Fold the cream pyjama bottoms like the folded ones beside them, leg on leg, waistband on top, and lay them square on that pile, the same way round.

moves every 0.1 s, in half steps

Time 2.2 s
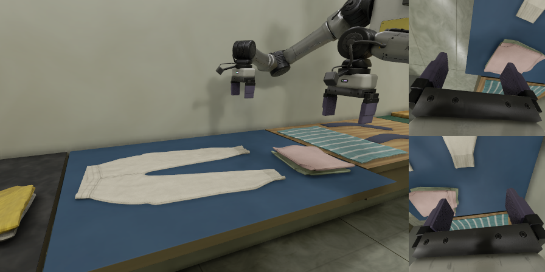C516 R537533508500600500460500592094e589500569 L590534407500600500460500592094e646495348

hold
L505502503499502502500
L514506508500506504500
L526514516502512508500
L535518524502516513500
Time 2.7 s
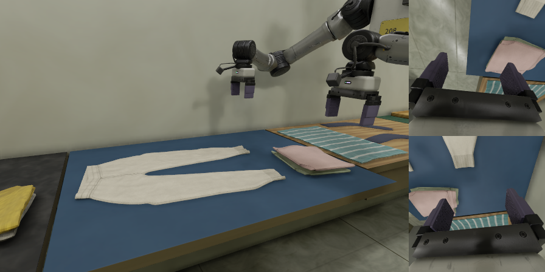C516 R537533508500600500460500592094e589500569 L593536409496600501465498594094e648496348

L545522530501520514500
L554526535500526519500
L557530537502528520500
L559530541501528522500
L559530541501528522500
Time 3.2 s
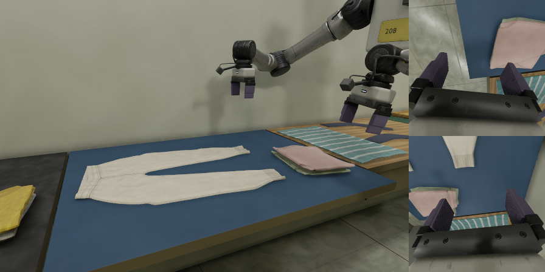C516 R537533508500600500460500592094e589500569 L607542418479598504488493599094e656502346

L559528541501528522500
L562530540502530520500e537520497
L561530542502530520500
L561530542502528520500
L561528542501528522500
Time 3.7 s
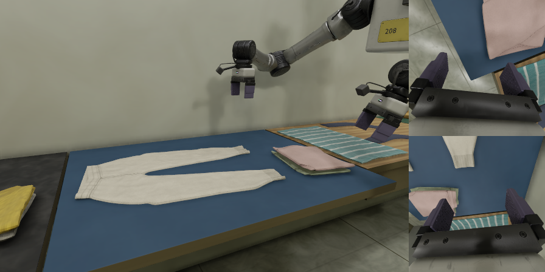C516 R537533508500600500460500592094e589500569 L623550429463592513515492599094e666508346

L563528543501530522500
L561528542501528522500e541522506
L561530542502528520500e541522506
L560528539502528520500e541520506
L557526537502526520500e538520507
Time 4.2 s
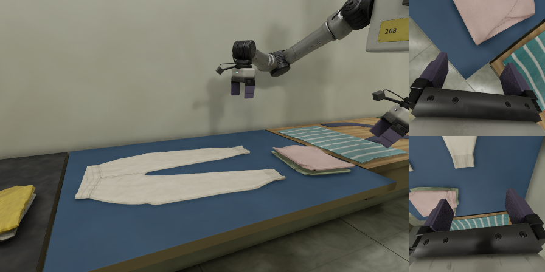C516 R537533508500600500460500592094e589500569 L639557439452584525541496591094e677515348

L550522533501522517500
L538518526502518513500
L528514519501514510500
L517508510
L509504505501504503500
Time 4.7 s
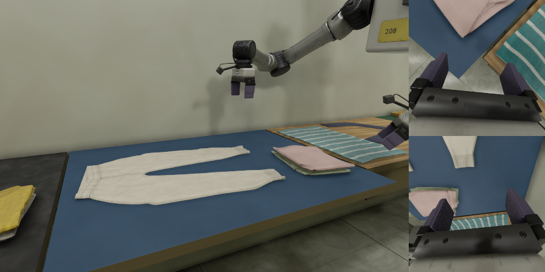C516 R537533508500600500460500592094e589500569 L647561444447579532552500586094e683518349

L501500503
hold
hold
hold
R503506499500500500495 L490500501498502496496
R507514500500500500490 L476502502494506494491
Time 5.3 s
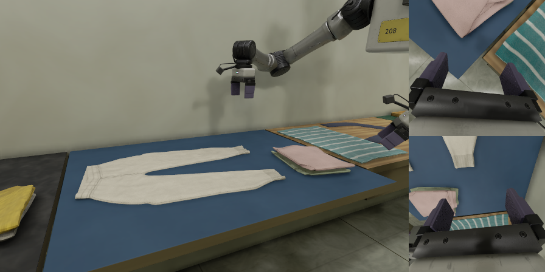C516 R537533508500600500460500592094e589500569 L646561445448579532553500585094e683518349

R511524502500502500500 L457502505491512492500
R513532501500502500490 L446504507488518488487e418480508
R518540501500502500500 L432504508486522484500e397472512
R521544501500502500495 L423504507484524483492e392464516
R522546502500504500500 L420506505483524482500e393458522
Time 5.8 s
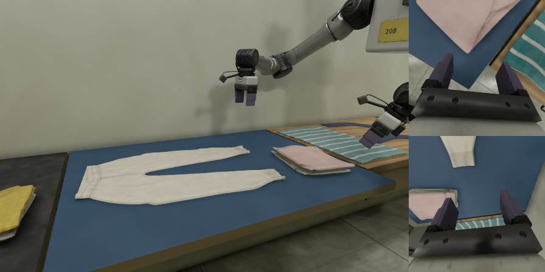C516 R540541508500600500461500592076e593503571 L634562446460586531564502577077e662512352

R522548502500504500495 L420506505483524482496e398454525
R522548502 L418508504483524482500e403452528
R521546501500502500495 L417508501483524482495
R522546502500504500500 L416508500484524481500
R521548501500504500496 L414508499483524482496
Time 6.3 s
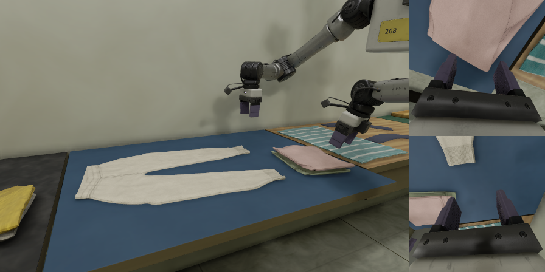C516 R546554509500600500464500593065e598506572 L610564447482596522581502559067e638500360

R522548502 L412510498483524485500
R522548502500502500495 L410514497482524487495
R522546502500504500500 L410520494483524490500
R522546502500504500495 L410524494482524491496
R518542501 L416526491483522494500
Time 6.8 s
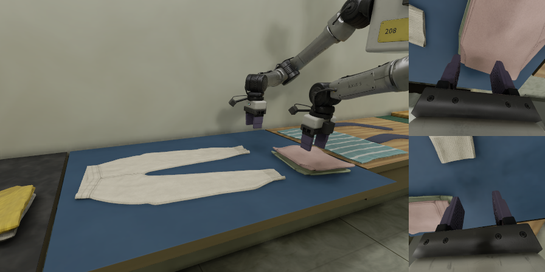C516 R552566509500600500467500594051e603510572 L587568447496600509591500541054e623493374

R517536503500502500495 L427524493485520493496
R513528501 L443520493489516495500e476494551
R512520500 L459514494492512498500e482494538
R504510500 L479508496
hold
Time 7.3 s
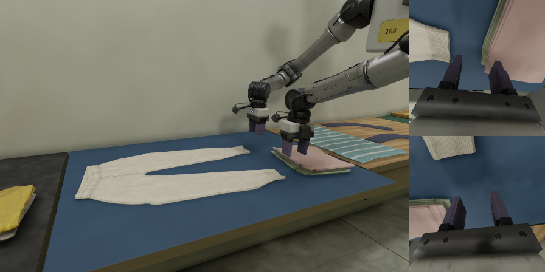C516 R555573509500600500468500595046e605513572 L574573445501600500596499529050e617491386

L500500500
R500500500
B501500500
B510500500
B525500500
B540500500
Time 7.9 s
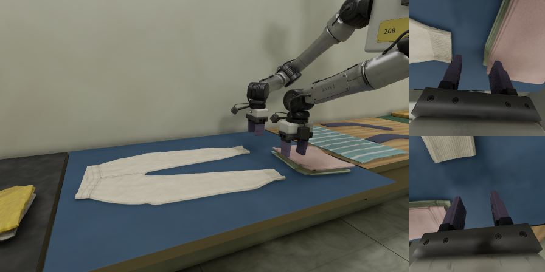C516 R553573508500600501468500595046e602513570 L572573444501600500596499529050e614491384

B547500500
B543500500
B525500500
hold
hold
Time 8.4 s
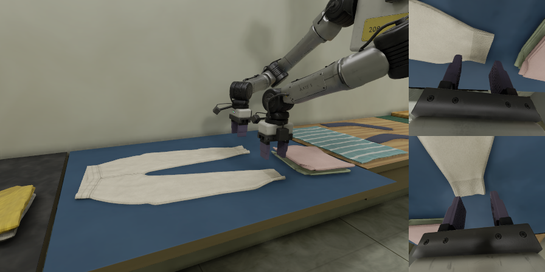C516 R535572501500600500468500595046e587512564 L554572437500600500596500529050e599491378

hold
hold
hold
hold
R502512501 L502512501
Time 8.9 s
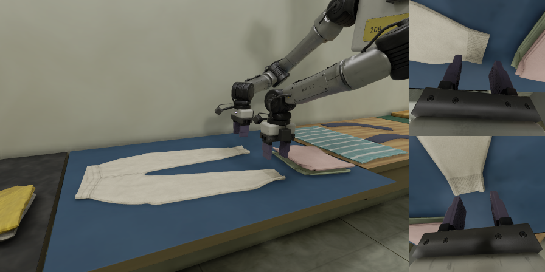C516 R537573501500600500468500595046e587513564 L556573438500600500596500529050e599491378

R498524499 L500524500
R499536497 L501534498
R502542497 L503540499
R502544497 L501544498
R498542499 L500544500
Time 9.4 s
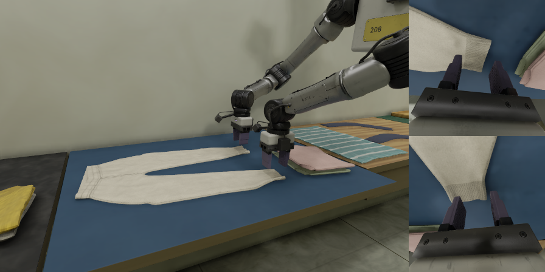C516 R537580501500600500468500595046e588516561 L556580437500600500596500529050e601496381

R498538499 L500538500
R499530497 L500530500
R500516500 L501516498
R500506500
hold
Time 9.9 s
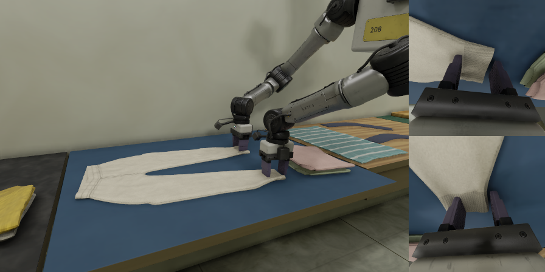C516 R537588501500600500468500595046e589518559 L556588437500600500596500529050e602500384

L500500500
hold
R500502500 L500502500
R500504500
R500506500 L500504500
R500506500
R500508500
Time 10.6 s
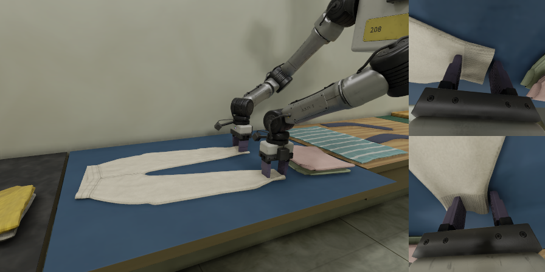C516 R537589501500600500468500595046e589518558 L556588437500600500596500529050e603500384

L500502500
R500506500500502500500
L500504500
hold
hold
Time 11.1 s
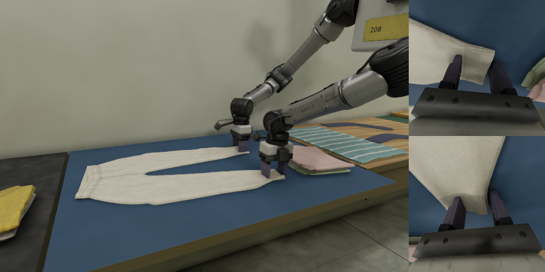C516 R537589500500600500468501595046e589518558 L556589437500600500596500529050e603501385

hold
hold
L503504499
hold
hold
R502504501
hold
R502506501
hold
R502506501502500501495 L503504499501500498493
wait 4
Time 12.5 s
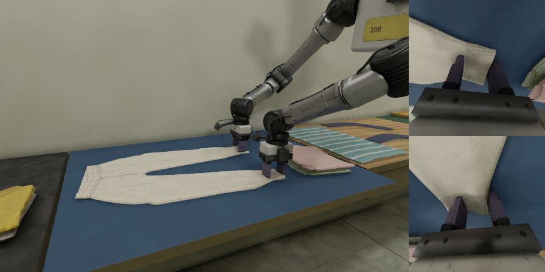C516 R536589500500600500468500595041e589518558 L556589437500600500596500529043e603501385

R501504503502500501497
R501506503
hold
R502506504501500498496 L502506501500500500493
hold
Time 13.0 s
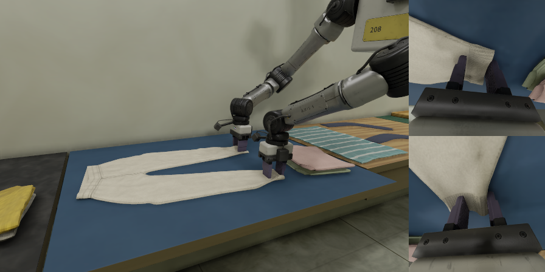C516 R536589500501600499468501595034e589518558 L555589437499600500596501529036e603501385

R502506504502500501500
L504504500
R502506504502500501493 L504504500499500497493
hold
R502506504 L505506503
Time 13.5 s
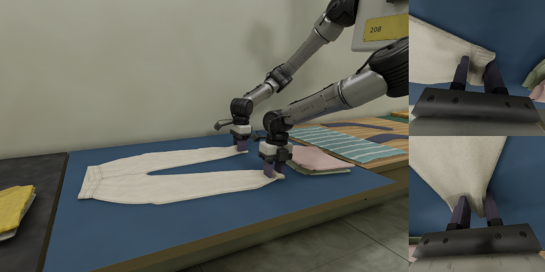C516 R536589500500600499468501595028e589518558 L555589437500600500596501529030e603501385

hold
R502506504503500499495 L505506503501500498494
hold
L506504501
hold
R502508504502500501493 L504506500501502498493
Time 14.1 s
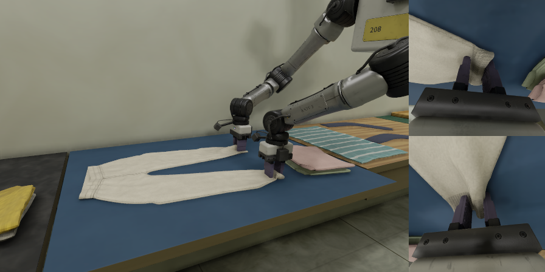C516 R536589500501600500468501595023e589518558 L555589437500600500596500529024e603501385

R502506504
hold
hold
R504506505500500500495 L506504501500498500494
hold
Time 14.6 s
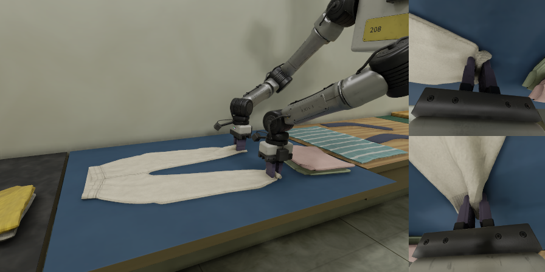C516 R536589500500600499468501595011e589518558 L555589437499600500596500529012e603501385

hold
R503508502
R503508502503500499496 L504506500501500498496
R503506502
hold
hold
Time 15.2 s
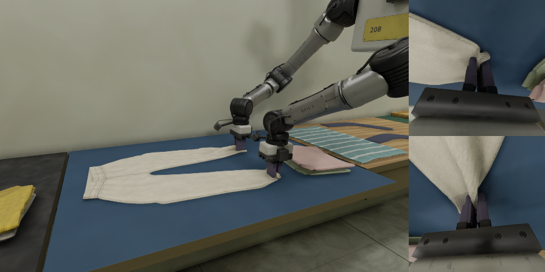C516 R536589500500600500468501595006e589518558 L555589437499600500596500529006e603501385

R504506505502500501495 L504506500499500497495
hold
hold
R502508504 L504506500500500500500
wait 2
R502506504 L506504501
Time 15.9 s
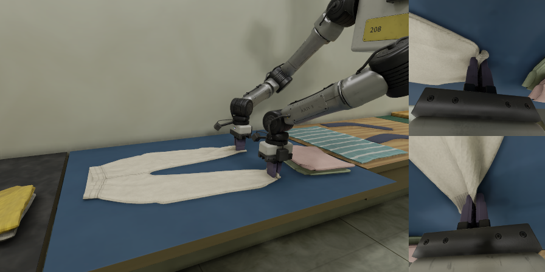C516 R536589500500600500468500595004e589518558 L555589437500600500596500529004e603501385

hold
L504506500
hold
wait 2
R511490502500502500500 L510500499500502500500
R522470499500504500500 L515494498
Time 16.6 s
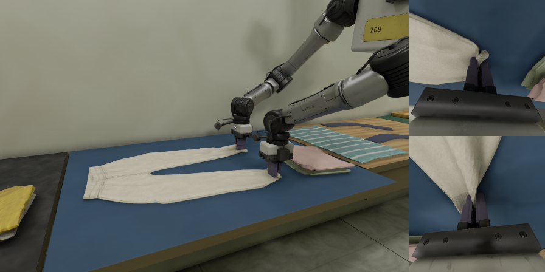C516 R537587500500600500469500595004e589518558 L556589437500600500596500528004e603501384

R530448493500504500500 L520484494500504500500
R533434488500506500500 L522476490500506500500
R530428485500506500500 L523474486500508500500
R531432484501506498500 L524476487501506498500
R531442484501506498500 L526480488501506498500
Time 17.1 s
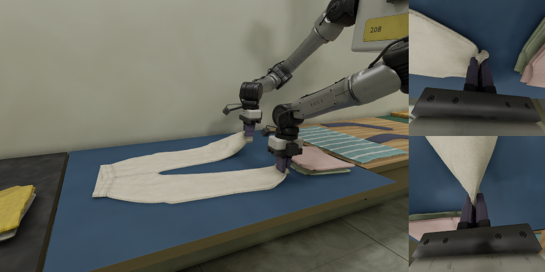C516 R545571497500600500473500596004e591515564 L562583434500600500597500523004e603498376

R529450483501508498500 L526482488500506500500
R529460483500508500500 L525486485500508500500
R532466482500508500500 L525490485500508500500
R535476484500506500500 L526492488498508499500
R537484485500506500500 L526494488498506499500
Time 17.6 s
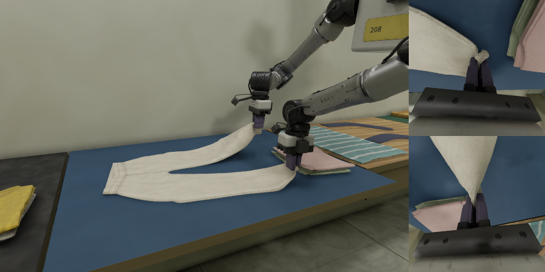C516 R554561492500600500479500598004e592515565 L569580431500600500599500517004e605495369

R532492489 L520498491500504500500
R526498492500504500500 L514500492501504498500
hold
L503500499
hold
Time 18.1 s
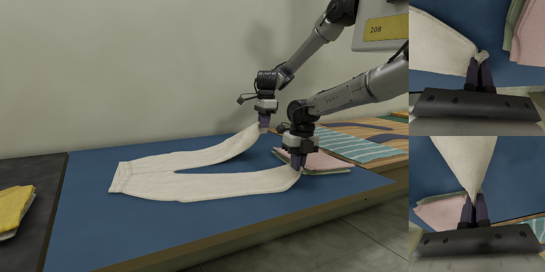C516 R558561491500600500481500598004e594516565 L572579429501600500599499515004e606495366

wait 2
R500500500
hold
R504496498 L501498498499500502500
R508492495 L504496498
R516490493500502500500 L509496496501502503500
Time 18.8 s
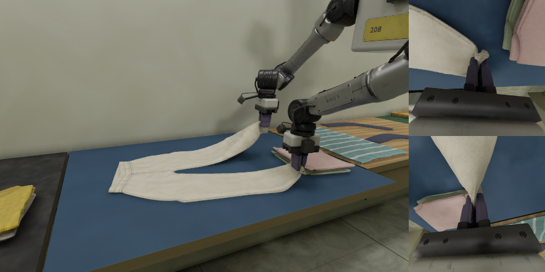C516 R559560490500600500482500598004e594516565 L572579429500600500599500515004e606495366

R524492491498504499500 L516498493502504501500
R532492489501506498500 L522500490500506500500
R535492489501506498500 L525500490e505492484
R535492489 L525500490500506500500
R535490489500504500500 L525500490
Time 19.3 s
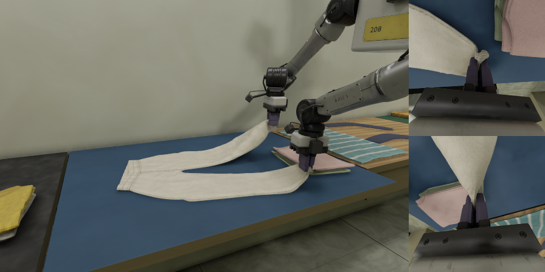C516 R567558488501600500485500599004e596518564 L577579427499600500599501511004e608494362

R535490489500506500500 L528506489500506500500
R535492489500506500500 L530512490
R535492489500506500500 L531520488500506500500
R534490486 L531524488
R534490486500504500500 L528524489500506500500
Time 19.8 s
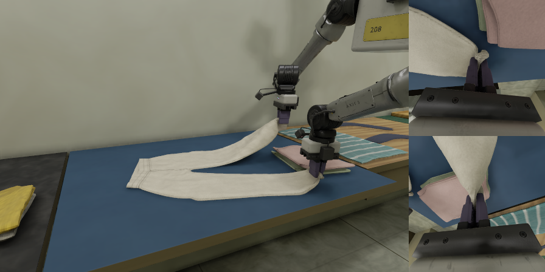C516 R576555484500600500490500599004e599521562 L585583424499600500600501507003e611495358

R531492488500506500500 L528524489
R527494491 L524520491500504500500
R520496494 L520514494500504500500
R512496496500502500500 L509508496
L503504499
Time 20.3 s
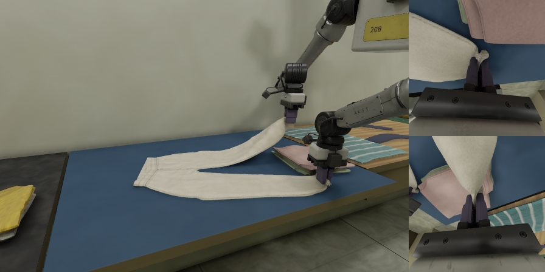C516 R581554482500600500493500600004e602523560 L590587422499600500600501504003e614498356

hold
hold
hold
R500500500
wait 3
L500500500500500500510
L500500500500500500508
hold
hold
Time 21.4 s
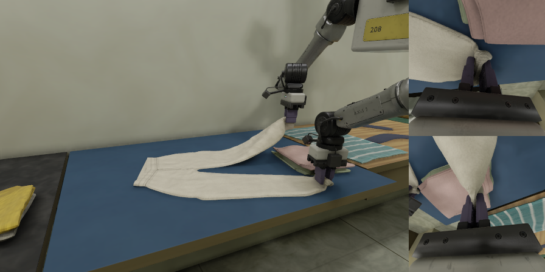C516 R581554482500600500493500600004e602523560 L590587422499600500600501504013e614498356

L500500500500500500508
L500498500
hold
hold
hold
hold
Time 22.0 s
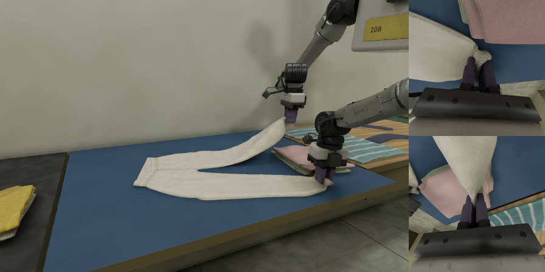C516 R581554482500600500493500600004e602523560 L590587422499600500600501504011e614498356

hold
hold
hold
hold
L502498501500500500510
L504496500
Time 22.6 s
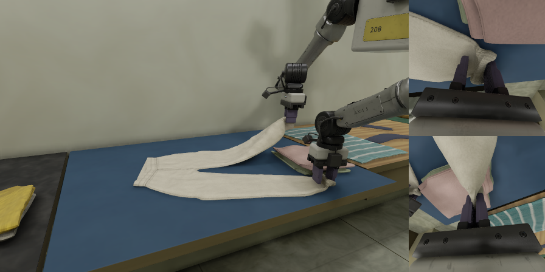C516 R581554482500600500493500600004e602523560 L590586422499600500600501504032e614498356

L507492500500500500514
L510484499
L509474501
L504466500
L500456500
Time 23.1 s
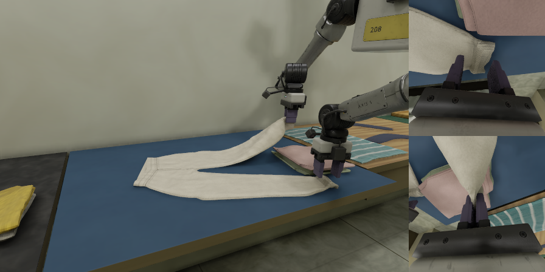C516 R581554482500600500493500600004e602523560 L592580422499600500600501504044e614495354

L496444500e487466487
L491438499500494500500e485462486
L487448499498480499500
L481458500499468497500
L472464499501462498500
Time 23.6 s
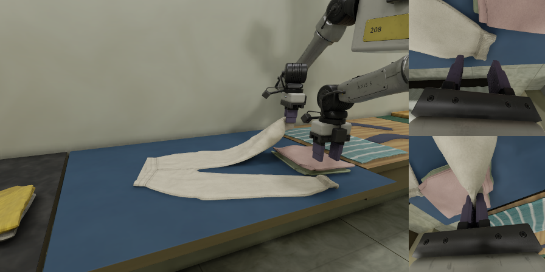C516 R581554482500600500493500600004e602524560 L589568422500600500599500516044e612489351

L462468498500462500500
L453472497500462500500
L444472499500460500500
L437474499500460500500
L429478497500462500500
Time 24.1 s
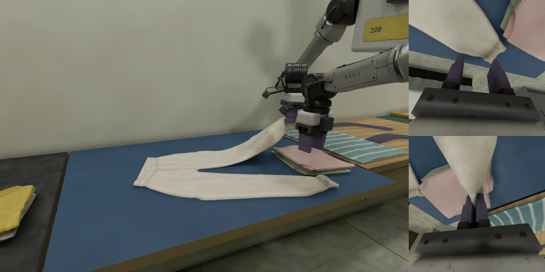C516 R581554482500600500493500600004e602524560 L575560421500600500585500552044e610487352

L422482497500462500500
L415484497500462500500e474490531
L405484498500462500500
L396486498500462500500
L390490496500462500500
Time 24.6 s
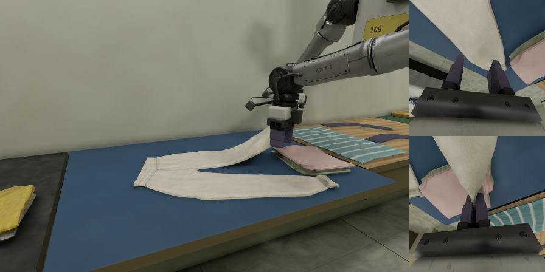C516 R581554482500600500493500600004e602523560 L554556421501600500566500575044e603485361

L390494496499464502500
L397496496499468502500
L410498497499474502500
L434500497500480500500
L456500499499488502500
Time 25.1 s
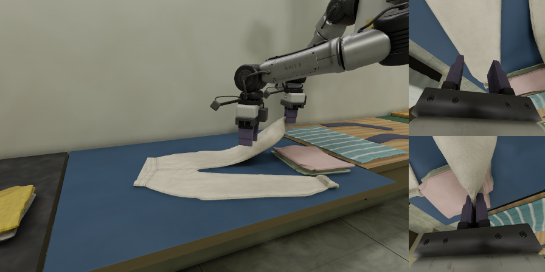C516 R581554482500600500493500600004e602523560 L529555420501600500542499591044e596485379

L479500499499494502500
hold
hold
hold
R500500500 L499500497
B500500499
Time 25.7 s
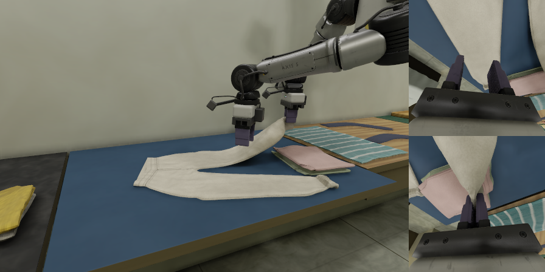C516 R581554482500600500493500600004e602523560 L527555420500600500541500591044e595485382

R499500497 L500500496 B500500498
R499500495500498500500 L501500494500498500500 B500500497
R499500495 L502500492 B500500496
R499500495500498500500 L503500490500498500500 B500500495
R500500493500498500500 L505500489500498500500e501494487 B500500494
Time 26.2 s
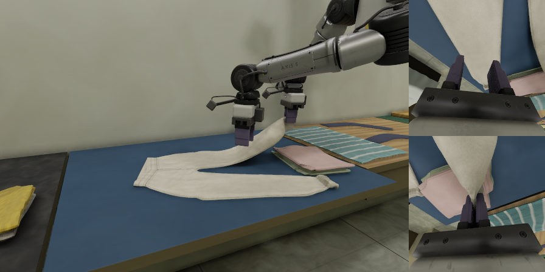C516 R581554482500600500492500600004e602524560 L527555420500600500541500591044e594485381

R498500492500498500500 L504502486 B500500493
R497500489500498500500 L503500483500496500500 B500500492
R497500489500496500500 L506500483 B500500491
R497500489500496500500 L506500483500496500500 B500500490
R498500487500496500500 L508500479500496500500 B500500489
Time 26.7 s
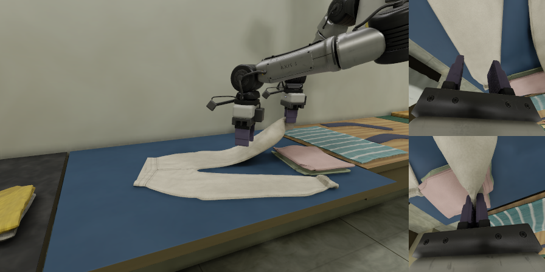C516 R581554482500600500492500600004e604525559 L527555420500600500541500591044e593484379

R497500486500496500500 L506500478500496500500 B500500488
R497500486500496500500 L507500476500496500500 B500500488
R496500484500496500500 L508500475500494500500 B500500487
R496500484500494500500 L509500473500494500500 B500500486
R497500482500494500500 L510500471500494500500 B500500485
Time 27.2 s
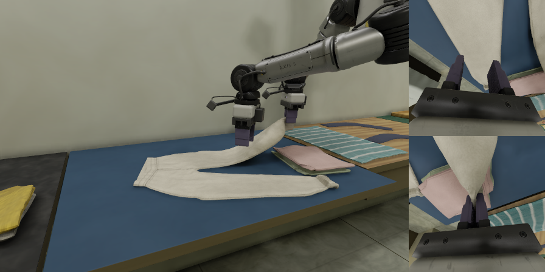C516 R581554482500600500492500600004e606526558 L527555420500600500541500591044e591485376

R497498482500494500500 L509500470500494500500 B500500484
R495498481500494500500 L510500469500492500500 B500500483
R495500481500494500500 L511500467500492500500 B500500483
R495500478500494500500 L512500465500492500500e511494467 B500500482
R496500476500492500500 L512500465500494500500e508492467 B500500481
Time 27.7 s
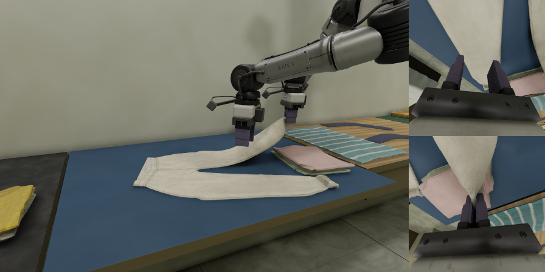C516 R581554482501600499493501600004e609528556 L527555420500600500541500591044e588484373

R496500476500492500500 L511500462500494500500 B500500480
R495500478500492500500 L514500462501492498500 B500500480
R496500476500492500500 L514500462501492498500 B500500480
R494500475500492500500 L515500460500492500500 B500500479
R494500475500492500500 L513500459500490500500 B500500478
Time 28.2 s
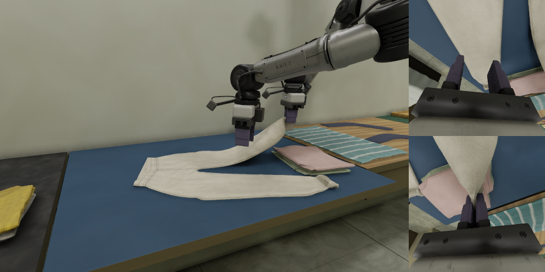C516 R581554482501600500492500600004e612529555 L527555420500600500541500591044e585484369

R495500474500492500500 L514500457500490500500 B500500477
R495500474500492500500 L514500457500490500500 B500500477
R493500473500492500500 L514500454500492500500 B500500477
R494500471500490500500 L514500454500490500500 B500500476
R494500471500490500500 L515500453500490500500e518492459 B500500475
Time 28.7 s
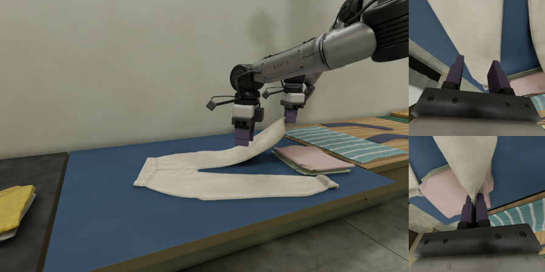C516 R581554482501600500492501600004e616530553 L527555420500600500541500591044e582483366

R494500471500490500500 L516500454500490500500e518490459 B500500475
R494500471500490500500 L517500452500490500500 B500500475
R493498470500490500500 L516500451500490500500 B500500475
R494500471500490500500 L516500451500490500500 B500500474
R494500471500490500500 L516500451500490500500 B500500474
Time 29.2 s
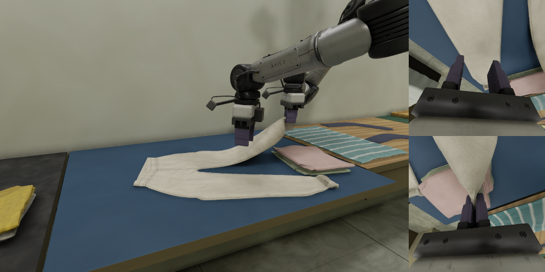C516 R581554482501600500492500600004e619531551 L527555420500600500541500591044e578482362

R494500468500490500500 L519500450500490500500 B500500473
R494500468500490500500 L519500450500490500500 B500500473
R494500468500490500500 L517500449500490500500 B500500473
R493498470500490500500 L517502449500488500500 B500500474
R493500470500490500500 L517502449500490500500e521490459 B500500474
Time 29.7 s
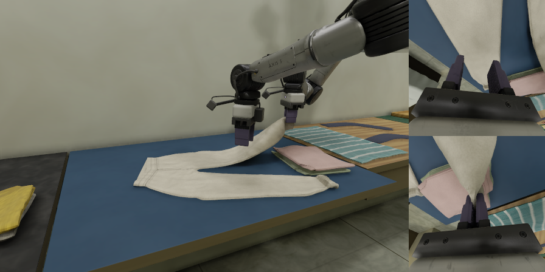C516 R581554482501600500492501600004e623531548 L527555421500600500541500591044e574481360

R494500468499490502500 L517500449500490500500 B500500473
R494500468501490503500 L517498449500490500500 B500500473
R494498468500490500500 L519500450501488498500 B500500473
R493500470500490500500 L518502448500488500500 B500500473
R494500468500490500500 L517500449500490500500 B500500473
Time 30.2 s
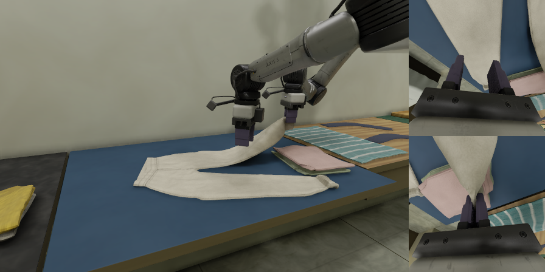C516 R581554482500600499493501600004e627531546 L527555421500600500541500591044e570479358

R493500470500490500500 L516500451500490500500 B500500474
R493500470500490500500 L516500451500490500500 B500500474
R494500471500490500500 L517500449500490500500 B500500474
R495500469500490500500e480494483 L519500450500490500500 B500500474
R494500468500490500500 L517500452498490499500 B500500474
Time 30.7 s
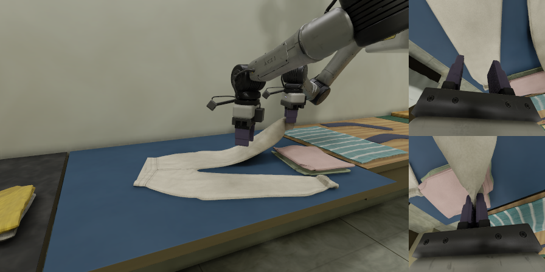C516 R581554482500600500493500600004e630530544 L527555421500600500542500591044e566477356

R493500470500490500500 L515500453500490500500 B500500474
R494500471500490500500 L515500453500490500500 B500500475
R493498473500492500500 L515500453500490500500 B500500476
R493498473500492500500 L515500456500490500500e520484468 B500500476
R493500473500490500500 L515500456500490500500 B500500476
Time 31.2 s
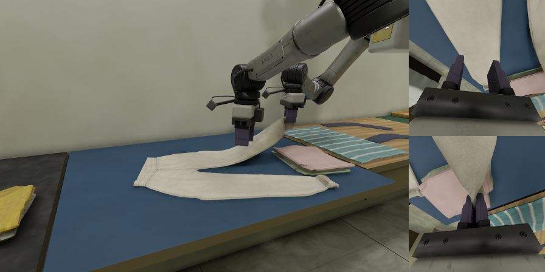C516 R581554482501600500493500600004e632529542 L527555421500600500542500591044e562475356

R495500474500490500500 L515500456500490500500 B500500476
R496500472500492500500 L515500456501492498500 B500500477
R495500474500492500500 L514500457500492500500 B500500478
R494500475500492500500 L512500461500492500500 B500500479
R494500475500492500500 L512500461500492500500 B500500479
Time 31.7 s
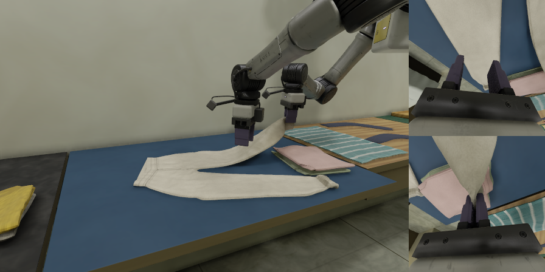C516 R581554483501600500493500600004e635529540 L527555421500600500542500591044e559472356

R496500476500492500500 L511500462500492500500 B500500479
R496500476500492500500 L512500461500492500500 B500500480
R495500478500494500500 L513500463500492500500 B500500481
R494500480500494500500 L510500464500492500500 B500500482
R496498479499494502500 L511500467500492500500 B500500482
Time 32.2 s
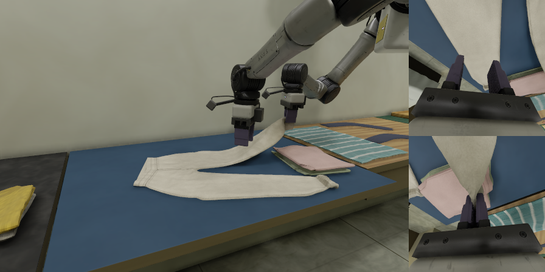C516 R581554483501600500493501600004e637528538 L526555421500600500542500591044e557469356

R496498479500492500500 L510500469498494499500 B500500483
R497500482500494500500 L512500470498494499500 B500500483
R496500484500494500500 L510500471500494500500 B500500484
R496500484500494500500 L508500472500494500500 B500500485
R496500484 L508500475500494500500 B500500487
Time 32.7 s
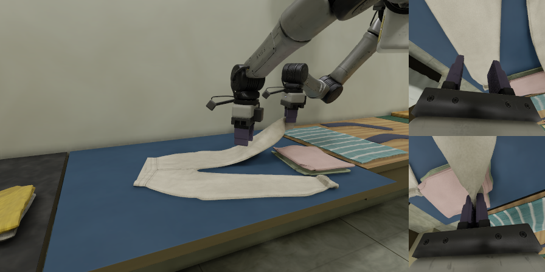C516 R581554483501600499493501600004e639527536 L526555421500600500542500591044e554466358

R495500485502496501500 L507500476500494500500 B500500488
R497500486502496501500 L507500476 B500500488
R498500487500496500500 L506500478500496500500 B500500489
R497500489500496500500 L507500481500496500500 B500500490
R497500489500496500500 L506500483500496500500 B500500491
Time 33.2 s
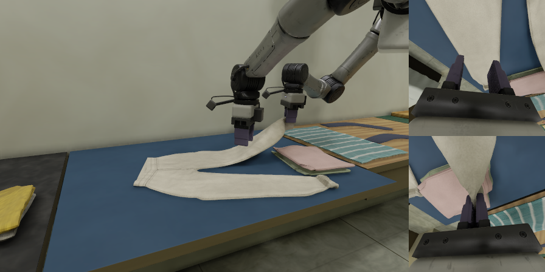C516 R581554483500600500493500600004e641527535 L527555421500600500542500591044e553464358

R497500489 L504500486500496500500 B500500491
R498500492500498500500 L504500486 B500500492
R499500495500498500500 L505500489500498500500 B500500493
R499500495 L503500490 B500500495
R499500495500498500500 L502500492500498500500 B500500496
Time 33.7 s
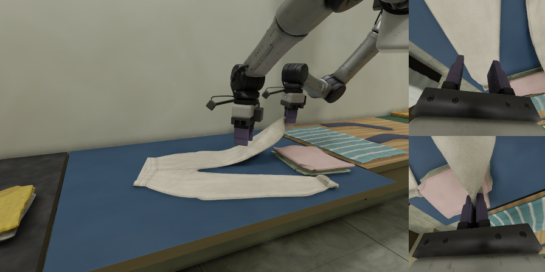C516 R581554483501600500494500600004e641526534 L526555422500600500542500591044e552463359

R499500495 L502500492 B500500496
hold
L502500497 B500500498
R501500498
hold
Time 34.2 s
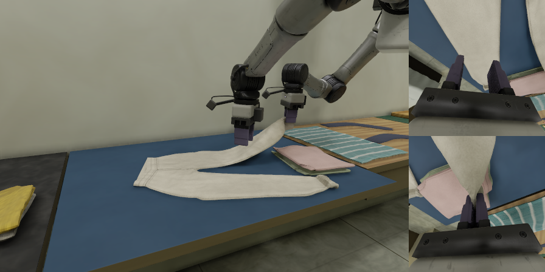C516 R581554483501600500494500600004e642526534 L527555421500600500542500591044e552463359

hold
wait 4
R500498500e497504501 Le501504498
Re496510500 L500498500
Re496514500 Le504510493
Re494516499 Le504510493
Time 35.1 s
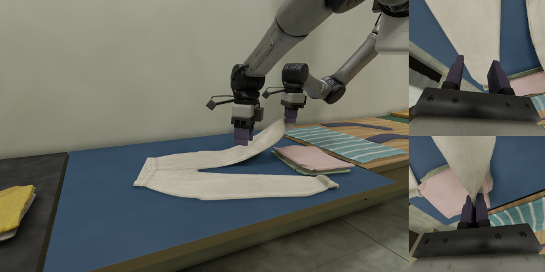C516 R581554483500600500494500600004e641528534 L527555421500600500542500591044e552464358

Re493518500 Le504514493
Re491522499 Le506518490
Re489526498 Le509520489
Re487528499 Le509522489
R500498500e484526504 Le509524489
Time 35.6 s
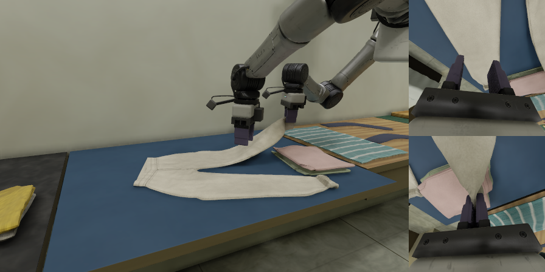C516 R581554483501600500494500600004e639534534 L527555421500600500542500591044e554468356

Re473516517 Le509526489
Re466508529 Le509528489
Re463502534 Le509530489
Re465502530 Le509530489
Re467500527 Le511530490
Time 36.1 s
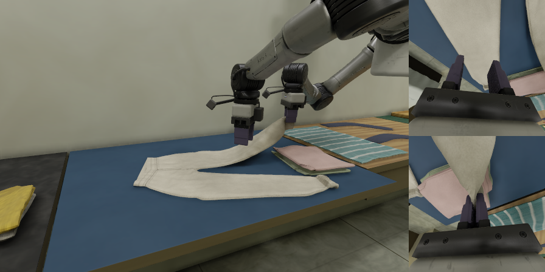C516 R581554483500600500494500600004e631536541 L527555421500600500542500591044e556475353

Re468500525 Le508530491
Re469500523 Le510530492
Re471502520 Le510532492
Re473504517 Le510534492
Re475506515 Le510534492
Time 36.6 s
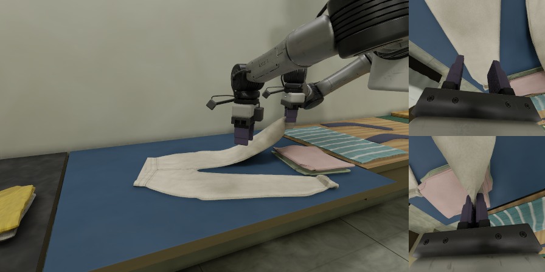C516 R581554483500600500494500600004e624537546 L527555422500600500542500591044e559484351

Re477506511 Le509534494
Re478506510 Le507534493
Re479506508 Le506536494
R500500500e479508508 Le506536494
Re482508506 Le505536496
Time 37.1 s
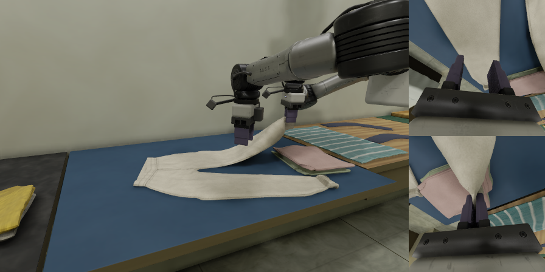C516 R581554483500600500494500600004e618538549 L527555422500600500542500591044e561493349

Re485506505 Le505530496
Re488504504 L500500500e504524498
R500502500e491502504 L500502500e501518498
Re493502503 Le500514500
hold
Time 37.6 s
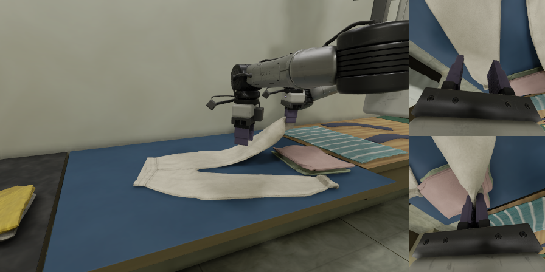C516 R581554483501600500494500600004e615539550 L527555421500600500542500591044e561498348

L500502500
hold
hold
hold
L491504511500496500500
L479506520500494500500
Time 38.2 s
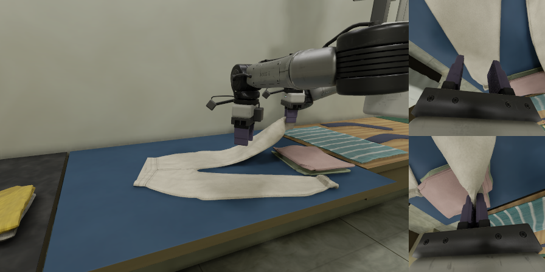C516 R581554483501600500494500600004e615539550 L526555422500600500541500591044e561499349

L462510535500488500500
L451514545500484500500
L440518557500480500500
L434520563500478500500
L432522566500478500500e444522569
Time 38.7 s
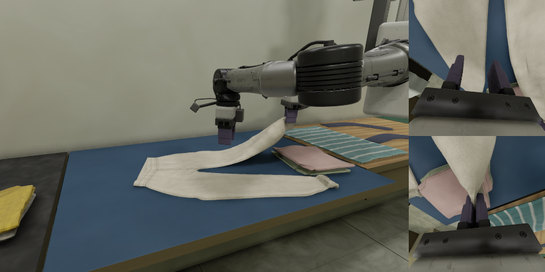C516 R581554483500600500494500600004e615539550 L513559434501600500528500596044e549505361

L430522565500478500500
L427520566501478503500
L429520567501476503500
L431520568501476503500
L430520565500478500500
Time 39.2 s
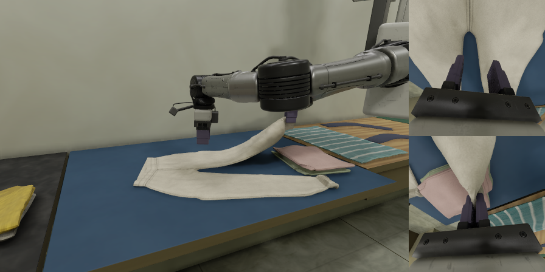C516 R581554483500600500494500600004e615539550 L495564451500600500508500600044e537511381

L430522565500478500500
L429522567500476500500
L429520567501476503500e477514596
L430520565501478503500e481510601
L436518559501480503500e486508599
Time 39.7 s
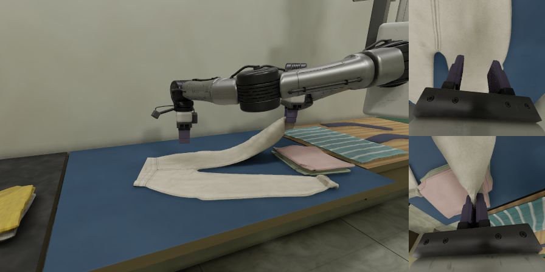C516 R581554483500600500494500600004e615539550 L478570468500600500487500599044e530515406

L445518551500482500500e490504597
L457512539500486500500e498506581
L469510528501490503500e501506557
L483506513e502504527
Le500500507
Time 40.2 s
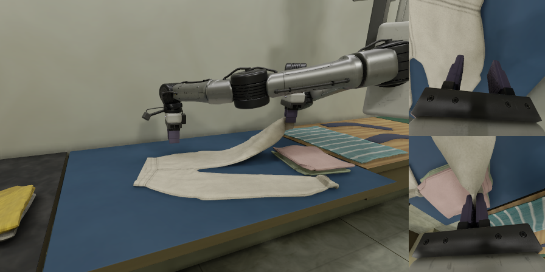C516 R581554483500600500494500600004e615539550 L468573478500600500476500597044e529517424

L499500497500500500500
hold
hold
L500502500500500500497
L500512500500498500500
L499524502500494500500
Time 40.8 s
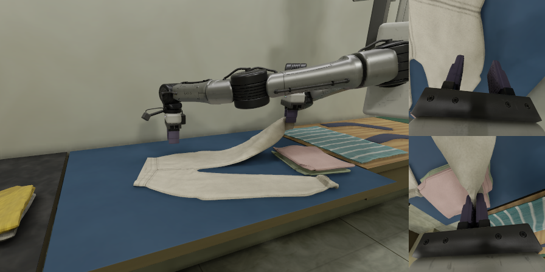C516 R581554483500600500494500600004e615539550 L468573478500600500476500597043e529517425

L499536502500492500497
L498540503500490500497
L499544502500490500500
L499544502500490500500
L499538502500492500500
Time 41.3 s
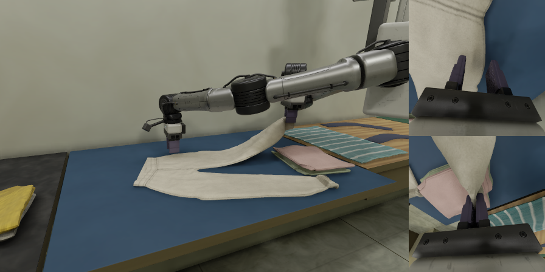C516 R581554483500600500494500600004e615539550 L468584478500600500468500595038e531522429

L499530502500492500500
L497516501
hold
L500500500
hold
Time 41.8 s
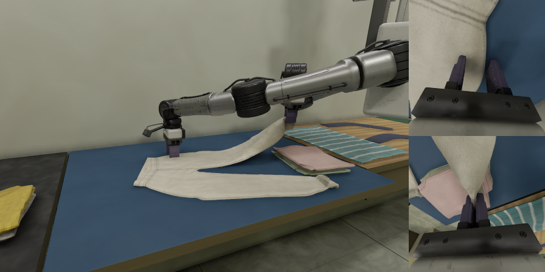C516 R581554483500600500494500600004e615539550 L467588478500600500465500594038e532524431

hold
hold
L500502500
L500504500
L500504500
hold
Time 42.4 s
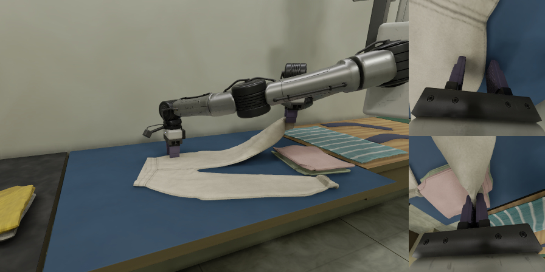C516 R581554483500600500494500600004e615539550 L467588478500600500465500594038e532524431

L500502500
L500504500
L500504500
L500504500
hold
L500504500
hold
R500500500
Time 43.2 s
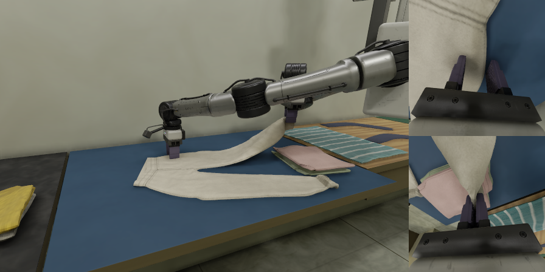C516 R581554483500600500494500600004e615539550 L467589478500600500465500594038e532524432

L500506500
hold
L501504498
L503504499
hold
hold
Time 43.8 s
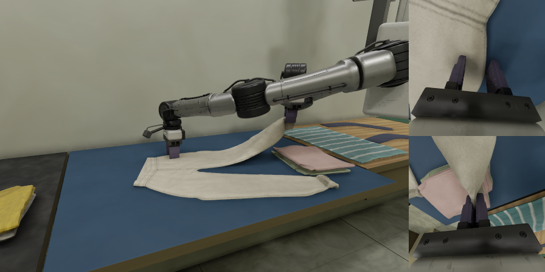C516 R581554483500600500494500600004e615539550 L467589478500600500465500594038e532525431

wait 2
L500506500
hold
L503506499
hold
L503506499500500500493
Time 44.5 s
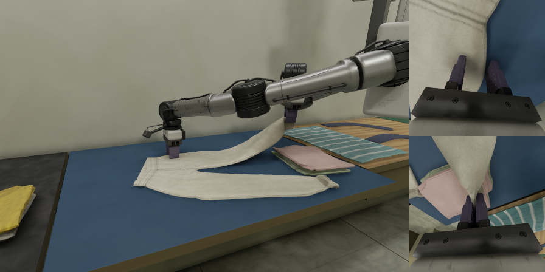C516 R581554483500600500494500600004e615539550 L467589478500600500465500594038e532525432

hold
hold
hold
L502506501500500500493
L503506499
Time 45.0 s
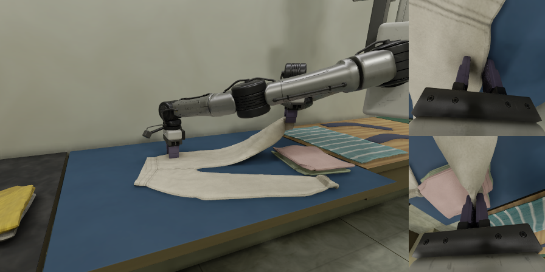C516 R581554483500600500494500600004e615539550 L467589478500600499464501593025e532525432

L504504498502502501493
L503504495
L504506493501500498494
L504506493
L504506493500500500496
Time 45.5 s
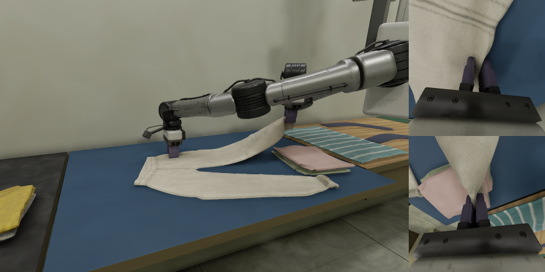C516 R581554483500600500494500600004e615539550 L468589477501600500465501594008e532525430

L505506491
L504508493500500500495
L505508491
L505508491
L506508490
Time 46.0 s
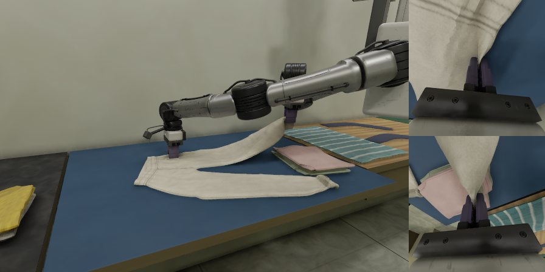C516 R581554483500600500494500600004e615539550 L468589476500600500465500594003e531525427

L505508491
L504508493
hold
L503506495
hold
hold
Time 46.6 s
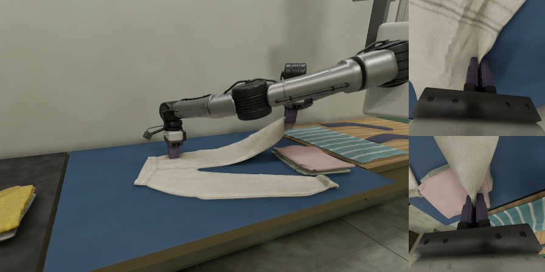C516 R581554483500600500494500600004e615539550 L468589475500600500465500594003e531525426

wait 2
R501500494497500501500e498494503 L502496497502502501500
R503500488496500502500e495488504 L503484495504506500500
R504498479492500505500e495488504 L501464491510508499500
R503496472489502507500e496490502 L500448488513512498500
R503494469489502507500e493484503 L499440478513514498500
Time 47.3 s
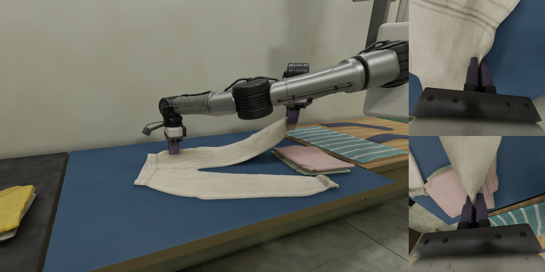C516 R582553479497600495494505600004e614537551 L469582473501600505470495595003e531522419

R504496467489500507500e492478505 L502442471513514498500
R505496465486500508500e491474506 L502444459514514499500
R505496465486500508500e492472509 L501446452515514498500
R506496466486500508500 L501452444515516498500
R505496465486500508500 L503458441514516499500
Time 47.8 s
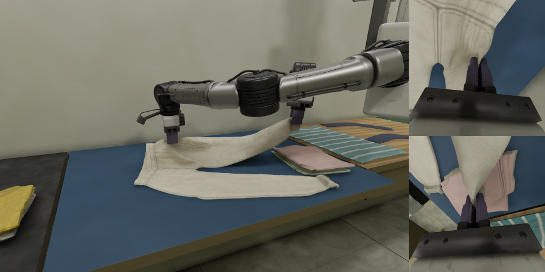C516 R583552471490598484493515599004e612532552 L469568463504598518482483597003e531517403

R505496465486500508500 L504468432515514502500
R505496465489500507500 L506474429516514500500
R505496468489500507500 L503482429514514499500
R504496470489500507500 L502490436513512501500
R504496479490500505500 L501496449511510502500
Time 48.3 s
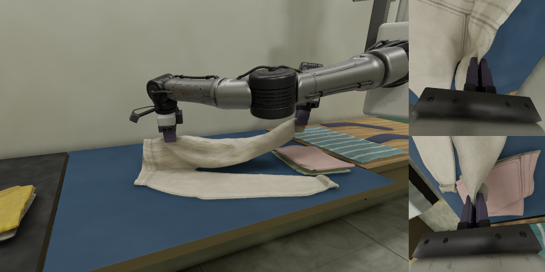C516 R584551462484595474491525596004e612535548 L470562445506595529494471596003e535515387

R503498483492500505500 L501500463506508501500
L501500482
hold
hold
hold
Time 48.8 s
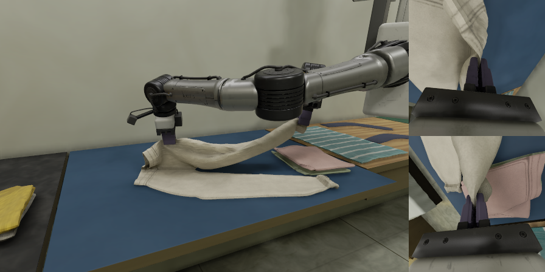C516 R584551460482594471491528596004e612536547 L470562441506595532498468595003e537515383

hold
hold
L500500500502500501500
hold
hold
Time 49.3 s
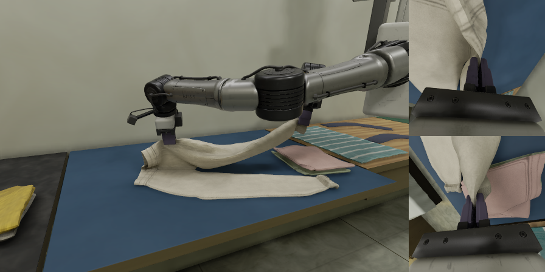C516 R584551460482594471491528596004e612536547 L470562441506594532498468595003e537515383

hold
hold
hold
hold
hold
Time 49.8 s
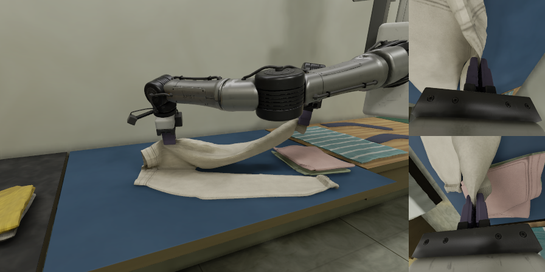C516 R584551460482594471491528596004e612536547 L470562440506594532498468595003e537515383

hold
hold
hold
hold
hold
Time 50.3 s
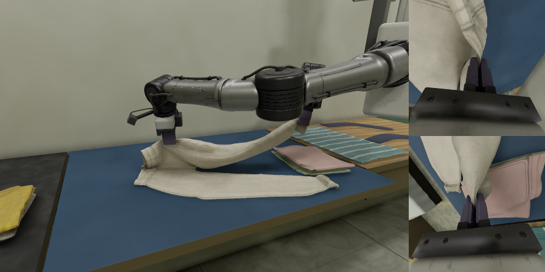C516 R584551460482594471491528596004e612536547 L470562440506594532498468595003e537515383

hold
hold
hold
hold
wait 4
R505500489498502499500 L498498492503502499500
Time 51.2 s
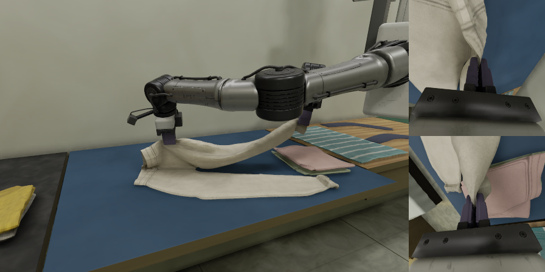C516 R584551460482594471491528596004e612536547 L470562440506594532498468595003e537515383

R509500477497502498500 L495496481506504501500
R516502463494500499500 L497500466507506504500
R519502453492500498500 L502506459507508507500
R521502450492500498500 L504512458507508507500
R520500451494500499500 L502514459507508507500
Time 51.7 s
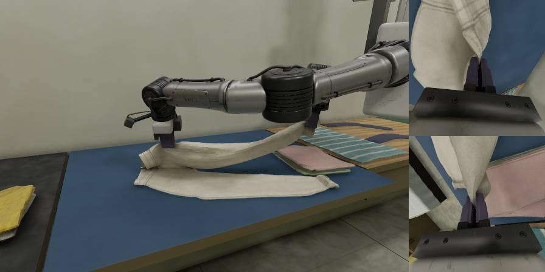C516 R588551451483593467492532594004e611538541 L470563433505593537504462593003e540515377

R515502453493500500500 L501516461507506507500
R508502453491500499500 L501518463507506507500
R503502460 L503518469507506507500
R503502472496500500500 L500514477506506506500
R501502487 L499508490
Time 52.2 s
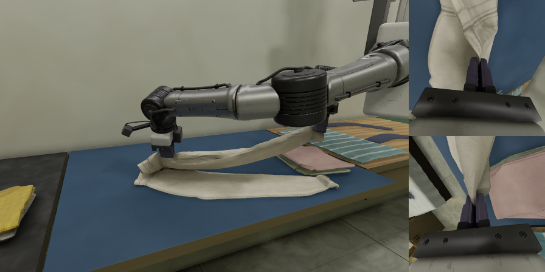C516 R590552440484591462492537593004e609540532 L470567424502590543511457590003e543515371

L499504497
hold
hold
hold
hold
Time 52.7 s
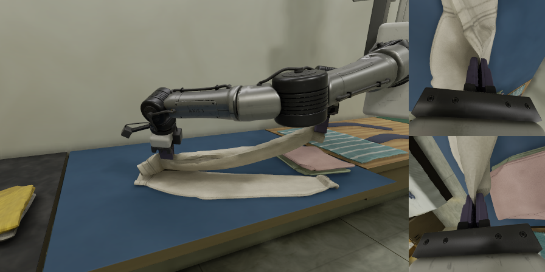C516 R590552440484591462492537592004e609541532 L470568424502590543511457590003e543516371

hold
hold
hold
hold
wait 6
R500502496498500499500 L501504494501502503500
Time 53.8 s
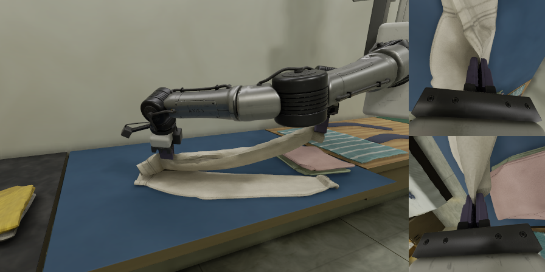C516 R590552440484591462492537592004e609541532 L470568424502590543511457590003e543516371

R501506491497500498500 L501508487502502504500
R500510484495500497500 L501516479504504505500
R501514479494502499500 L500524477505506508500
R499516478494502499500 L502530478506508509500
R501516479494500499500 L501530479506506509500
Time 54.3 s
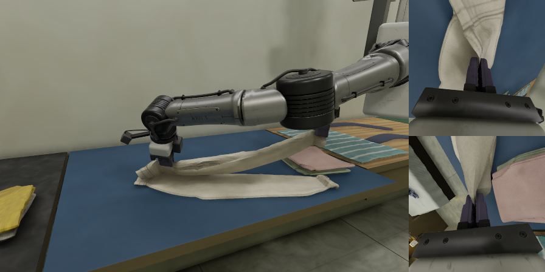C516 R590555436485590459493541591004e610543530 L470572419499589546517455587003e546516368

R501516479494500499500 L501530482505506510500
R501516479493500500500 L499530486505506510500
R499516478491500499500 L500532488507506511500
R500516481492500498500 L500532493505506510500
R499514486 L500526496504504509500e502502497
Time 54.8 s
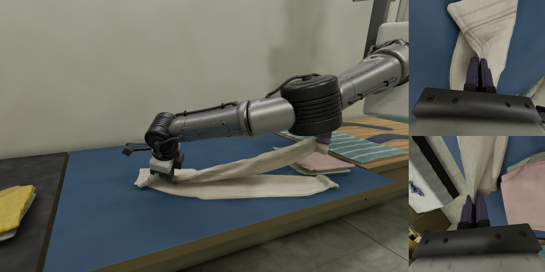C516 R589559431486587453494546588004e612547527 L470580416494586551526452584003e548519366

R500510488496500500500 L498520499503504507500
hold
L500504500
hold
hold
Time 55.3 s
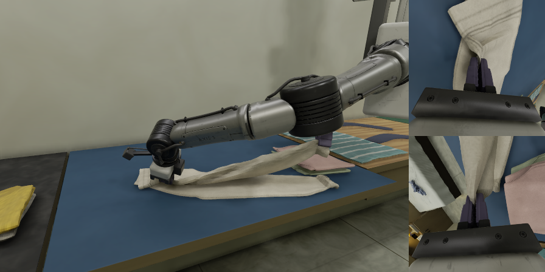C516 R589561429486586452494548587004e613548526 L470583415492585552528452583003e548519366

hold
hold
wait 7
L500500500500500500510
L500500500500500500509
hold
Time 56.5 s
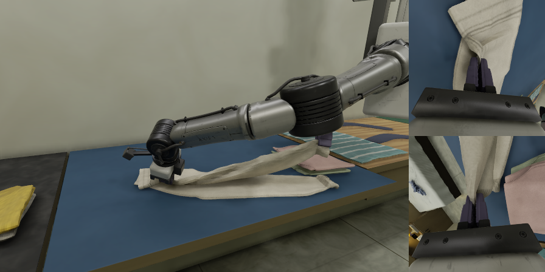C516 R589561429486586452494548588004e613548526 L470583415492585552528452583008e548519366

hold
L500500500500500500509
hold
L500498500
hold
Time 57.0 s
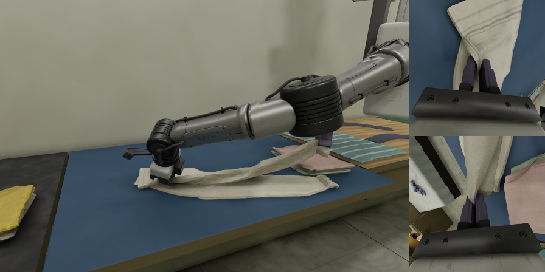C516 R589561429486586452494548588004e613548526 L470583415492585552528452583015e548519366

hold
hold
L500500500500500500510
hold
L500498500
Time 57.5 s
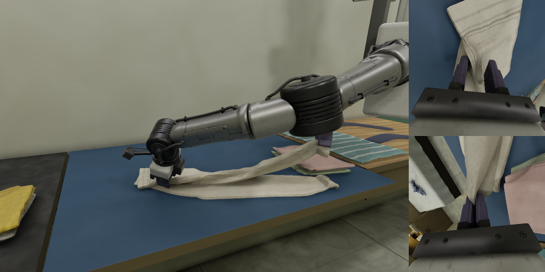C516 R589561429486586452494548588004e613548526 L470583415492585552528452583032e548519366

hold
L500498500500500500508
L501500498
L500498496500500500504
L501496491496500500500
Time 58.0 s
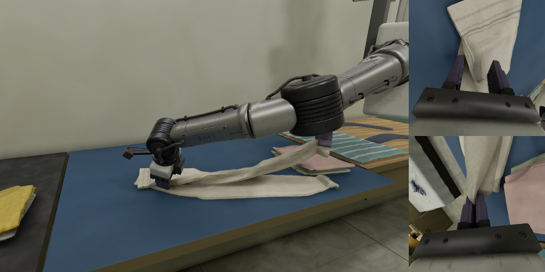C516 R589561429486586452494548588004e613548526 L470582415492585552528452583044e548519366

L501494487491498499500
L500492484486498496500
L501490479482498496500
L501490479482496496500
L502490478482496496500
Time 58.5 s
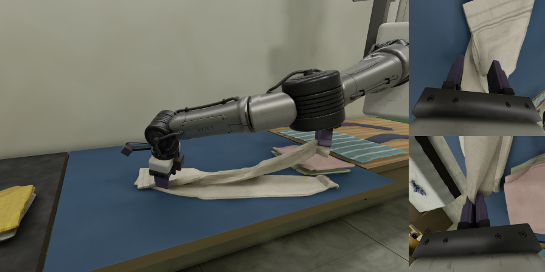C516 R589561429486586452494548588004e613548526 L471580410494592540525463589044e548516365

L502488478480498495500
L502488478480498495500
L501490482483498497500
L501494487488498497500
L500496493
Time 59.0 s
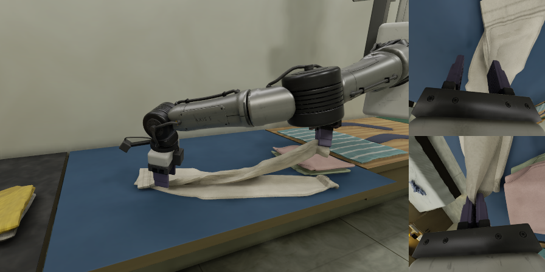C516 R589561429486586452494548588004e613548526 L471578405496596526522475594044e547514365

hold
hold
hold
L506488501496496500500
L512472503492494498500
L523454509489490495500
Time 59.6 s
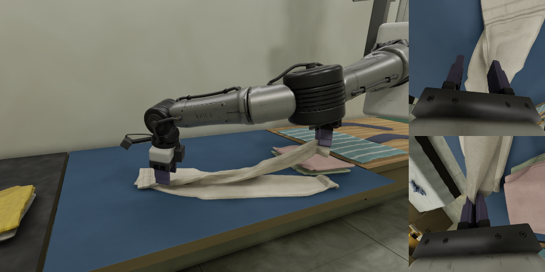C516 R589561429486586452494548588004e613548526 L472576406496597524521477595044e548513364

L530446512484486495500
L540456515484486495500
L546472516486486496500
L552486518489488495500
L559490519489488495500
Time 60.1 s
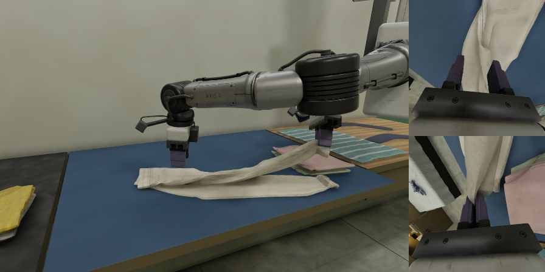C516 R589561429486586452494548587004e613548526 L482566409497599511508490599044e551508359

L565494521490488497500
L569494521490488497500
L575496520490490497500
L575496520492490498500
L562498517494492499500
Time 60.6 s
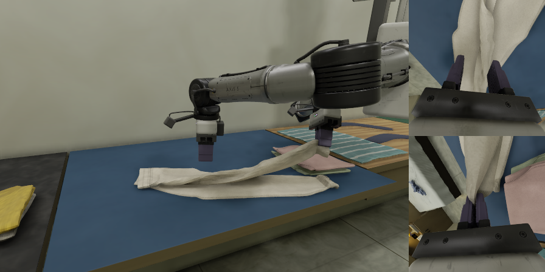C516 R589561429486586452494548587004e613548526 L500564414499600502498498600044e555504354

L545500511495494497500
L524502507
hold
L502500501
hold
L499500502500500500486
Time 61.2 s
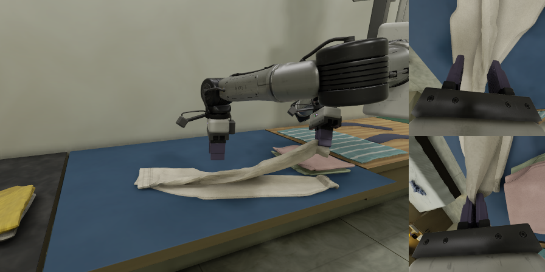C516 R589561429486586452494548588004e613548526 L507564416500600499495501600044e556503353

L498502508497500501500
L496502518493500500471
L493506531488500500500
R498500499 L489512540484500500467
L491518546479502499500
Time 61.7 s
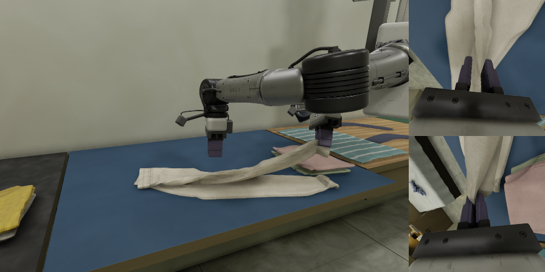C516 R589561429486586452494548588004e613548526 L505565421500600492495508600015e551508359

L492520544478502498500e458532557
R500500500 L492522537478500498500e461524556
R498500499 L493524531478500498500e467526555
L495526523478500498500e473526549
R498498499 L497528517479500499500
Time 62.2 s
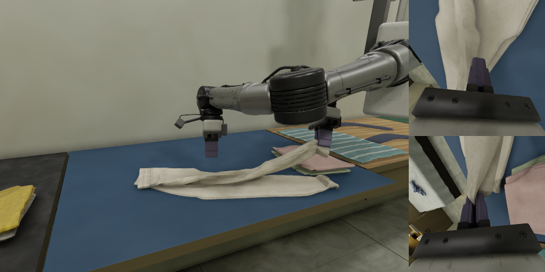C516 R589560429486586452494548588004e613548526 L503571431501596472496528596000e542515373

R498500499 L498534508486500501500
L501540503493500500500
R498500496 L500548500
L499548502
L501540503
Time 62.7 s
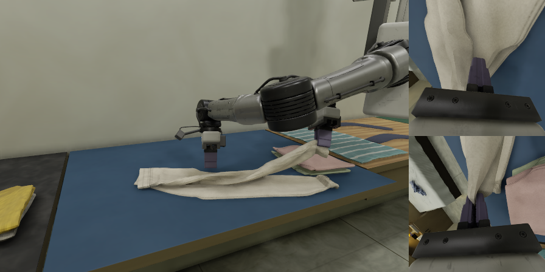C516 R588561428486586452494548588004e612548526 L503582432501594466496534594000e541520378

R498500499 L500524500
L501512491
R498500496 L500504481
L501500472
R497500498 L502500466
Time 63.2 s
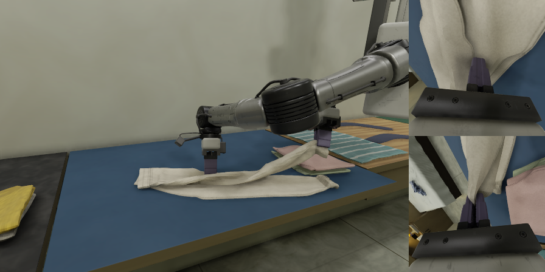C516 R588561428486586452494548587004e612548525 L503585429501594466496534594000e542521376

L501500461
R498500499 L501500456
R499500497 L501500456
R498500496 L502502459
L502502462504500500500
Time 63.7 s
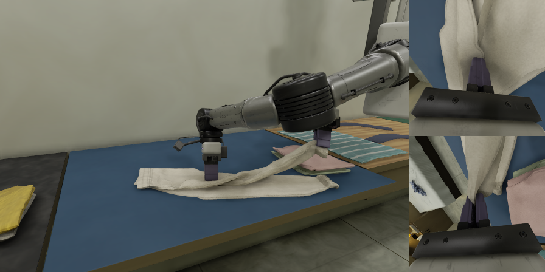C516 R588561428486586452494548588004e612548525 L503585419501594466496534594000e545517369

R498498499 L500502465512500500500
R498498499 L500502465514500499500
L500500465516500500500
R498500499 L502500466515500502500
R498500499 L501502463515500502500
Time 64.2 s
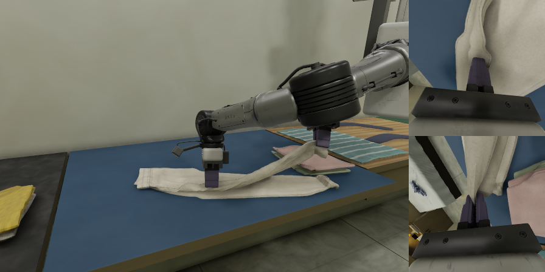C516 R587560427486586452494548588004e612548524 L503586409501597477496523597000e551512360

L501502463516500500500
R498500499 L501500463514500499500
L500500465513500501500
R498500499 L501502468513500501500
L501502475511500502500
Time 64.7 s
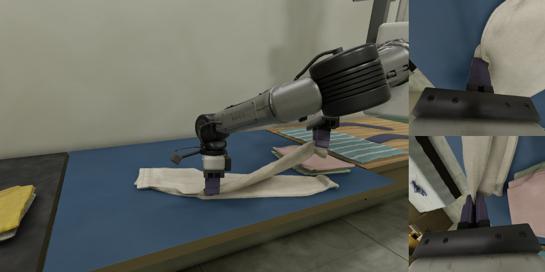C516 R587560427486586452494548587004e612547524 L503586400500599490496510599000e557506353

L501500482507500500500
hold
L499500497
hold
hold
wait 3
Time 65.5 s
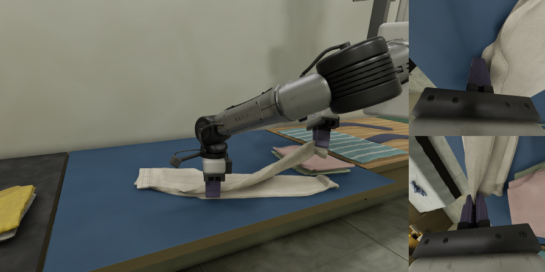C516 R587560427486586452494548588004e612547524 L504586398500600493496507600000e558505352

L500488496502504501500
L500474488504510500500
L499456478507516500500
L502446471509520501500
L507446465509526501500
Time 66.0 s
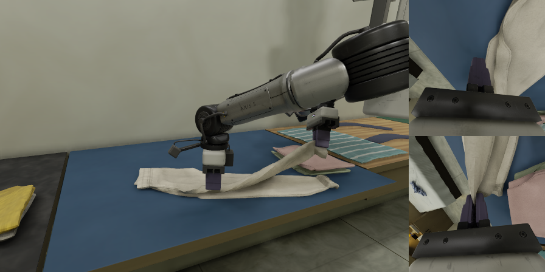C516 R586560427486586452494548587004e612547524 L504577393499600498508502600000e562500348

L514452462508532502500
L519458458507536504500
L522462457507536504510
L524464456505536503500e546470474
L526466457505536503519e548474475
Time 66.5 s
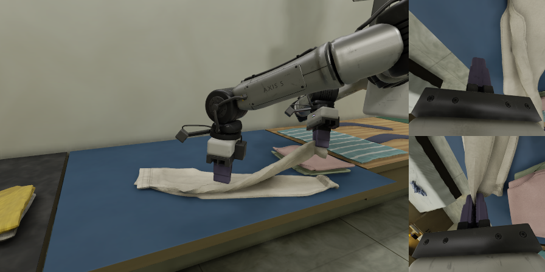C516 R586560427486586452494548587004e612547524 L509567383497600505539497592000e573489341

L528470458504536505500e549468478
L529472457504538505527
L530474458506538506500
L533474457507536504518
L539478458505536503500
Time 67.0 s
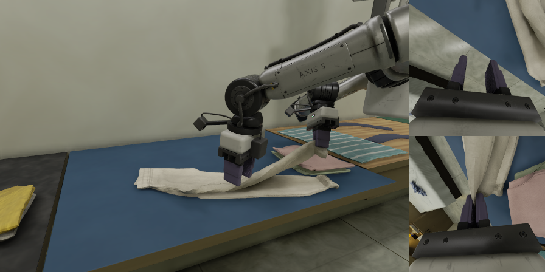C516 R587560427486586452494548587004e612547524 L517560371495599511566495575035e586481336

L541480459504538505509
L545484462504538505500
L547486461507536504509
L552490461505536503500
L553492462504536505509
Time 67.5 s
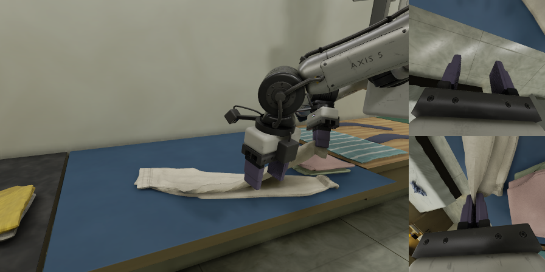C516 R587560427486586452494548587004e612547524 L529556361495598517587496549057e600476332

L549494469504532505500
L543496475505526503509e550506491
L535498481503518502500e539506493
L526500488502512501500
L513500494500508500500
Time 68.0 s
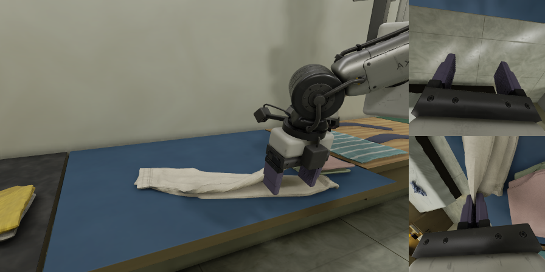C516 R587560427486586452494548588004e612547524 L538555356496598520595497532070e612476330

L504500498
hold
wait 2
R499500502500502500500 L499500502
L498500503 B500500501
R498500503 L494500506 B500500503
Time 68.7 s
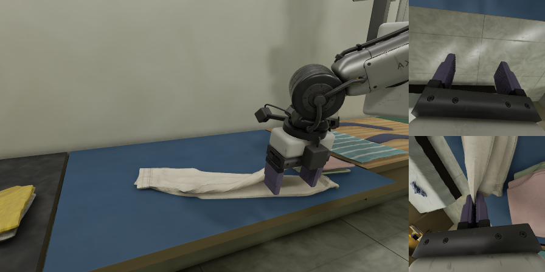C516 R586561427486586452494548588004e612547524 L538555356497598520595497531070e612476330

R498500503 L493500507500502500500 B500500504
R497500505500502500500 L492500509 B500500505
R498500508 L491500511500502500500 B500500506
R497500510500504500500 L489500514500504500500 B500500508
R497500510500504500500 L486500515 B500500509
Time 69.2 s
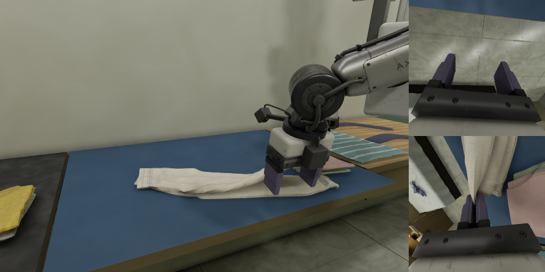C516 R586561427486587452494548588004e611548524 L538555356497598520595497531070e612476329

R495498509500504500500 L485500517500504500500 B500500510
R495498511498504499500 L484500518500504500500 B500500510
R494500513498506499500 L483500520500504500500 B500500511
R493502515500506500500 L481500524500506500500 B500500513
R493500515500506500500 L480500525500506500500 B500500514
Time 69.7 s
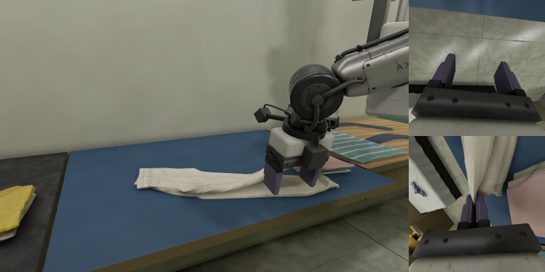C516 R586561427486587452495548588004e609548525 L538555356497598520595497531070e612477327

R493498515500506500500 L478500524500506500500 B500500515
R492500516500506500500 L476500528500506500500 B500500516
R491500518500506500500 L474500531500506500500 B500500517
R492500521500506500500 L474500531500508500500 B500500517
R492500521500508500500 L473500533500508500500 B500500518
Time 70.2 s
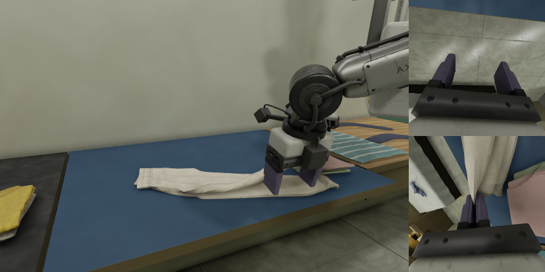C516 R586561427486587452494547588004e606548525 L538555356497598520595497531070e612480325

R490500520500508500500 L472500534500508500500 B500500519
R489500522498508499500 L471500536500508500500 B500500521
R490500524498508499500 L468500537500508500500 B500500521
R490500524500510500500 L467500539500508500500 B500500522
R490500524500510500500 L469500540500508500500 B500500522
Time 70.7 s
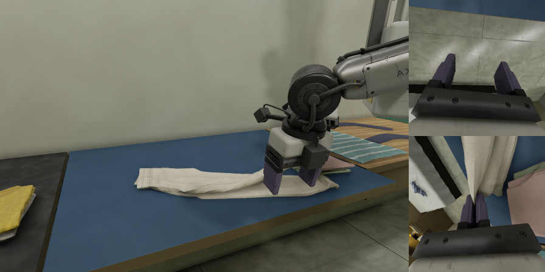C516 R586561427486587452494548588004e602549525 L538555356497598520595496531070e612483322

R490500524500510500500e500498523 L468500541500510500500 B500500523
R489500526500508500500 L465500542500510500500 B500500523
R488500528499510502500 L464500544500510500500 B500500524
R488500528500510500500 L464500544502510501500 B500500525
R489500526500510500500 L464500544500510500500 B500500525
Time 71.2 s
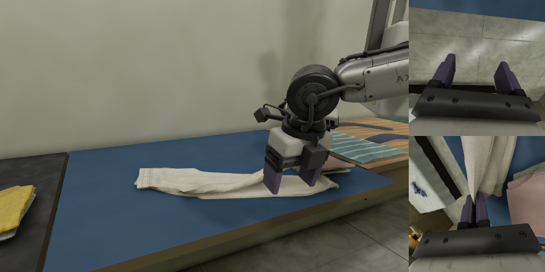C516 R586561427486587452494548588004e597549526 L538555356497598520595496531070e613489319

R489500526500510500500 L463500545500510500500 B500500525
R488500528498510499500 L462500547500510500500 B500500526
R488500530498510499500 L462500547500510500500 B500500526
R490500529500510500500 L462500547500510500500 B500500526
R488500528500512500500 L462500547500510500500 B500500526
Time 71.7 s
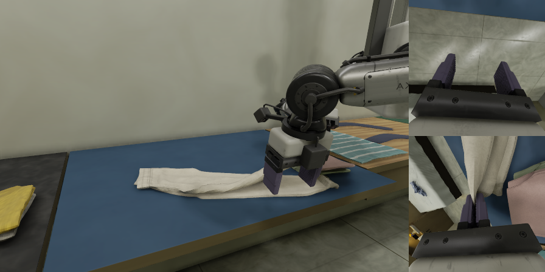C516 R587561427486587452494548588004e593550526 L538555356497598520595496531070e614496317

R485500528500512500500 L462500547500510500500 B500500527
R487500529500510500500 L460500546500510500500 B500500527
R488500530500510500500 L461500549500512500500 B500500527
R488500530500510500500 L461500549500512500500 B500500527
R487500529500512500500 L461500549500510500500 B500500527
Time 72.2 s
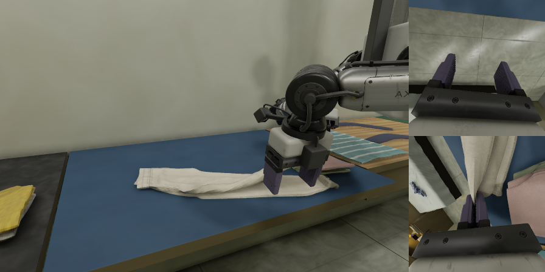C516 R586561427486587452494548588004e587551525 L538555356497598520595496531070e615503317

R488500528500512500500 L462500547499510502500 B500500526
R488500528500512500500 L462500547499510502500 B500500526
R488500528500510500500 L462500547502510501500 B500500526
R487500529500510500500 L462500547500510500500 B500500526
R488500528498510499500 L463500545500510500500e446512523 B500500526
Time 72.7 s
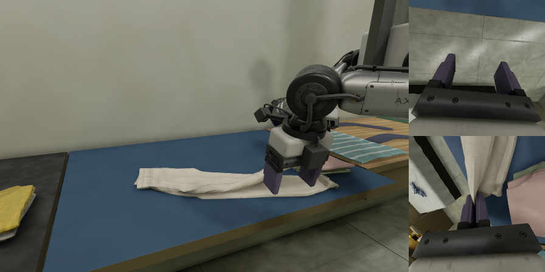C516 R586561427486587452495547588004e582552524 L538555356497598520595497531070e615509317

R490500529497510501500 L463500545500510500500 B500500525
R488500528500510500500e499496528 L464500544500510500500 B500500525
R489500526500510500500 L464500544500510500500 B500500524
R489498526500510500500 L464500544500510500500 B500500524
R489500526500510500500 L465500542500510500500 B500500523
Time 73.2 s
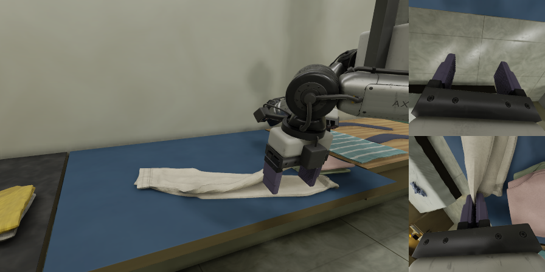C516 R586561427486587452495548588004e577552523 L537555356497598520595496531070e616512318

R490500524500508500500 L469500540500510500500 B500500523
R491500523500508500500 L469500540500508500500 B500500522
R491500523500508500500 L468500537500508500500 B500500521
R491500523500508500500 L469500535500508500500 B500500520
R491500523500508500500 L472500534500508500500 B500500520
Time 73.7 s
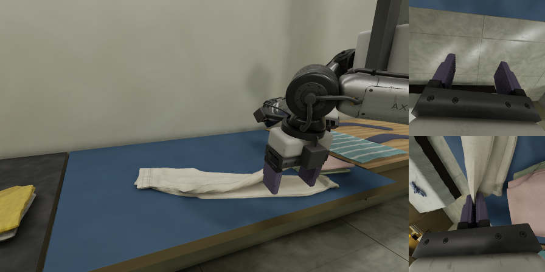C516 R586561427486587452494548588004e573553522 L537555356497598520595496531070e616515320

R489500522500508500500 L474500535500508500500 B500500519
R490500520500508500500 L473500533500508500500 B500500518
R491500518500508500500 L474500531500506500500 B500500517
R492500516499506502500 L475500529500506500500 B500500517
R492500516498506499500 L479500527500506500500 B500500516
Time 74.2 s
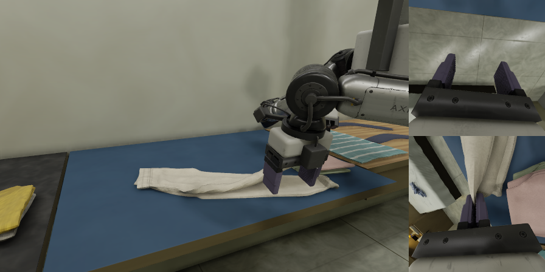C516 R586561427486587452494547588004e570553520 L537555356497598520595496531070e617516322

R495500516498506499500 L480500525500506500500 B500500515
R495500516500506500500 L481500524500506500500 B500500513
R494500513500504500500 L482500522 B500500512
R493500512500504500500 L483500520501504503500 B500500511
R494500510500504500500 L484500518499504502500 B500500510
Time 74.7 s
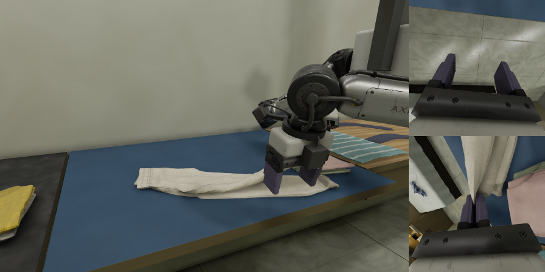C516 R586561427486587452494548588004e567554520 L538555356497598520595497531070e617517324

R497500510500504500500 L486500515500504500500 B500500509
R497500510500504500500 L487500513500504500500 B500500508
R498500508 L491500511 B500500507
R497498505500502500500 L491500511500502500500 B500500506
R498498503 L493500507500502500500 B500500505
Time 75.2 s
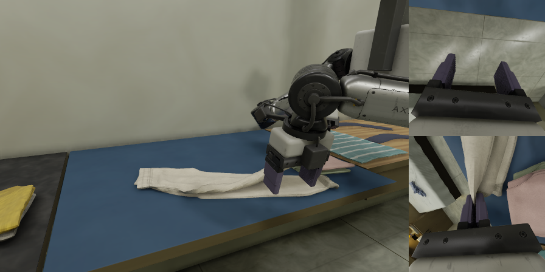C516 R586561427486587452494547588004e566554519 L538555356497598520595497531070e618517325

R498500503497502501500 L494500506 B500500504
hold
R501500503 L499502502
hold
L499500502
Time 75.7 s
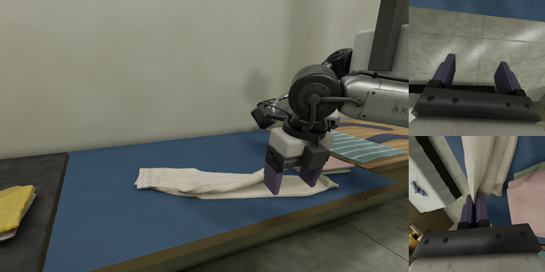C516 R586561427486586451494548587004e566554519 L538555356497598520595497531070e618518325

hold
hold
R501500498503500499500
R500500496508500498500
R502498489514500497500
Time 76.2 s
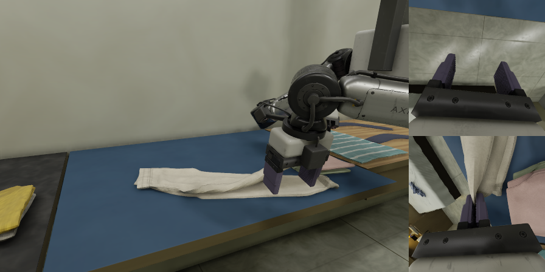C516 R586561427486587453494547588004e565554518 L538555356497598520595497531070e618518325

R502498485519498495500
R503500483525498494500
R501500482529498492500e481462446
R503500480529500492500e475446445
R503498480530500493500e472438446
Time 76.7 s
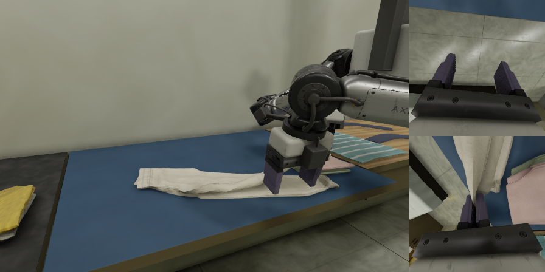C516 R587560423492596474495526596004e561546505 L538555356497598520595497531070e618517325

R504500479531498491500e478438444
R505500477531498491500e483438443
R505500477530500493500e489438442
R504502479531500495500e493440442
R504504479532500498500e498442442
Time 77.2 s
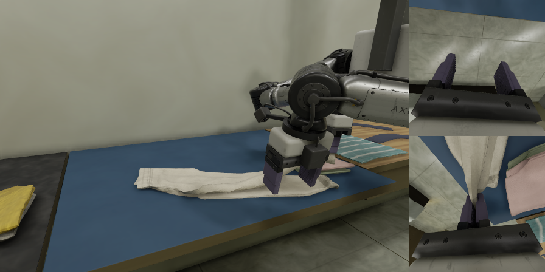C516 R588561417499600501496499600004e557530491 L538555356496598520595497531070e618518325

R505506477531500500500e504440437
R506510475532500501500e511444432
R504514474531500503500e517452433
R504518474531500503500e524454430
R505520477529500502500e527458432
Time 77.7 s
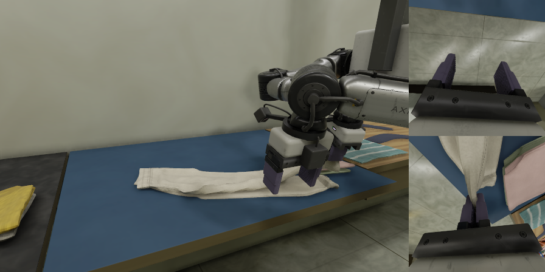C516 R589564411499596529496471596004e560517474 L538555356497598520595497531070e618518325

R504518479527500502500e529468441
R504516482522500502500e530472443
R505514484518500501500e525476459
R502510489512500500500e519482469
R500504496507500500500
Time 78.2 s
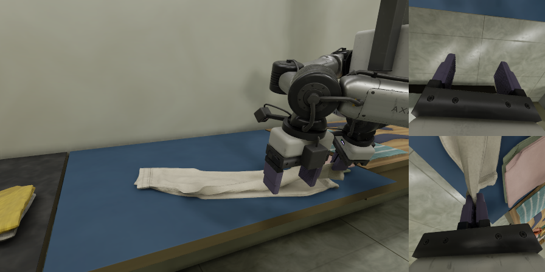C516 R590568407498589545496455589004e566510462 L538555356497598520595497531070e618517325

hold
R500500500
hold
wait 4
R500504500
R501510498502500501500
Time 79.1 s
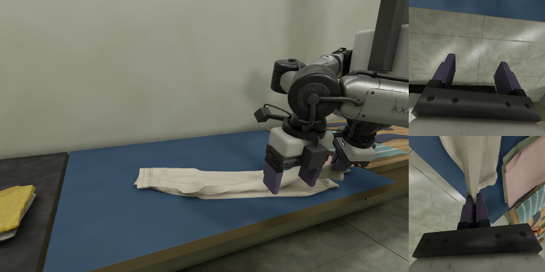C516 R590568406498588547496453588004e567510461 L538555356497598520595497531070e618518325

R500516496504500500500
R500518496504498500500
R500520496504498500500
R500520496504500500500
R501522494504500500500
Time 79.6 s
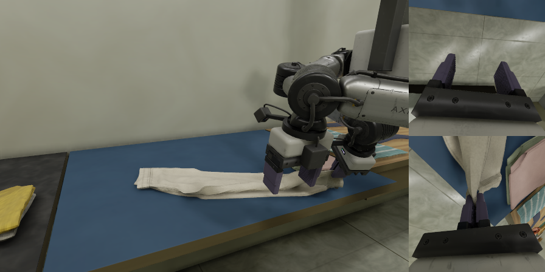C516 R590573405498587550496450587004e569513458 L538555356497598520595497531070e618518325

R501520494504500500500
R501520494
R500520496504500500500
R499518497
R499512497
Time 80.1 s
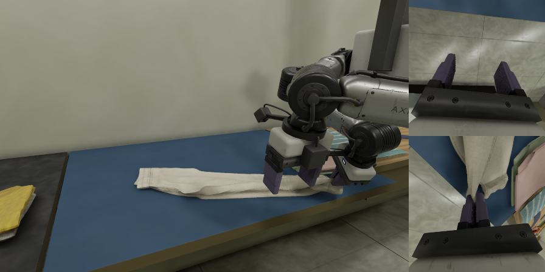C516 R590578404497585553496447585004e572516456 L538555356497598520595497531070e618518325

hold
R500502500
hold
hold
R499504502
R500508504500500500510
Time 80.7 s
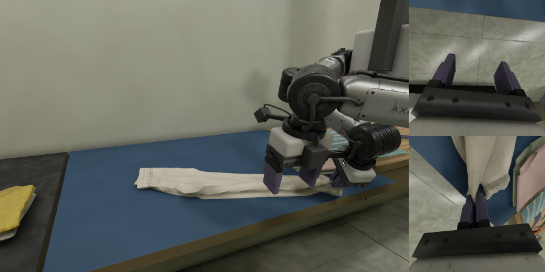C516 R590579404497585553496447585004e572517456 L538555356497598520595497531070e618518325

R500510504500500500508
R500510504502500501518
hold
hold
hold
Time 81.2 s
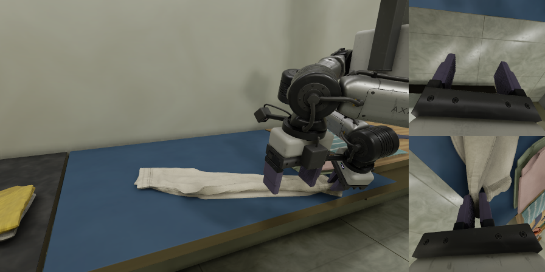C516 R590581404497585553496447585013e572518456 L538555356497598520595497531070e618518325

hold
hold
R502500501500500500510
hold
hold
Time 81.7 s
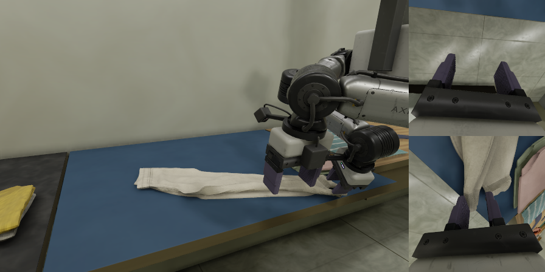C516 R590581405497585553496447585032e572518456 L538555356497598520595497531070e618518325

hold
R498500499500500500508
hold
R500498500498500499500
R501486503496500500500
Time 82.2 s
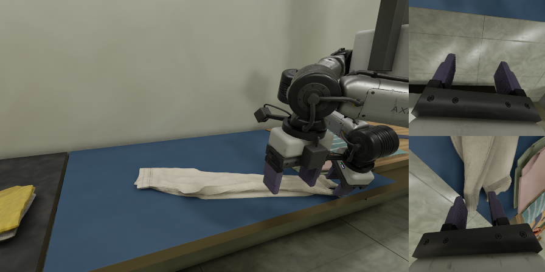C516 R590581405497585552496447585040e572518456 L538555356497598520595497531070e618518325

R498472503491500499500
R495454504485500498500
R495442504480500497500e466458533
R493448507475500499500
R493464512473500498500
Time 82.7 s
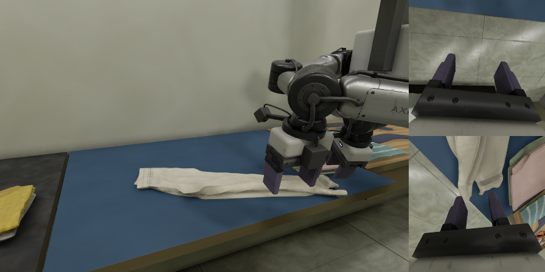C516 R589570406498592540496460592040e565510463 L538555356496598520595497531070e618518325

R490480517472500497500
R486488519471500498500
R481492519471500498500
R479492520471500498500
R477494523471500498500
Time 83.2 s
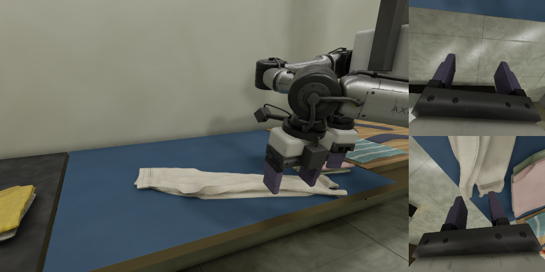C516 R584566411499599512495488599040e556509479 L538555356496598520595497531070e618518325

R473494526471500498500
R469496528472500497500
R467496531472500497500
R464496532471500498500
R463496534471500498500
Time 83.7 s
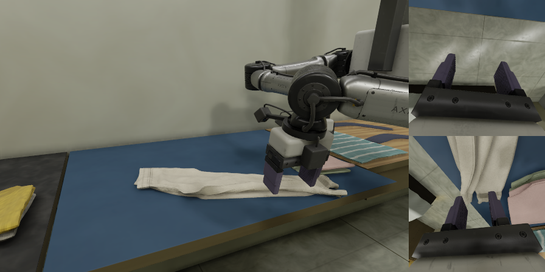C516 R576565418500599486495514599040e550511500 L538555356496598520595497531070e618518325

R463498534473500498500
R467500531478500498500e494510579
R474500524482500499500e498506562
R481500516487500499500
R490500508
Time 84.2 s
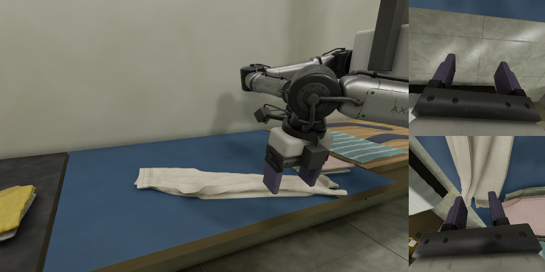C516 R569564425502595469495531595040e549514518 L538555356496598520595497531070e618518325

hold
hold
R497500498497502501496
R495500497493504500492
R495502497488508500500
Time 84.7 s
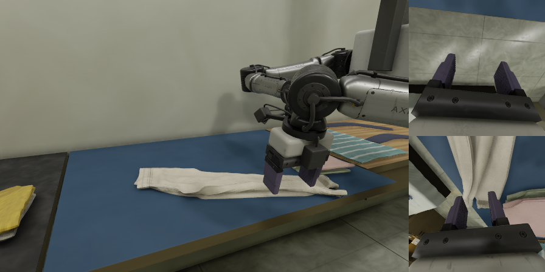C516 R569564425501594467496533594039e549515519 L538555356496598520595497531070e618518325

R494504494483510501500
R493510493480510502500
R491514492478510501500
R491516492478512501500
R492518490478512501500
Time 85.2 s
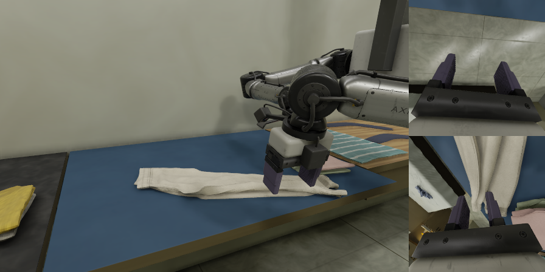C516 R566567423496587450505550587032e551522525 L538555356496598520595497531070e618518325

R492522490478512501500
R492526490478512501500
R494528491480512502500
R494532491480512502500e517542518
R494538491485508502500
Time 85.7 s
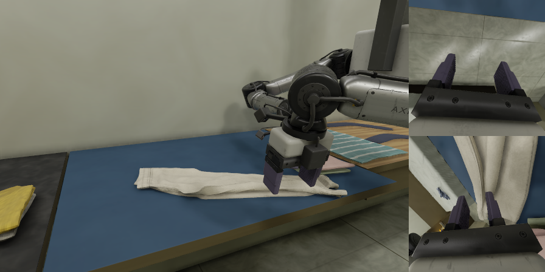C516 R565575420489576436513565575032e555533530 L538555356497598520595497531070e618518325

R494542491490504501500
R496540491
R499532490
R498518492
R498506492
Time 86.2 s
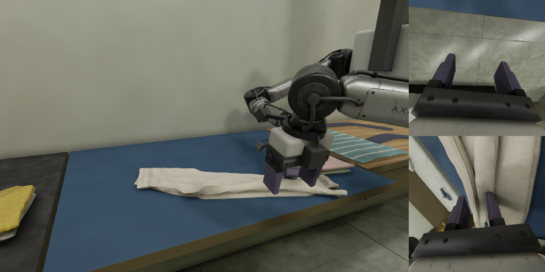C516 R564582418488574434513567573032e558540529 L538555356497598520595497531070e618518325

R497500489
R498500485
R497500482
R497500482
R497500482
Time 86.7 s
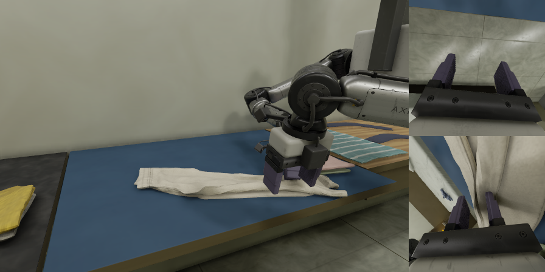C516 R563582414488575434514567573032e558540526 L538555356497598520595497531070e618518325

R497500482
R497498482
R496498484
R498500487
R499500490e497496489
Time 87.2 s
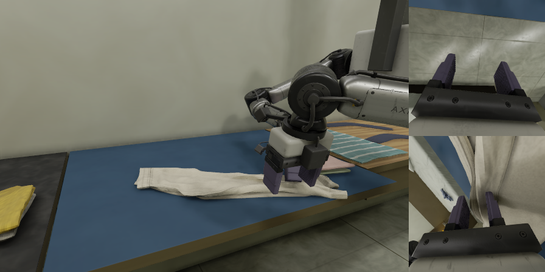C516 R562582410488575434513567573032e558540522 L538555356496598520595497531070e618518325

Re497494493
R499500497
hold
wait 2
R500494500504500500500
R499490502510500499500
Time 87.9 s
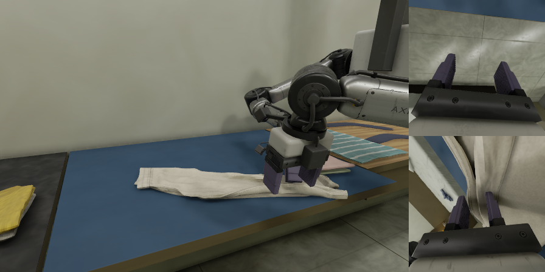C516 R562582410488575435514566574032e557539520 L538555356497598520595497531070e618518325

R500482500516500496500
R500482500522500495500
R501484498526500495500
R502490497526500495496
R505492496526498495500
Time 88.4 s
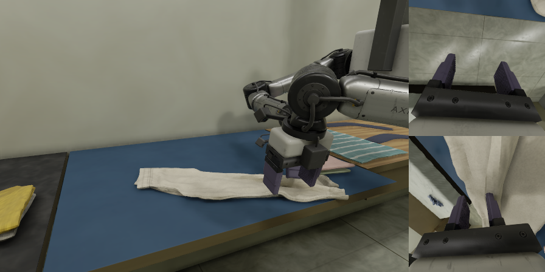C516 R562578410491586451516550585032e554531513 L538555356497598520595497531070e618518325

R506492494526498495494
R507494493528498496500e495466450
R509496489527500498500e497468447
R509498489525500497500
R509498489524500496500
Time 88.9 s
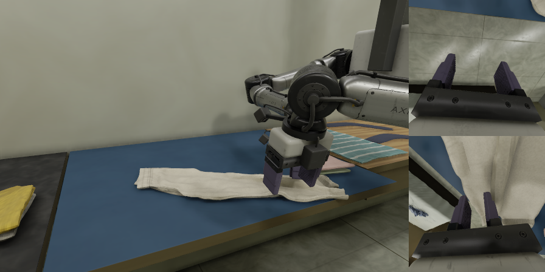C516 R564577407495596472517529594026e553524501 L538555356497598520595497531070e618518325

R508498491521498496500
R505500491515498498500
R503500495
hold
R502500501
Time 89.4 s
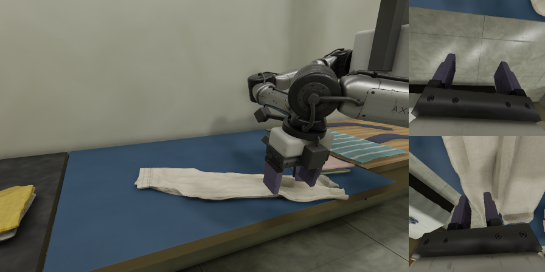C516 R565577406497598483516517597026e553522494 L538555356496598520595497531070e618518325

hold
R503500499500500500506
R507494500
R514488499503500499514
R525480501505498499500
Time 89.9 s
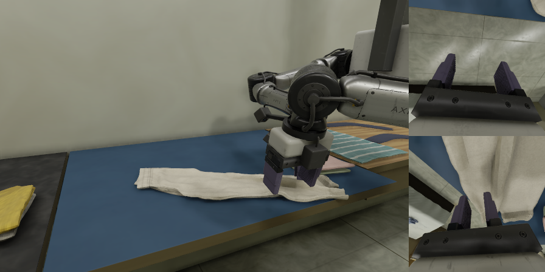C516 R567576406497599483516517597026e553521493 L538555356497598520595497531070e618518325

R537474501507496500522
R544470501507496500500
R548472501507496500514
R550478502508496498500e504480474
R550482502508496498508e505484477
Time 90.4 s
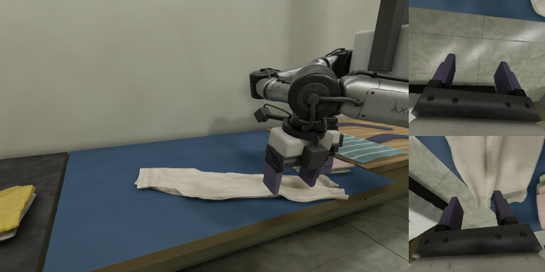C516 R578569406498599490513511599056e554517489 L538555356497598520595497531070e618518325

R552486503507498500500
R553490504507498500506
R555492506508500498500
R553492504508500498500
R553494504507500500500
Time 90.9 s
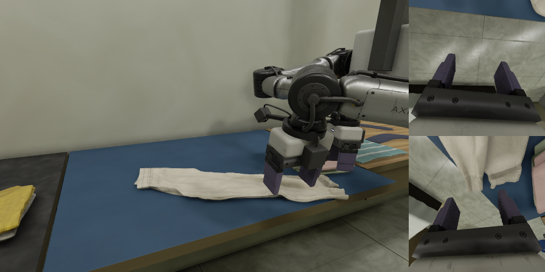C516 R591566407499600496512504599070e556516482 L538555356497598520595497531070e618518325

R551496505505500499500
R539498505504500498500
R528498503503500499500
hold
R504500500
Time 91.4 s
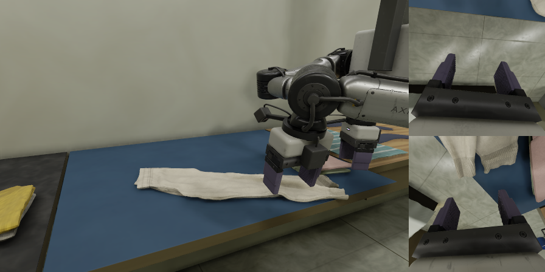C516 R601566408500600500512500599070e558517478 L538555356497598520595497531070e618518325

hold
hold
R497498505501496498500 L507502500503496499492
R495494511501490498500 L516504500505494496484
R491490518500484500500 L528506501509490494500
R488488523500480500500 L536506503510486492482
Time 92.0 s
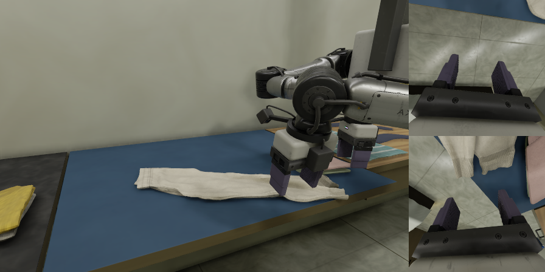C516 R600565410500600500506500600070e557516480 L540556356498597523593494535056e620518324

R482486529500476500500e485480528 L544508505512482491500
R479482534500472500500e483474532 L550512507516478489492
R477482538500468500500 L555514510517476487500
R478482540500464500500 L557518514518474485493
R477482542500462500500 L557516518520474486500
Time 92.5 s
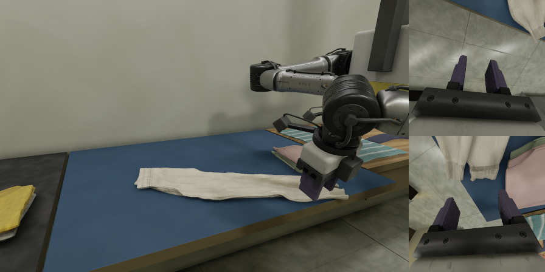C516 R595560419500600500480500598070e553511489 L553559358502593536584479551032e631521319

R475486541500464500500 L556520520520474486500
R475490541501464498500 L555520522520474486500
R475492541503464499500 L555520522520474486500
R473494540502464501500 L554520523520474486500
R474496538500464500500 L551522524518474485500e548494487
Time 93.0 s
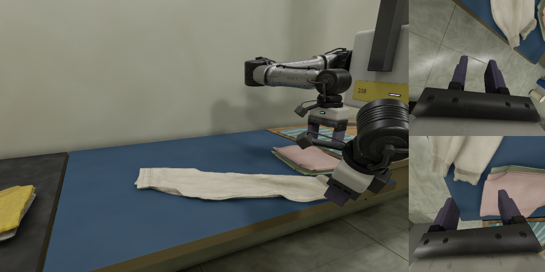C516 R588557429500600500449500586070e550508501 L568564364502585552566460563032e644523314

R474498538500464500500 L550522526519474484500
R472498539500464500500 L550524526519474484500
R472498539500464500500 L550526530519476484500
R472498539500464500500 L549526535517478480500
R473498537500464500500 L543528540516478477500
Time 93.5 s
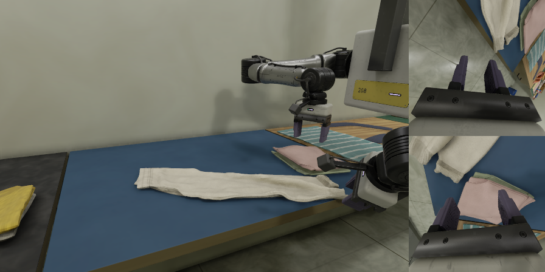C516 R582557439501600500424500565070e548506514 L580570371501576565544441568032e655522312

R471498536500464500500 L539528547517478475500
R471498536500464500500 L537532555518478478500
R471498536500464500500 L535532559518478478500
R472500534500466500500 L532532559517480480500
R472500530500468500500 L527530559514482481500
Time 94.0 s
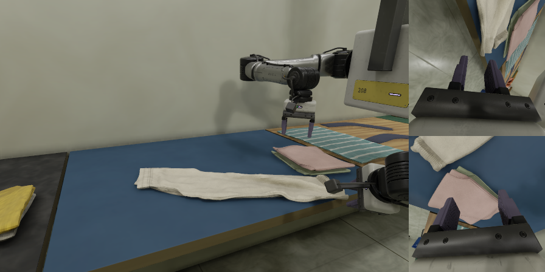C516 R574557449501600500408501538070e549505526 L590578384502565576517425563032e659526313

R475500525502474501500 L523528551513484482500
R480498521502478501500 L516522543511486486500
R486500515500482500500 L512518533509490489500
R491500511500488500500 L509512524504494493500
R494500506500494500500 L504508512502496497500
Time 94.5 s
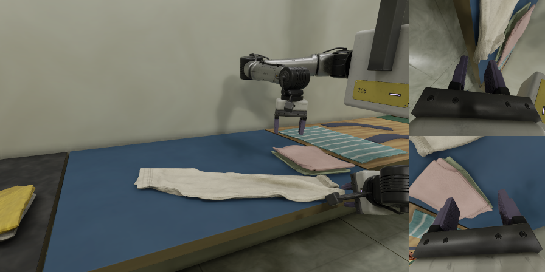C516 R570557454501600500402500520070e549504532 L594584395501558582501418558032e659531314

L501502503
hold
hold
L500500504
L500502507
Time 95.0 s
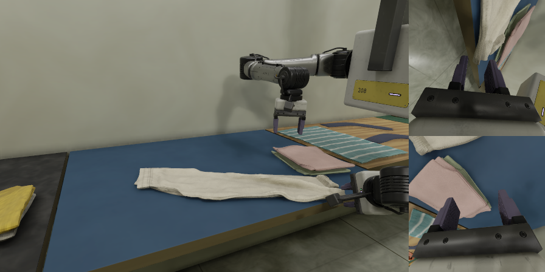C516 R569556454500600500402500520070e549504533 L594584396500558582500418558032e659532314

L500504512
L500504516501502498500
L500504519
L500502519
L500500519
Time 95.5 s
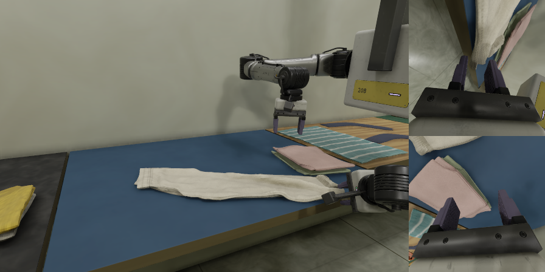C516 R569556454500600500402500520070e549504533 L594585400501557582500418557032e657534316

L500498519
L500498519
L500496519
L501496514
L499496509
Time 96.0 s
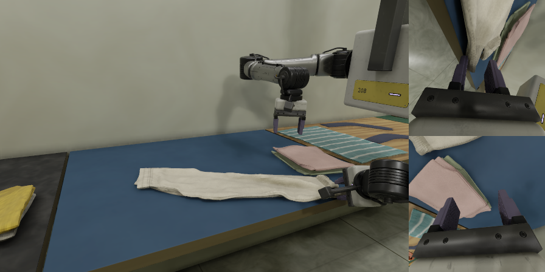C516 R569556454500600500402500520070e549504533 L595584404501557582500418557032e655535316

L500498504
hold
hold
L500502500495500501496e495492497
L500504500490500501500e490488497
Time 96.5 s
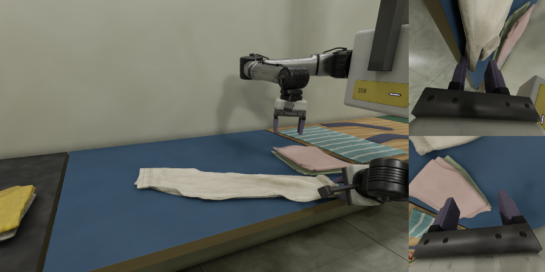C516 R569556454500600500402500520070e549504533 L595584405501558581501419558032e654535316

L499502502483498501500
L499502502477498500500
L499504502474500501500
L497504501474500501500
L497504501475500499500
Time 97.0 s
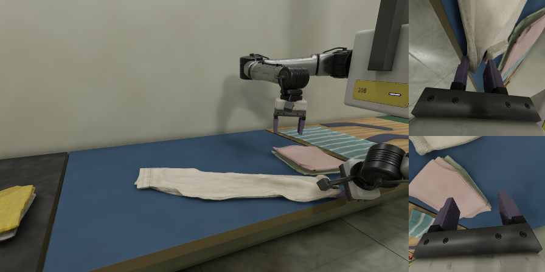C516 R569556454500600500402500520070e549504533 L594585405500573569501431573028e650533316

L497502501477500500500
L497502501479500499497
L500502500484500500500
L500500500
L500500500497500501500
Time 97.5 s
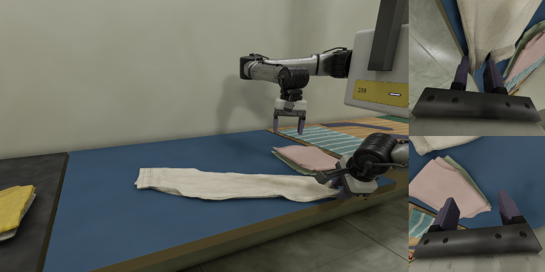C516 R569556454500600500402500520070e549504533 L594585405500583556500444583027e646533317

hold
L500500500500500500495
hold
L500500500500500500494
L499502497
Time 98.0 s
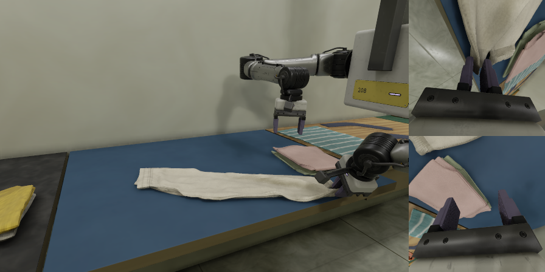C516 R569556454500600500402500520070e549504533 L594585405500583556501444583014e646533317

L500502496500500500495
L501504494
L501504494500500500495
L499504495
L499504495
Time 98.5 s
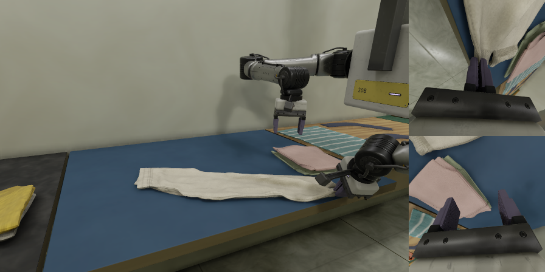C516 R569556454500600500402500520070e549504533 L594586404500583556501444583003e647533317

L499504495
L501504494
hold
hold
hold
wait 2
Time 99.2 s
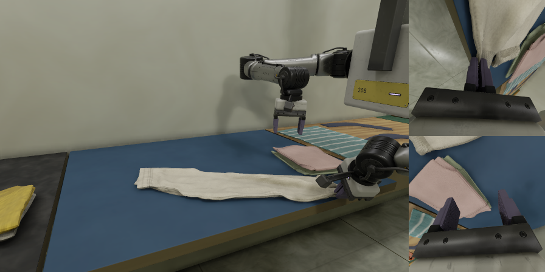C516 R569556454500600500402500520070e549504533 L594587403500583556501444583003e647533317

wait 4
L500494500503500499500
L500486500504500500500
L500476500507500500500
L502468501509500501500
L502464504510500499500
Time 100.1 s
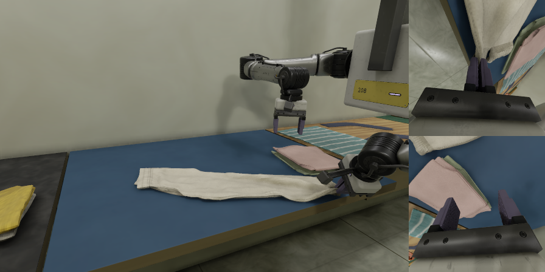C516 R569556454500600500402500520070e549504533 L594583403500580560501440580003e648531316

L502460504512498500500
L502460504513498498500
L502462504514498499500
L502464508513498501500
L502466513512498500500
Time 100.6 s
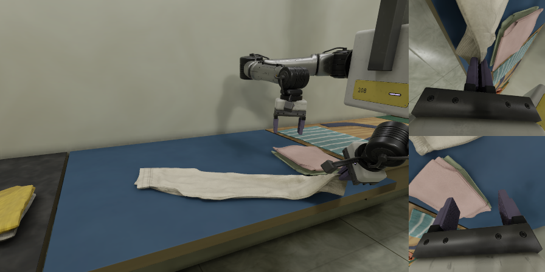C516 R569556454500600500402500520070e549504533 L595573404499573568499432573003e651528314

L500468519512498500500
L497468524512498500500
L497470528512498500500
L495470532512498500500
L494474534511498502500
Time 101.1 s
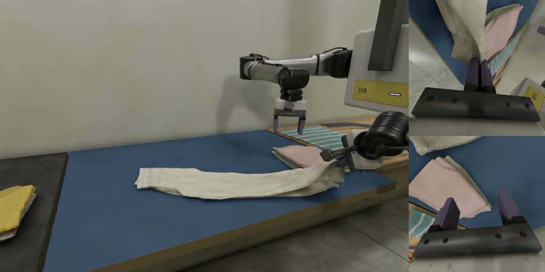C516 R569556454500600500402500520070e549504533 L594565410498566575498425566003e649528315

L495476532509498501500
L496482526507498500500
L496488518507500500500
L498494511
hold
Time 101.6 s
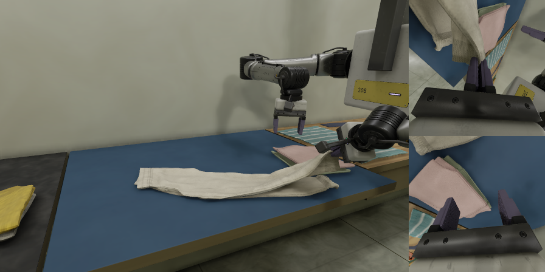C516 R569556454500600500402500520070e549504533 L593561416497561579498421561003e646530316

hold
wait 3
L498496503
L495494511
L492490521
L492488528502498501500e474502508
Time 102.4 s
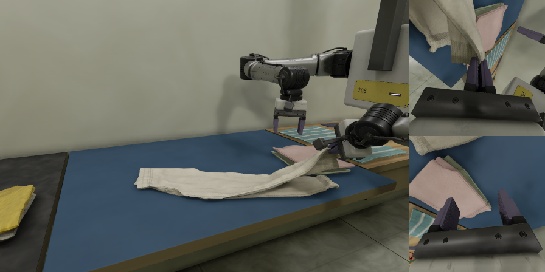C516 R569556454500600500402500520070e549504533 L592559419497561579498421561003e644531317

L493490531
L494492529
L494494529503500499500
L494496529504500500500
L496500530
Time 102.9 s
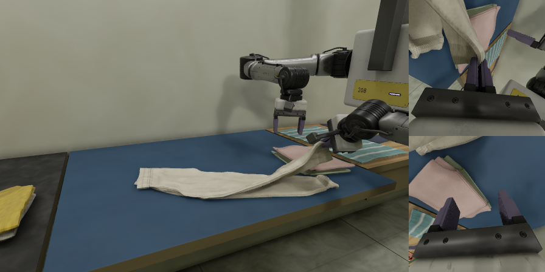C516 R569556454500600500402500520070e549504533 L591557427496559581497419559003e637533320

L497504531
L498508534
L497512536503500499500
L498516534
L501518529
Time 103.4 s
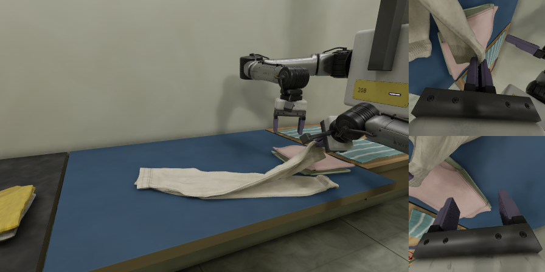C516 R569556454500600500402500520070e549504533 L590560436497558581497419558003e631538326

L505520522502498501500
L508522514
L509526505500500500500
L508528498
L510530492
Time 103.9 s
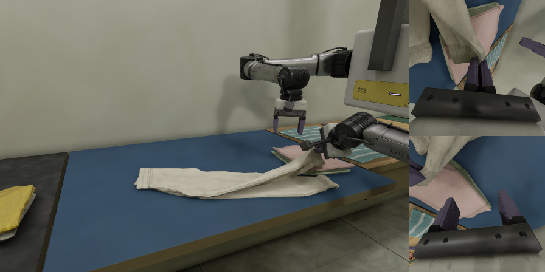C516 R569556454500600500402500520070e549504533 L592567438496558581497418558003e631543328

L510530487497500501500
L511530486
L510528483
L510524480498500499500
L509522477
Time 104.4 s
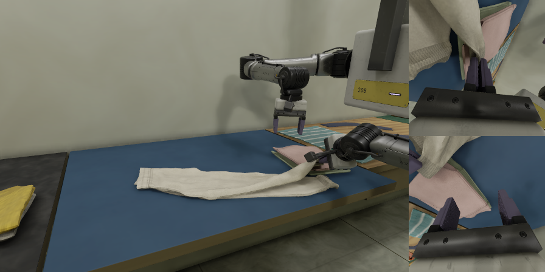C516 R569556454500600500402500520070e549504533 L595574433496559580497420559003e637543326

L509520477496500500500
L508518475
L509516473
L509516470498500499500
L509514470496500500500
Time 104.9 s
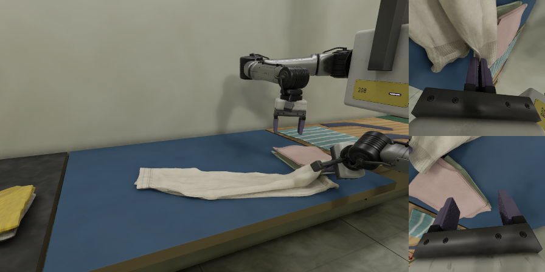C516 R569556454500600500402500520070e549504533 L597578426496561579497421561003e642541322

L509514470
L509512470497500501500
L507512469497500498500
L506510471
L505508473497500501500
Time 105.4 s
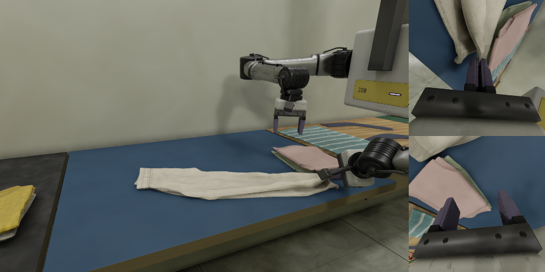C516 R569556454500600500402500520070e549504533 L599581419496564577497423564003e648538319

L505506477497500501500e512482488
L503504483
hold
hold
hold
hold
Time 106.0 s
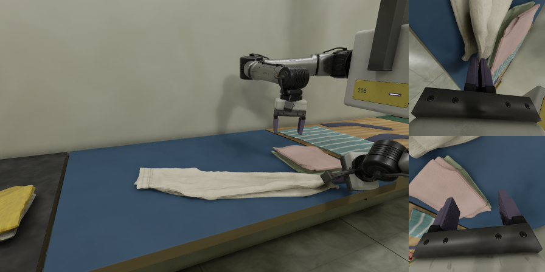C516 R569556454500600500402500520070e549504533 L599582416496564576497424564003e650535317

hold
hold
L500500500
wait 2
L500492500
L498482499
L494468499503500499500
L492462498504500500500
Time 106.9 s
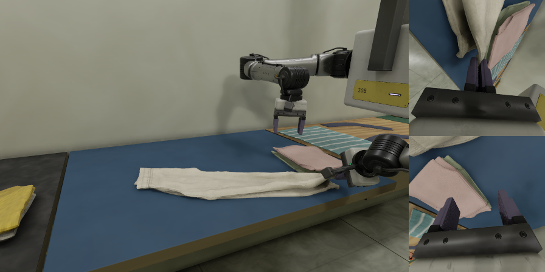C516 R569556454500600500402500520070e549504533 L599579416496564577497423564003e650534317

L490458497506500501500
L490458497506500501500
L490456494509500501500
L486458492512500500500
L487460487512500500500
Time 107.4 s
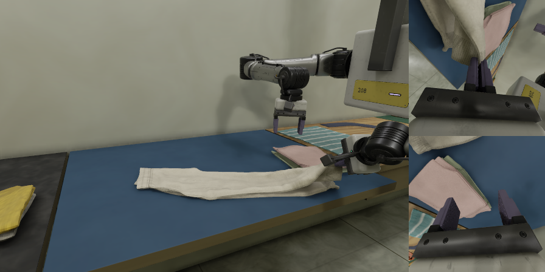C516 R569556454500600500402500520070e549504533 L596567414496558582497418558003e650530315

L485462486509500501500
L487468487509500501500
L490478489
L496488495504500500500
hold
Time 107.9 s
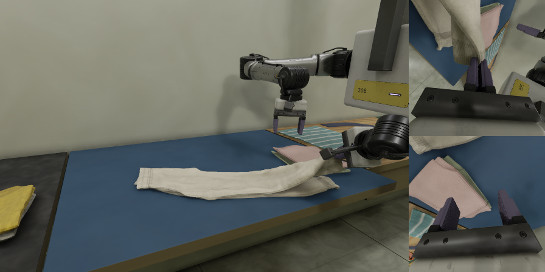C516 R569556454500600500402500520070e549504533 L593560412496553585497415553003e652528314

hold
hold
hold
hold
hold
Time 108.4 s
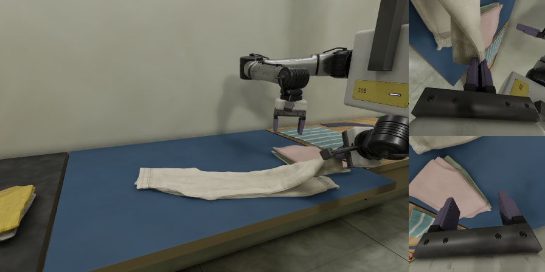C516 R569556454500600500402500520070e549504533 L593561412496553585497415553003e652528314

hold
hold
R492496502500498500500 L497494505
R484492504500496500500 L493488515
R473486507500494500500 L489480526502502501500
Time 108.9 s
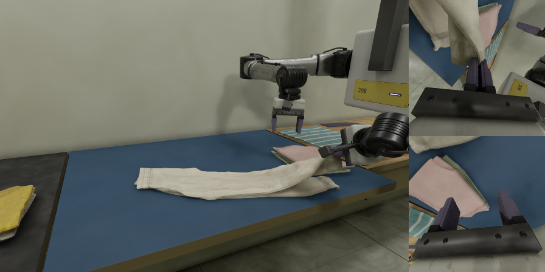C516 R567555454501600500402500518070e550503534 L592559414496553585497415553003e650528315

R468484506500492500500e502482513 L486476534503502499500
R465482507499492502500 L487476537504500500500
R465482507499492502500 L487480537
R465482507500492500500 L489488538504500500500
R465482507500492500500 L489494538
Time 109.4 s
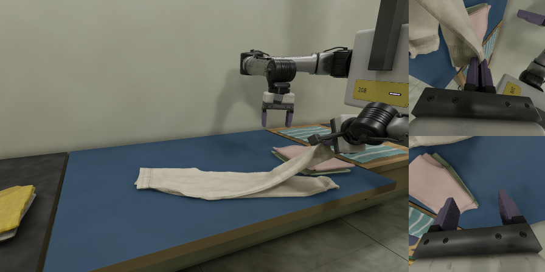C516 R559551456500600500401500511070e550499537 L590554422496551586498414551003e642531318

R471486506500494500500 L489500540
R478490505500496500500 L494504545e458514519
R489494503 L498510550e456514522
L500514549e461520525
L502518546
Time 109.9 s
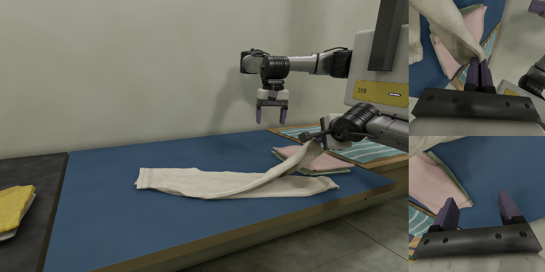C516 R555549457500600500400500508070e551498539 L588556434496550586498413550003e632536324

L506522536
L510526525
R500500500 L513530513
L515540502
L516548496
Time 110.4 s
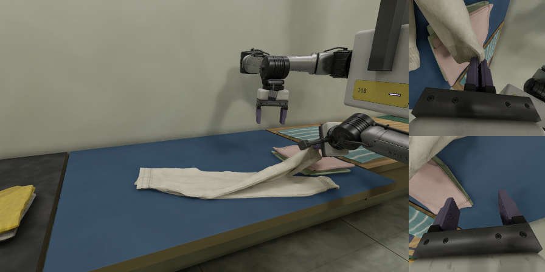C516 R555549457500600500400500508070e551498539 L591565440496550586498413550003e630541327

L517548492
L514540488
L513526482
L510516476
L509506466
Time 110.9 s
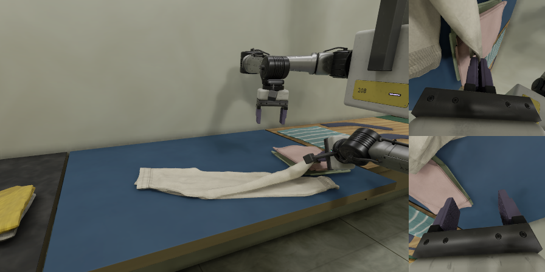C516 R555549457500600500400500508070e551498539 L595572435496550586498413550003e637543325

L509502459
L510502452
L509502451
L508502453
L506500455
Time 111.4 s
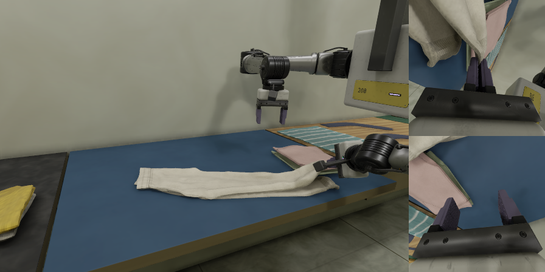C516 R555549457500600500400500508070e551498539 L597573423496550586498413550003e646538319

L504500455
L501500456
L501502456
L499502460
L499502467
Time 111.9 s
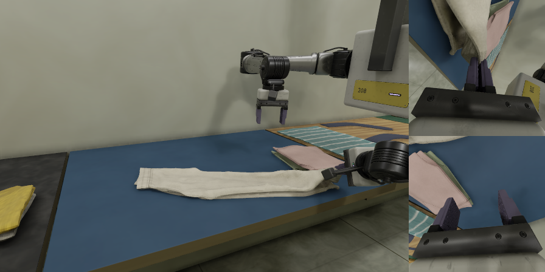C516 R555549457500600500400500508070e551498539 L597573412496550586498413550003e654533316

L500500477
hold
L499500497
hold
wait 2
L502506501498500499500e494494499
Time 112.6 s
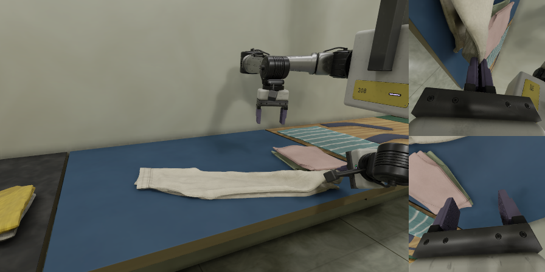C516 R555549457500600500400500508070e551498539 L597573410496550586498414550003e656532315

L502512504496500500500
L504518505493500500500
L506522509490500501500
L507522511488500500500
L509520512487500499500
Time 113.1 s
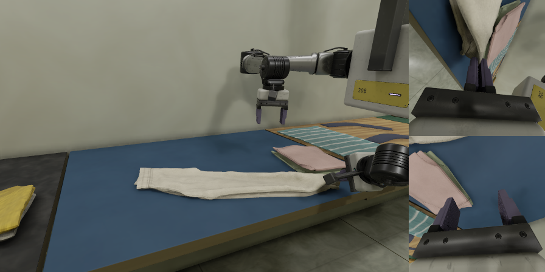C516 R555549457500600500400500508070e551498539 L598578412496557582498418557003e654532315

L507520511488500497500
L507518511489500498500
L506516513488500500500
L506514513488500500500
L504510512491500499500
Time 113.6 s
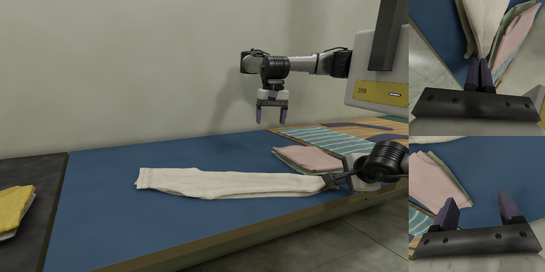C516 R555549457500600500400500508070e551498539 L600582415497565576497424565003e650534317

L502506508493500500500
hold
hold
hold
L500494500503500495500
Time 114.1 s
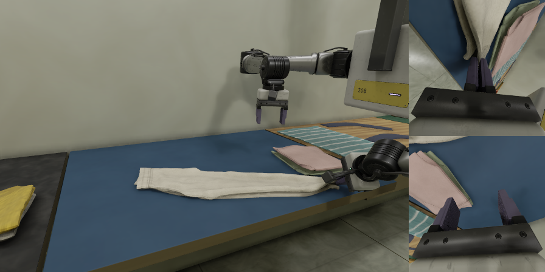C516 R555549457500600500400500508070e551498539 L600583416497567574497425567003e649535317

L497488501505498491500
L489482498508498486500
L485478498509500482500
L480472497512500477500
L478468498514498473500
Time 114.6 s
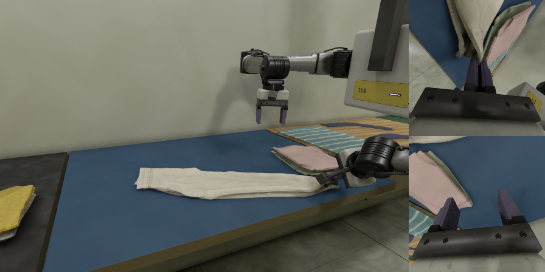C516 R555549457500600500400500508070e551498539 L597577416506560580484422560003e647534318

L477466500515496472500
L475466499517496473500
L475466499517496473500
L473466498515496472500
L472466499515494472500
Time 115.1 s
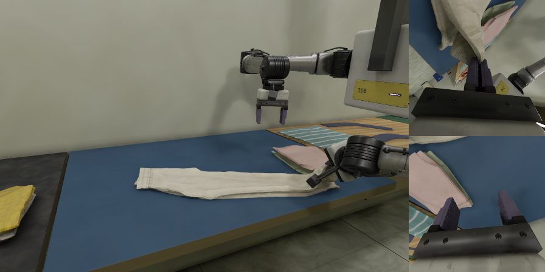C516 R555549457500600500400500508070e551498539 L590568415517546587463421549003e642535319

L472466499514494473500
L472466499514494473500
L471466498514492473500e480496506
L471466498513492471500
L472466497513492471500
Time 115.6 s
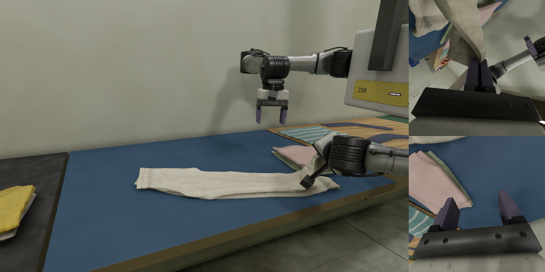C516 R555549457500600500400500508070e551498539 L584560415520532592443427538003e637535321

L471466498512490472500
L472466499512490472500
L471464498512490472500
L469464497510490471500
L469464497506492471500
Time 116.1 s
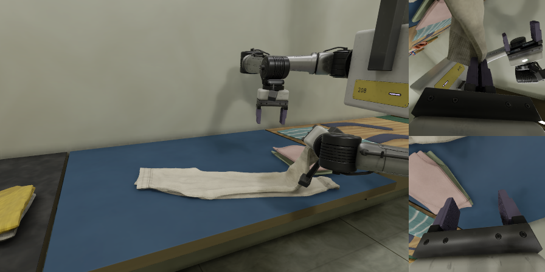C516 R555549457500600500400500508070e551498539 L575551415518517597422443525003e634535323

L468464499504496470500
L468462499503498469500
L466460498503500469500e473504514
L462458498502500473500e473518521
L459454498501500479500e473524526
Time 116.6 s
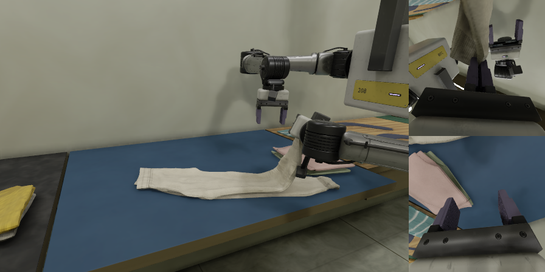C516 R555549457500600500400500508070e551498539 L566540414521510597409464523003e627535326

L452446499500500488500e466512526
L448442497
L444440496
L444438496e453492527
L445438497e453492530
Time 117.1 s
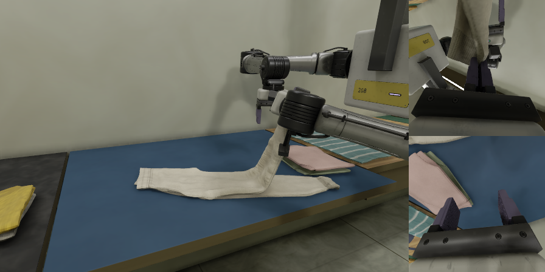C516 R555549457500600500400500508070e551498539 L553525413522510597408468524003e616535332

L447442498e453482527
L452446499
L457456497e465484523
L469466497e473492521
L479476499e481500519
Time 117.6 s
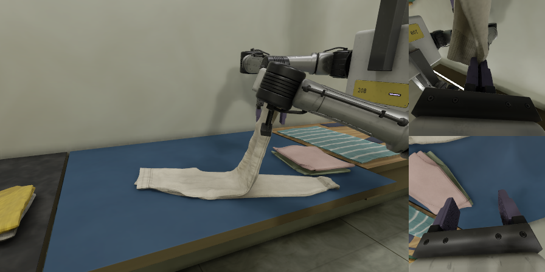C516 R555549457500600500400500508070e551498539 L542514413522510597408468523003e606531339

L490488501
hold
L500500500
hold
hold
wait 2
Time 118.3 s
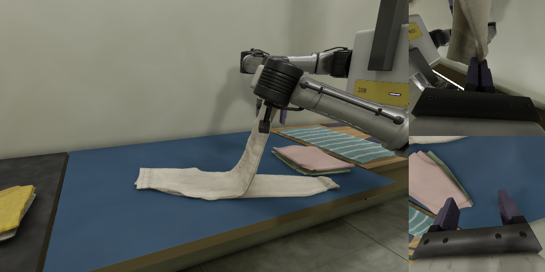C516 R555549457500600500400500508070e551498539 L541513413521510597408467523003e605531340

hold
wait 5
L506508501503496499500
L514518504504492500500
L525532506504490500500
L534538506504488500500
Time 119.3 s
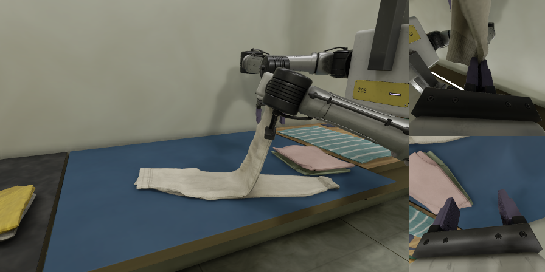C516 R555549457500600500400500508070e551498539 L545517414516507598407467518003e609534338

L540546508504486500500
L543548510506486501500
L543550510507486500500
L543548510505486499500
L541548509504486500500
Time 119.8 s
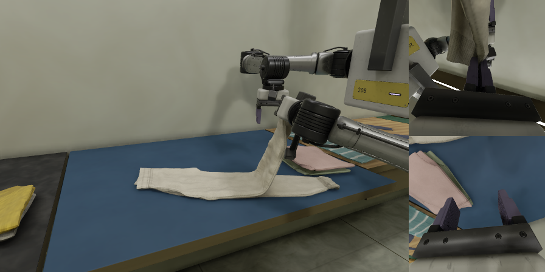C516 R555549457500600500400500508070e551498539 L556529416503502600406466504003e623544333

L542548507504486500500
L544550505504488500500
L544550505504492500500e555520487
L544550505
L542550504499500502500
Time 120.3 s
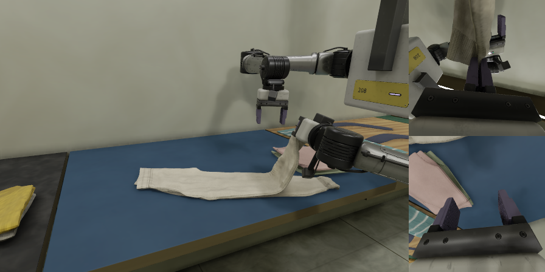C516 R555549457500600500400500508070e551498539 L567542418496499600406466496003e637550330

L538546502498500511500
L536540503498500522500
L533536504498502529500
L530534504497502531500
L528534503497502531500
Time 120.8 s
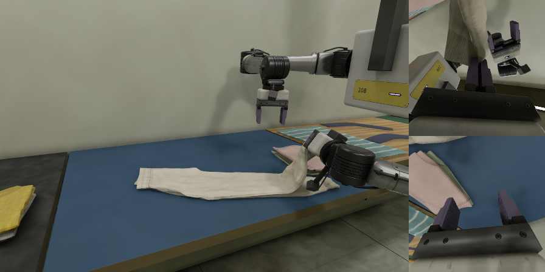C516 R555549457500600500400500508070e551498539 L575552418496500600416446497003e646555330

L528534503497502531500
L528534503496500533500
L528534503497500531500
L528532503496500530500
L527530502497502528500
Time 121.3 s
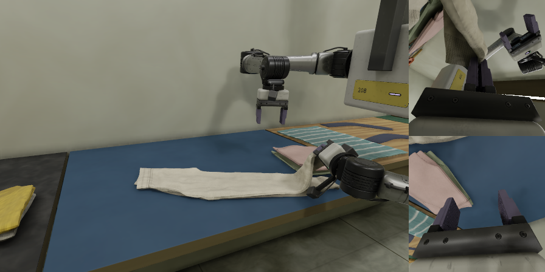C516 R555549457500600500400500508070e551498539 L583560419497502600434425499003e654560332

L521524501498502522500
L513516501498500515500
L506508501
L502502501500500504500
hold
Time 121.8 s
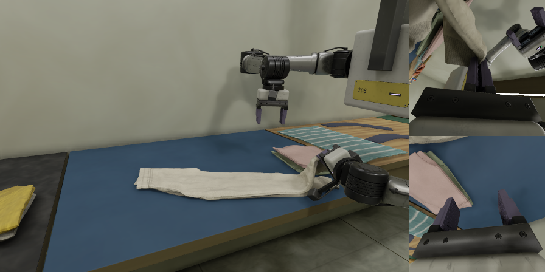C516 R555549457500600500400500508070e551498539 L585563419497502600442419500003e658561333

L500500500
hold
hold
L501504503499502502500
L502508508494502506500
L503512514491504511500
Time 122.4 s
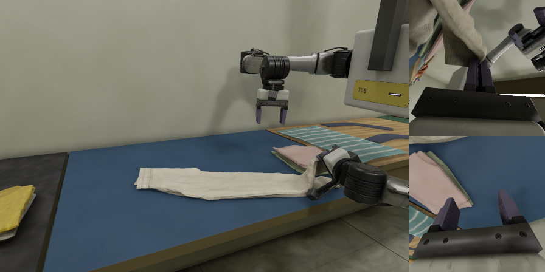C516 R555549457500600500400500508070e551498539 L586565420498504600444417503003e657562333

L507516516488506516500
L508518517487506518500
L510520518486506519500
L509520515486508519500
L512520512487508518500
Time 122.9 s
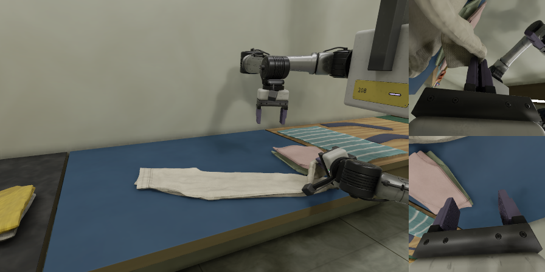C516 R555549457500600500400500508070e551498539 L588569424503516599458410515003e655562334

L511518509487506518500
L513518506485506517500
L516516505481506516500e494484487
L516516505480504514500e495482485
L516516505482504515500
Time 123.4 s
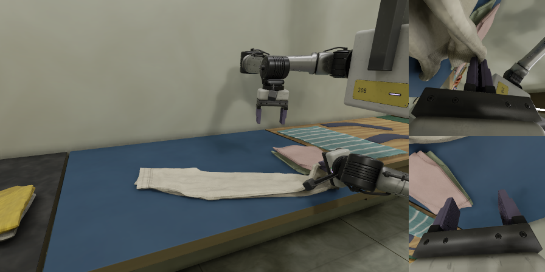C516 R555549457500600500400500508070e551498539 L592574426504531595472409530003e654560332

L517516503482504515500
L517516503480506514500
L515516502480506514500
L512514500480504514500
L510514495481502512500
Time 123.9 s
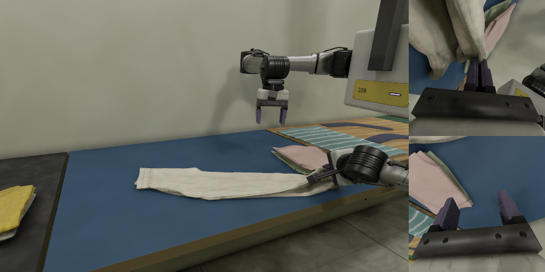C516 R555549457500600500400500508070e551498539 L595578426502547588485413546003e654557330

L513514487478502513500
L515516479478502513500
L518514471479502511500
L517514464479502511500
L514512462483502508500
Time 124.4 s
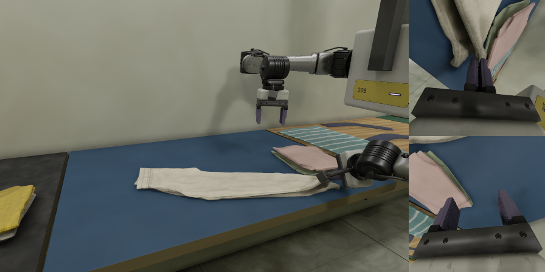C516 R555549457500600500400500508070e551498539 L599582419498562578495422562003e657552325

L512510465487502506500
L507506476491500504500
hold
hold
hold
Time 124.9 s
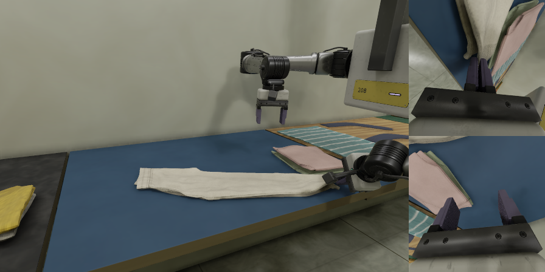C516 R555549457500600500400500508070e551498539 L600583416497566575497425566003e659548323

L500500500501500498511
hold
hold
hold
L500500500499500502504
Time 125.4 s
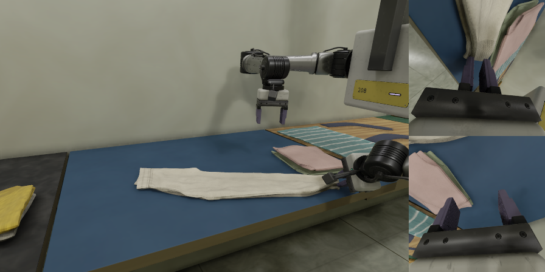C516 R555549457500600500400500508070e551498539 L600583415497566575496424565014e659548323

L500498500
L501496498
L500494496
L501494491
L499494486
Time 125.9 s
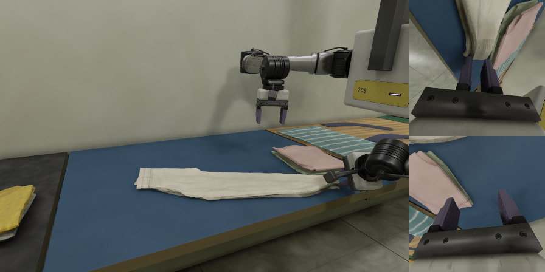C516 R555549457500600500400500508070e551498539 L600581414497566575497425566018e660547322

L500492484500502500504
L501492487498506503500
L501490491495510509510
L500484493490514513500
L498480492488518516508
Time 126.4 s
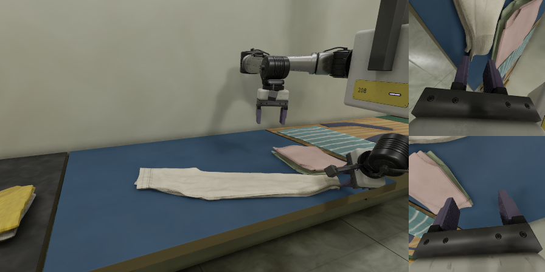C516 R555549457500600500400500508070e551498539 L600578411498569572507428569032e660544320

L498478492487520518500
L498480492485522517505
L499482495484522518500
L498484496486522519505
L498486496487520518500
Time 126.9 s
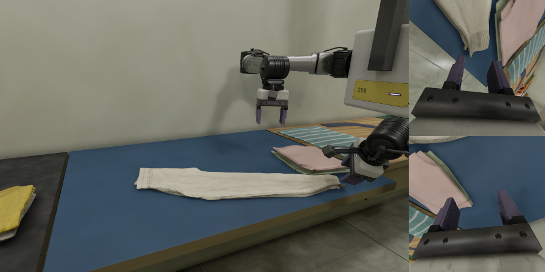C516 R555549457500600500400500508070e551498539 L600574410499577563532440574042e656542320

L498488496487522518505
L499494497485522517500
L500496500484524514500
L502498501487526511500
L500498500487526506500
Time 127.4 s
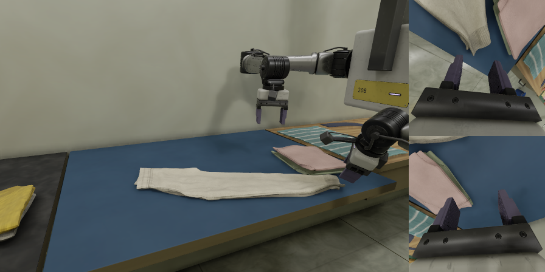C516 R555549457500600500400500508070e551498539 L600572409501584554554454571047e650542320

L500500500487526506500
L501500503487528506500
L501500505486528508500
L500500507484526507500
L498500508484526507500
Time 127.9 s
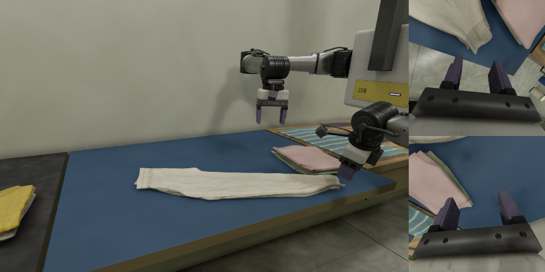C516 R555549457500600500400500508070e551498539 L600572410507591541572467561047e642543323

L497500510485528505500
L497500512487528506500
L497500512487526506500
L499500513487526506500
L496500514487528506500
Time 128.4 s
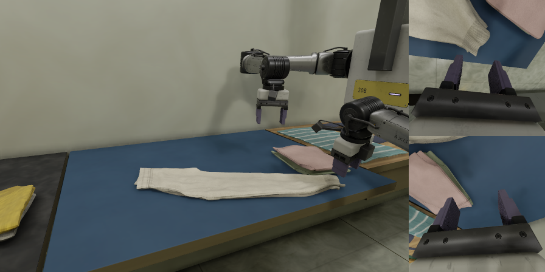C516 R555549457500600500400500508070e551498539 L599572413510595528586477545047e632545328

L497500517486528508500
L496500518486526508500
L497500520485526505500
L496500518485528505500
L495500520486528508500e449490530
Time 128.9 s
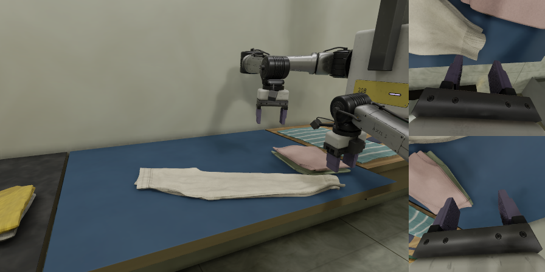C516 R555549457500600500400500508070e551498539 L598572418510599513596487524047e621545336

L495500523486526508500e447480526
L495498523487526506500e442470526
L495498520488524504500e448466524
L497500517491518504500e457470521
L497500512493512503500e472480511
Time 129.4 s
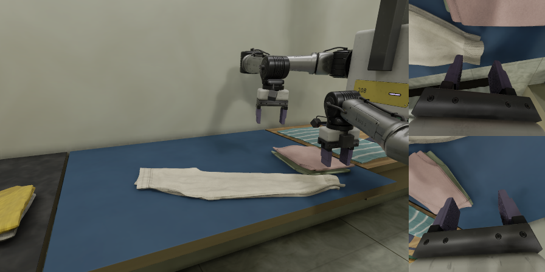C516 R555549457500600500400500508070e551498539 L597572423506600501600494506047e608539342

Le487492506
hold
hold
L500508500501500503500
L501516498500500504500
L501526498500500507500
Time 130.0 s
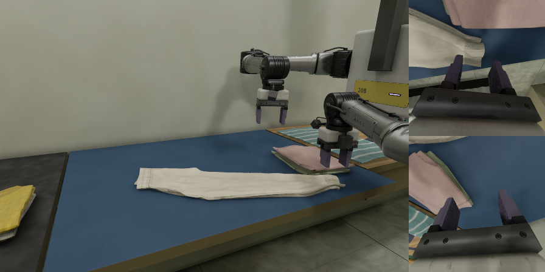C516 R555549457500600500400500508070e551498539 L597574423504600500600496504047e607538343

L501532498499500509500
L501534498499500509500
L499534497499500509500
L500534496499500509500
L500534496499500509500
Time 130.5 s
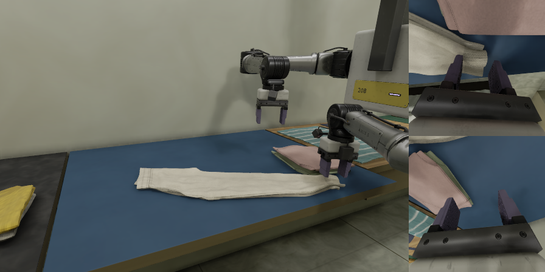C516 R555549457500600500400500508070e551498539 L597582423496600500600504504047e610542342

L501528498499500509500
L498520499500500507500
L500510500
L500504500
hold
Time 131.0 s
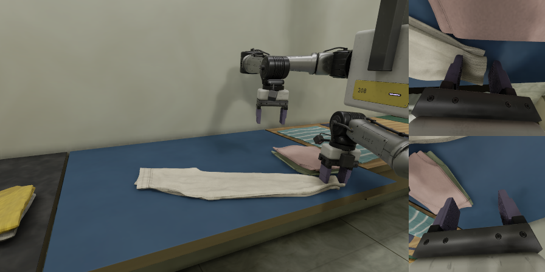C516 R555549457500600500400500508070e551498539 L597587422492600500600508504047e612544342

hold
L500500500
L500502500
hold
L500502500
L500502500
hold
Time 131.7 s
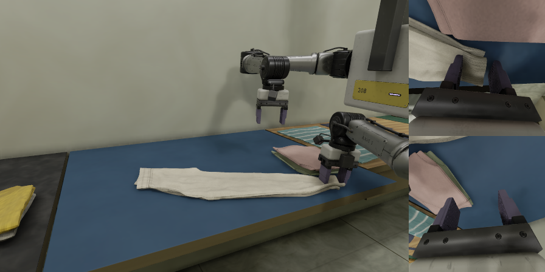C516 R555549457500600500400500508070e551498539 L597587423492600500600508504047e613545342

L500502500
hold
L500502500
L500502500
hold
L500502500
L500502500500500500493
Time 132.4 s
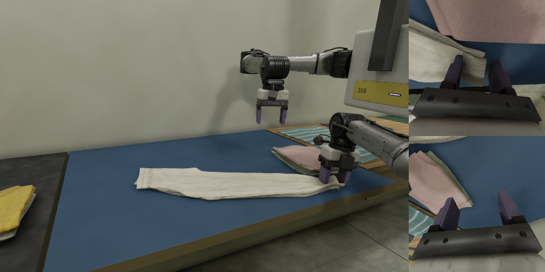C516 R555549457500600500400500508070e551498539 L597588423492600500600508504047e613545342

hold
hold
hold
hold
L500502500
L498502499500500500492
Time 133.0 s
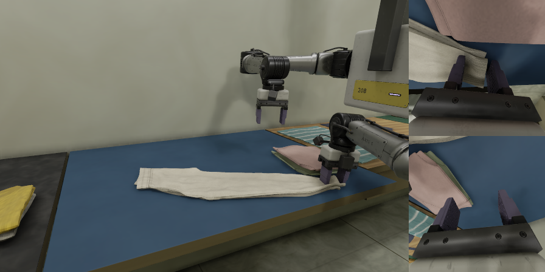C516 R555549457500600500400500508070e551498539 L597588423491600500600509504041e613545342

L496502500
L494502499500500500493
L493502500
L493502500500500500493
L491502499
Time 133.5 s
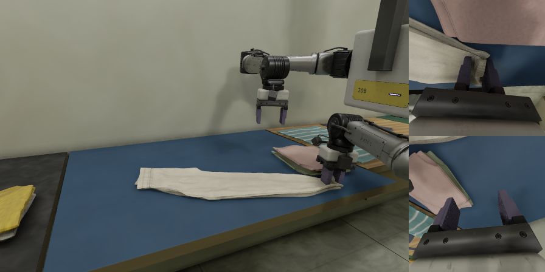C516 R555549457500600500400500508070e551498539 L595588422491600500600509504019e612545342

L493502500500500500493
L493502500
L494502499498500499495
L493502500
L493504500500500500500
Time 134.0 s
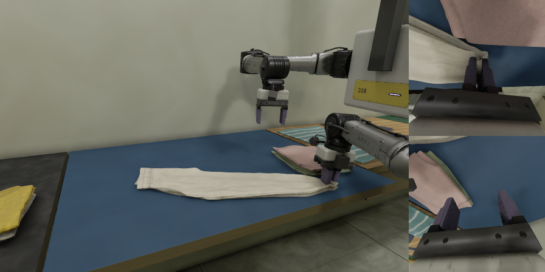C516 R555549457500600500400500508070e551498539 L594588422491600500600509504007e612544342

L491504499
L492502498
L491502499
hold
L496504500
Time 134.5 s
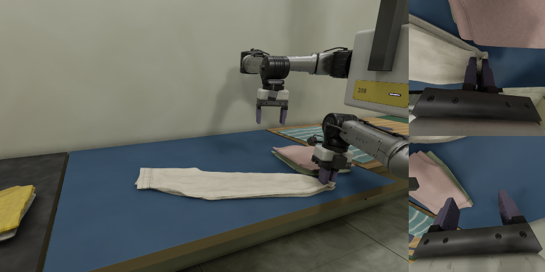C516 R555549457500600500400500508070e551498539 L592588422491600500600509504007e611544342

hold
hold
L500502500
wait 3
R505500503 L500494500498500499500
R512500507500502500500 L497484501499500497500
R520500512500506500500 L495470501500500496500
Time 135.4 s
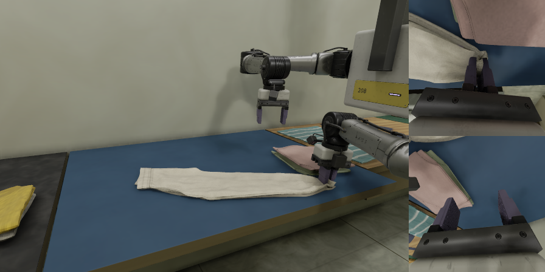C516 R556549458500600500400500509070e551498539 L592587422492600500600508504006e611543342

R527500517500508500500 L493460500500500496495
R531500519500510500500 L489452498500500493500
R532500520500510500500 L484450500500500493500
R532500520500510500500 L478450498500500493500
R532500520500510500500 L474450501500500493500
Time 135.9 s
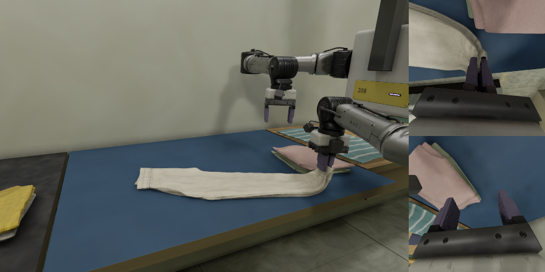C516 R564549462500600500401500517070e552499543 L588575422497600500600503504004e606537343

R532500520500510500500 L471454498501500491500
R532500520500510500500e506492513 L465456500501500491500
R532502520500510500500 L462460498501500494500
R529500518500510500500 L459464498500500493500
R524500515 L455468496500500493500e476460504
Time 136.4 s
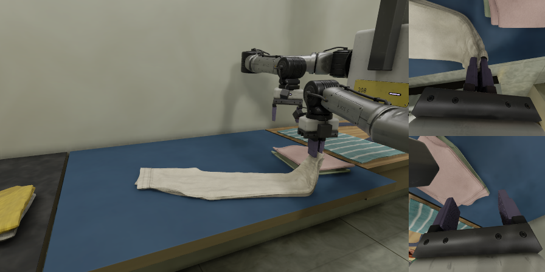C516 R572549467499600500403499526070e553498547 L579564422504600500600496504004e601530344

R517500510501504498500 L454470498500500493500e474450505
R509500505 L453474497501500494500e479460508
R502500501500502500500 L457480497501500494500e485478509
L468488499500500496500e488490512
L479494499499500497500e491492506
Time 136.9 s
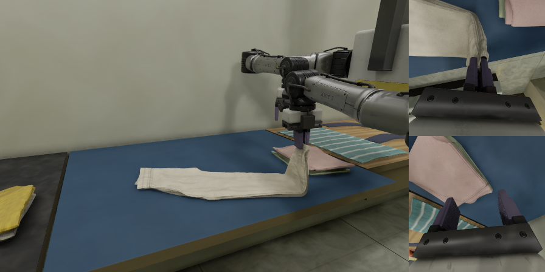C516 R574549469500600500404500528070e553498547 L568558421510600500599490504004e596522347

L488496500
R500500500
hold
hold
hold
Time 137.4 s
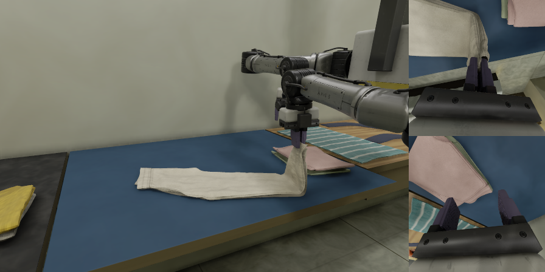C516 R574549469500600500404500528070e553498548 L567558422510599500599490504004e595521347

hold
L494500499501500498500
L487498499
L478496498500500496500
L472494497500500496500
L464496497501500494500
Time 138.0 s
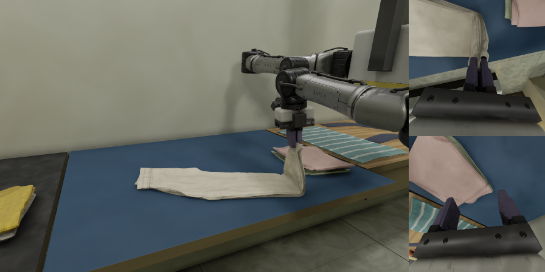C516 R574549469500600500404500528070e553498548 L564557421512599500599488504004e594521348

L457498497500500493500
L453500497501500491500
L450502498501500491500
L450508498500500493500
L450512498500500493500
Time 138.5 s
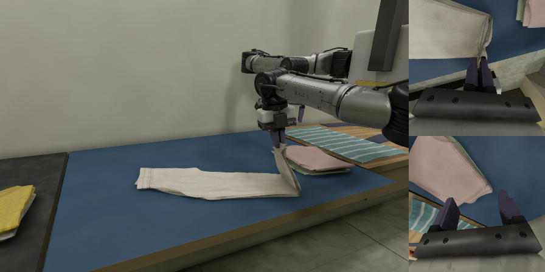C516 R574549469500600500404500528070e553498548 L551558420520598501598480504004e590520354

L450514498500500493500
L452516499500500493500
L454522498500500493500
L457526497501500494500
L460530497502500492500
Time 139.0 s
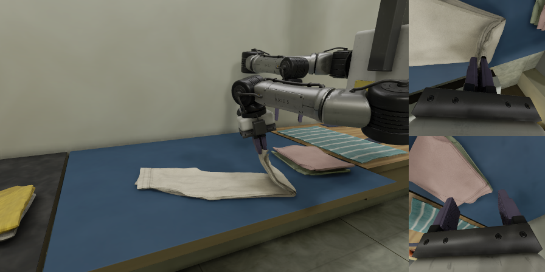C516 R574549469500600500404500528070e553498548 L539562420526596501596474504004e585520363

L460532497500500493500
L461536499500500493500
L462538500
L468540499500500496500
L471542498
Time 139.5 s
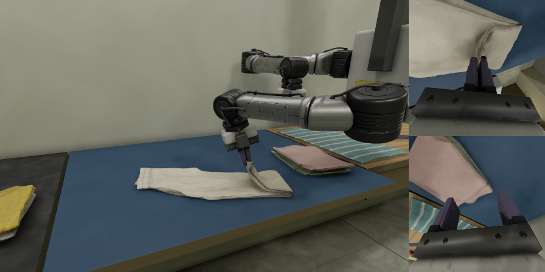C516 R574549469500600500404500528070e553498548 L530571420531595502595469504004e582523373

L475542499499500497500
L479542499499500497500
L484538500
L487532499501500498500
L491524499
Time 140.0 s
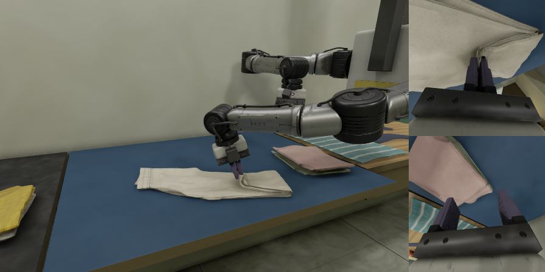C516 R574549469500600500404500528070e553498548 L524582420534594502594466504004e580526382

L494518499
L497510501
hold
hold
hold
L497500501498500503510
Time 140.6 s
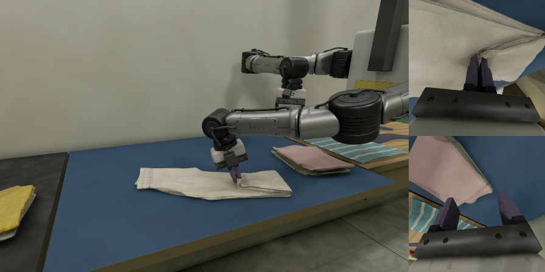C516 R574549469500600500404500528070e553498548 L523584420534594502594466504004e580527384

L493502500498500508512
L491502499499500513500
L489502498500500516516e505494477
L488502497499500518500
L485500498497500520508
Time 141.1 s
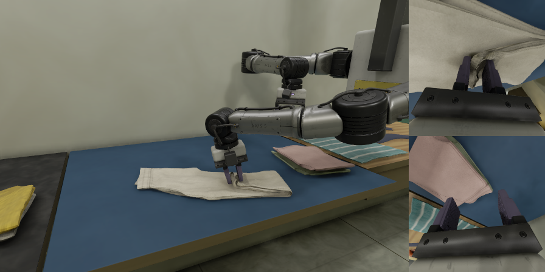C516 R574549469500600500404500528070e553498548 L521585419523597501597477504024e581526380

L484502500499500521500
L484500500500500519506
L482500499500500516500
L481498500500500516504
L479500499500500512500
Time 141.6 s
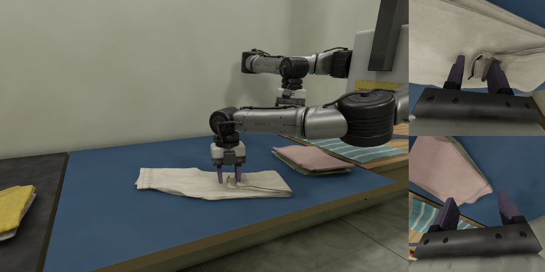C516 R574549469500600500404500528070e553498548 L516585419507600500600493504042e582526377

L478500498500500507500
L477500500
L477500500
L477500500
L478500498
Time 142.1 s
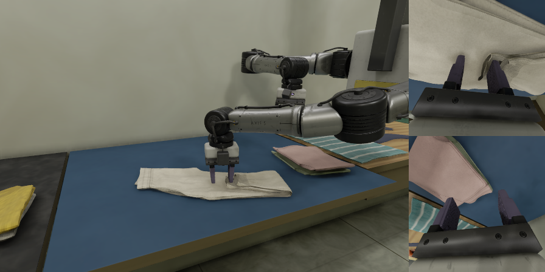C516 R574549469500600500404500528070e553498548 L511585419504600500600496504042e580526382

L479498499498500499500
L482494499499500497500
L486486501500500493500
L489480498501500491500
L496472500500500488500
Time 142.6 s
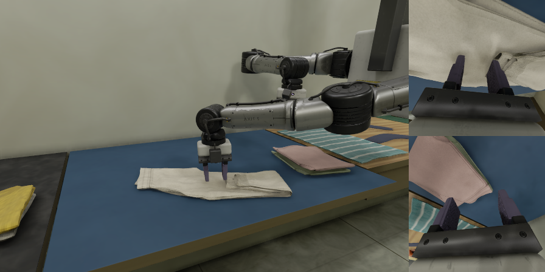C516 R574549469500600500404500528070e553498548 L506582419508600500600492504042e578523390

L500468500501500487500
L502464501500500488500
L503468499501500491500
L504474500500500493500
L504482500
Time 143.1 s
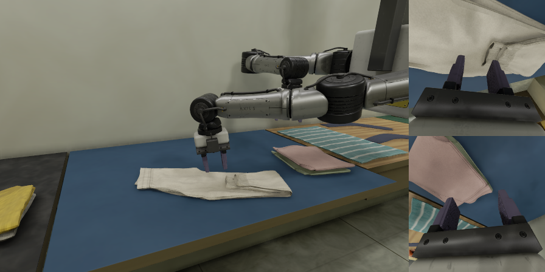C516 R574549469500600500404500528070e553498548 L507574419518598500598482504042e576518395

hold
hold
hold
L501500498
L501500498500498500500 B500500499
R499500497 L501500494 B500500498
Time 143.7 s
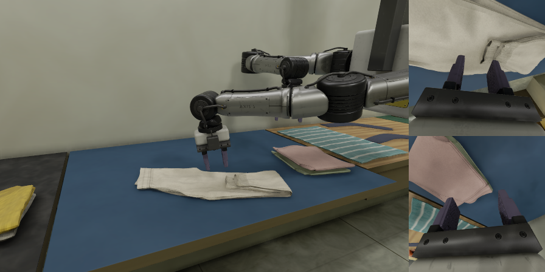C516 R574549469500600500404500528070e553498548 L507573419518598500598482505042e576518394

R500500496500498500500 L501500494 B500500497
R500500493 L503500490 B500500496
R500500493500498500500 L503500488500498500500 B500500495
R500500493500498500500 L505500484500496500500 B500500493
R499500490500496500500 L505500484 B500500492
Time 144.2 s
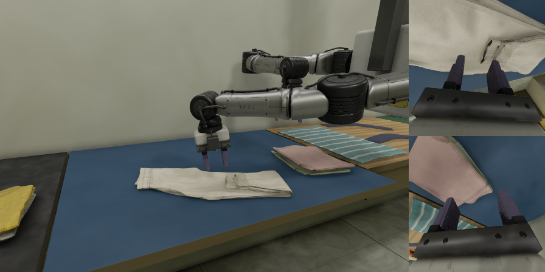C516 R574549469500600500404500528070e554498548 L507573419518598500598482505042e576518392

R500500488500496500500 L506500483500496500500 B500500492
R500500488500496500500 L505500480500496500500 B500500491
R499500486500496500500 L506500475500496500500 B500500490
R499500486500496500500 L507500474500496500500e506496466 B500500488
R498500485500494500500 L509500473500494500500 B500500487
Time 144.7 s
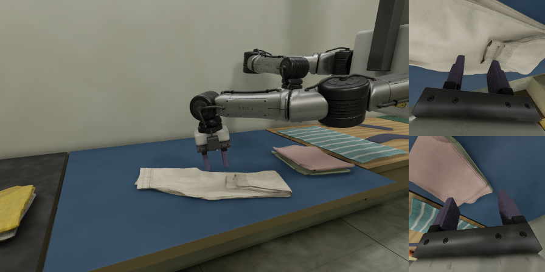C516 R574549468500600500404500528070e556498548 L507573419518598500598482505042e574519388

R499500483500494500500 L509498470500494500500 B500500486
R500500481500494500500 L510500469500494500500 B500500486
R500500481500494500500 L509500466500494500500 B500500485
R498500480500494500500 L510502464500494500500 B500500484
R499500478500494500500 L511500462500494500500 B500500483
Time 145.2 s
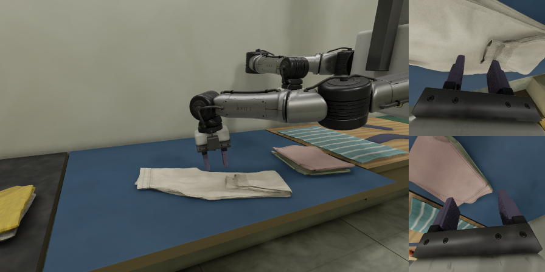C516 R574549469500600500404500528070e559498549 L507573418518598500598482505042e572520383

R500500477500492500500 L512500461500492500500 B500500482
R498500476500492500500 L513500459500492500500 B500500481
R498500476500492500500 L514500457500492500500 B500500480
R498500476500492500500 L514500457500492500500 B500500480
R499500474500492500500 L514500454500492500500 B500500479
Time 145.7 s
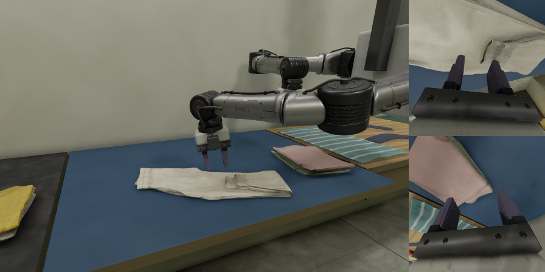C516 R574549469500600500404500527070e562499549 L507573419517598500598483505042e570521378

R499500471500492500500 L515500453501492498500 B500500479
R499500471500492500500 L514500450501490498500e515494453 B500500478
R499500471500490500500 L514500450500490500500e519498450 B500500478
R499500471500490500500 L515500448500492500500e519498450 B500500477
R499500471500490500500 L517500449500492500500 B500500476
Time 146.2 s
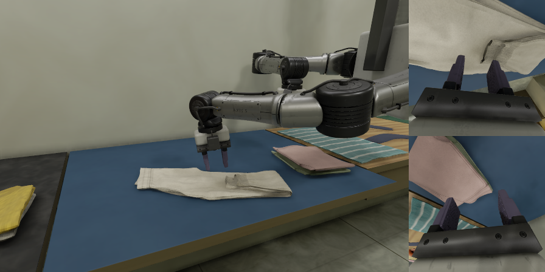C516 R574549468500600500404500527070e567499550 L507573418518598500598482505042e567521373

R498500468500490500500 L518500448500490500500 B500500475
R498500468500490500500 L516500447500490500500 B500500475
R499500467500490500500 L517500445500490500500 B500500475
R498500468500490500500 L517500445500490500500 B500500475
R499500467500490500500 L518500443500488500500 B500500474
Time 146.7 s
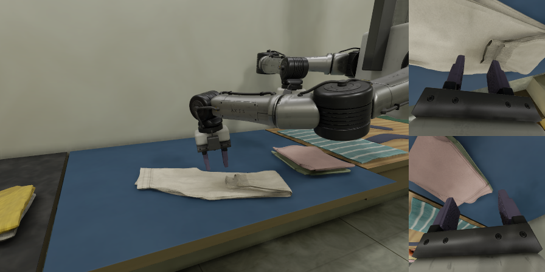C516 R574549468500600501404500527070e572499550 L507573418518598500598482505042e564521369

R499500467499490502500 L518500443500490500500 B500500474
R499500467499490502500 L518500443500490500500 B500500473
R499500467500490500500 L518500443500490500500 B500500473
R499500467500490500500e491492469 L517500442500488500500 B500500473
R497500466500488500500 L517500442500488500500 B500500474
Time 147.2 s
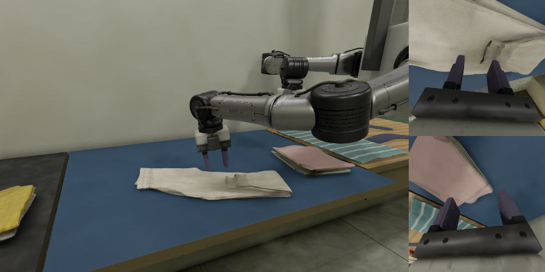C516 R574549468500600500404499528070e578499550 L507573419518598500598482505042e561521365

R497498466500488500500 L518500440500490500500 B500500474
R497500466498490499500 L519502441500490500500 B500500473
R499500467500490500500 L519500441501490498500 B500500473
R499500467500490500500 L518500443501490498500 B500500473
R499500467500490500500 L517498442500490500500e527488451 B500500474
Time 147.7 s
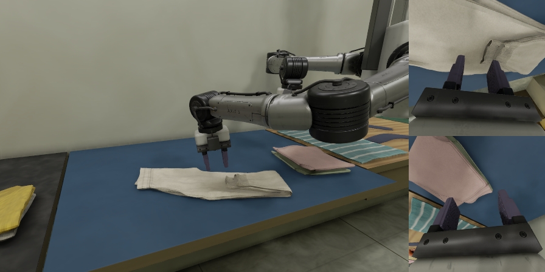C516 R574549469500600500404500528070e583498549 L507573419518598501598482505042e558520363

R497500466500490500500 L518500440500488500500e527486451 B500500474
R499500467500488500500 L518500443500488500500 B500500474
R499498467500488500500 L518500443500490500500 B500500474
R498500468500490500500 L517500445500490500500 B500500474
R498500468500490500500 L517500445500490500500 B500500474
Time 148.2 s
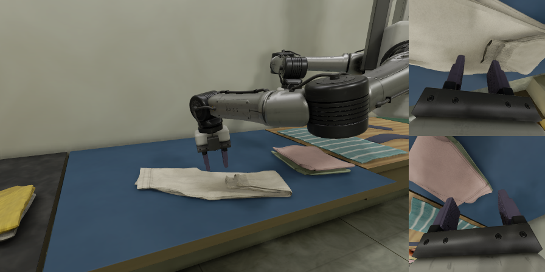C516 R574549468500600500404500527070e589499549 L507573418518598501598482505042e556518360

R498500468500490500500 L516500447500490500500 B500500475
R498500468500490500500 L516500447500490500500 B500500476
R500500469500490500500 L516500447500490500500 B500500476
R500500469500492500500 L517500449500492500500 B500500476
R499500471500492500500 L516500451500492500500 B500500477
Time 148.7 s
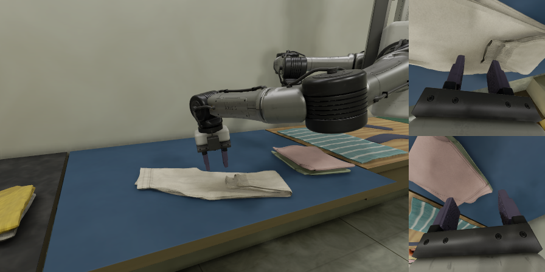C516 R574549468500600500404500528070e594499547 L507573418517598501598483505042e554515359

R498500473499492502500 L515500453500492500500 B500500478
R498500473499492502500 L515500453500490500500 B500500478
R501500472500492500500 L514500454500490500500 B500500479
R499500474500490500500 L513500456500492500500 B500500480
R498500476500492500500 L513500456498492499500 B500500481
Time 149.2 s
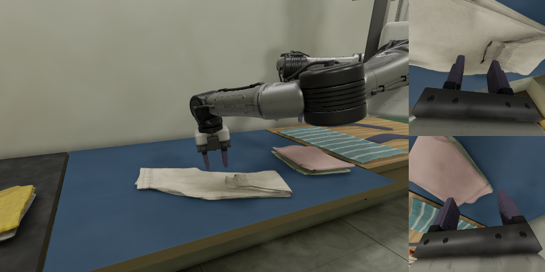C516 R574549468500600500404500527070e598499546 L507573419517598501598483505042e553512359

R498500476500492500500 L513500459500492500500 B500500481
R500500477500492500500 L511500462500494500500 B500500482
R499500478500494500500 L511500462500494500500 B500500483
R498500480500494500500 L512500465500494500500 B500500484
R500500481500494500500 L511500467500494500500 B500500484
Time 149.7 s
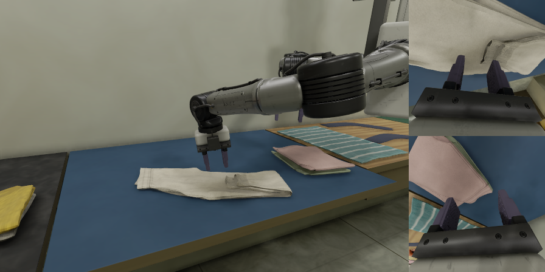C516 R574549468500600500404500528070e602500545 L507573419517598500598483505042e552509359

R500500481500494500500 L510500469500494500500 B500500485
R499500483500494500500 L509500470500494500500 B500500486
R498500485 L508500472500494500500 B500500487
R499500486500496500500 L508500475 B500500488
R499500486500496500500 L507500476500496500500 B500500490
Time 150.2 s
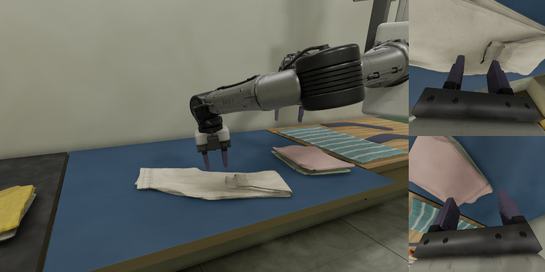C516 R574549469500600500404500528070e605500544 L507573419517598501598483505042e551506359

R500500488500496500500 L506500478500496500500 B500500491
R499500490500496500500 L504500482500496500500 B500500491
R498500492 L503500483 B500500492
R498500492500498500500 L504500486500498500500 B500500493
R500500493500498500500 L505500489 B500500495
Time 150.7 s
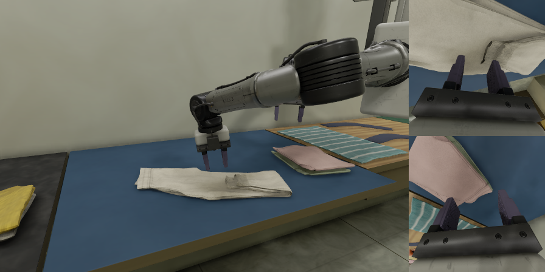C516 R574549469500600500404500528070e606500544 L507573419517599501598483504042e550504360

R501500494 L503500490500498500500 B500500496
R500500496500498500500 L502500492 B500500497
L500500496501498498500 B500500497
L501500498
R500500500
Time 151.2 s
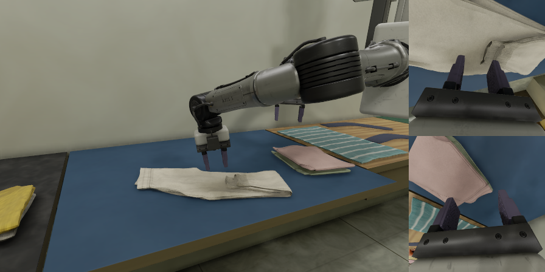C516 R574549469500600500404500528070e607500543 L507573419518598501598482505042e550503360

hold
hold
L501500498
L501500494 B500500498
L503500488500498500500 B500500495
L505500480500496500500 B500500491
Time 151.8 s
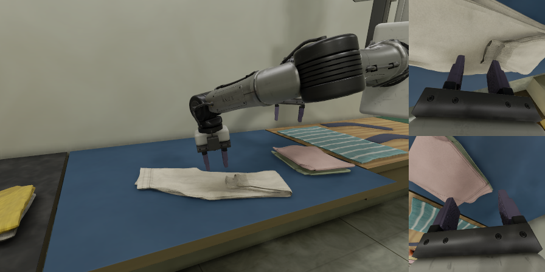C516 R574549469500600500404500528070e607500544 L507573419518598501598482504042e550502360

L508500472500494500500 B500500487
L509500466500494500500 B500500484
L512500461500492500500 B500500482
L515500456500492500500 B500500480
L516500451500490500500 B500500478
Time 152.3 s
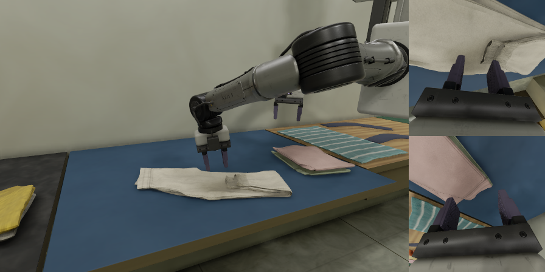C516 R575549474500600500406500534070e612500547 L507573418518598501598482505042e549498361

L516500451500490500500 B500500477
L515500448500490500500 B500500477
L515500448500492500500 B500500477
L514498450500492500500 B500500477
L515500456500492500500 B500500479
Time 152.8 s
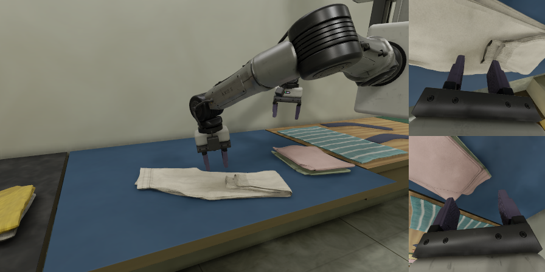C516 R576549482500600500409500542070e619500551 L507573418518598501598482505042e548491364

L513500459500492500500 B500500481
L510500464500494500500 B500500483
L509500470500494500500 B500500486
L506500478 B500500489
L505500484500496500500 B500500493
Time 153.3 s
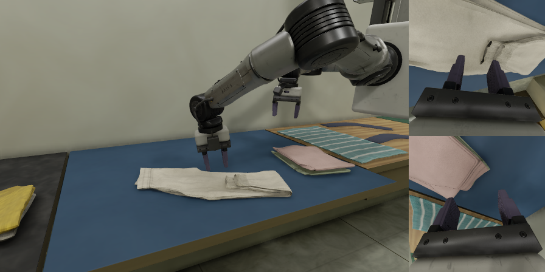C516 R577549487500600500412500547070e625500553 L507573419518598501598482505042e547487367

L502500492
hold
hold
hold
L489500503500500500506
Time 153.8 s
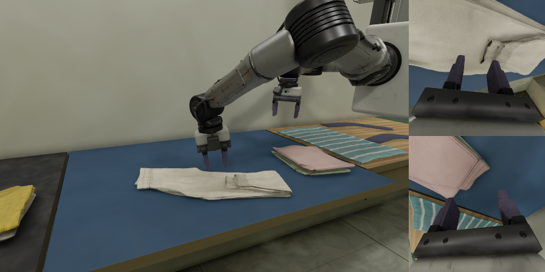C516 R577549487500600500412500547070e625500554 L507573418518598501598482505042e547486367

L475500503499500502500
L457502505501500503500
L443502505500500504500
L432502508500500504500
L427502509500500504500
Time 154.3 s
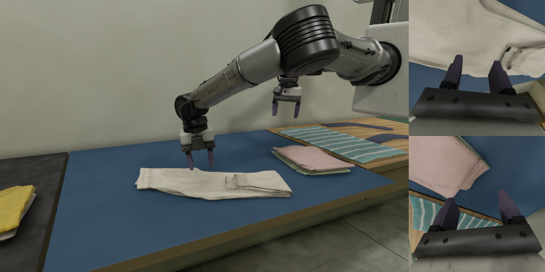C516 R577549487500600500412500547070e625500553 L494574420515599501599485505048e543490371

L424502510500500504500
L422502509499500506500
L423502507499502506500
L423504507499502506500
L422504509500500504500
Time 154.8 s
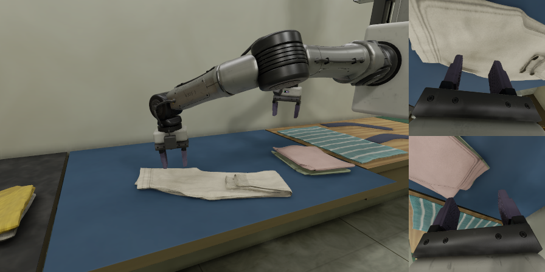C516 R577549487500600500412500547070e625500553 L474574422511599501599489504048e535499380

L424502510500500504500
L422502509500500507500
L423502507
L428502507499500506500
L436502508
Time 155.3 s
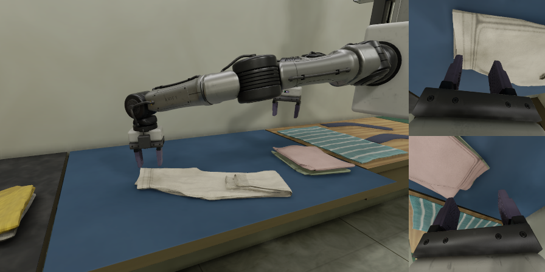C516 R577549487500600500412500547070e625500553 L455575425507600501600493505048e527509395

L449502507500500504500
L465502504500500504500
L480500502
hold
hold
hold
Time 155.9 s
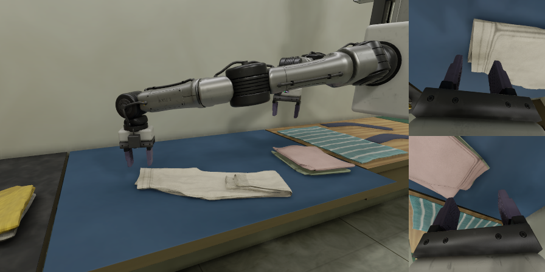C516 R577549487500600500412500547070e625500553 L449575426505600501600495505048e524513404

L500506500
L500514500498500499500
L502522501499500497500
L502526501
L500528500499500497500
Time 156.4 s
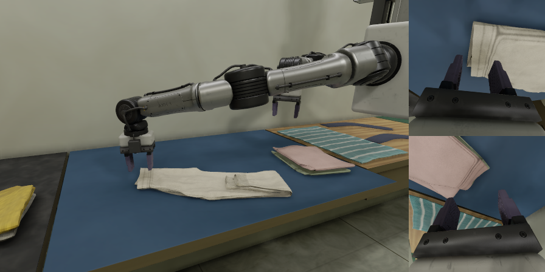C516 R577549487500600500412500547070e625500553 L449580426506600500600494505048e524515406

L500528500
L501528503499500497500
L500526500
L500522500501500498500
L500516500
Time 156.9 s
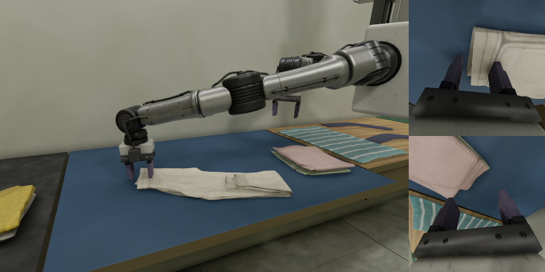C516 R577549487500600500412500547070e625500553 L449586426508600500600492505048e523519411

L499510502
L499504502
hold
hold
hold
L500502500
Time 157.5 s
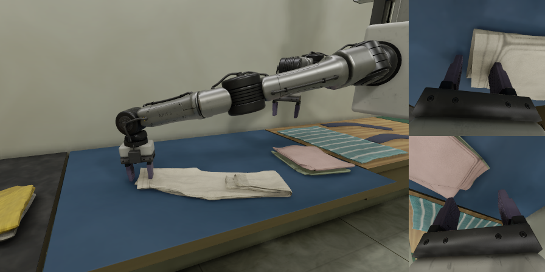C516 R577549487500600500412500547070e625500553 L449587426508600500600492505048e523519412

hold
hold
L500502500
hold
L500502500
L500502500
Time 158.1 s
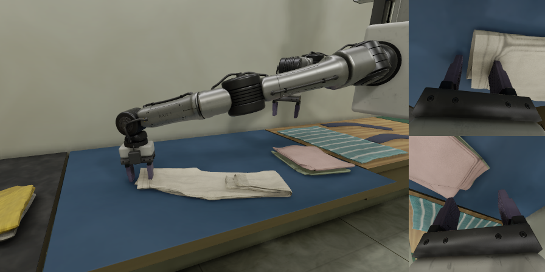C516 R577549487500600500412500547070e625500553 L449588426508600500600492505048e523520413

hold
L500502500
hold
hold
L500502500500500500493
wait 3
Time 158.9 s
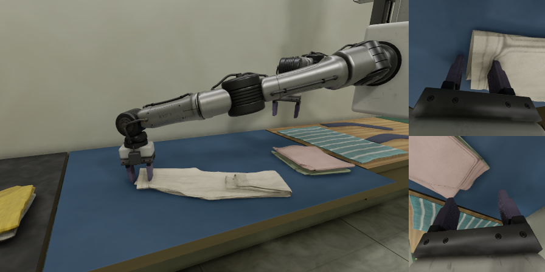C516 R577549487500600500412500547070e625500553 L449588426509600500600491505041e523520413

L502500501500500500493
L503500499
L505500499500500500492
L507502500
L509502501500500500493
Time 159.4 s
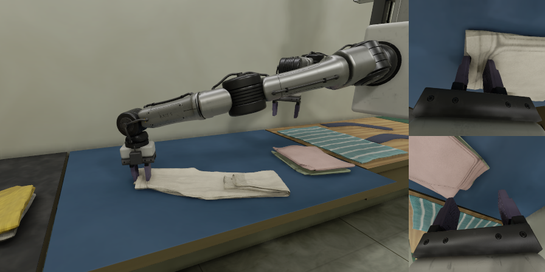C516 R577549487500600500412500547070e625500554 L450588426509600500600491505026e523519411

L509502501
L509502501500500500492
L509502501
L509502501500500500495
L509504501
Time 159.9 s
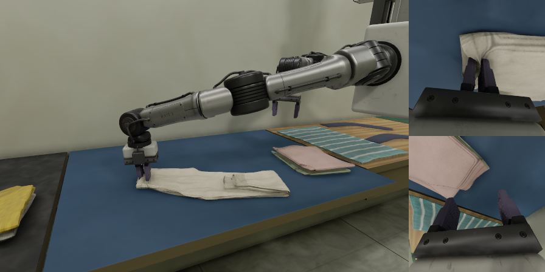C516 R577549487500600500412500547070e625500554 L452588426509600500600491505009e524518407

L509506501
L511504502
L511504502
L511504502
L509504501
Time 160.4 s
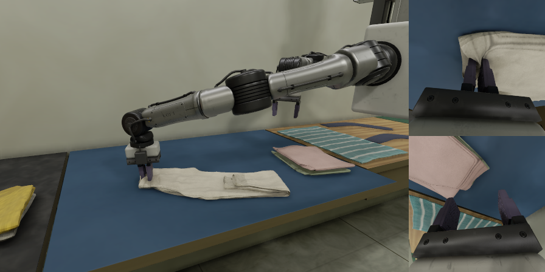C516 R577549487500600500412500547070e625500554 L454588426508600500600492505008e525517404

L507506500
hold
L504504500
hold
hold
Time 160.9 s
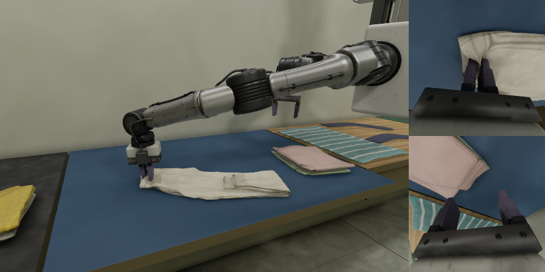C516 R577549487500600500412500547070e625500553 L454588426508600500600492505008e525517403

hold
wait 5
L503496499
L504492500
L504484500
L504476500500502500500
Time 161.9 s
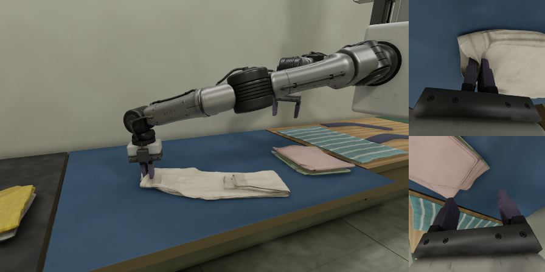C516 R577549487500600500412500547070e625500553 L455585426509600500600491505007e525516402

L503470499
L504470500
L506472501
L507472500
L509472501
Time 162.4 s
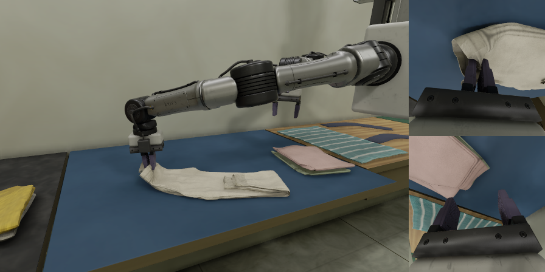C516 R577549487500600500412500547070e625500554 L457578426508600500600492504007e526512398

L509472501499500502500
L507478500
L506484501
hold
hold
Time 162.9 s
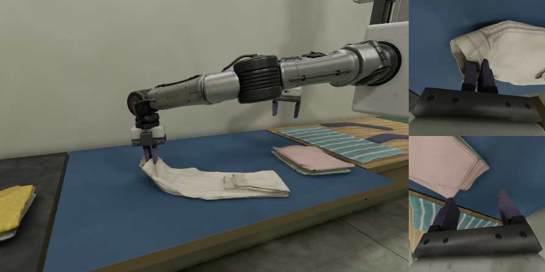C516 R577549487500600500412500547070e625500554 L458574426508600500600492504007e527509394

hold
hold
R500502500 L503492499
R499506497 L507482500502500501500
R499510497500498500500 L513468498501500503500
R500512496 L519460500
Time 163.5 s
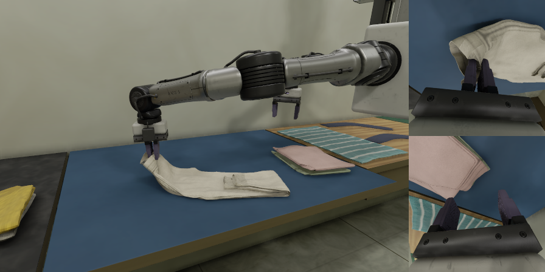C516 R577550487500600500411500546070e625501553 L460569426506600500600494504007e528507392

R499516497500498500500 L526452499501498503500
R500518496500498500500 L532448501
R499520495500496500500 L538446500501500503500
R500520493 L541450502501500503500
R499520495500496500500 L547452503500500504500
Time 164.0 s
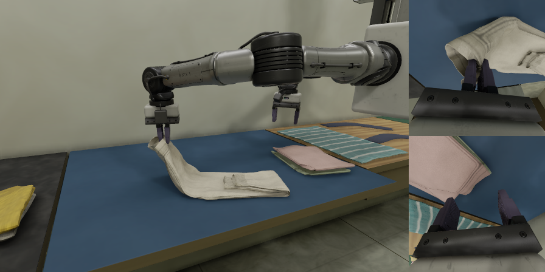C516 R577555486500600500410500544070e624503552 L469556426504600500600496505007e534499382

R500518496 L552456503500500504500
R500518496500498500500 L553460502500500504500
R499520495500498500500 L556464501501500503500
R499520495500496500500 L557466502500500504500
R499520495500496500500 L559468503501500505500e535476465
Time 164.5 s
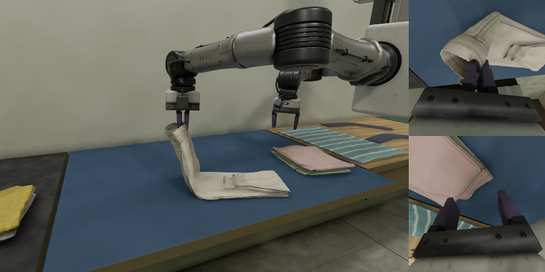C516 R577560484500600500409500542070e624506551 L483546427499600500600501505007e542490372

R500520496 L561474504501500505500
R500520496500498500500 L562480502501500505500
R500518496500496500500 L562484502500500504500
R499518495 L562486502500500504500
R499518495500498500500 L556490504500500504500
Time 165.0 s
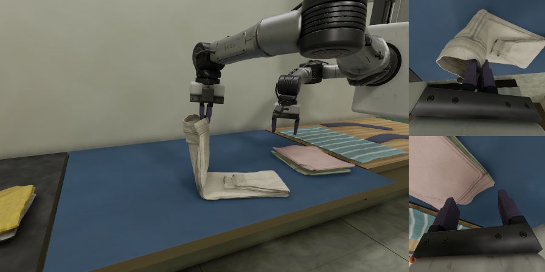C516 R577565483500600500408500539070e623509550 L499542428493600500600507505007e551484364

R499514497500498500500 L550494502500500504500
R499510497 L538496502
R498508499 L527498502501500503500
hold
hold
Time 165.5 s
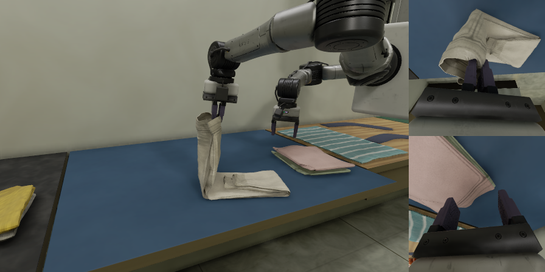C516 R577567483500600500408500539070e623511549 L507541428491600500599509505007e556480361

L500500500
hold
hold
hold
hold
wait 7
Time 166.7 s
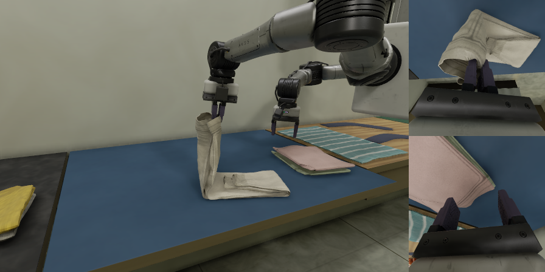C516 R577567483500600500408500539070e623511549 L507541428491600500599509505007e556481361

R500502500e500492500 Le497496501
Re501488498 L500502500e495488501
Re501486498 Le493480503
Re501488498 Le495474504
Re501486498 Le494472506
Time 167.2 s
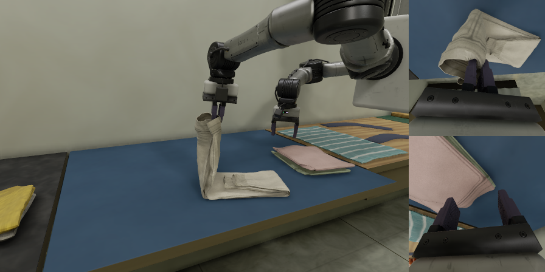C516 R577567483500600500408500539070e623508548 L507541428491600500599509505007e555477362

Re502484497 Le492470505
R500500500e503482495 Le490464505
Re503480495 Le489460507
Re503480495 Le488462509
Re503480495 Le488464509
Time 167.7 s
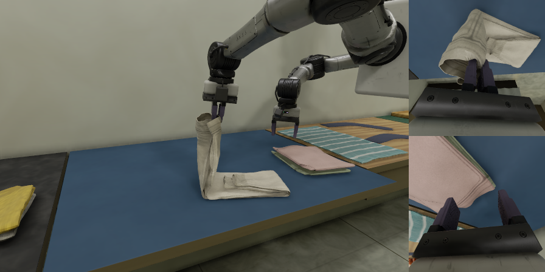C516 R577567482500600500408500539070e624503547 L507541428491600500599509505007e552468363

Re503480495 Le488466509
Re504482493 Le488466509
Re504482493 Le488468509
Re504482493 L500498500e488470509
R500498500e503484495 Le490476508
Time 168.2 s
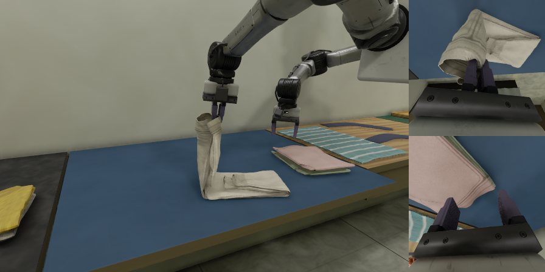C516 R577567483500600500408500539070e624499545 L507541428491600500599509505007e549460365

Re502488497 Le491482506
hold
Re501494498 L500498500e496492502
hold
hold
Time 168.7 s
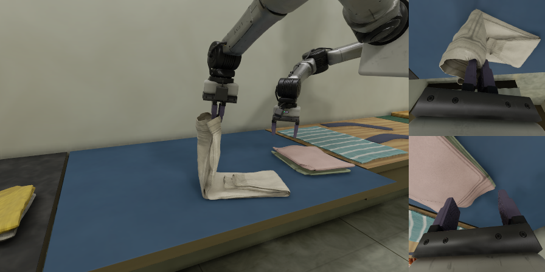C516 R577567483500600500408500539070e625497544 L506541428491600500599509505007e548456366

hold
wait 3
L499498502
R501500503 L500498504 B500500502
R501500505 L498500508500502500500 B500500504
R500500507500502500500 L497500512 B500500505
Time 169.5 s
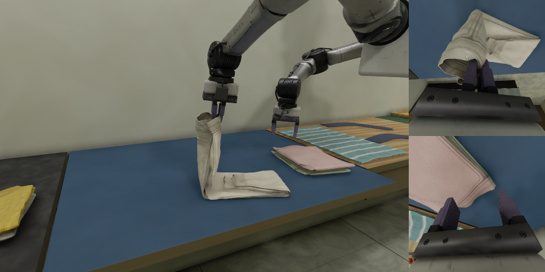C516 R577567483500600500408500538070e624497544 L506541428491600500599509505007e548457366

R502500508 L497500517500504500500 B500500506
R503498511500504500500 L496498518 B500500508
R502498513500504500500 L495500520500504500500 B500500510
R502500513500504500500 L494500525500504500500 B500500511
R503500514500504500500 L494500529500506500500 B500500513
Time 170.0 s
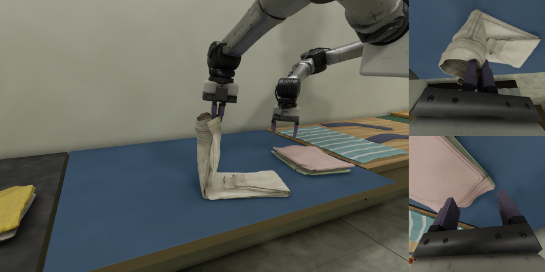C516 R577567483500600500408500538070e623497545 L506541428491600500600509504007e548459365

R506500518500506500500 L493498531500506500500 B500500514
R505500519500506500500 L492500533500506500500 B500500515
R504500521500508500500 L492500537500506500500 B500500516
R505498522500508500500 L492500540500508500500 B500500518
R507500523500508500500 L491498541500508500500 B500500519
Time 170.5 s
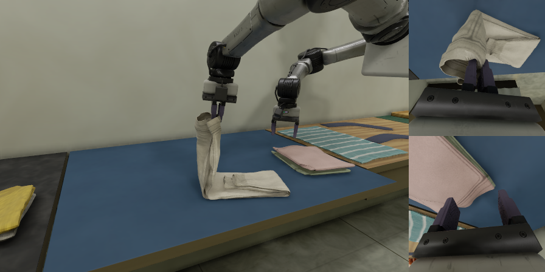C516 R577567483500600500408500539070e620496547 L506541428491600500600509504007e548464363

R506500525500508500500 L492500544500508500500 B500500520
R506500525500508500500 L490500548500508500500 B500500521
R507500527500508500500 L490500550500508500500 B500500522
R507500527500508500500 L490500550500508500500 B500500522
R507500530500510500500 L490500550500510500500 B500500523
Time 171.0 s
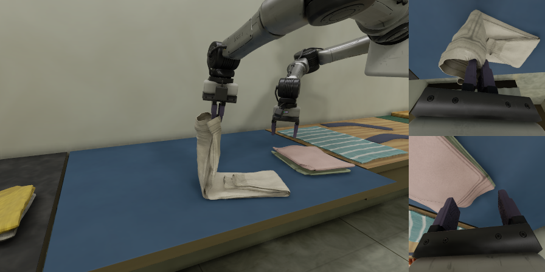C516 R577567483500600500408500538070e617496550 L506541428491600500600509505007e549470361

R508500529500510500500 L488500554500510500500 B500500524
R507500530500510500500 L488500554500510500500 B500500525
R507500530500510500500 L489498557500510500500 B500500525
R508500533500510500500e511492528 L489498557500510500500 B500500526
R508500533500510500500 L488500558500510500500 B500500526
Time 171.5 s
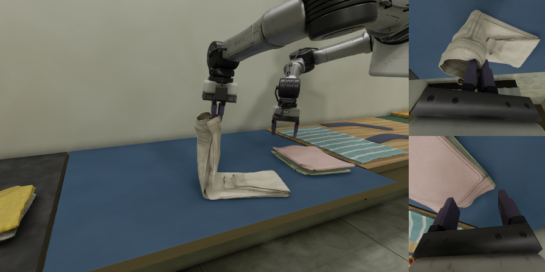C516 R577567483500600500408500539070e612496552 L506541429491600500600509504007e550477360

R508500533500510500500 L488500558500510500500 B500500526
R507500530500510500500 L489500557500512500500 B500500526
R509500531500510500500 L490500559502512501500 B500500526
R509500531500510500500 L488500558500510500500 B500500526
R508500533500512500500 L488500558500510500500 B500500526
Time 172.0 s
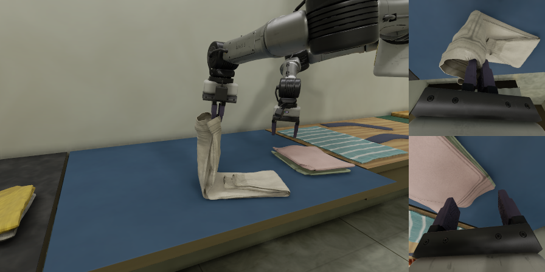C516 R577567483500600500408500538070e607495554 L506541429491600500600509504007e552483359

R506500532500510500500 L489500557500510500500 B500500526
R507500530500510500500 L490500555500510500500 B500500525
R507500530500510500500 L490500555500510500500e471508541 B500500525
R507500530500510500500 L489500557500510500500e472510542 B500500525
R507500530500510500500 L488498554500510500500e473508540 B500500524
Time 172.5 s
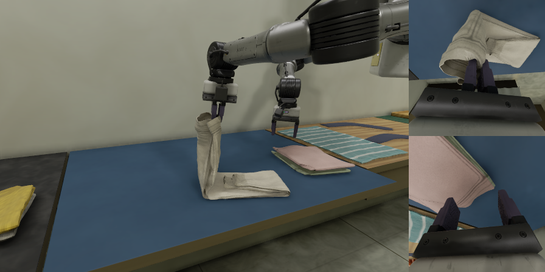C516 R577567483499600500408499539070e601495556 L506541429491600500600509504007e554487360

R508500529500510500500 L490500550500510500500e476514539 B500500523
R507500527501510498500 L490500548499508502500e477514538 B500500522
R506498525501508498500 L490500548500508500500e478510536 B500500522
R506500525500508500500 L489498545502508501500 B500500521
R506500525500508500500 L490500543500508500500 B500500520
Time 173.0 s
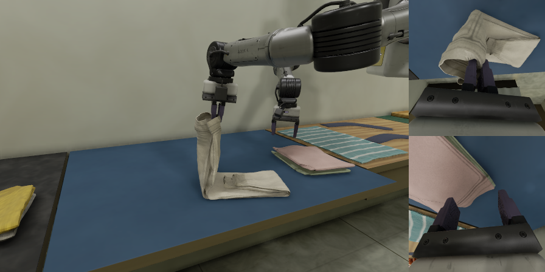C516 R577567483500600500408500539070e596494557 L506541428491600500600509504007e556489361

R507500523498508499500 L493500542500508500500 B500500518
R505500522500506500500 L492500540500506500500 B500500517
R505500519500506500500e506492518 L493500535500506500500 B500500516
R504500516500506500500 L493500531500506500500 B500500515
R502500515500506500500 L494500529500506500500 B500500513
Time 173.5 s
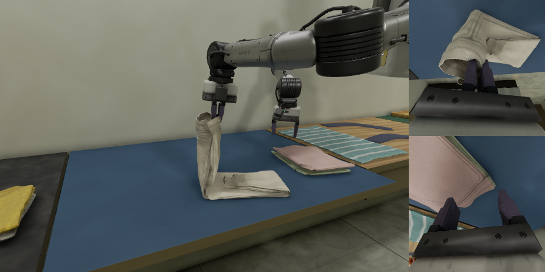C516 R577567483500600500408500539070e593493558 L506541428491600500600509504007e558491362

R502500515500504500500 L495500527500506500500 B500500512
R503500514500504500500 L495500523 B500500511
R503500511 L496500518500504500500 B500500510
R502500508500502500500 L497500517 B500500508
R502500508500502500500 L497500512 B500500506
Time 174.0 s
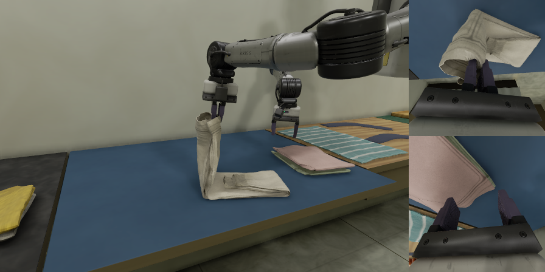C516 R577567483500600500408500538070e590493558 L506541428491600500600509504007e559492362

L498500511500502500500 B500500504
R501500505500502500500 L498500508 B500500503
hold
hold
hold
L500500500
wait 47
L499500502
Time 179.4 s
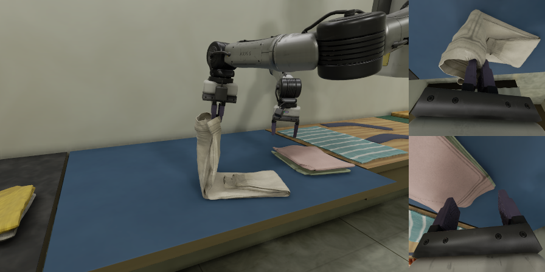C516 R577567483500600500408500538070e590493559 L506541428491600500600509504007e559492363

R500500504500502500500 L498500508500502500500 B500500503
R501500510500504500500 L497500517500504500500 B500500507
R504500516500504500500 L494500525500504500500 B500500512
R506500518500506500500 L493498535500506500500 B500500515
R505500522500508500500 L491498541500508500500 B500500518
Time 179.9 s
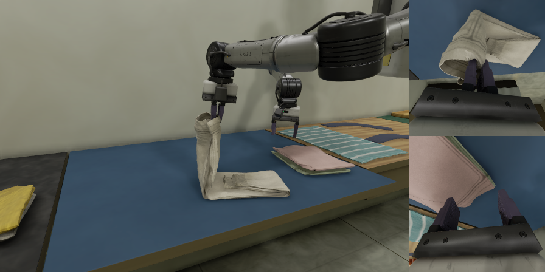C516 R577567483500600500408500538070e588493559 L506541428491600500600509504007e560493364

R506500525500508500500 L491500546500508500500 B500500521
R507500527500508500500 L491500546500508500500 B500500522
R508500526500508500500 L492500547500508500500 B500500521
R507500523500508500500 L492500544500508500500 B500500519
R504500521500506500500 L492500537500508500500 B500500517
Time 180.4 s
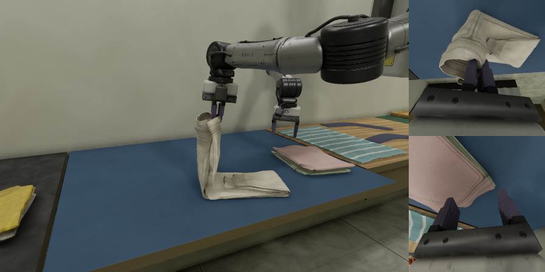C516 R577567483500600500408500539070e584493560 L506541429492600500600508504007e562494366

R502500515500506500500 L492500528 B500500514
R503500511 L496498518 B500500509
L499500509500502500500 B500500504
hold
hold
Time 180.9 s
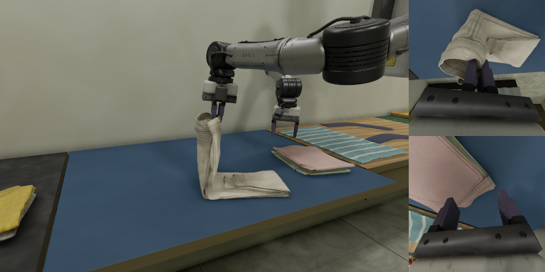C516 R577567483500600500408500538070e582493560 L506541428492600500600508504007e563494366

hold
R500500500
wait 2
L506500501
L513500501501500503500
L521500501500500504500
L528500501499500506500
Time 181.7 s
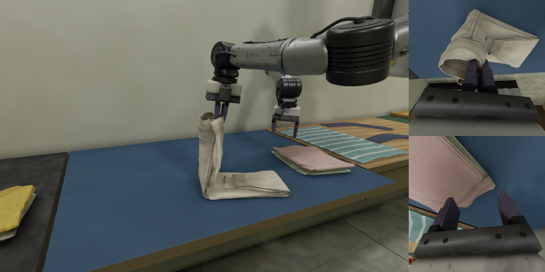C516 R577567483500600500408500538070e582493560 L509541428489599500599511504007e564495365

L537502501499500506500
L543504503500500507500
L547506503499500509500
L549506504499500509500
L550510502499500509500
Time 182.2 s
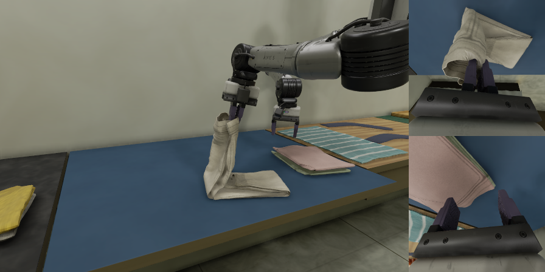C516 R577567483500600500408500538070e582493560 L521542429482598499598518504007e568496359

L550512502501500510500
L552518503501500510500
L549522504499500509500
L549526504499500509500
L546526502499500509500
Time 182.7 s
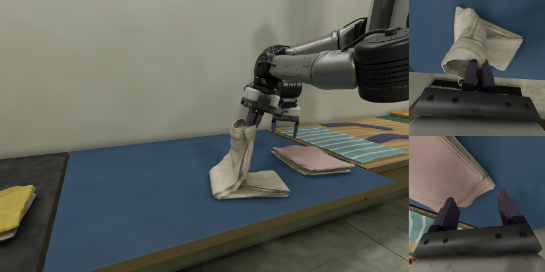C516 R577567483500600500408500538070e582493560 L534548430473596499596527504007e573500354

L545528504499500509500
L542532504498500511500
L540534503500500512500
L540536503499500509500
L538538502499500509500e514520497
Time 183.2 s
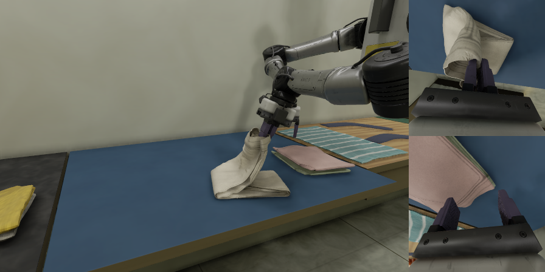C516 R577567483500600500408500538070e582493560 L543555430465594499594535504007e577505351

L537538504499500509500e513520498
L536542503501500510500e514522499
L534542502500500512500
L532542501498500511500
L531542503498500511500
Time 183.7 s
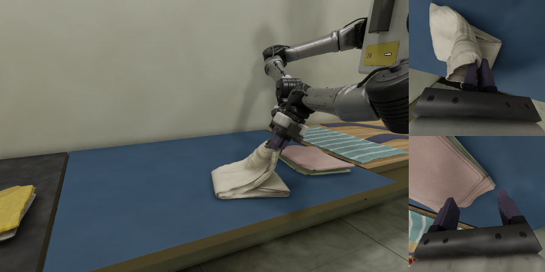C516 R577567483500600500408500538070e582493560 L553567431456590498590544504007e581511351

L527542502499500509500
L522540502500500507500
L516536500501500505500
L512530500500500504500
L509522501500500504500
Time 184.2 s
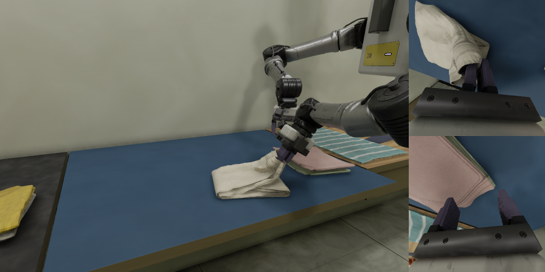C516 R577567483500600500408500538070e582493560 L558576431451587498587549504007e585518352

L506516501
hold
hold
hold
hold
L505502499499500497506
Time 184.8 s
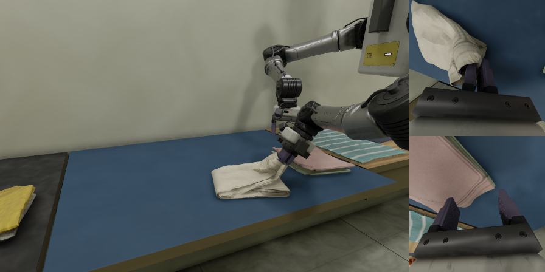C516 R577567483500600500408500538070e582493560 L558577431450587498587550504007e586519353

L508504498499500497513
L510504499500500493500
L512504500501500491520
L513502501500500488500
L516502500501500487516
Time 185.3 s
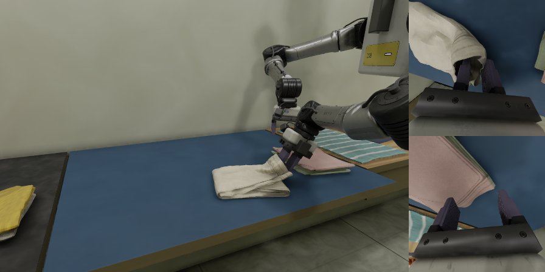C516 R577567483500600500408500538070e582493560 L561578431457590498590543504028e586519352

L516502500499500486500
L517502499499500486500
L519502500501500487500
L522502499502498489500
L524502498502500489500
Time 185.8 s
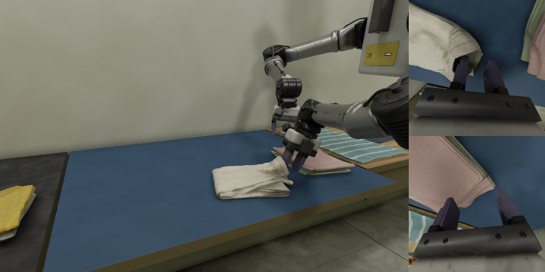C516 R577567483500600500408500538070e582493560 L566579431467594498594533505030e586519352

L526500499501500491500
L526500499501500491500
L528500501500500493500
L526494499500500496500
L524488498500500496500
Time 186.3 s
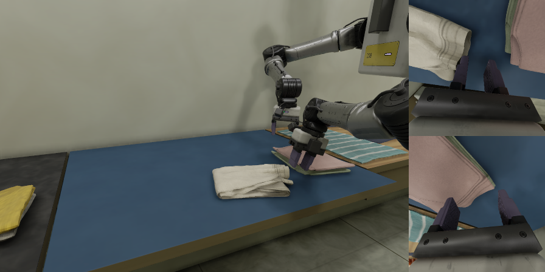C516 R577567483500600500408500538070e582493560 L573578431473596499596527504030e587519351

L518478497500500493500
L511468497501500491504e489480495
L504456498500500488500
L496450495501500487510
L485448493500500484500
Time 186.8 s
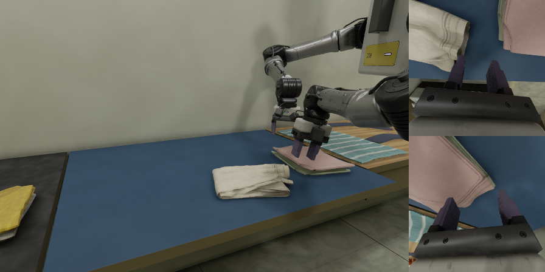C516 R577567483500600500408500538070e582493560 L574568430482598499598518504040e585514349

L475450492500500484506
L461458490501500487500
L452466487501500487504
L447474487501500487500
L449482488500500488500
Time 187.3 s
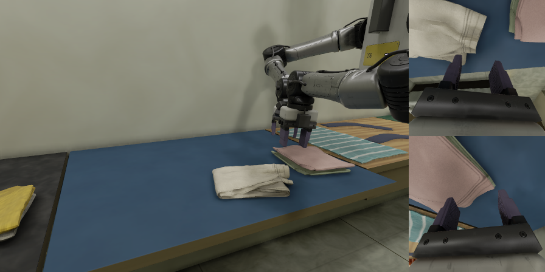C516 R577567483500600500408500538070e582493560 L564559427495600500600505504050e582506347

L454490491501500491500
L463494492501500491500
L477496495
hold
hold
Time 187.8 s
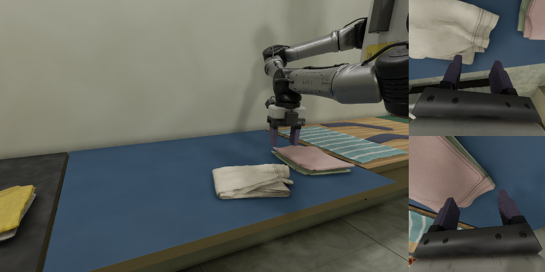C516 R577567483500600500408500538070e582493560 L557558426500600500600500504050e580504348

hold
hold
L499508502500500500490
L500514504500500500480
L498524508
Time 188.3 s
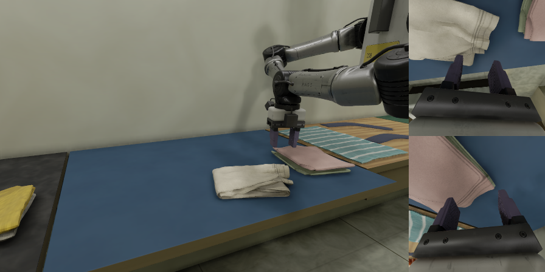C516 R577567483500600500408500538070e582493560 L557560426500600500600500504042e580505348

L495530511500500500473
L494534510
L498534508
L500534504
L500534504
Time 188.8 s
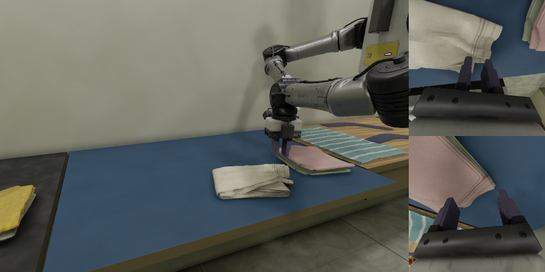C516 R577567483500600500408500538070e582493560 L556568428500600500600500504020e580509351

L501532503
L506530501
L510530499
L508528498
L506526494
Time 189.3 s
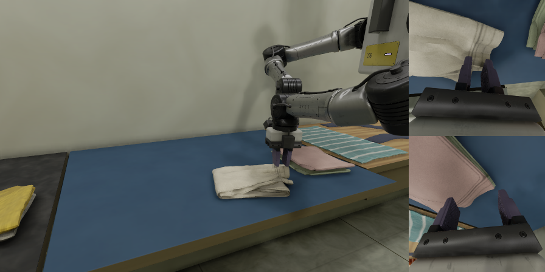C516 R577567483500600500408500538070e582493560 L558576428500600500600500504020e581512352

L502522492
L502520489
L500520488
L500520488
L500516488
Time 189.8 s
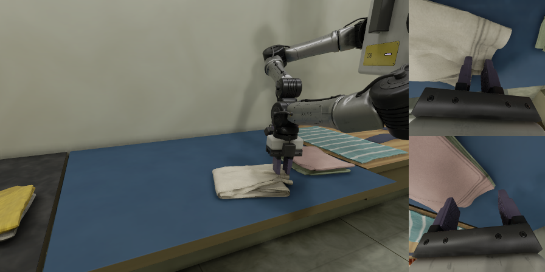C516 R577567483500600500408500538070e582493560 L558581426500600500600500504020e583514351

L501512491
L500508493
hold
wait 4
L500504500
L501506498
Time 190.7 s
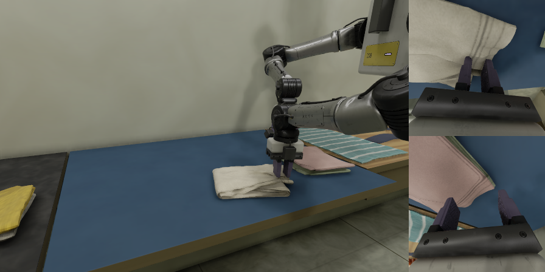C516 R577567483500600500408500538070e582493560 L558583424500600500600500504020e584514350

L501508498
L500508496
L499508497
L500508496
L501508498
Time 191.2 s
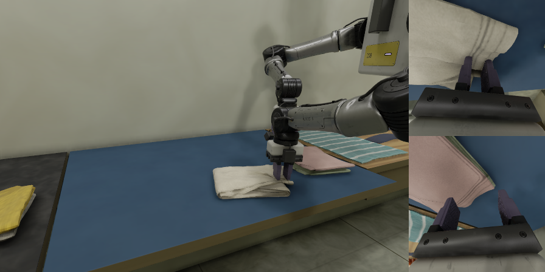C516 R577567483500600500408500538070e582493560 L558585424500600500600500504020e584515350

L502508497
L501508498
L500508496
hold
hold
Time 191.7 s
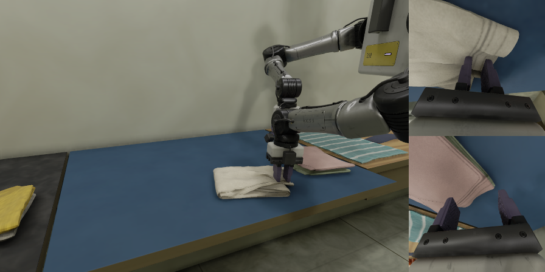C516 R577567483500600500408500538070e582493560 L558586423500600500600500504020e585515350

hold
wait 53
L501498498
L501492498
L499484497
L499476497e493484496
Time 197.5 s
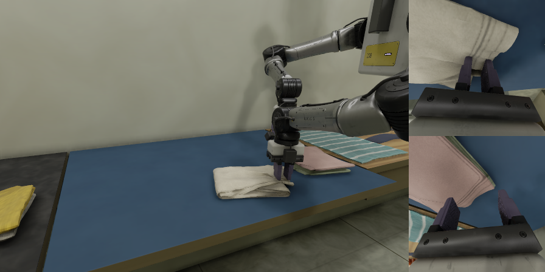C516 R577567483500600500408500538070e582493560 L558583423500600500600500504020e585514349

L500470500
L500468504501500498500
L498468511
L498470515
L500476519
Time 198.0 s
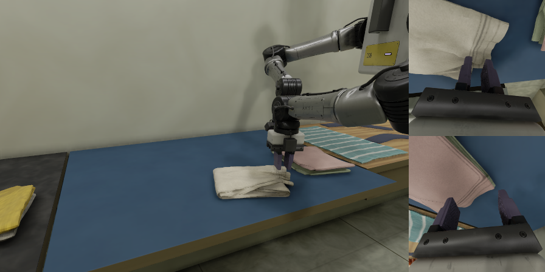C516 R577567483500600500408500538070e582493560 L558576425500600500600500504020e583511349

L498484522
L498490527
L497494531
L499496532
L499498532
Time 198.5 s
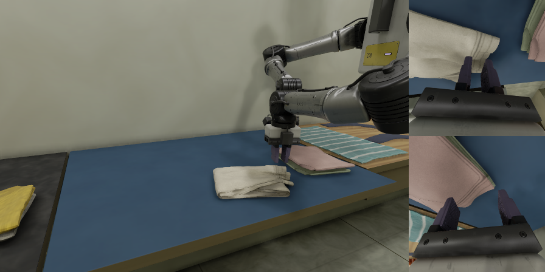C516 R577567483500600500408500538070e582493560 L558573432500600500600500504020e580512354

L498504529
L499510525
L499512518
L500512512
hold
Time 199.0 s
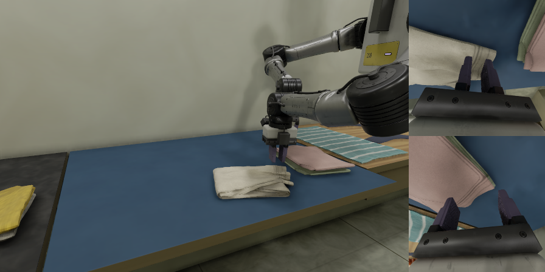C516 R577567483500600500408500538070e582493560 L557575437500600500600500504020e578515359

hold
L500500500
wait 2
L499504502
L499510502
L501516503
L500520504
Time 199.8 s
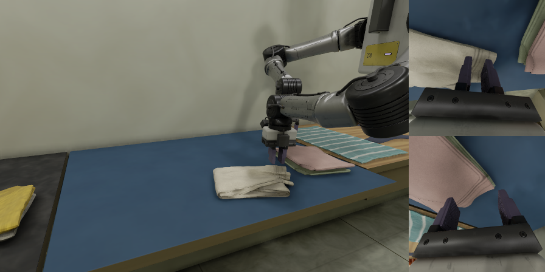C516 R577567483500600500408500538070e582493560 L557578438500600500600500504020e578516360

L499520506
L498518508499500502500
L499516509
L500518512
L500518512
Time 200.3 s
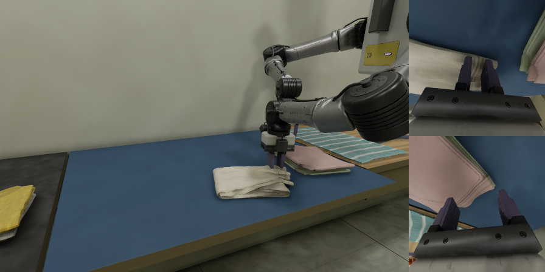C516 R577567483500600500408500538070e582493560 L557582440500600500600500504020e578519363

L500516512
L499512509
L499510509
hold
hold
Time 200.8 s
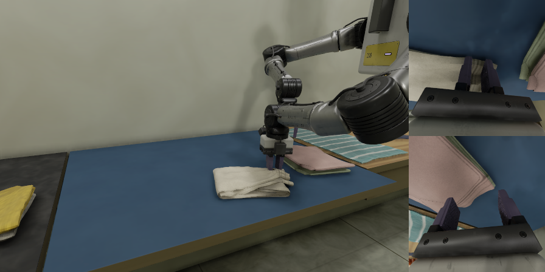C516 R577567483500600500408500538070e582493560 L557585442500600500600500504020e578521365

hold
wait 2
L499502502
L501504503
L500506504
L500506504
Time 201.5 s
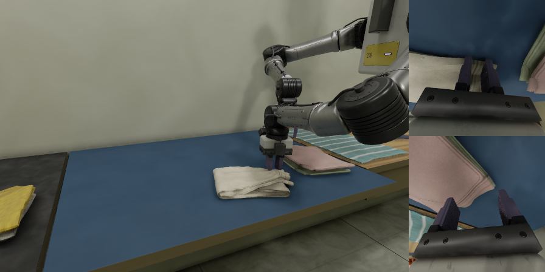C516 R577567483500600500408500538070e582493560 L557586443500600500600500504020e578521366

L500506504
L500506504
L500506504
L501508505
hold
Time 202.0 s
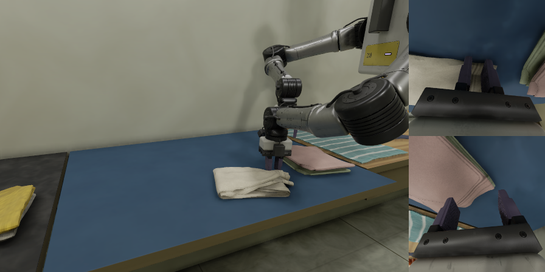C516 R577567483500600500408500538070e582493560 L557587444500600500600500504020e578522367

hold
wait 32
L501498503
L501492503
L500482504
L499474502
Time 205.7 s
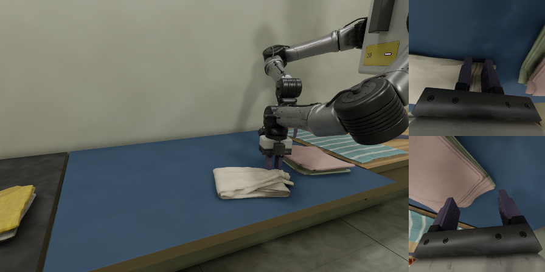C516 R577567483500600500408500538070e582493560 L557586444500600500600500504020e577521367

L497464501501500498500
L496460500501498498504
L490456494501498498500e486474492
R500500500500500500496 L481454489499500497508
R497500493500498500500 L472460481500500496500
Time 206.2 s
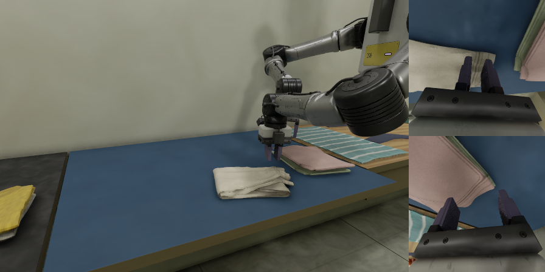C516 R577567483500600500408500538070e582493560 L555576443501600500600499505020e575516365

R495498485499496502500 L469470479500500496512
R494498475501494503500 L465480474500500496500
R494498468501492503500 L457482471500500496504
R490498459501490503500 L450486467500500496500
R487498452500490504500 L446488465499500495504
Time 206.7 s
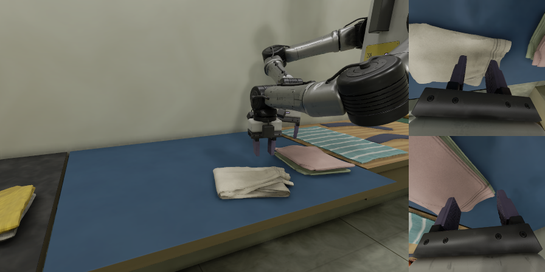C516 R575567476498600500406498533066e580493553 L545570437505600501600495505036e573511362

R486498447500488504500 L445492467499500495500
R483498443501486505500 L446496469501500494500
R484498441501484505500 L448498473501500494500
R485500440501484505500 L447500475500500496500
R484500441500486504500e487494441 L448502478500500496500
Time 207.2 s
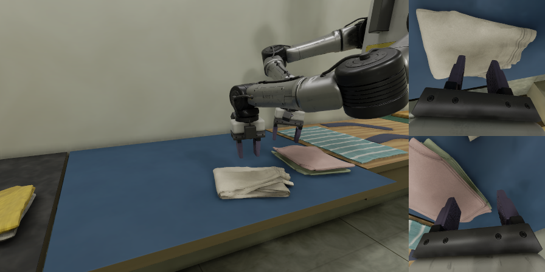C516 R571566462494600500402494521066e576494539 L531569429511599501599489505040e571508363

R484500441499486506500e490496443 L450506479500500496500
R484500441500486507500 L450506479500500496500
R486504442500488507500 L450508479499500497500
R484508441501490505500 L451512480499500497500
R483510443501488505500 L455514482500500496500
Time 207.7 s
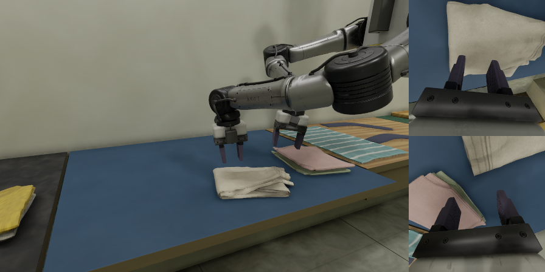C516 R567567447489599500401489510066e574494524 L518571424515599501599485505040e568507368

R483512443500488507500 L458514484500500496500
R485514444500488507500 L463512487
R487514445500490507500 L471510490501500498500
R488514451501490505500 L481508493
R488514458501492505500 L490504497
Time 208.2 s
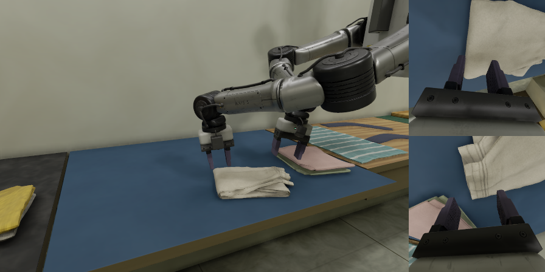C516 R563571433483599500401483500066e576497510 L510574421518598502598482505040e565508374

R490512466500494504500e506500464
R492510474501494503500 L499500502
R494506482
R497504489499498502500
hold
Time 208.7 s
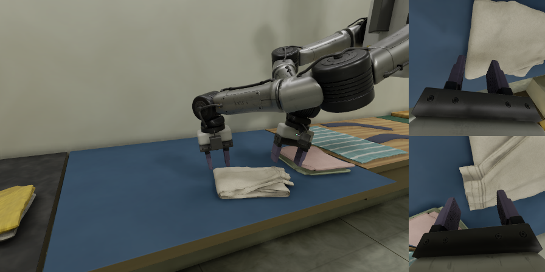C516 R561573427481598499402481495066e577498503 L509574421518598501598482505040e565508374

hold
hold
R499502502 L498504499498500499500
R499508502 L498508499
R499516502 L500514500
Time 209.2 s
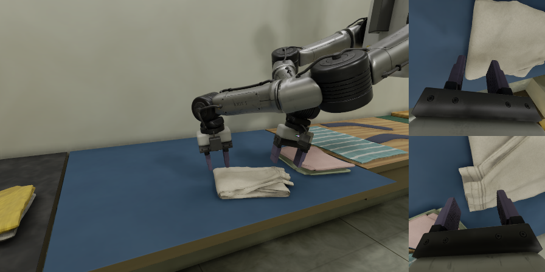C516 R561574427481598499402481495066e577498503 L509575421518598501598482505040e565508375

R498520499 L500520500501500498500
R498522499501500498500 L498522499
R497522501 L498522499
R497522501 L498522499498500499500
R500522500 L500524500499500497500
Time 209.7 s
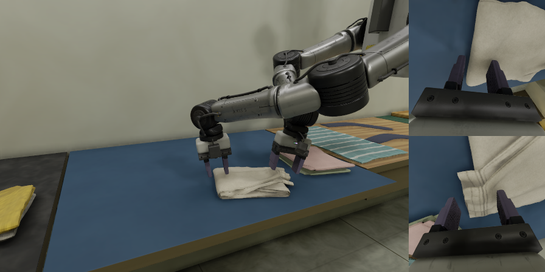C516 R560579427481598499402481495066e579502502 L508580421519598501598481505040e565510378

R500522500 L499524502
R497522501 L497522501
R497522501 L497520501
R497522501 L498520499499500497500
R498516499 L498518499
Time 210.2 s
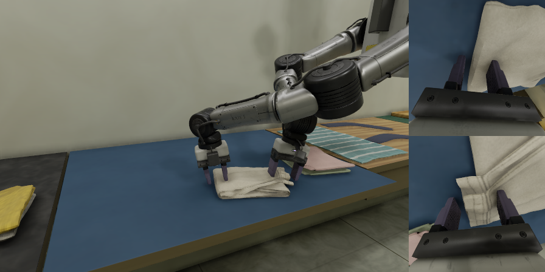C516 R560585427482598499402482495066e580505501 L508586421521598501598479505040e565513382

R497512501 L498512499
Re505512503 L500506500
hold
hold
hold
R500504500 L498502499
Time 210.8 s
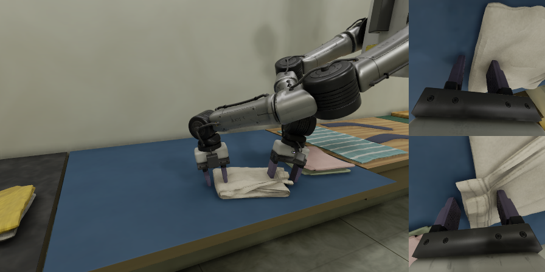C516 R559586427481598499402481495066e581507501 L508587421521598501598479505040e565513384

R501506498501500498495 L500504500
hold
R500502500 L500502500
hold
R502502501498500499495
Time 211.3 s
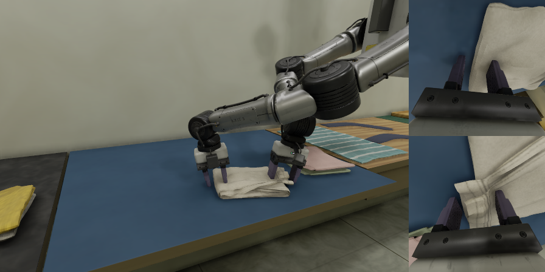C516 R559587427482598500402482495061e582508500 L508587421521598501598479505040e565513384

R502502501 L500502500502500501500
R499504502499500497495 L500504500
R497504501500500500500
R498504499501500503495 L502504501499500502500
R497502501
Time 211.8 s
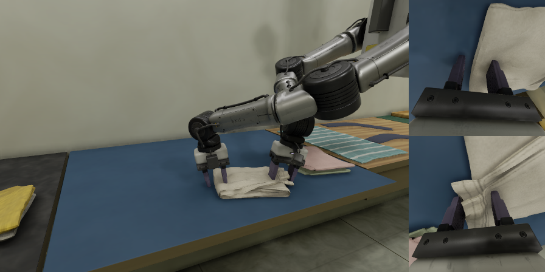C516 R558587427481598499402481496047e582508500 L508588421521598501598479505040e565514384

R497502501501500503495
R496502500501500503500
R496504500500500504495 L500502500500500500495
R496504500500500504500
R497502501500500504495 L502502501
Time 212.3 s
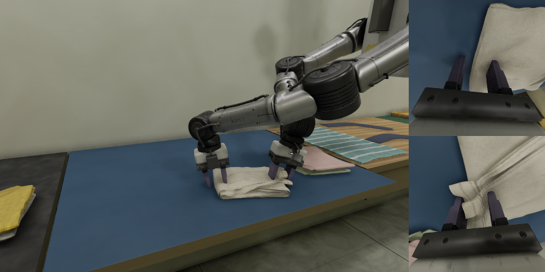C516 R556587427477597499403477496038e582508500 L508588421521598501598479505037e565513384

R496502500499500506500 L504502500500500500495
R496504500500500507495e504508505 L504500500
R496504500499500509500 L506502501501500498495
R497502501499500509495 L507502500500500496500
R496502500499500509500 L507502500500500493495
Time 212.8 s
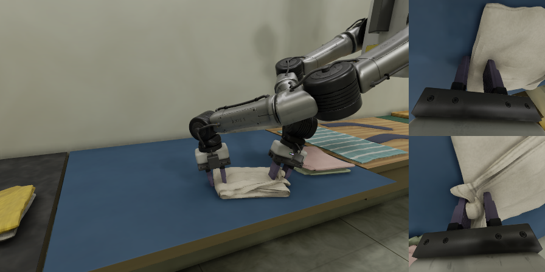C516 R555587427470595499405470496025e582508500 L509588421523597501597477505027e565514384

R497504501499500509495e505512503 L506502501501500491500
R497504501499500509500 L509502501502500489495
R497504501500500512495 L509502501501500487500
R496502500499500513500e503510502 L509502501499500486495
R497502501500500516495 L506502501501502487500
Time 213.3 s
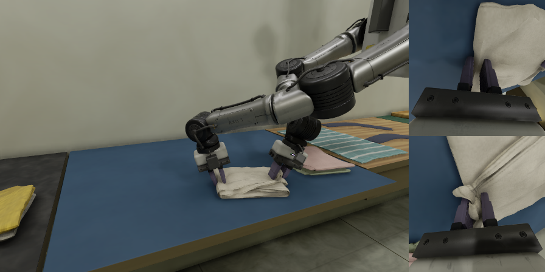C516 R554587427461592498408461496018e582510501 L510587421532595502595468505015e564514388

R496504502499500518500e507514504 L506504501501502491495
R496502500500500519495e510520503 L507502500500500493500
R497502501500500512500 L507502500499500497497
R498504499500500504496e509520505
R497502501e507514504 L504502500500500500497
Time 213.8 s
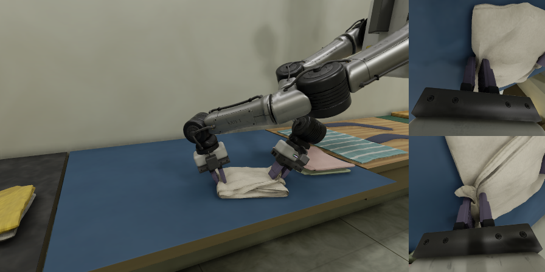C516 R553586426451587498413450496012e584514502 L511587421537593502593463504010e564514390

hold
hold
R499504502500500500497
R501504503500500500505 L503504499
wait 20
R500500500 L503500499
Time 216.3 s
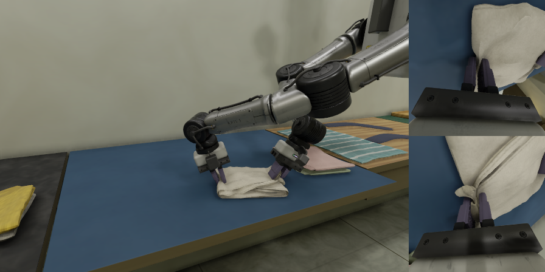C516 R553586427450587497413450496011e584515503 L511587421537593502593463505008e564514390

R500496500 L503494499
R500490500 L503488499
R499484502501500498505 L503484499498500499497e496486488
R499480502 L503478499
R497476501 L500476500
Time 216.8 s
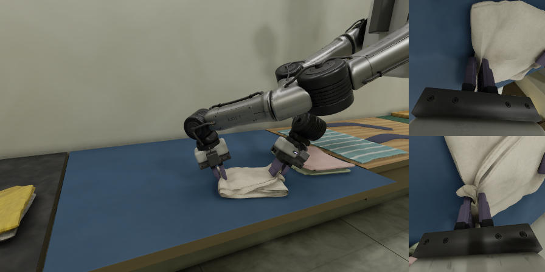C516 R553583427451587498413451496010e583513503 L512584421537593502593463505007e563512387

R498476499500500500505 L500476500
R499478497 L502478501
R500478500 L502476501
R497478501 L500476500
R497478501 L500476500
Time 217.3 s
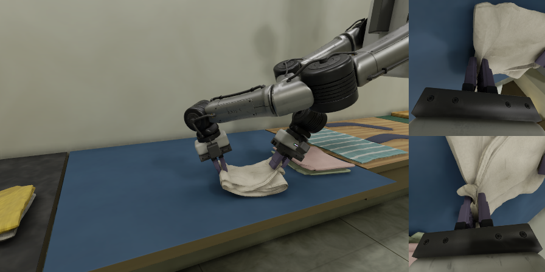C516 R552578427451587498413451496009e582510505 L512578421537593502593463505006e563509383

R498480499 L502478501
R500484500501500498500 L500484500
R500488500 L500488500
hold
hold
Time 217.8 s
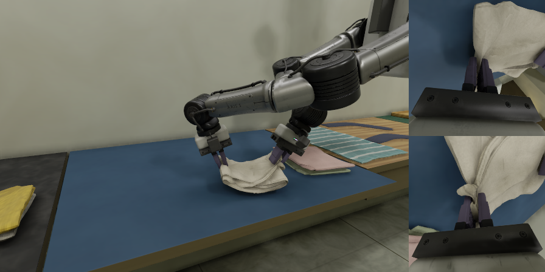C516 R552574427452588498413452495009e581508505 L512574421537593502593463505006e563508381

hold
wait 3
R502496504498498499500 L501496498500498500500
R503492507497494501500 L504492498500494500500
R505488510498490499500 L507486497500490500500
R506486513501488498500 L511484497500488500500
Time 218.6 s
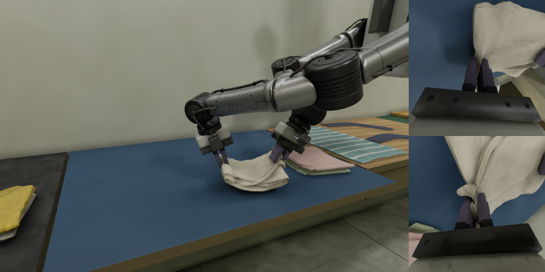C516 R552573428452587496413452494009e580507508 L513573421537593503593463507006e564508379

R508484517501486498500 L514482497499486502500
R511482521501482498500e486476534 L516482496499484502500
R515478525499478497500 L522478499501480503500
R515474530500476496500 L527474498501476503500
R517474534500474496500 L532474498499474502500
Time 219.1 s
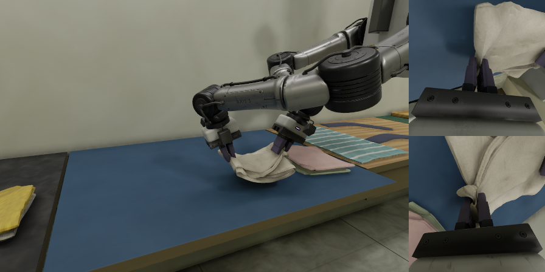C516 R555568433455588489414453480009e577502517 L517568420534594508591465521006e567507369

R520474536502472497500 L536474499498472503500
R523476540503470495500 L539476501498470503500
R523480540503470495500 L543478503498468503500
R521484539503468495500 L545482504499468502500
R521488539502468497500 L546488505498468503500
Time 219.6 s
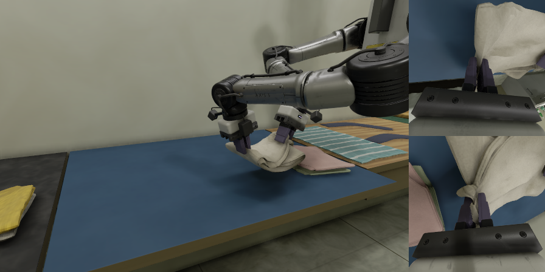C516 R561561443463590479421457456009e575495531 L528561420528595515583469547006e574506357

R523492540502468497500 L549492504498470503500
R523496540502470497500 L550496507498470503500e527496463
R521500539505470496500 L551498508498468503500
R521500539505468496500 L553500509496468502500
R519500538505468496500e501470536 L557500511497468501500
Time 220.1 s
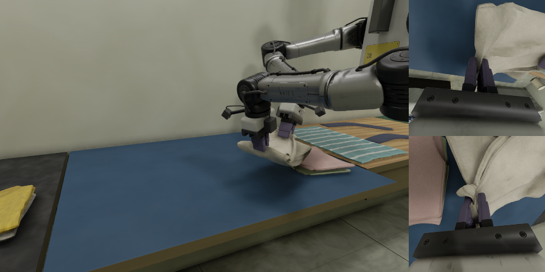C516 R567560453473592472435461434009e575489542 L541560422519596519568473568006e581506348

R521500539504468498500e502468532 L555500513497468501500
R519500538504468498500 L555500513496468502500
R520500536504470498500 L557500514496470502500
R519500535505470496500 L561500516496470502500
R519500535504468498500 L561500516497468501500
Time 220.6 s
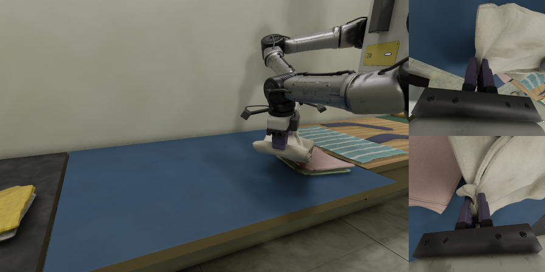C516 R572561462483594469455465418009e576481550 L556560425512597521547476585006e587507343

R520500533504468498500 L560500518496468500500
R521500531505470499500 L560500520496468500500
R521500531505470499500 L562500521495468501500
R521502531505468499505 L564502522495468501500
R521504531505468499500 L564502525496470500500
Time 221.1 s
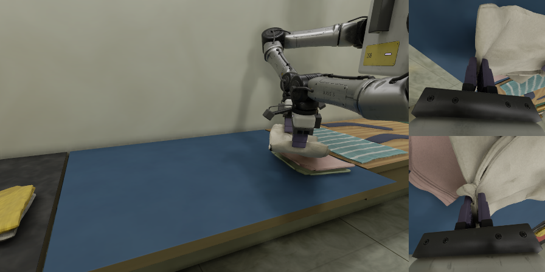C516 R578561470493595469479469407009e577474554 L572560430505598519522480596006e590512342

R520504529505468499500 L565504528496470500500
R521504527504470500500 L563504527496468500500
R520506524504470500500e503488511 L562506526496470500500
R519508523504472500500e507508516 L557508525496472500500
R518508520504474500500e506506513 L553508525496474500500e504536528
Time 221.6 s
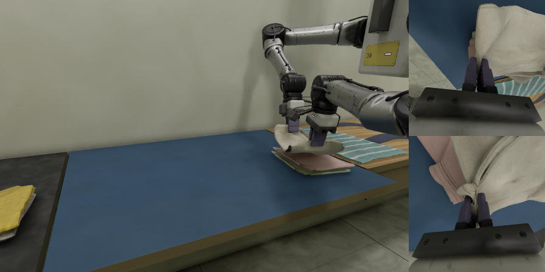C516 R583562477501596473504473404009e578471557 L588562437500599516497484599006e592521348

R517506518504478500500e505504510 L545506523497476501500e504532528
R512504514503480499500e504502509 L540506519498480499500
R512506512503484499500e504508512 L535506516498484499500
R510506511502486501500e505512508 L531504514498486499500
R509504508502488501500e504508509 L523504512498488499500
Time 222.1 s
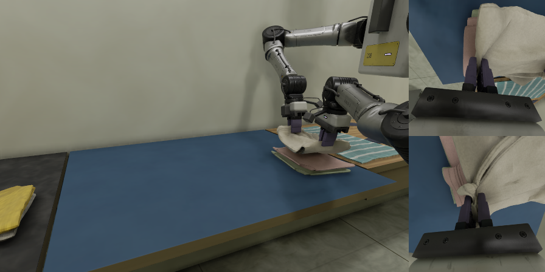C516 R587564481505597475520475405008e579473559 L598563442497599514480485597006e594529354

R506502506502490501500e502504501 L517504510498492499500
Re499498497 L509502505498496499500
hold
hold
L500498500
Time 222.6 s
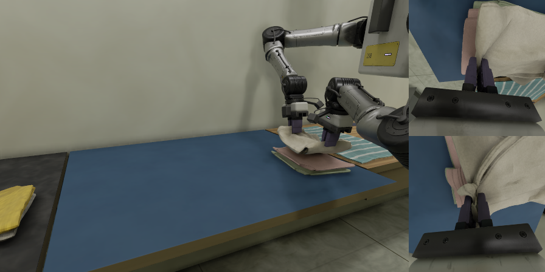C516 R587564481506597476524476406008e579473560 L600564443497599513476486596006e595532356

R500500500
hold
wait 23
R502500501 L503502499
R504502500 L504504500
R507504500 L507506500
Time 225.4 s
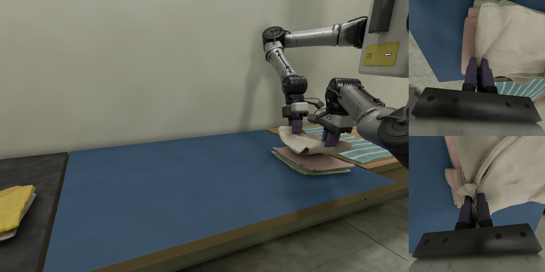C516 R588564481506597476524476406008e579473560 L601564443497599513476486596006e595532356

R507506500 L509510501
R509508501 L510512499499498502500
R511510502 L511516502
R510512503e504518505 L511516502
R507512504500500500500e508526510 L509518501
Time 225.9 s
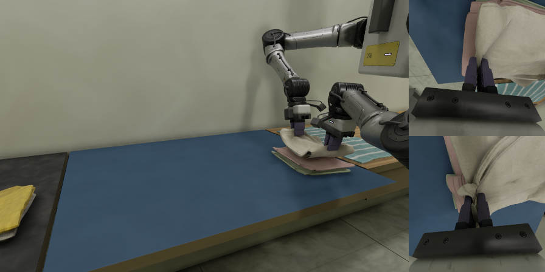C516 R590567482506597476524476406008e579476560 L604568443496599513476486596006e597534357

R505514503e509528515 L507518500
R505516503e509528515 L507520500
R507518504e508526510 L507520500
R505516503 L505518499503500499500
R506516501 L504518500
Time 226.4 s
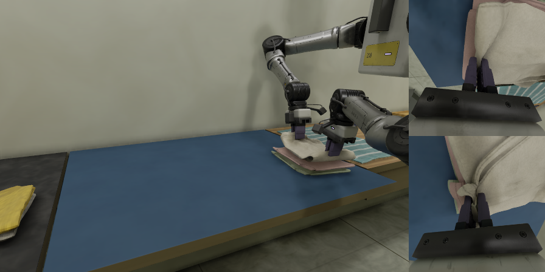C516 R592571483506597476523476406008e582483563 L605573443497599514476485596006e600534356

R504516500 L503518499502500501500
R503516502 L504518500502500501500
R502514504 L504518500
R503512502 L503516499503498499500
R502510501 L502512501
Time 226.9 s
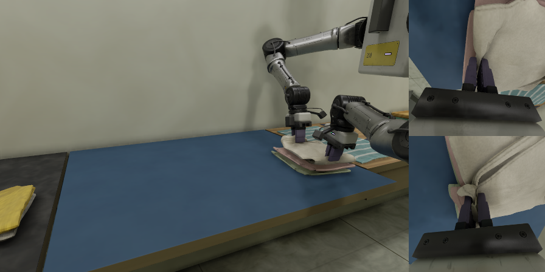C516 R592574483506597476524475406009e582486563 L606576443496599516476484596006e602535355

R502508501 L503510499502500501500
R502506501 L502508501502500501500
R502504501
hold
L501502498
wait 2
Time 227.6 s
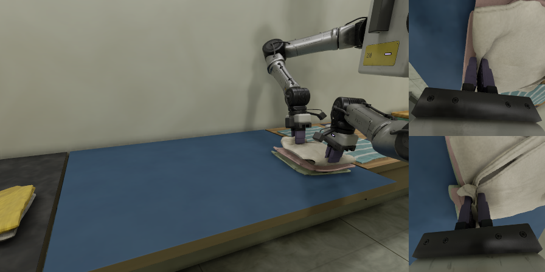C516 R592575483506597476523475406009e582487562 L606578443495598517476482595006e603535354

hold
hold
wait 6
Re489482487
Re478460470
Re474450458
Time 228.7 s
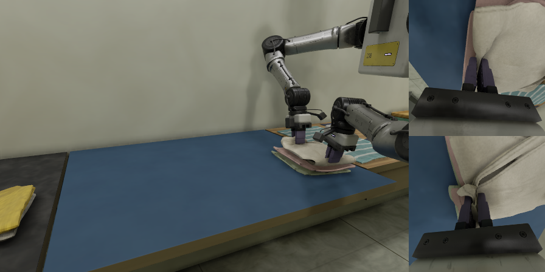C516 R592576483506597476523475406009e580483560 L606578443495598517476482595006e603535354

Re480460464
hold
hold
hold
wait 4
R500500500502500501510 L500500500500500500506
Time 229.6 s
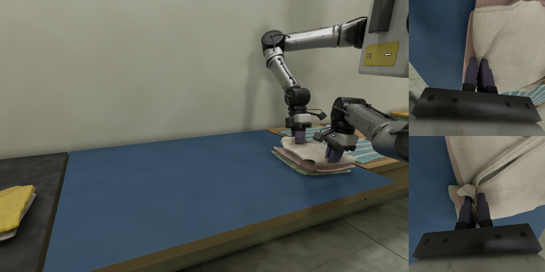C516 R592576483506597476523475406009e578478555 L606578443495598517476482595006e603535354

R500500500504500500515e500504500 L499500502498500499512
R499500502508500502500e501510498 L501498498
R499502506511500502523e502512504 L502498497497500498518
R499502509511500502500e503512507 L502498492494500499500
R497502510508500502523e504512505 L501498494492500498510
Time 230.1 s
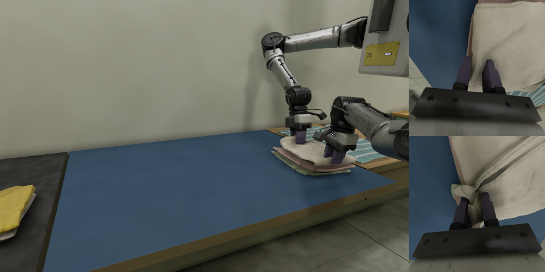C516 R592576484505598482523482405025e578481556 L606577442496599514476485596024e602535354

R497500510510500503500e502510504 L501500494490500497500
R497500510510500503513e502508504 L501500494490500497504
R499500509511500502500e502510504 L501500494492500498500
R499500509511500502508e504514505 L501498494494500499500
R499500509511500502500e503512507 L501500494496500500500
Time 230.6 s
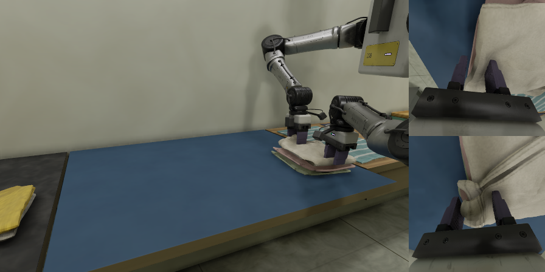C516 R591576486502600491524491403055e579483557 L606577441499600507476493597034e601536356

R497498510508500502507e504510505 L503500495496500500500
R497498510508500502500e504510505
R498500511510500503500e503512502 L500500500
R499500509508500502500e501506498
R499500506506500501500e498498499
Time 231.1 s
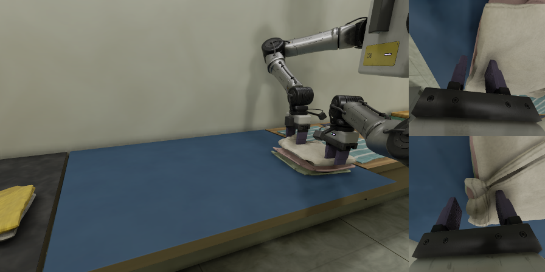C516 R591575489500600499524499403062e580486558 L607577440499600505476495597034e601536356

R497498505
R498500503502500501503
R499500502500500500500
hold
hold
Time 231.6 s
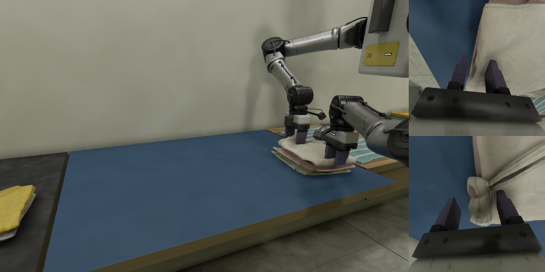C516 R591575489500600500524500403065e580485558 L607577440499600505476495597034e601536356

hold
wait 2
R504500500502498501497 L500502500
R506498501504498500500
R503498502506498501500 L500504500
R500496504508500502500 L500504500
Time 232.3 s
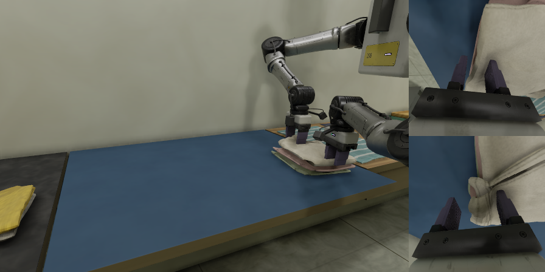C516 R591575490499600503525503403065e579485557 L607578440499600505476495597034e601536356

R498496508510500503500
R498496511511500502500
R497498512511500502500
R496496514510500503500
R495496516510500503500e501502498
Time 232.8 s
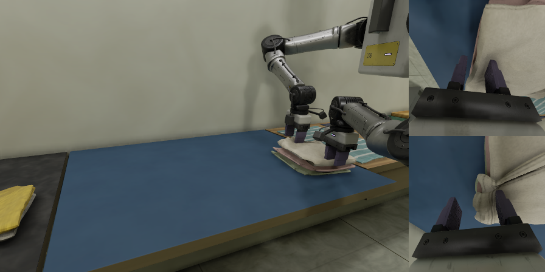C516 R591574493497599512525512404062e578483554 L607578440499600505476495597034e601536356

R495498516511500502500e503508507
R495500516511500502500e505512508
R495498516510500503500e505510508
R497498517510500503500
R497500517508500502500
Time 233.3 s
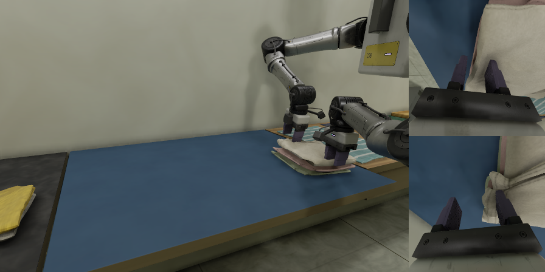C516 R590573497495598520524521405062e579485556 L607578440499600505476495597034e601536356

R496502514506500501500
R496502514506500501500
R497500512506500501500
R497500510506500501500
hold
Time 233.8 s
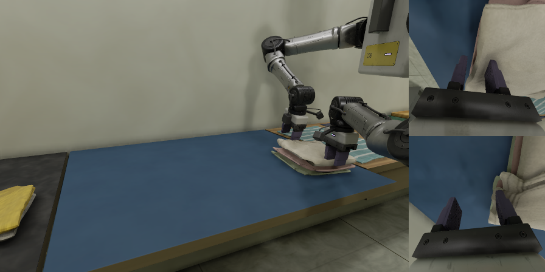C516 R589574500494597525524526406062e579484556 L607578440499600505476495597034e601536356

R499500502
hold
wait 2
R500496500 L500496500
R500490500 L500492500
R500484500 L500486500
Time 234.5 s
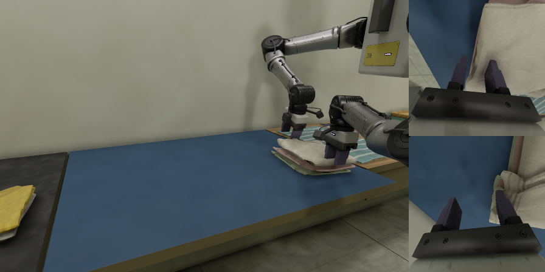C516 R589572500494597525524526406062e579483556 L607577440499600505476495597034e601536356

R499478502500500500504 L500482500500500500506
R500470500498500499500 L499476497498502499500
R499464497496500500510 L494474494498504499516
R497456486492500498500 L481472489498506499500
R497450475490500497508 L466472479497510501526
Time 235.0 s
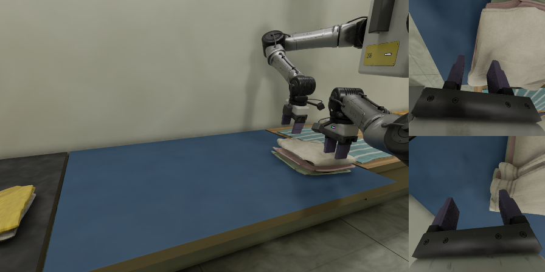C516 R588565499494597522524523406072e579478558 L605571439499600504478496597042e599534356

R495446462488502497500 L452472471496512500500e471458475
R494446456486502496508 L446476465496512500519e471452471
R492448455488500497500 L446476465496516500500e478452468
R488452458490500497500 L449478464498520499511
R488456458492500498500 L453478462498524499500
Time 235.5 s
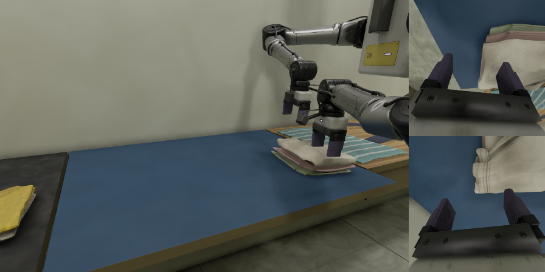C516 R586550488497599512524512404088e578470556 L591564430500600501493499600080e593522349

R487456457492500498500 L453480457498524499500
R487458457494500499500 L454480456499524502500
R485458456494500499503 L454480453499524502500
R481460454494500499500 L453480450500526500500
R480462453492500498500 L451480449500526500500
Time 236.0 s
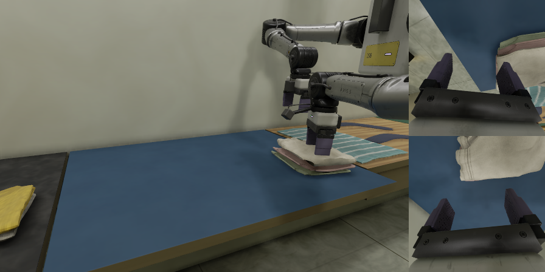C516 R582539476499600506524506403091e576465551 L579559418500600501516499599080e593510339

R478464451492500498500 L453484446498524499500
R480466453494500499500 L458484446498522499500
R481470458496500500500 L462486451500520500500
R482476464496500500500 L466488456499518502500
R486484473496500500500 L475494468499514502500
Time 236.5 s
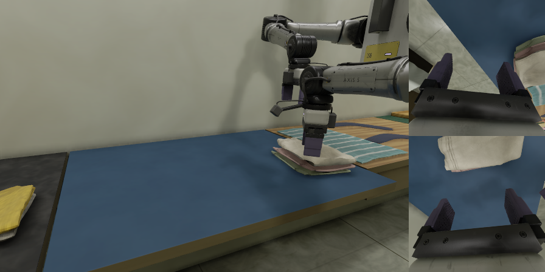C516 R577531466500600501524501403091e574462544 L569556406500600500534500594080e597499331

R491490480 L483496478500508500500
R495494490498500499500 L491498488500504500500
R498498496
hold
hold
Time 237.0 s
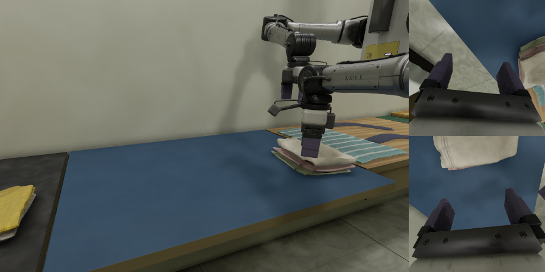C516 R576530464500600500524500403091e573462543 L567555404500600500536500593080e598497329

hold
hold
hold
hold
hold
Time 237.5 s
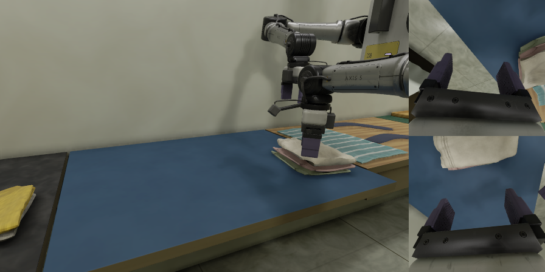C516 R576531464500600500524500403091e573462543 L567555404500600500536500593080e598497329

hold
hold
hold
hold
hold
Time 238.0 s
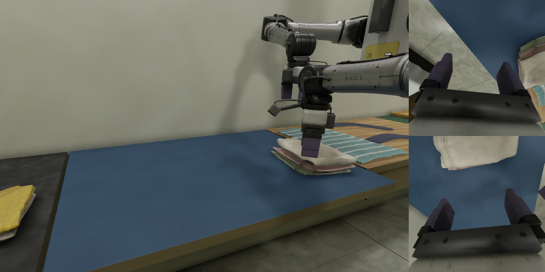C516 R576531464500600500524500403091e573462543 L567555404500600500536500593080e598497329

done
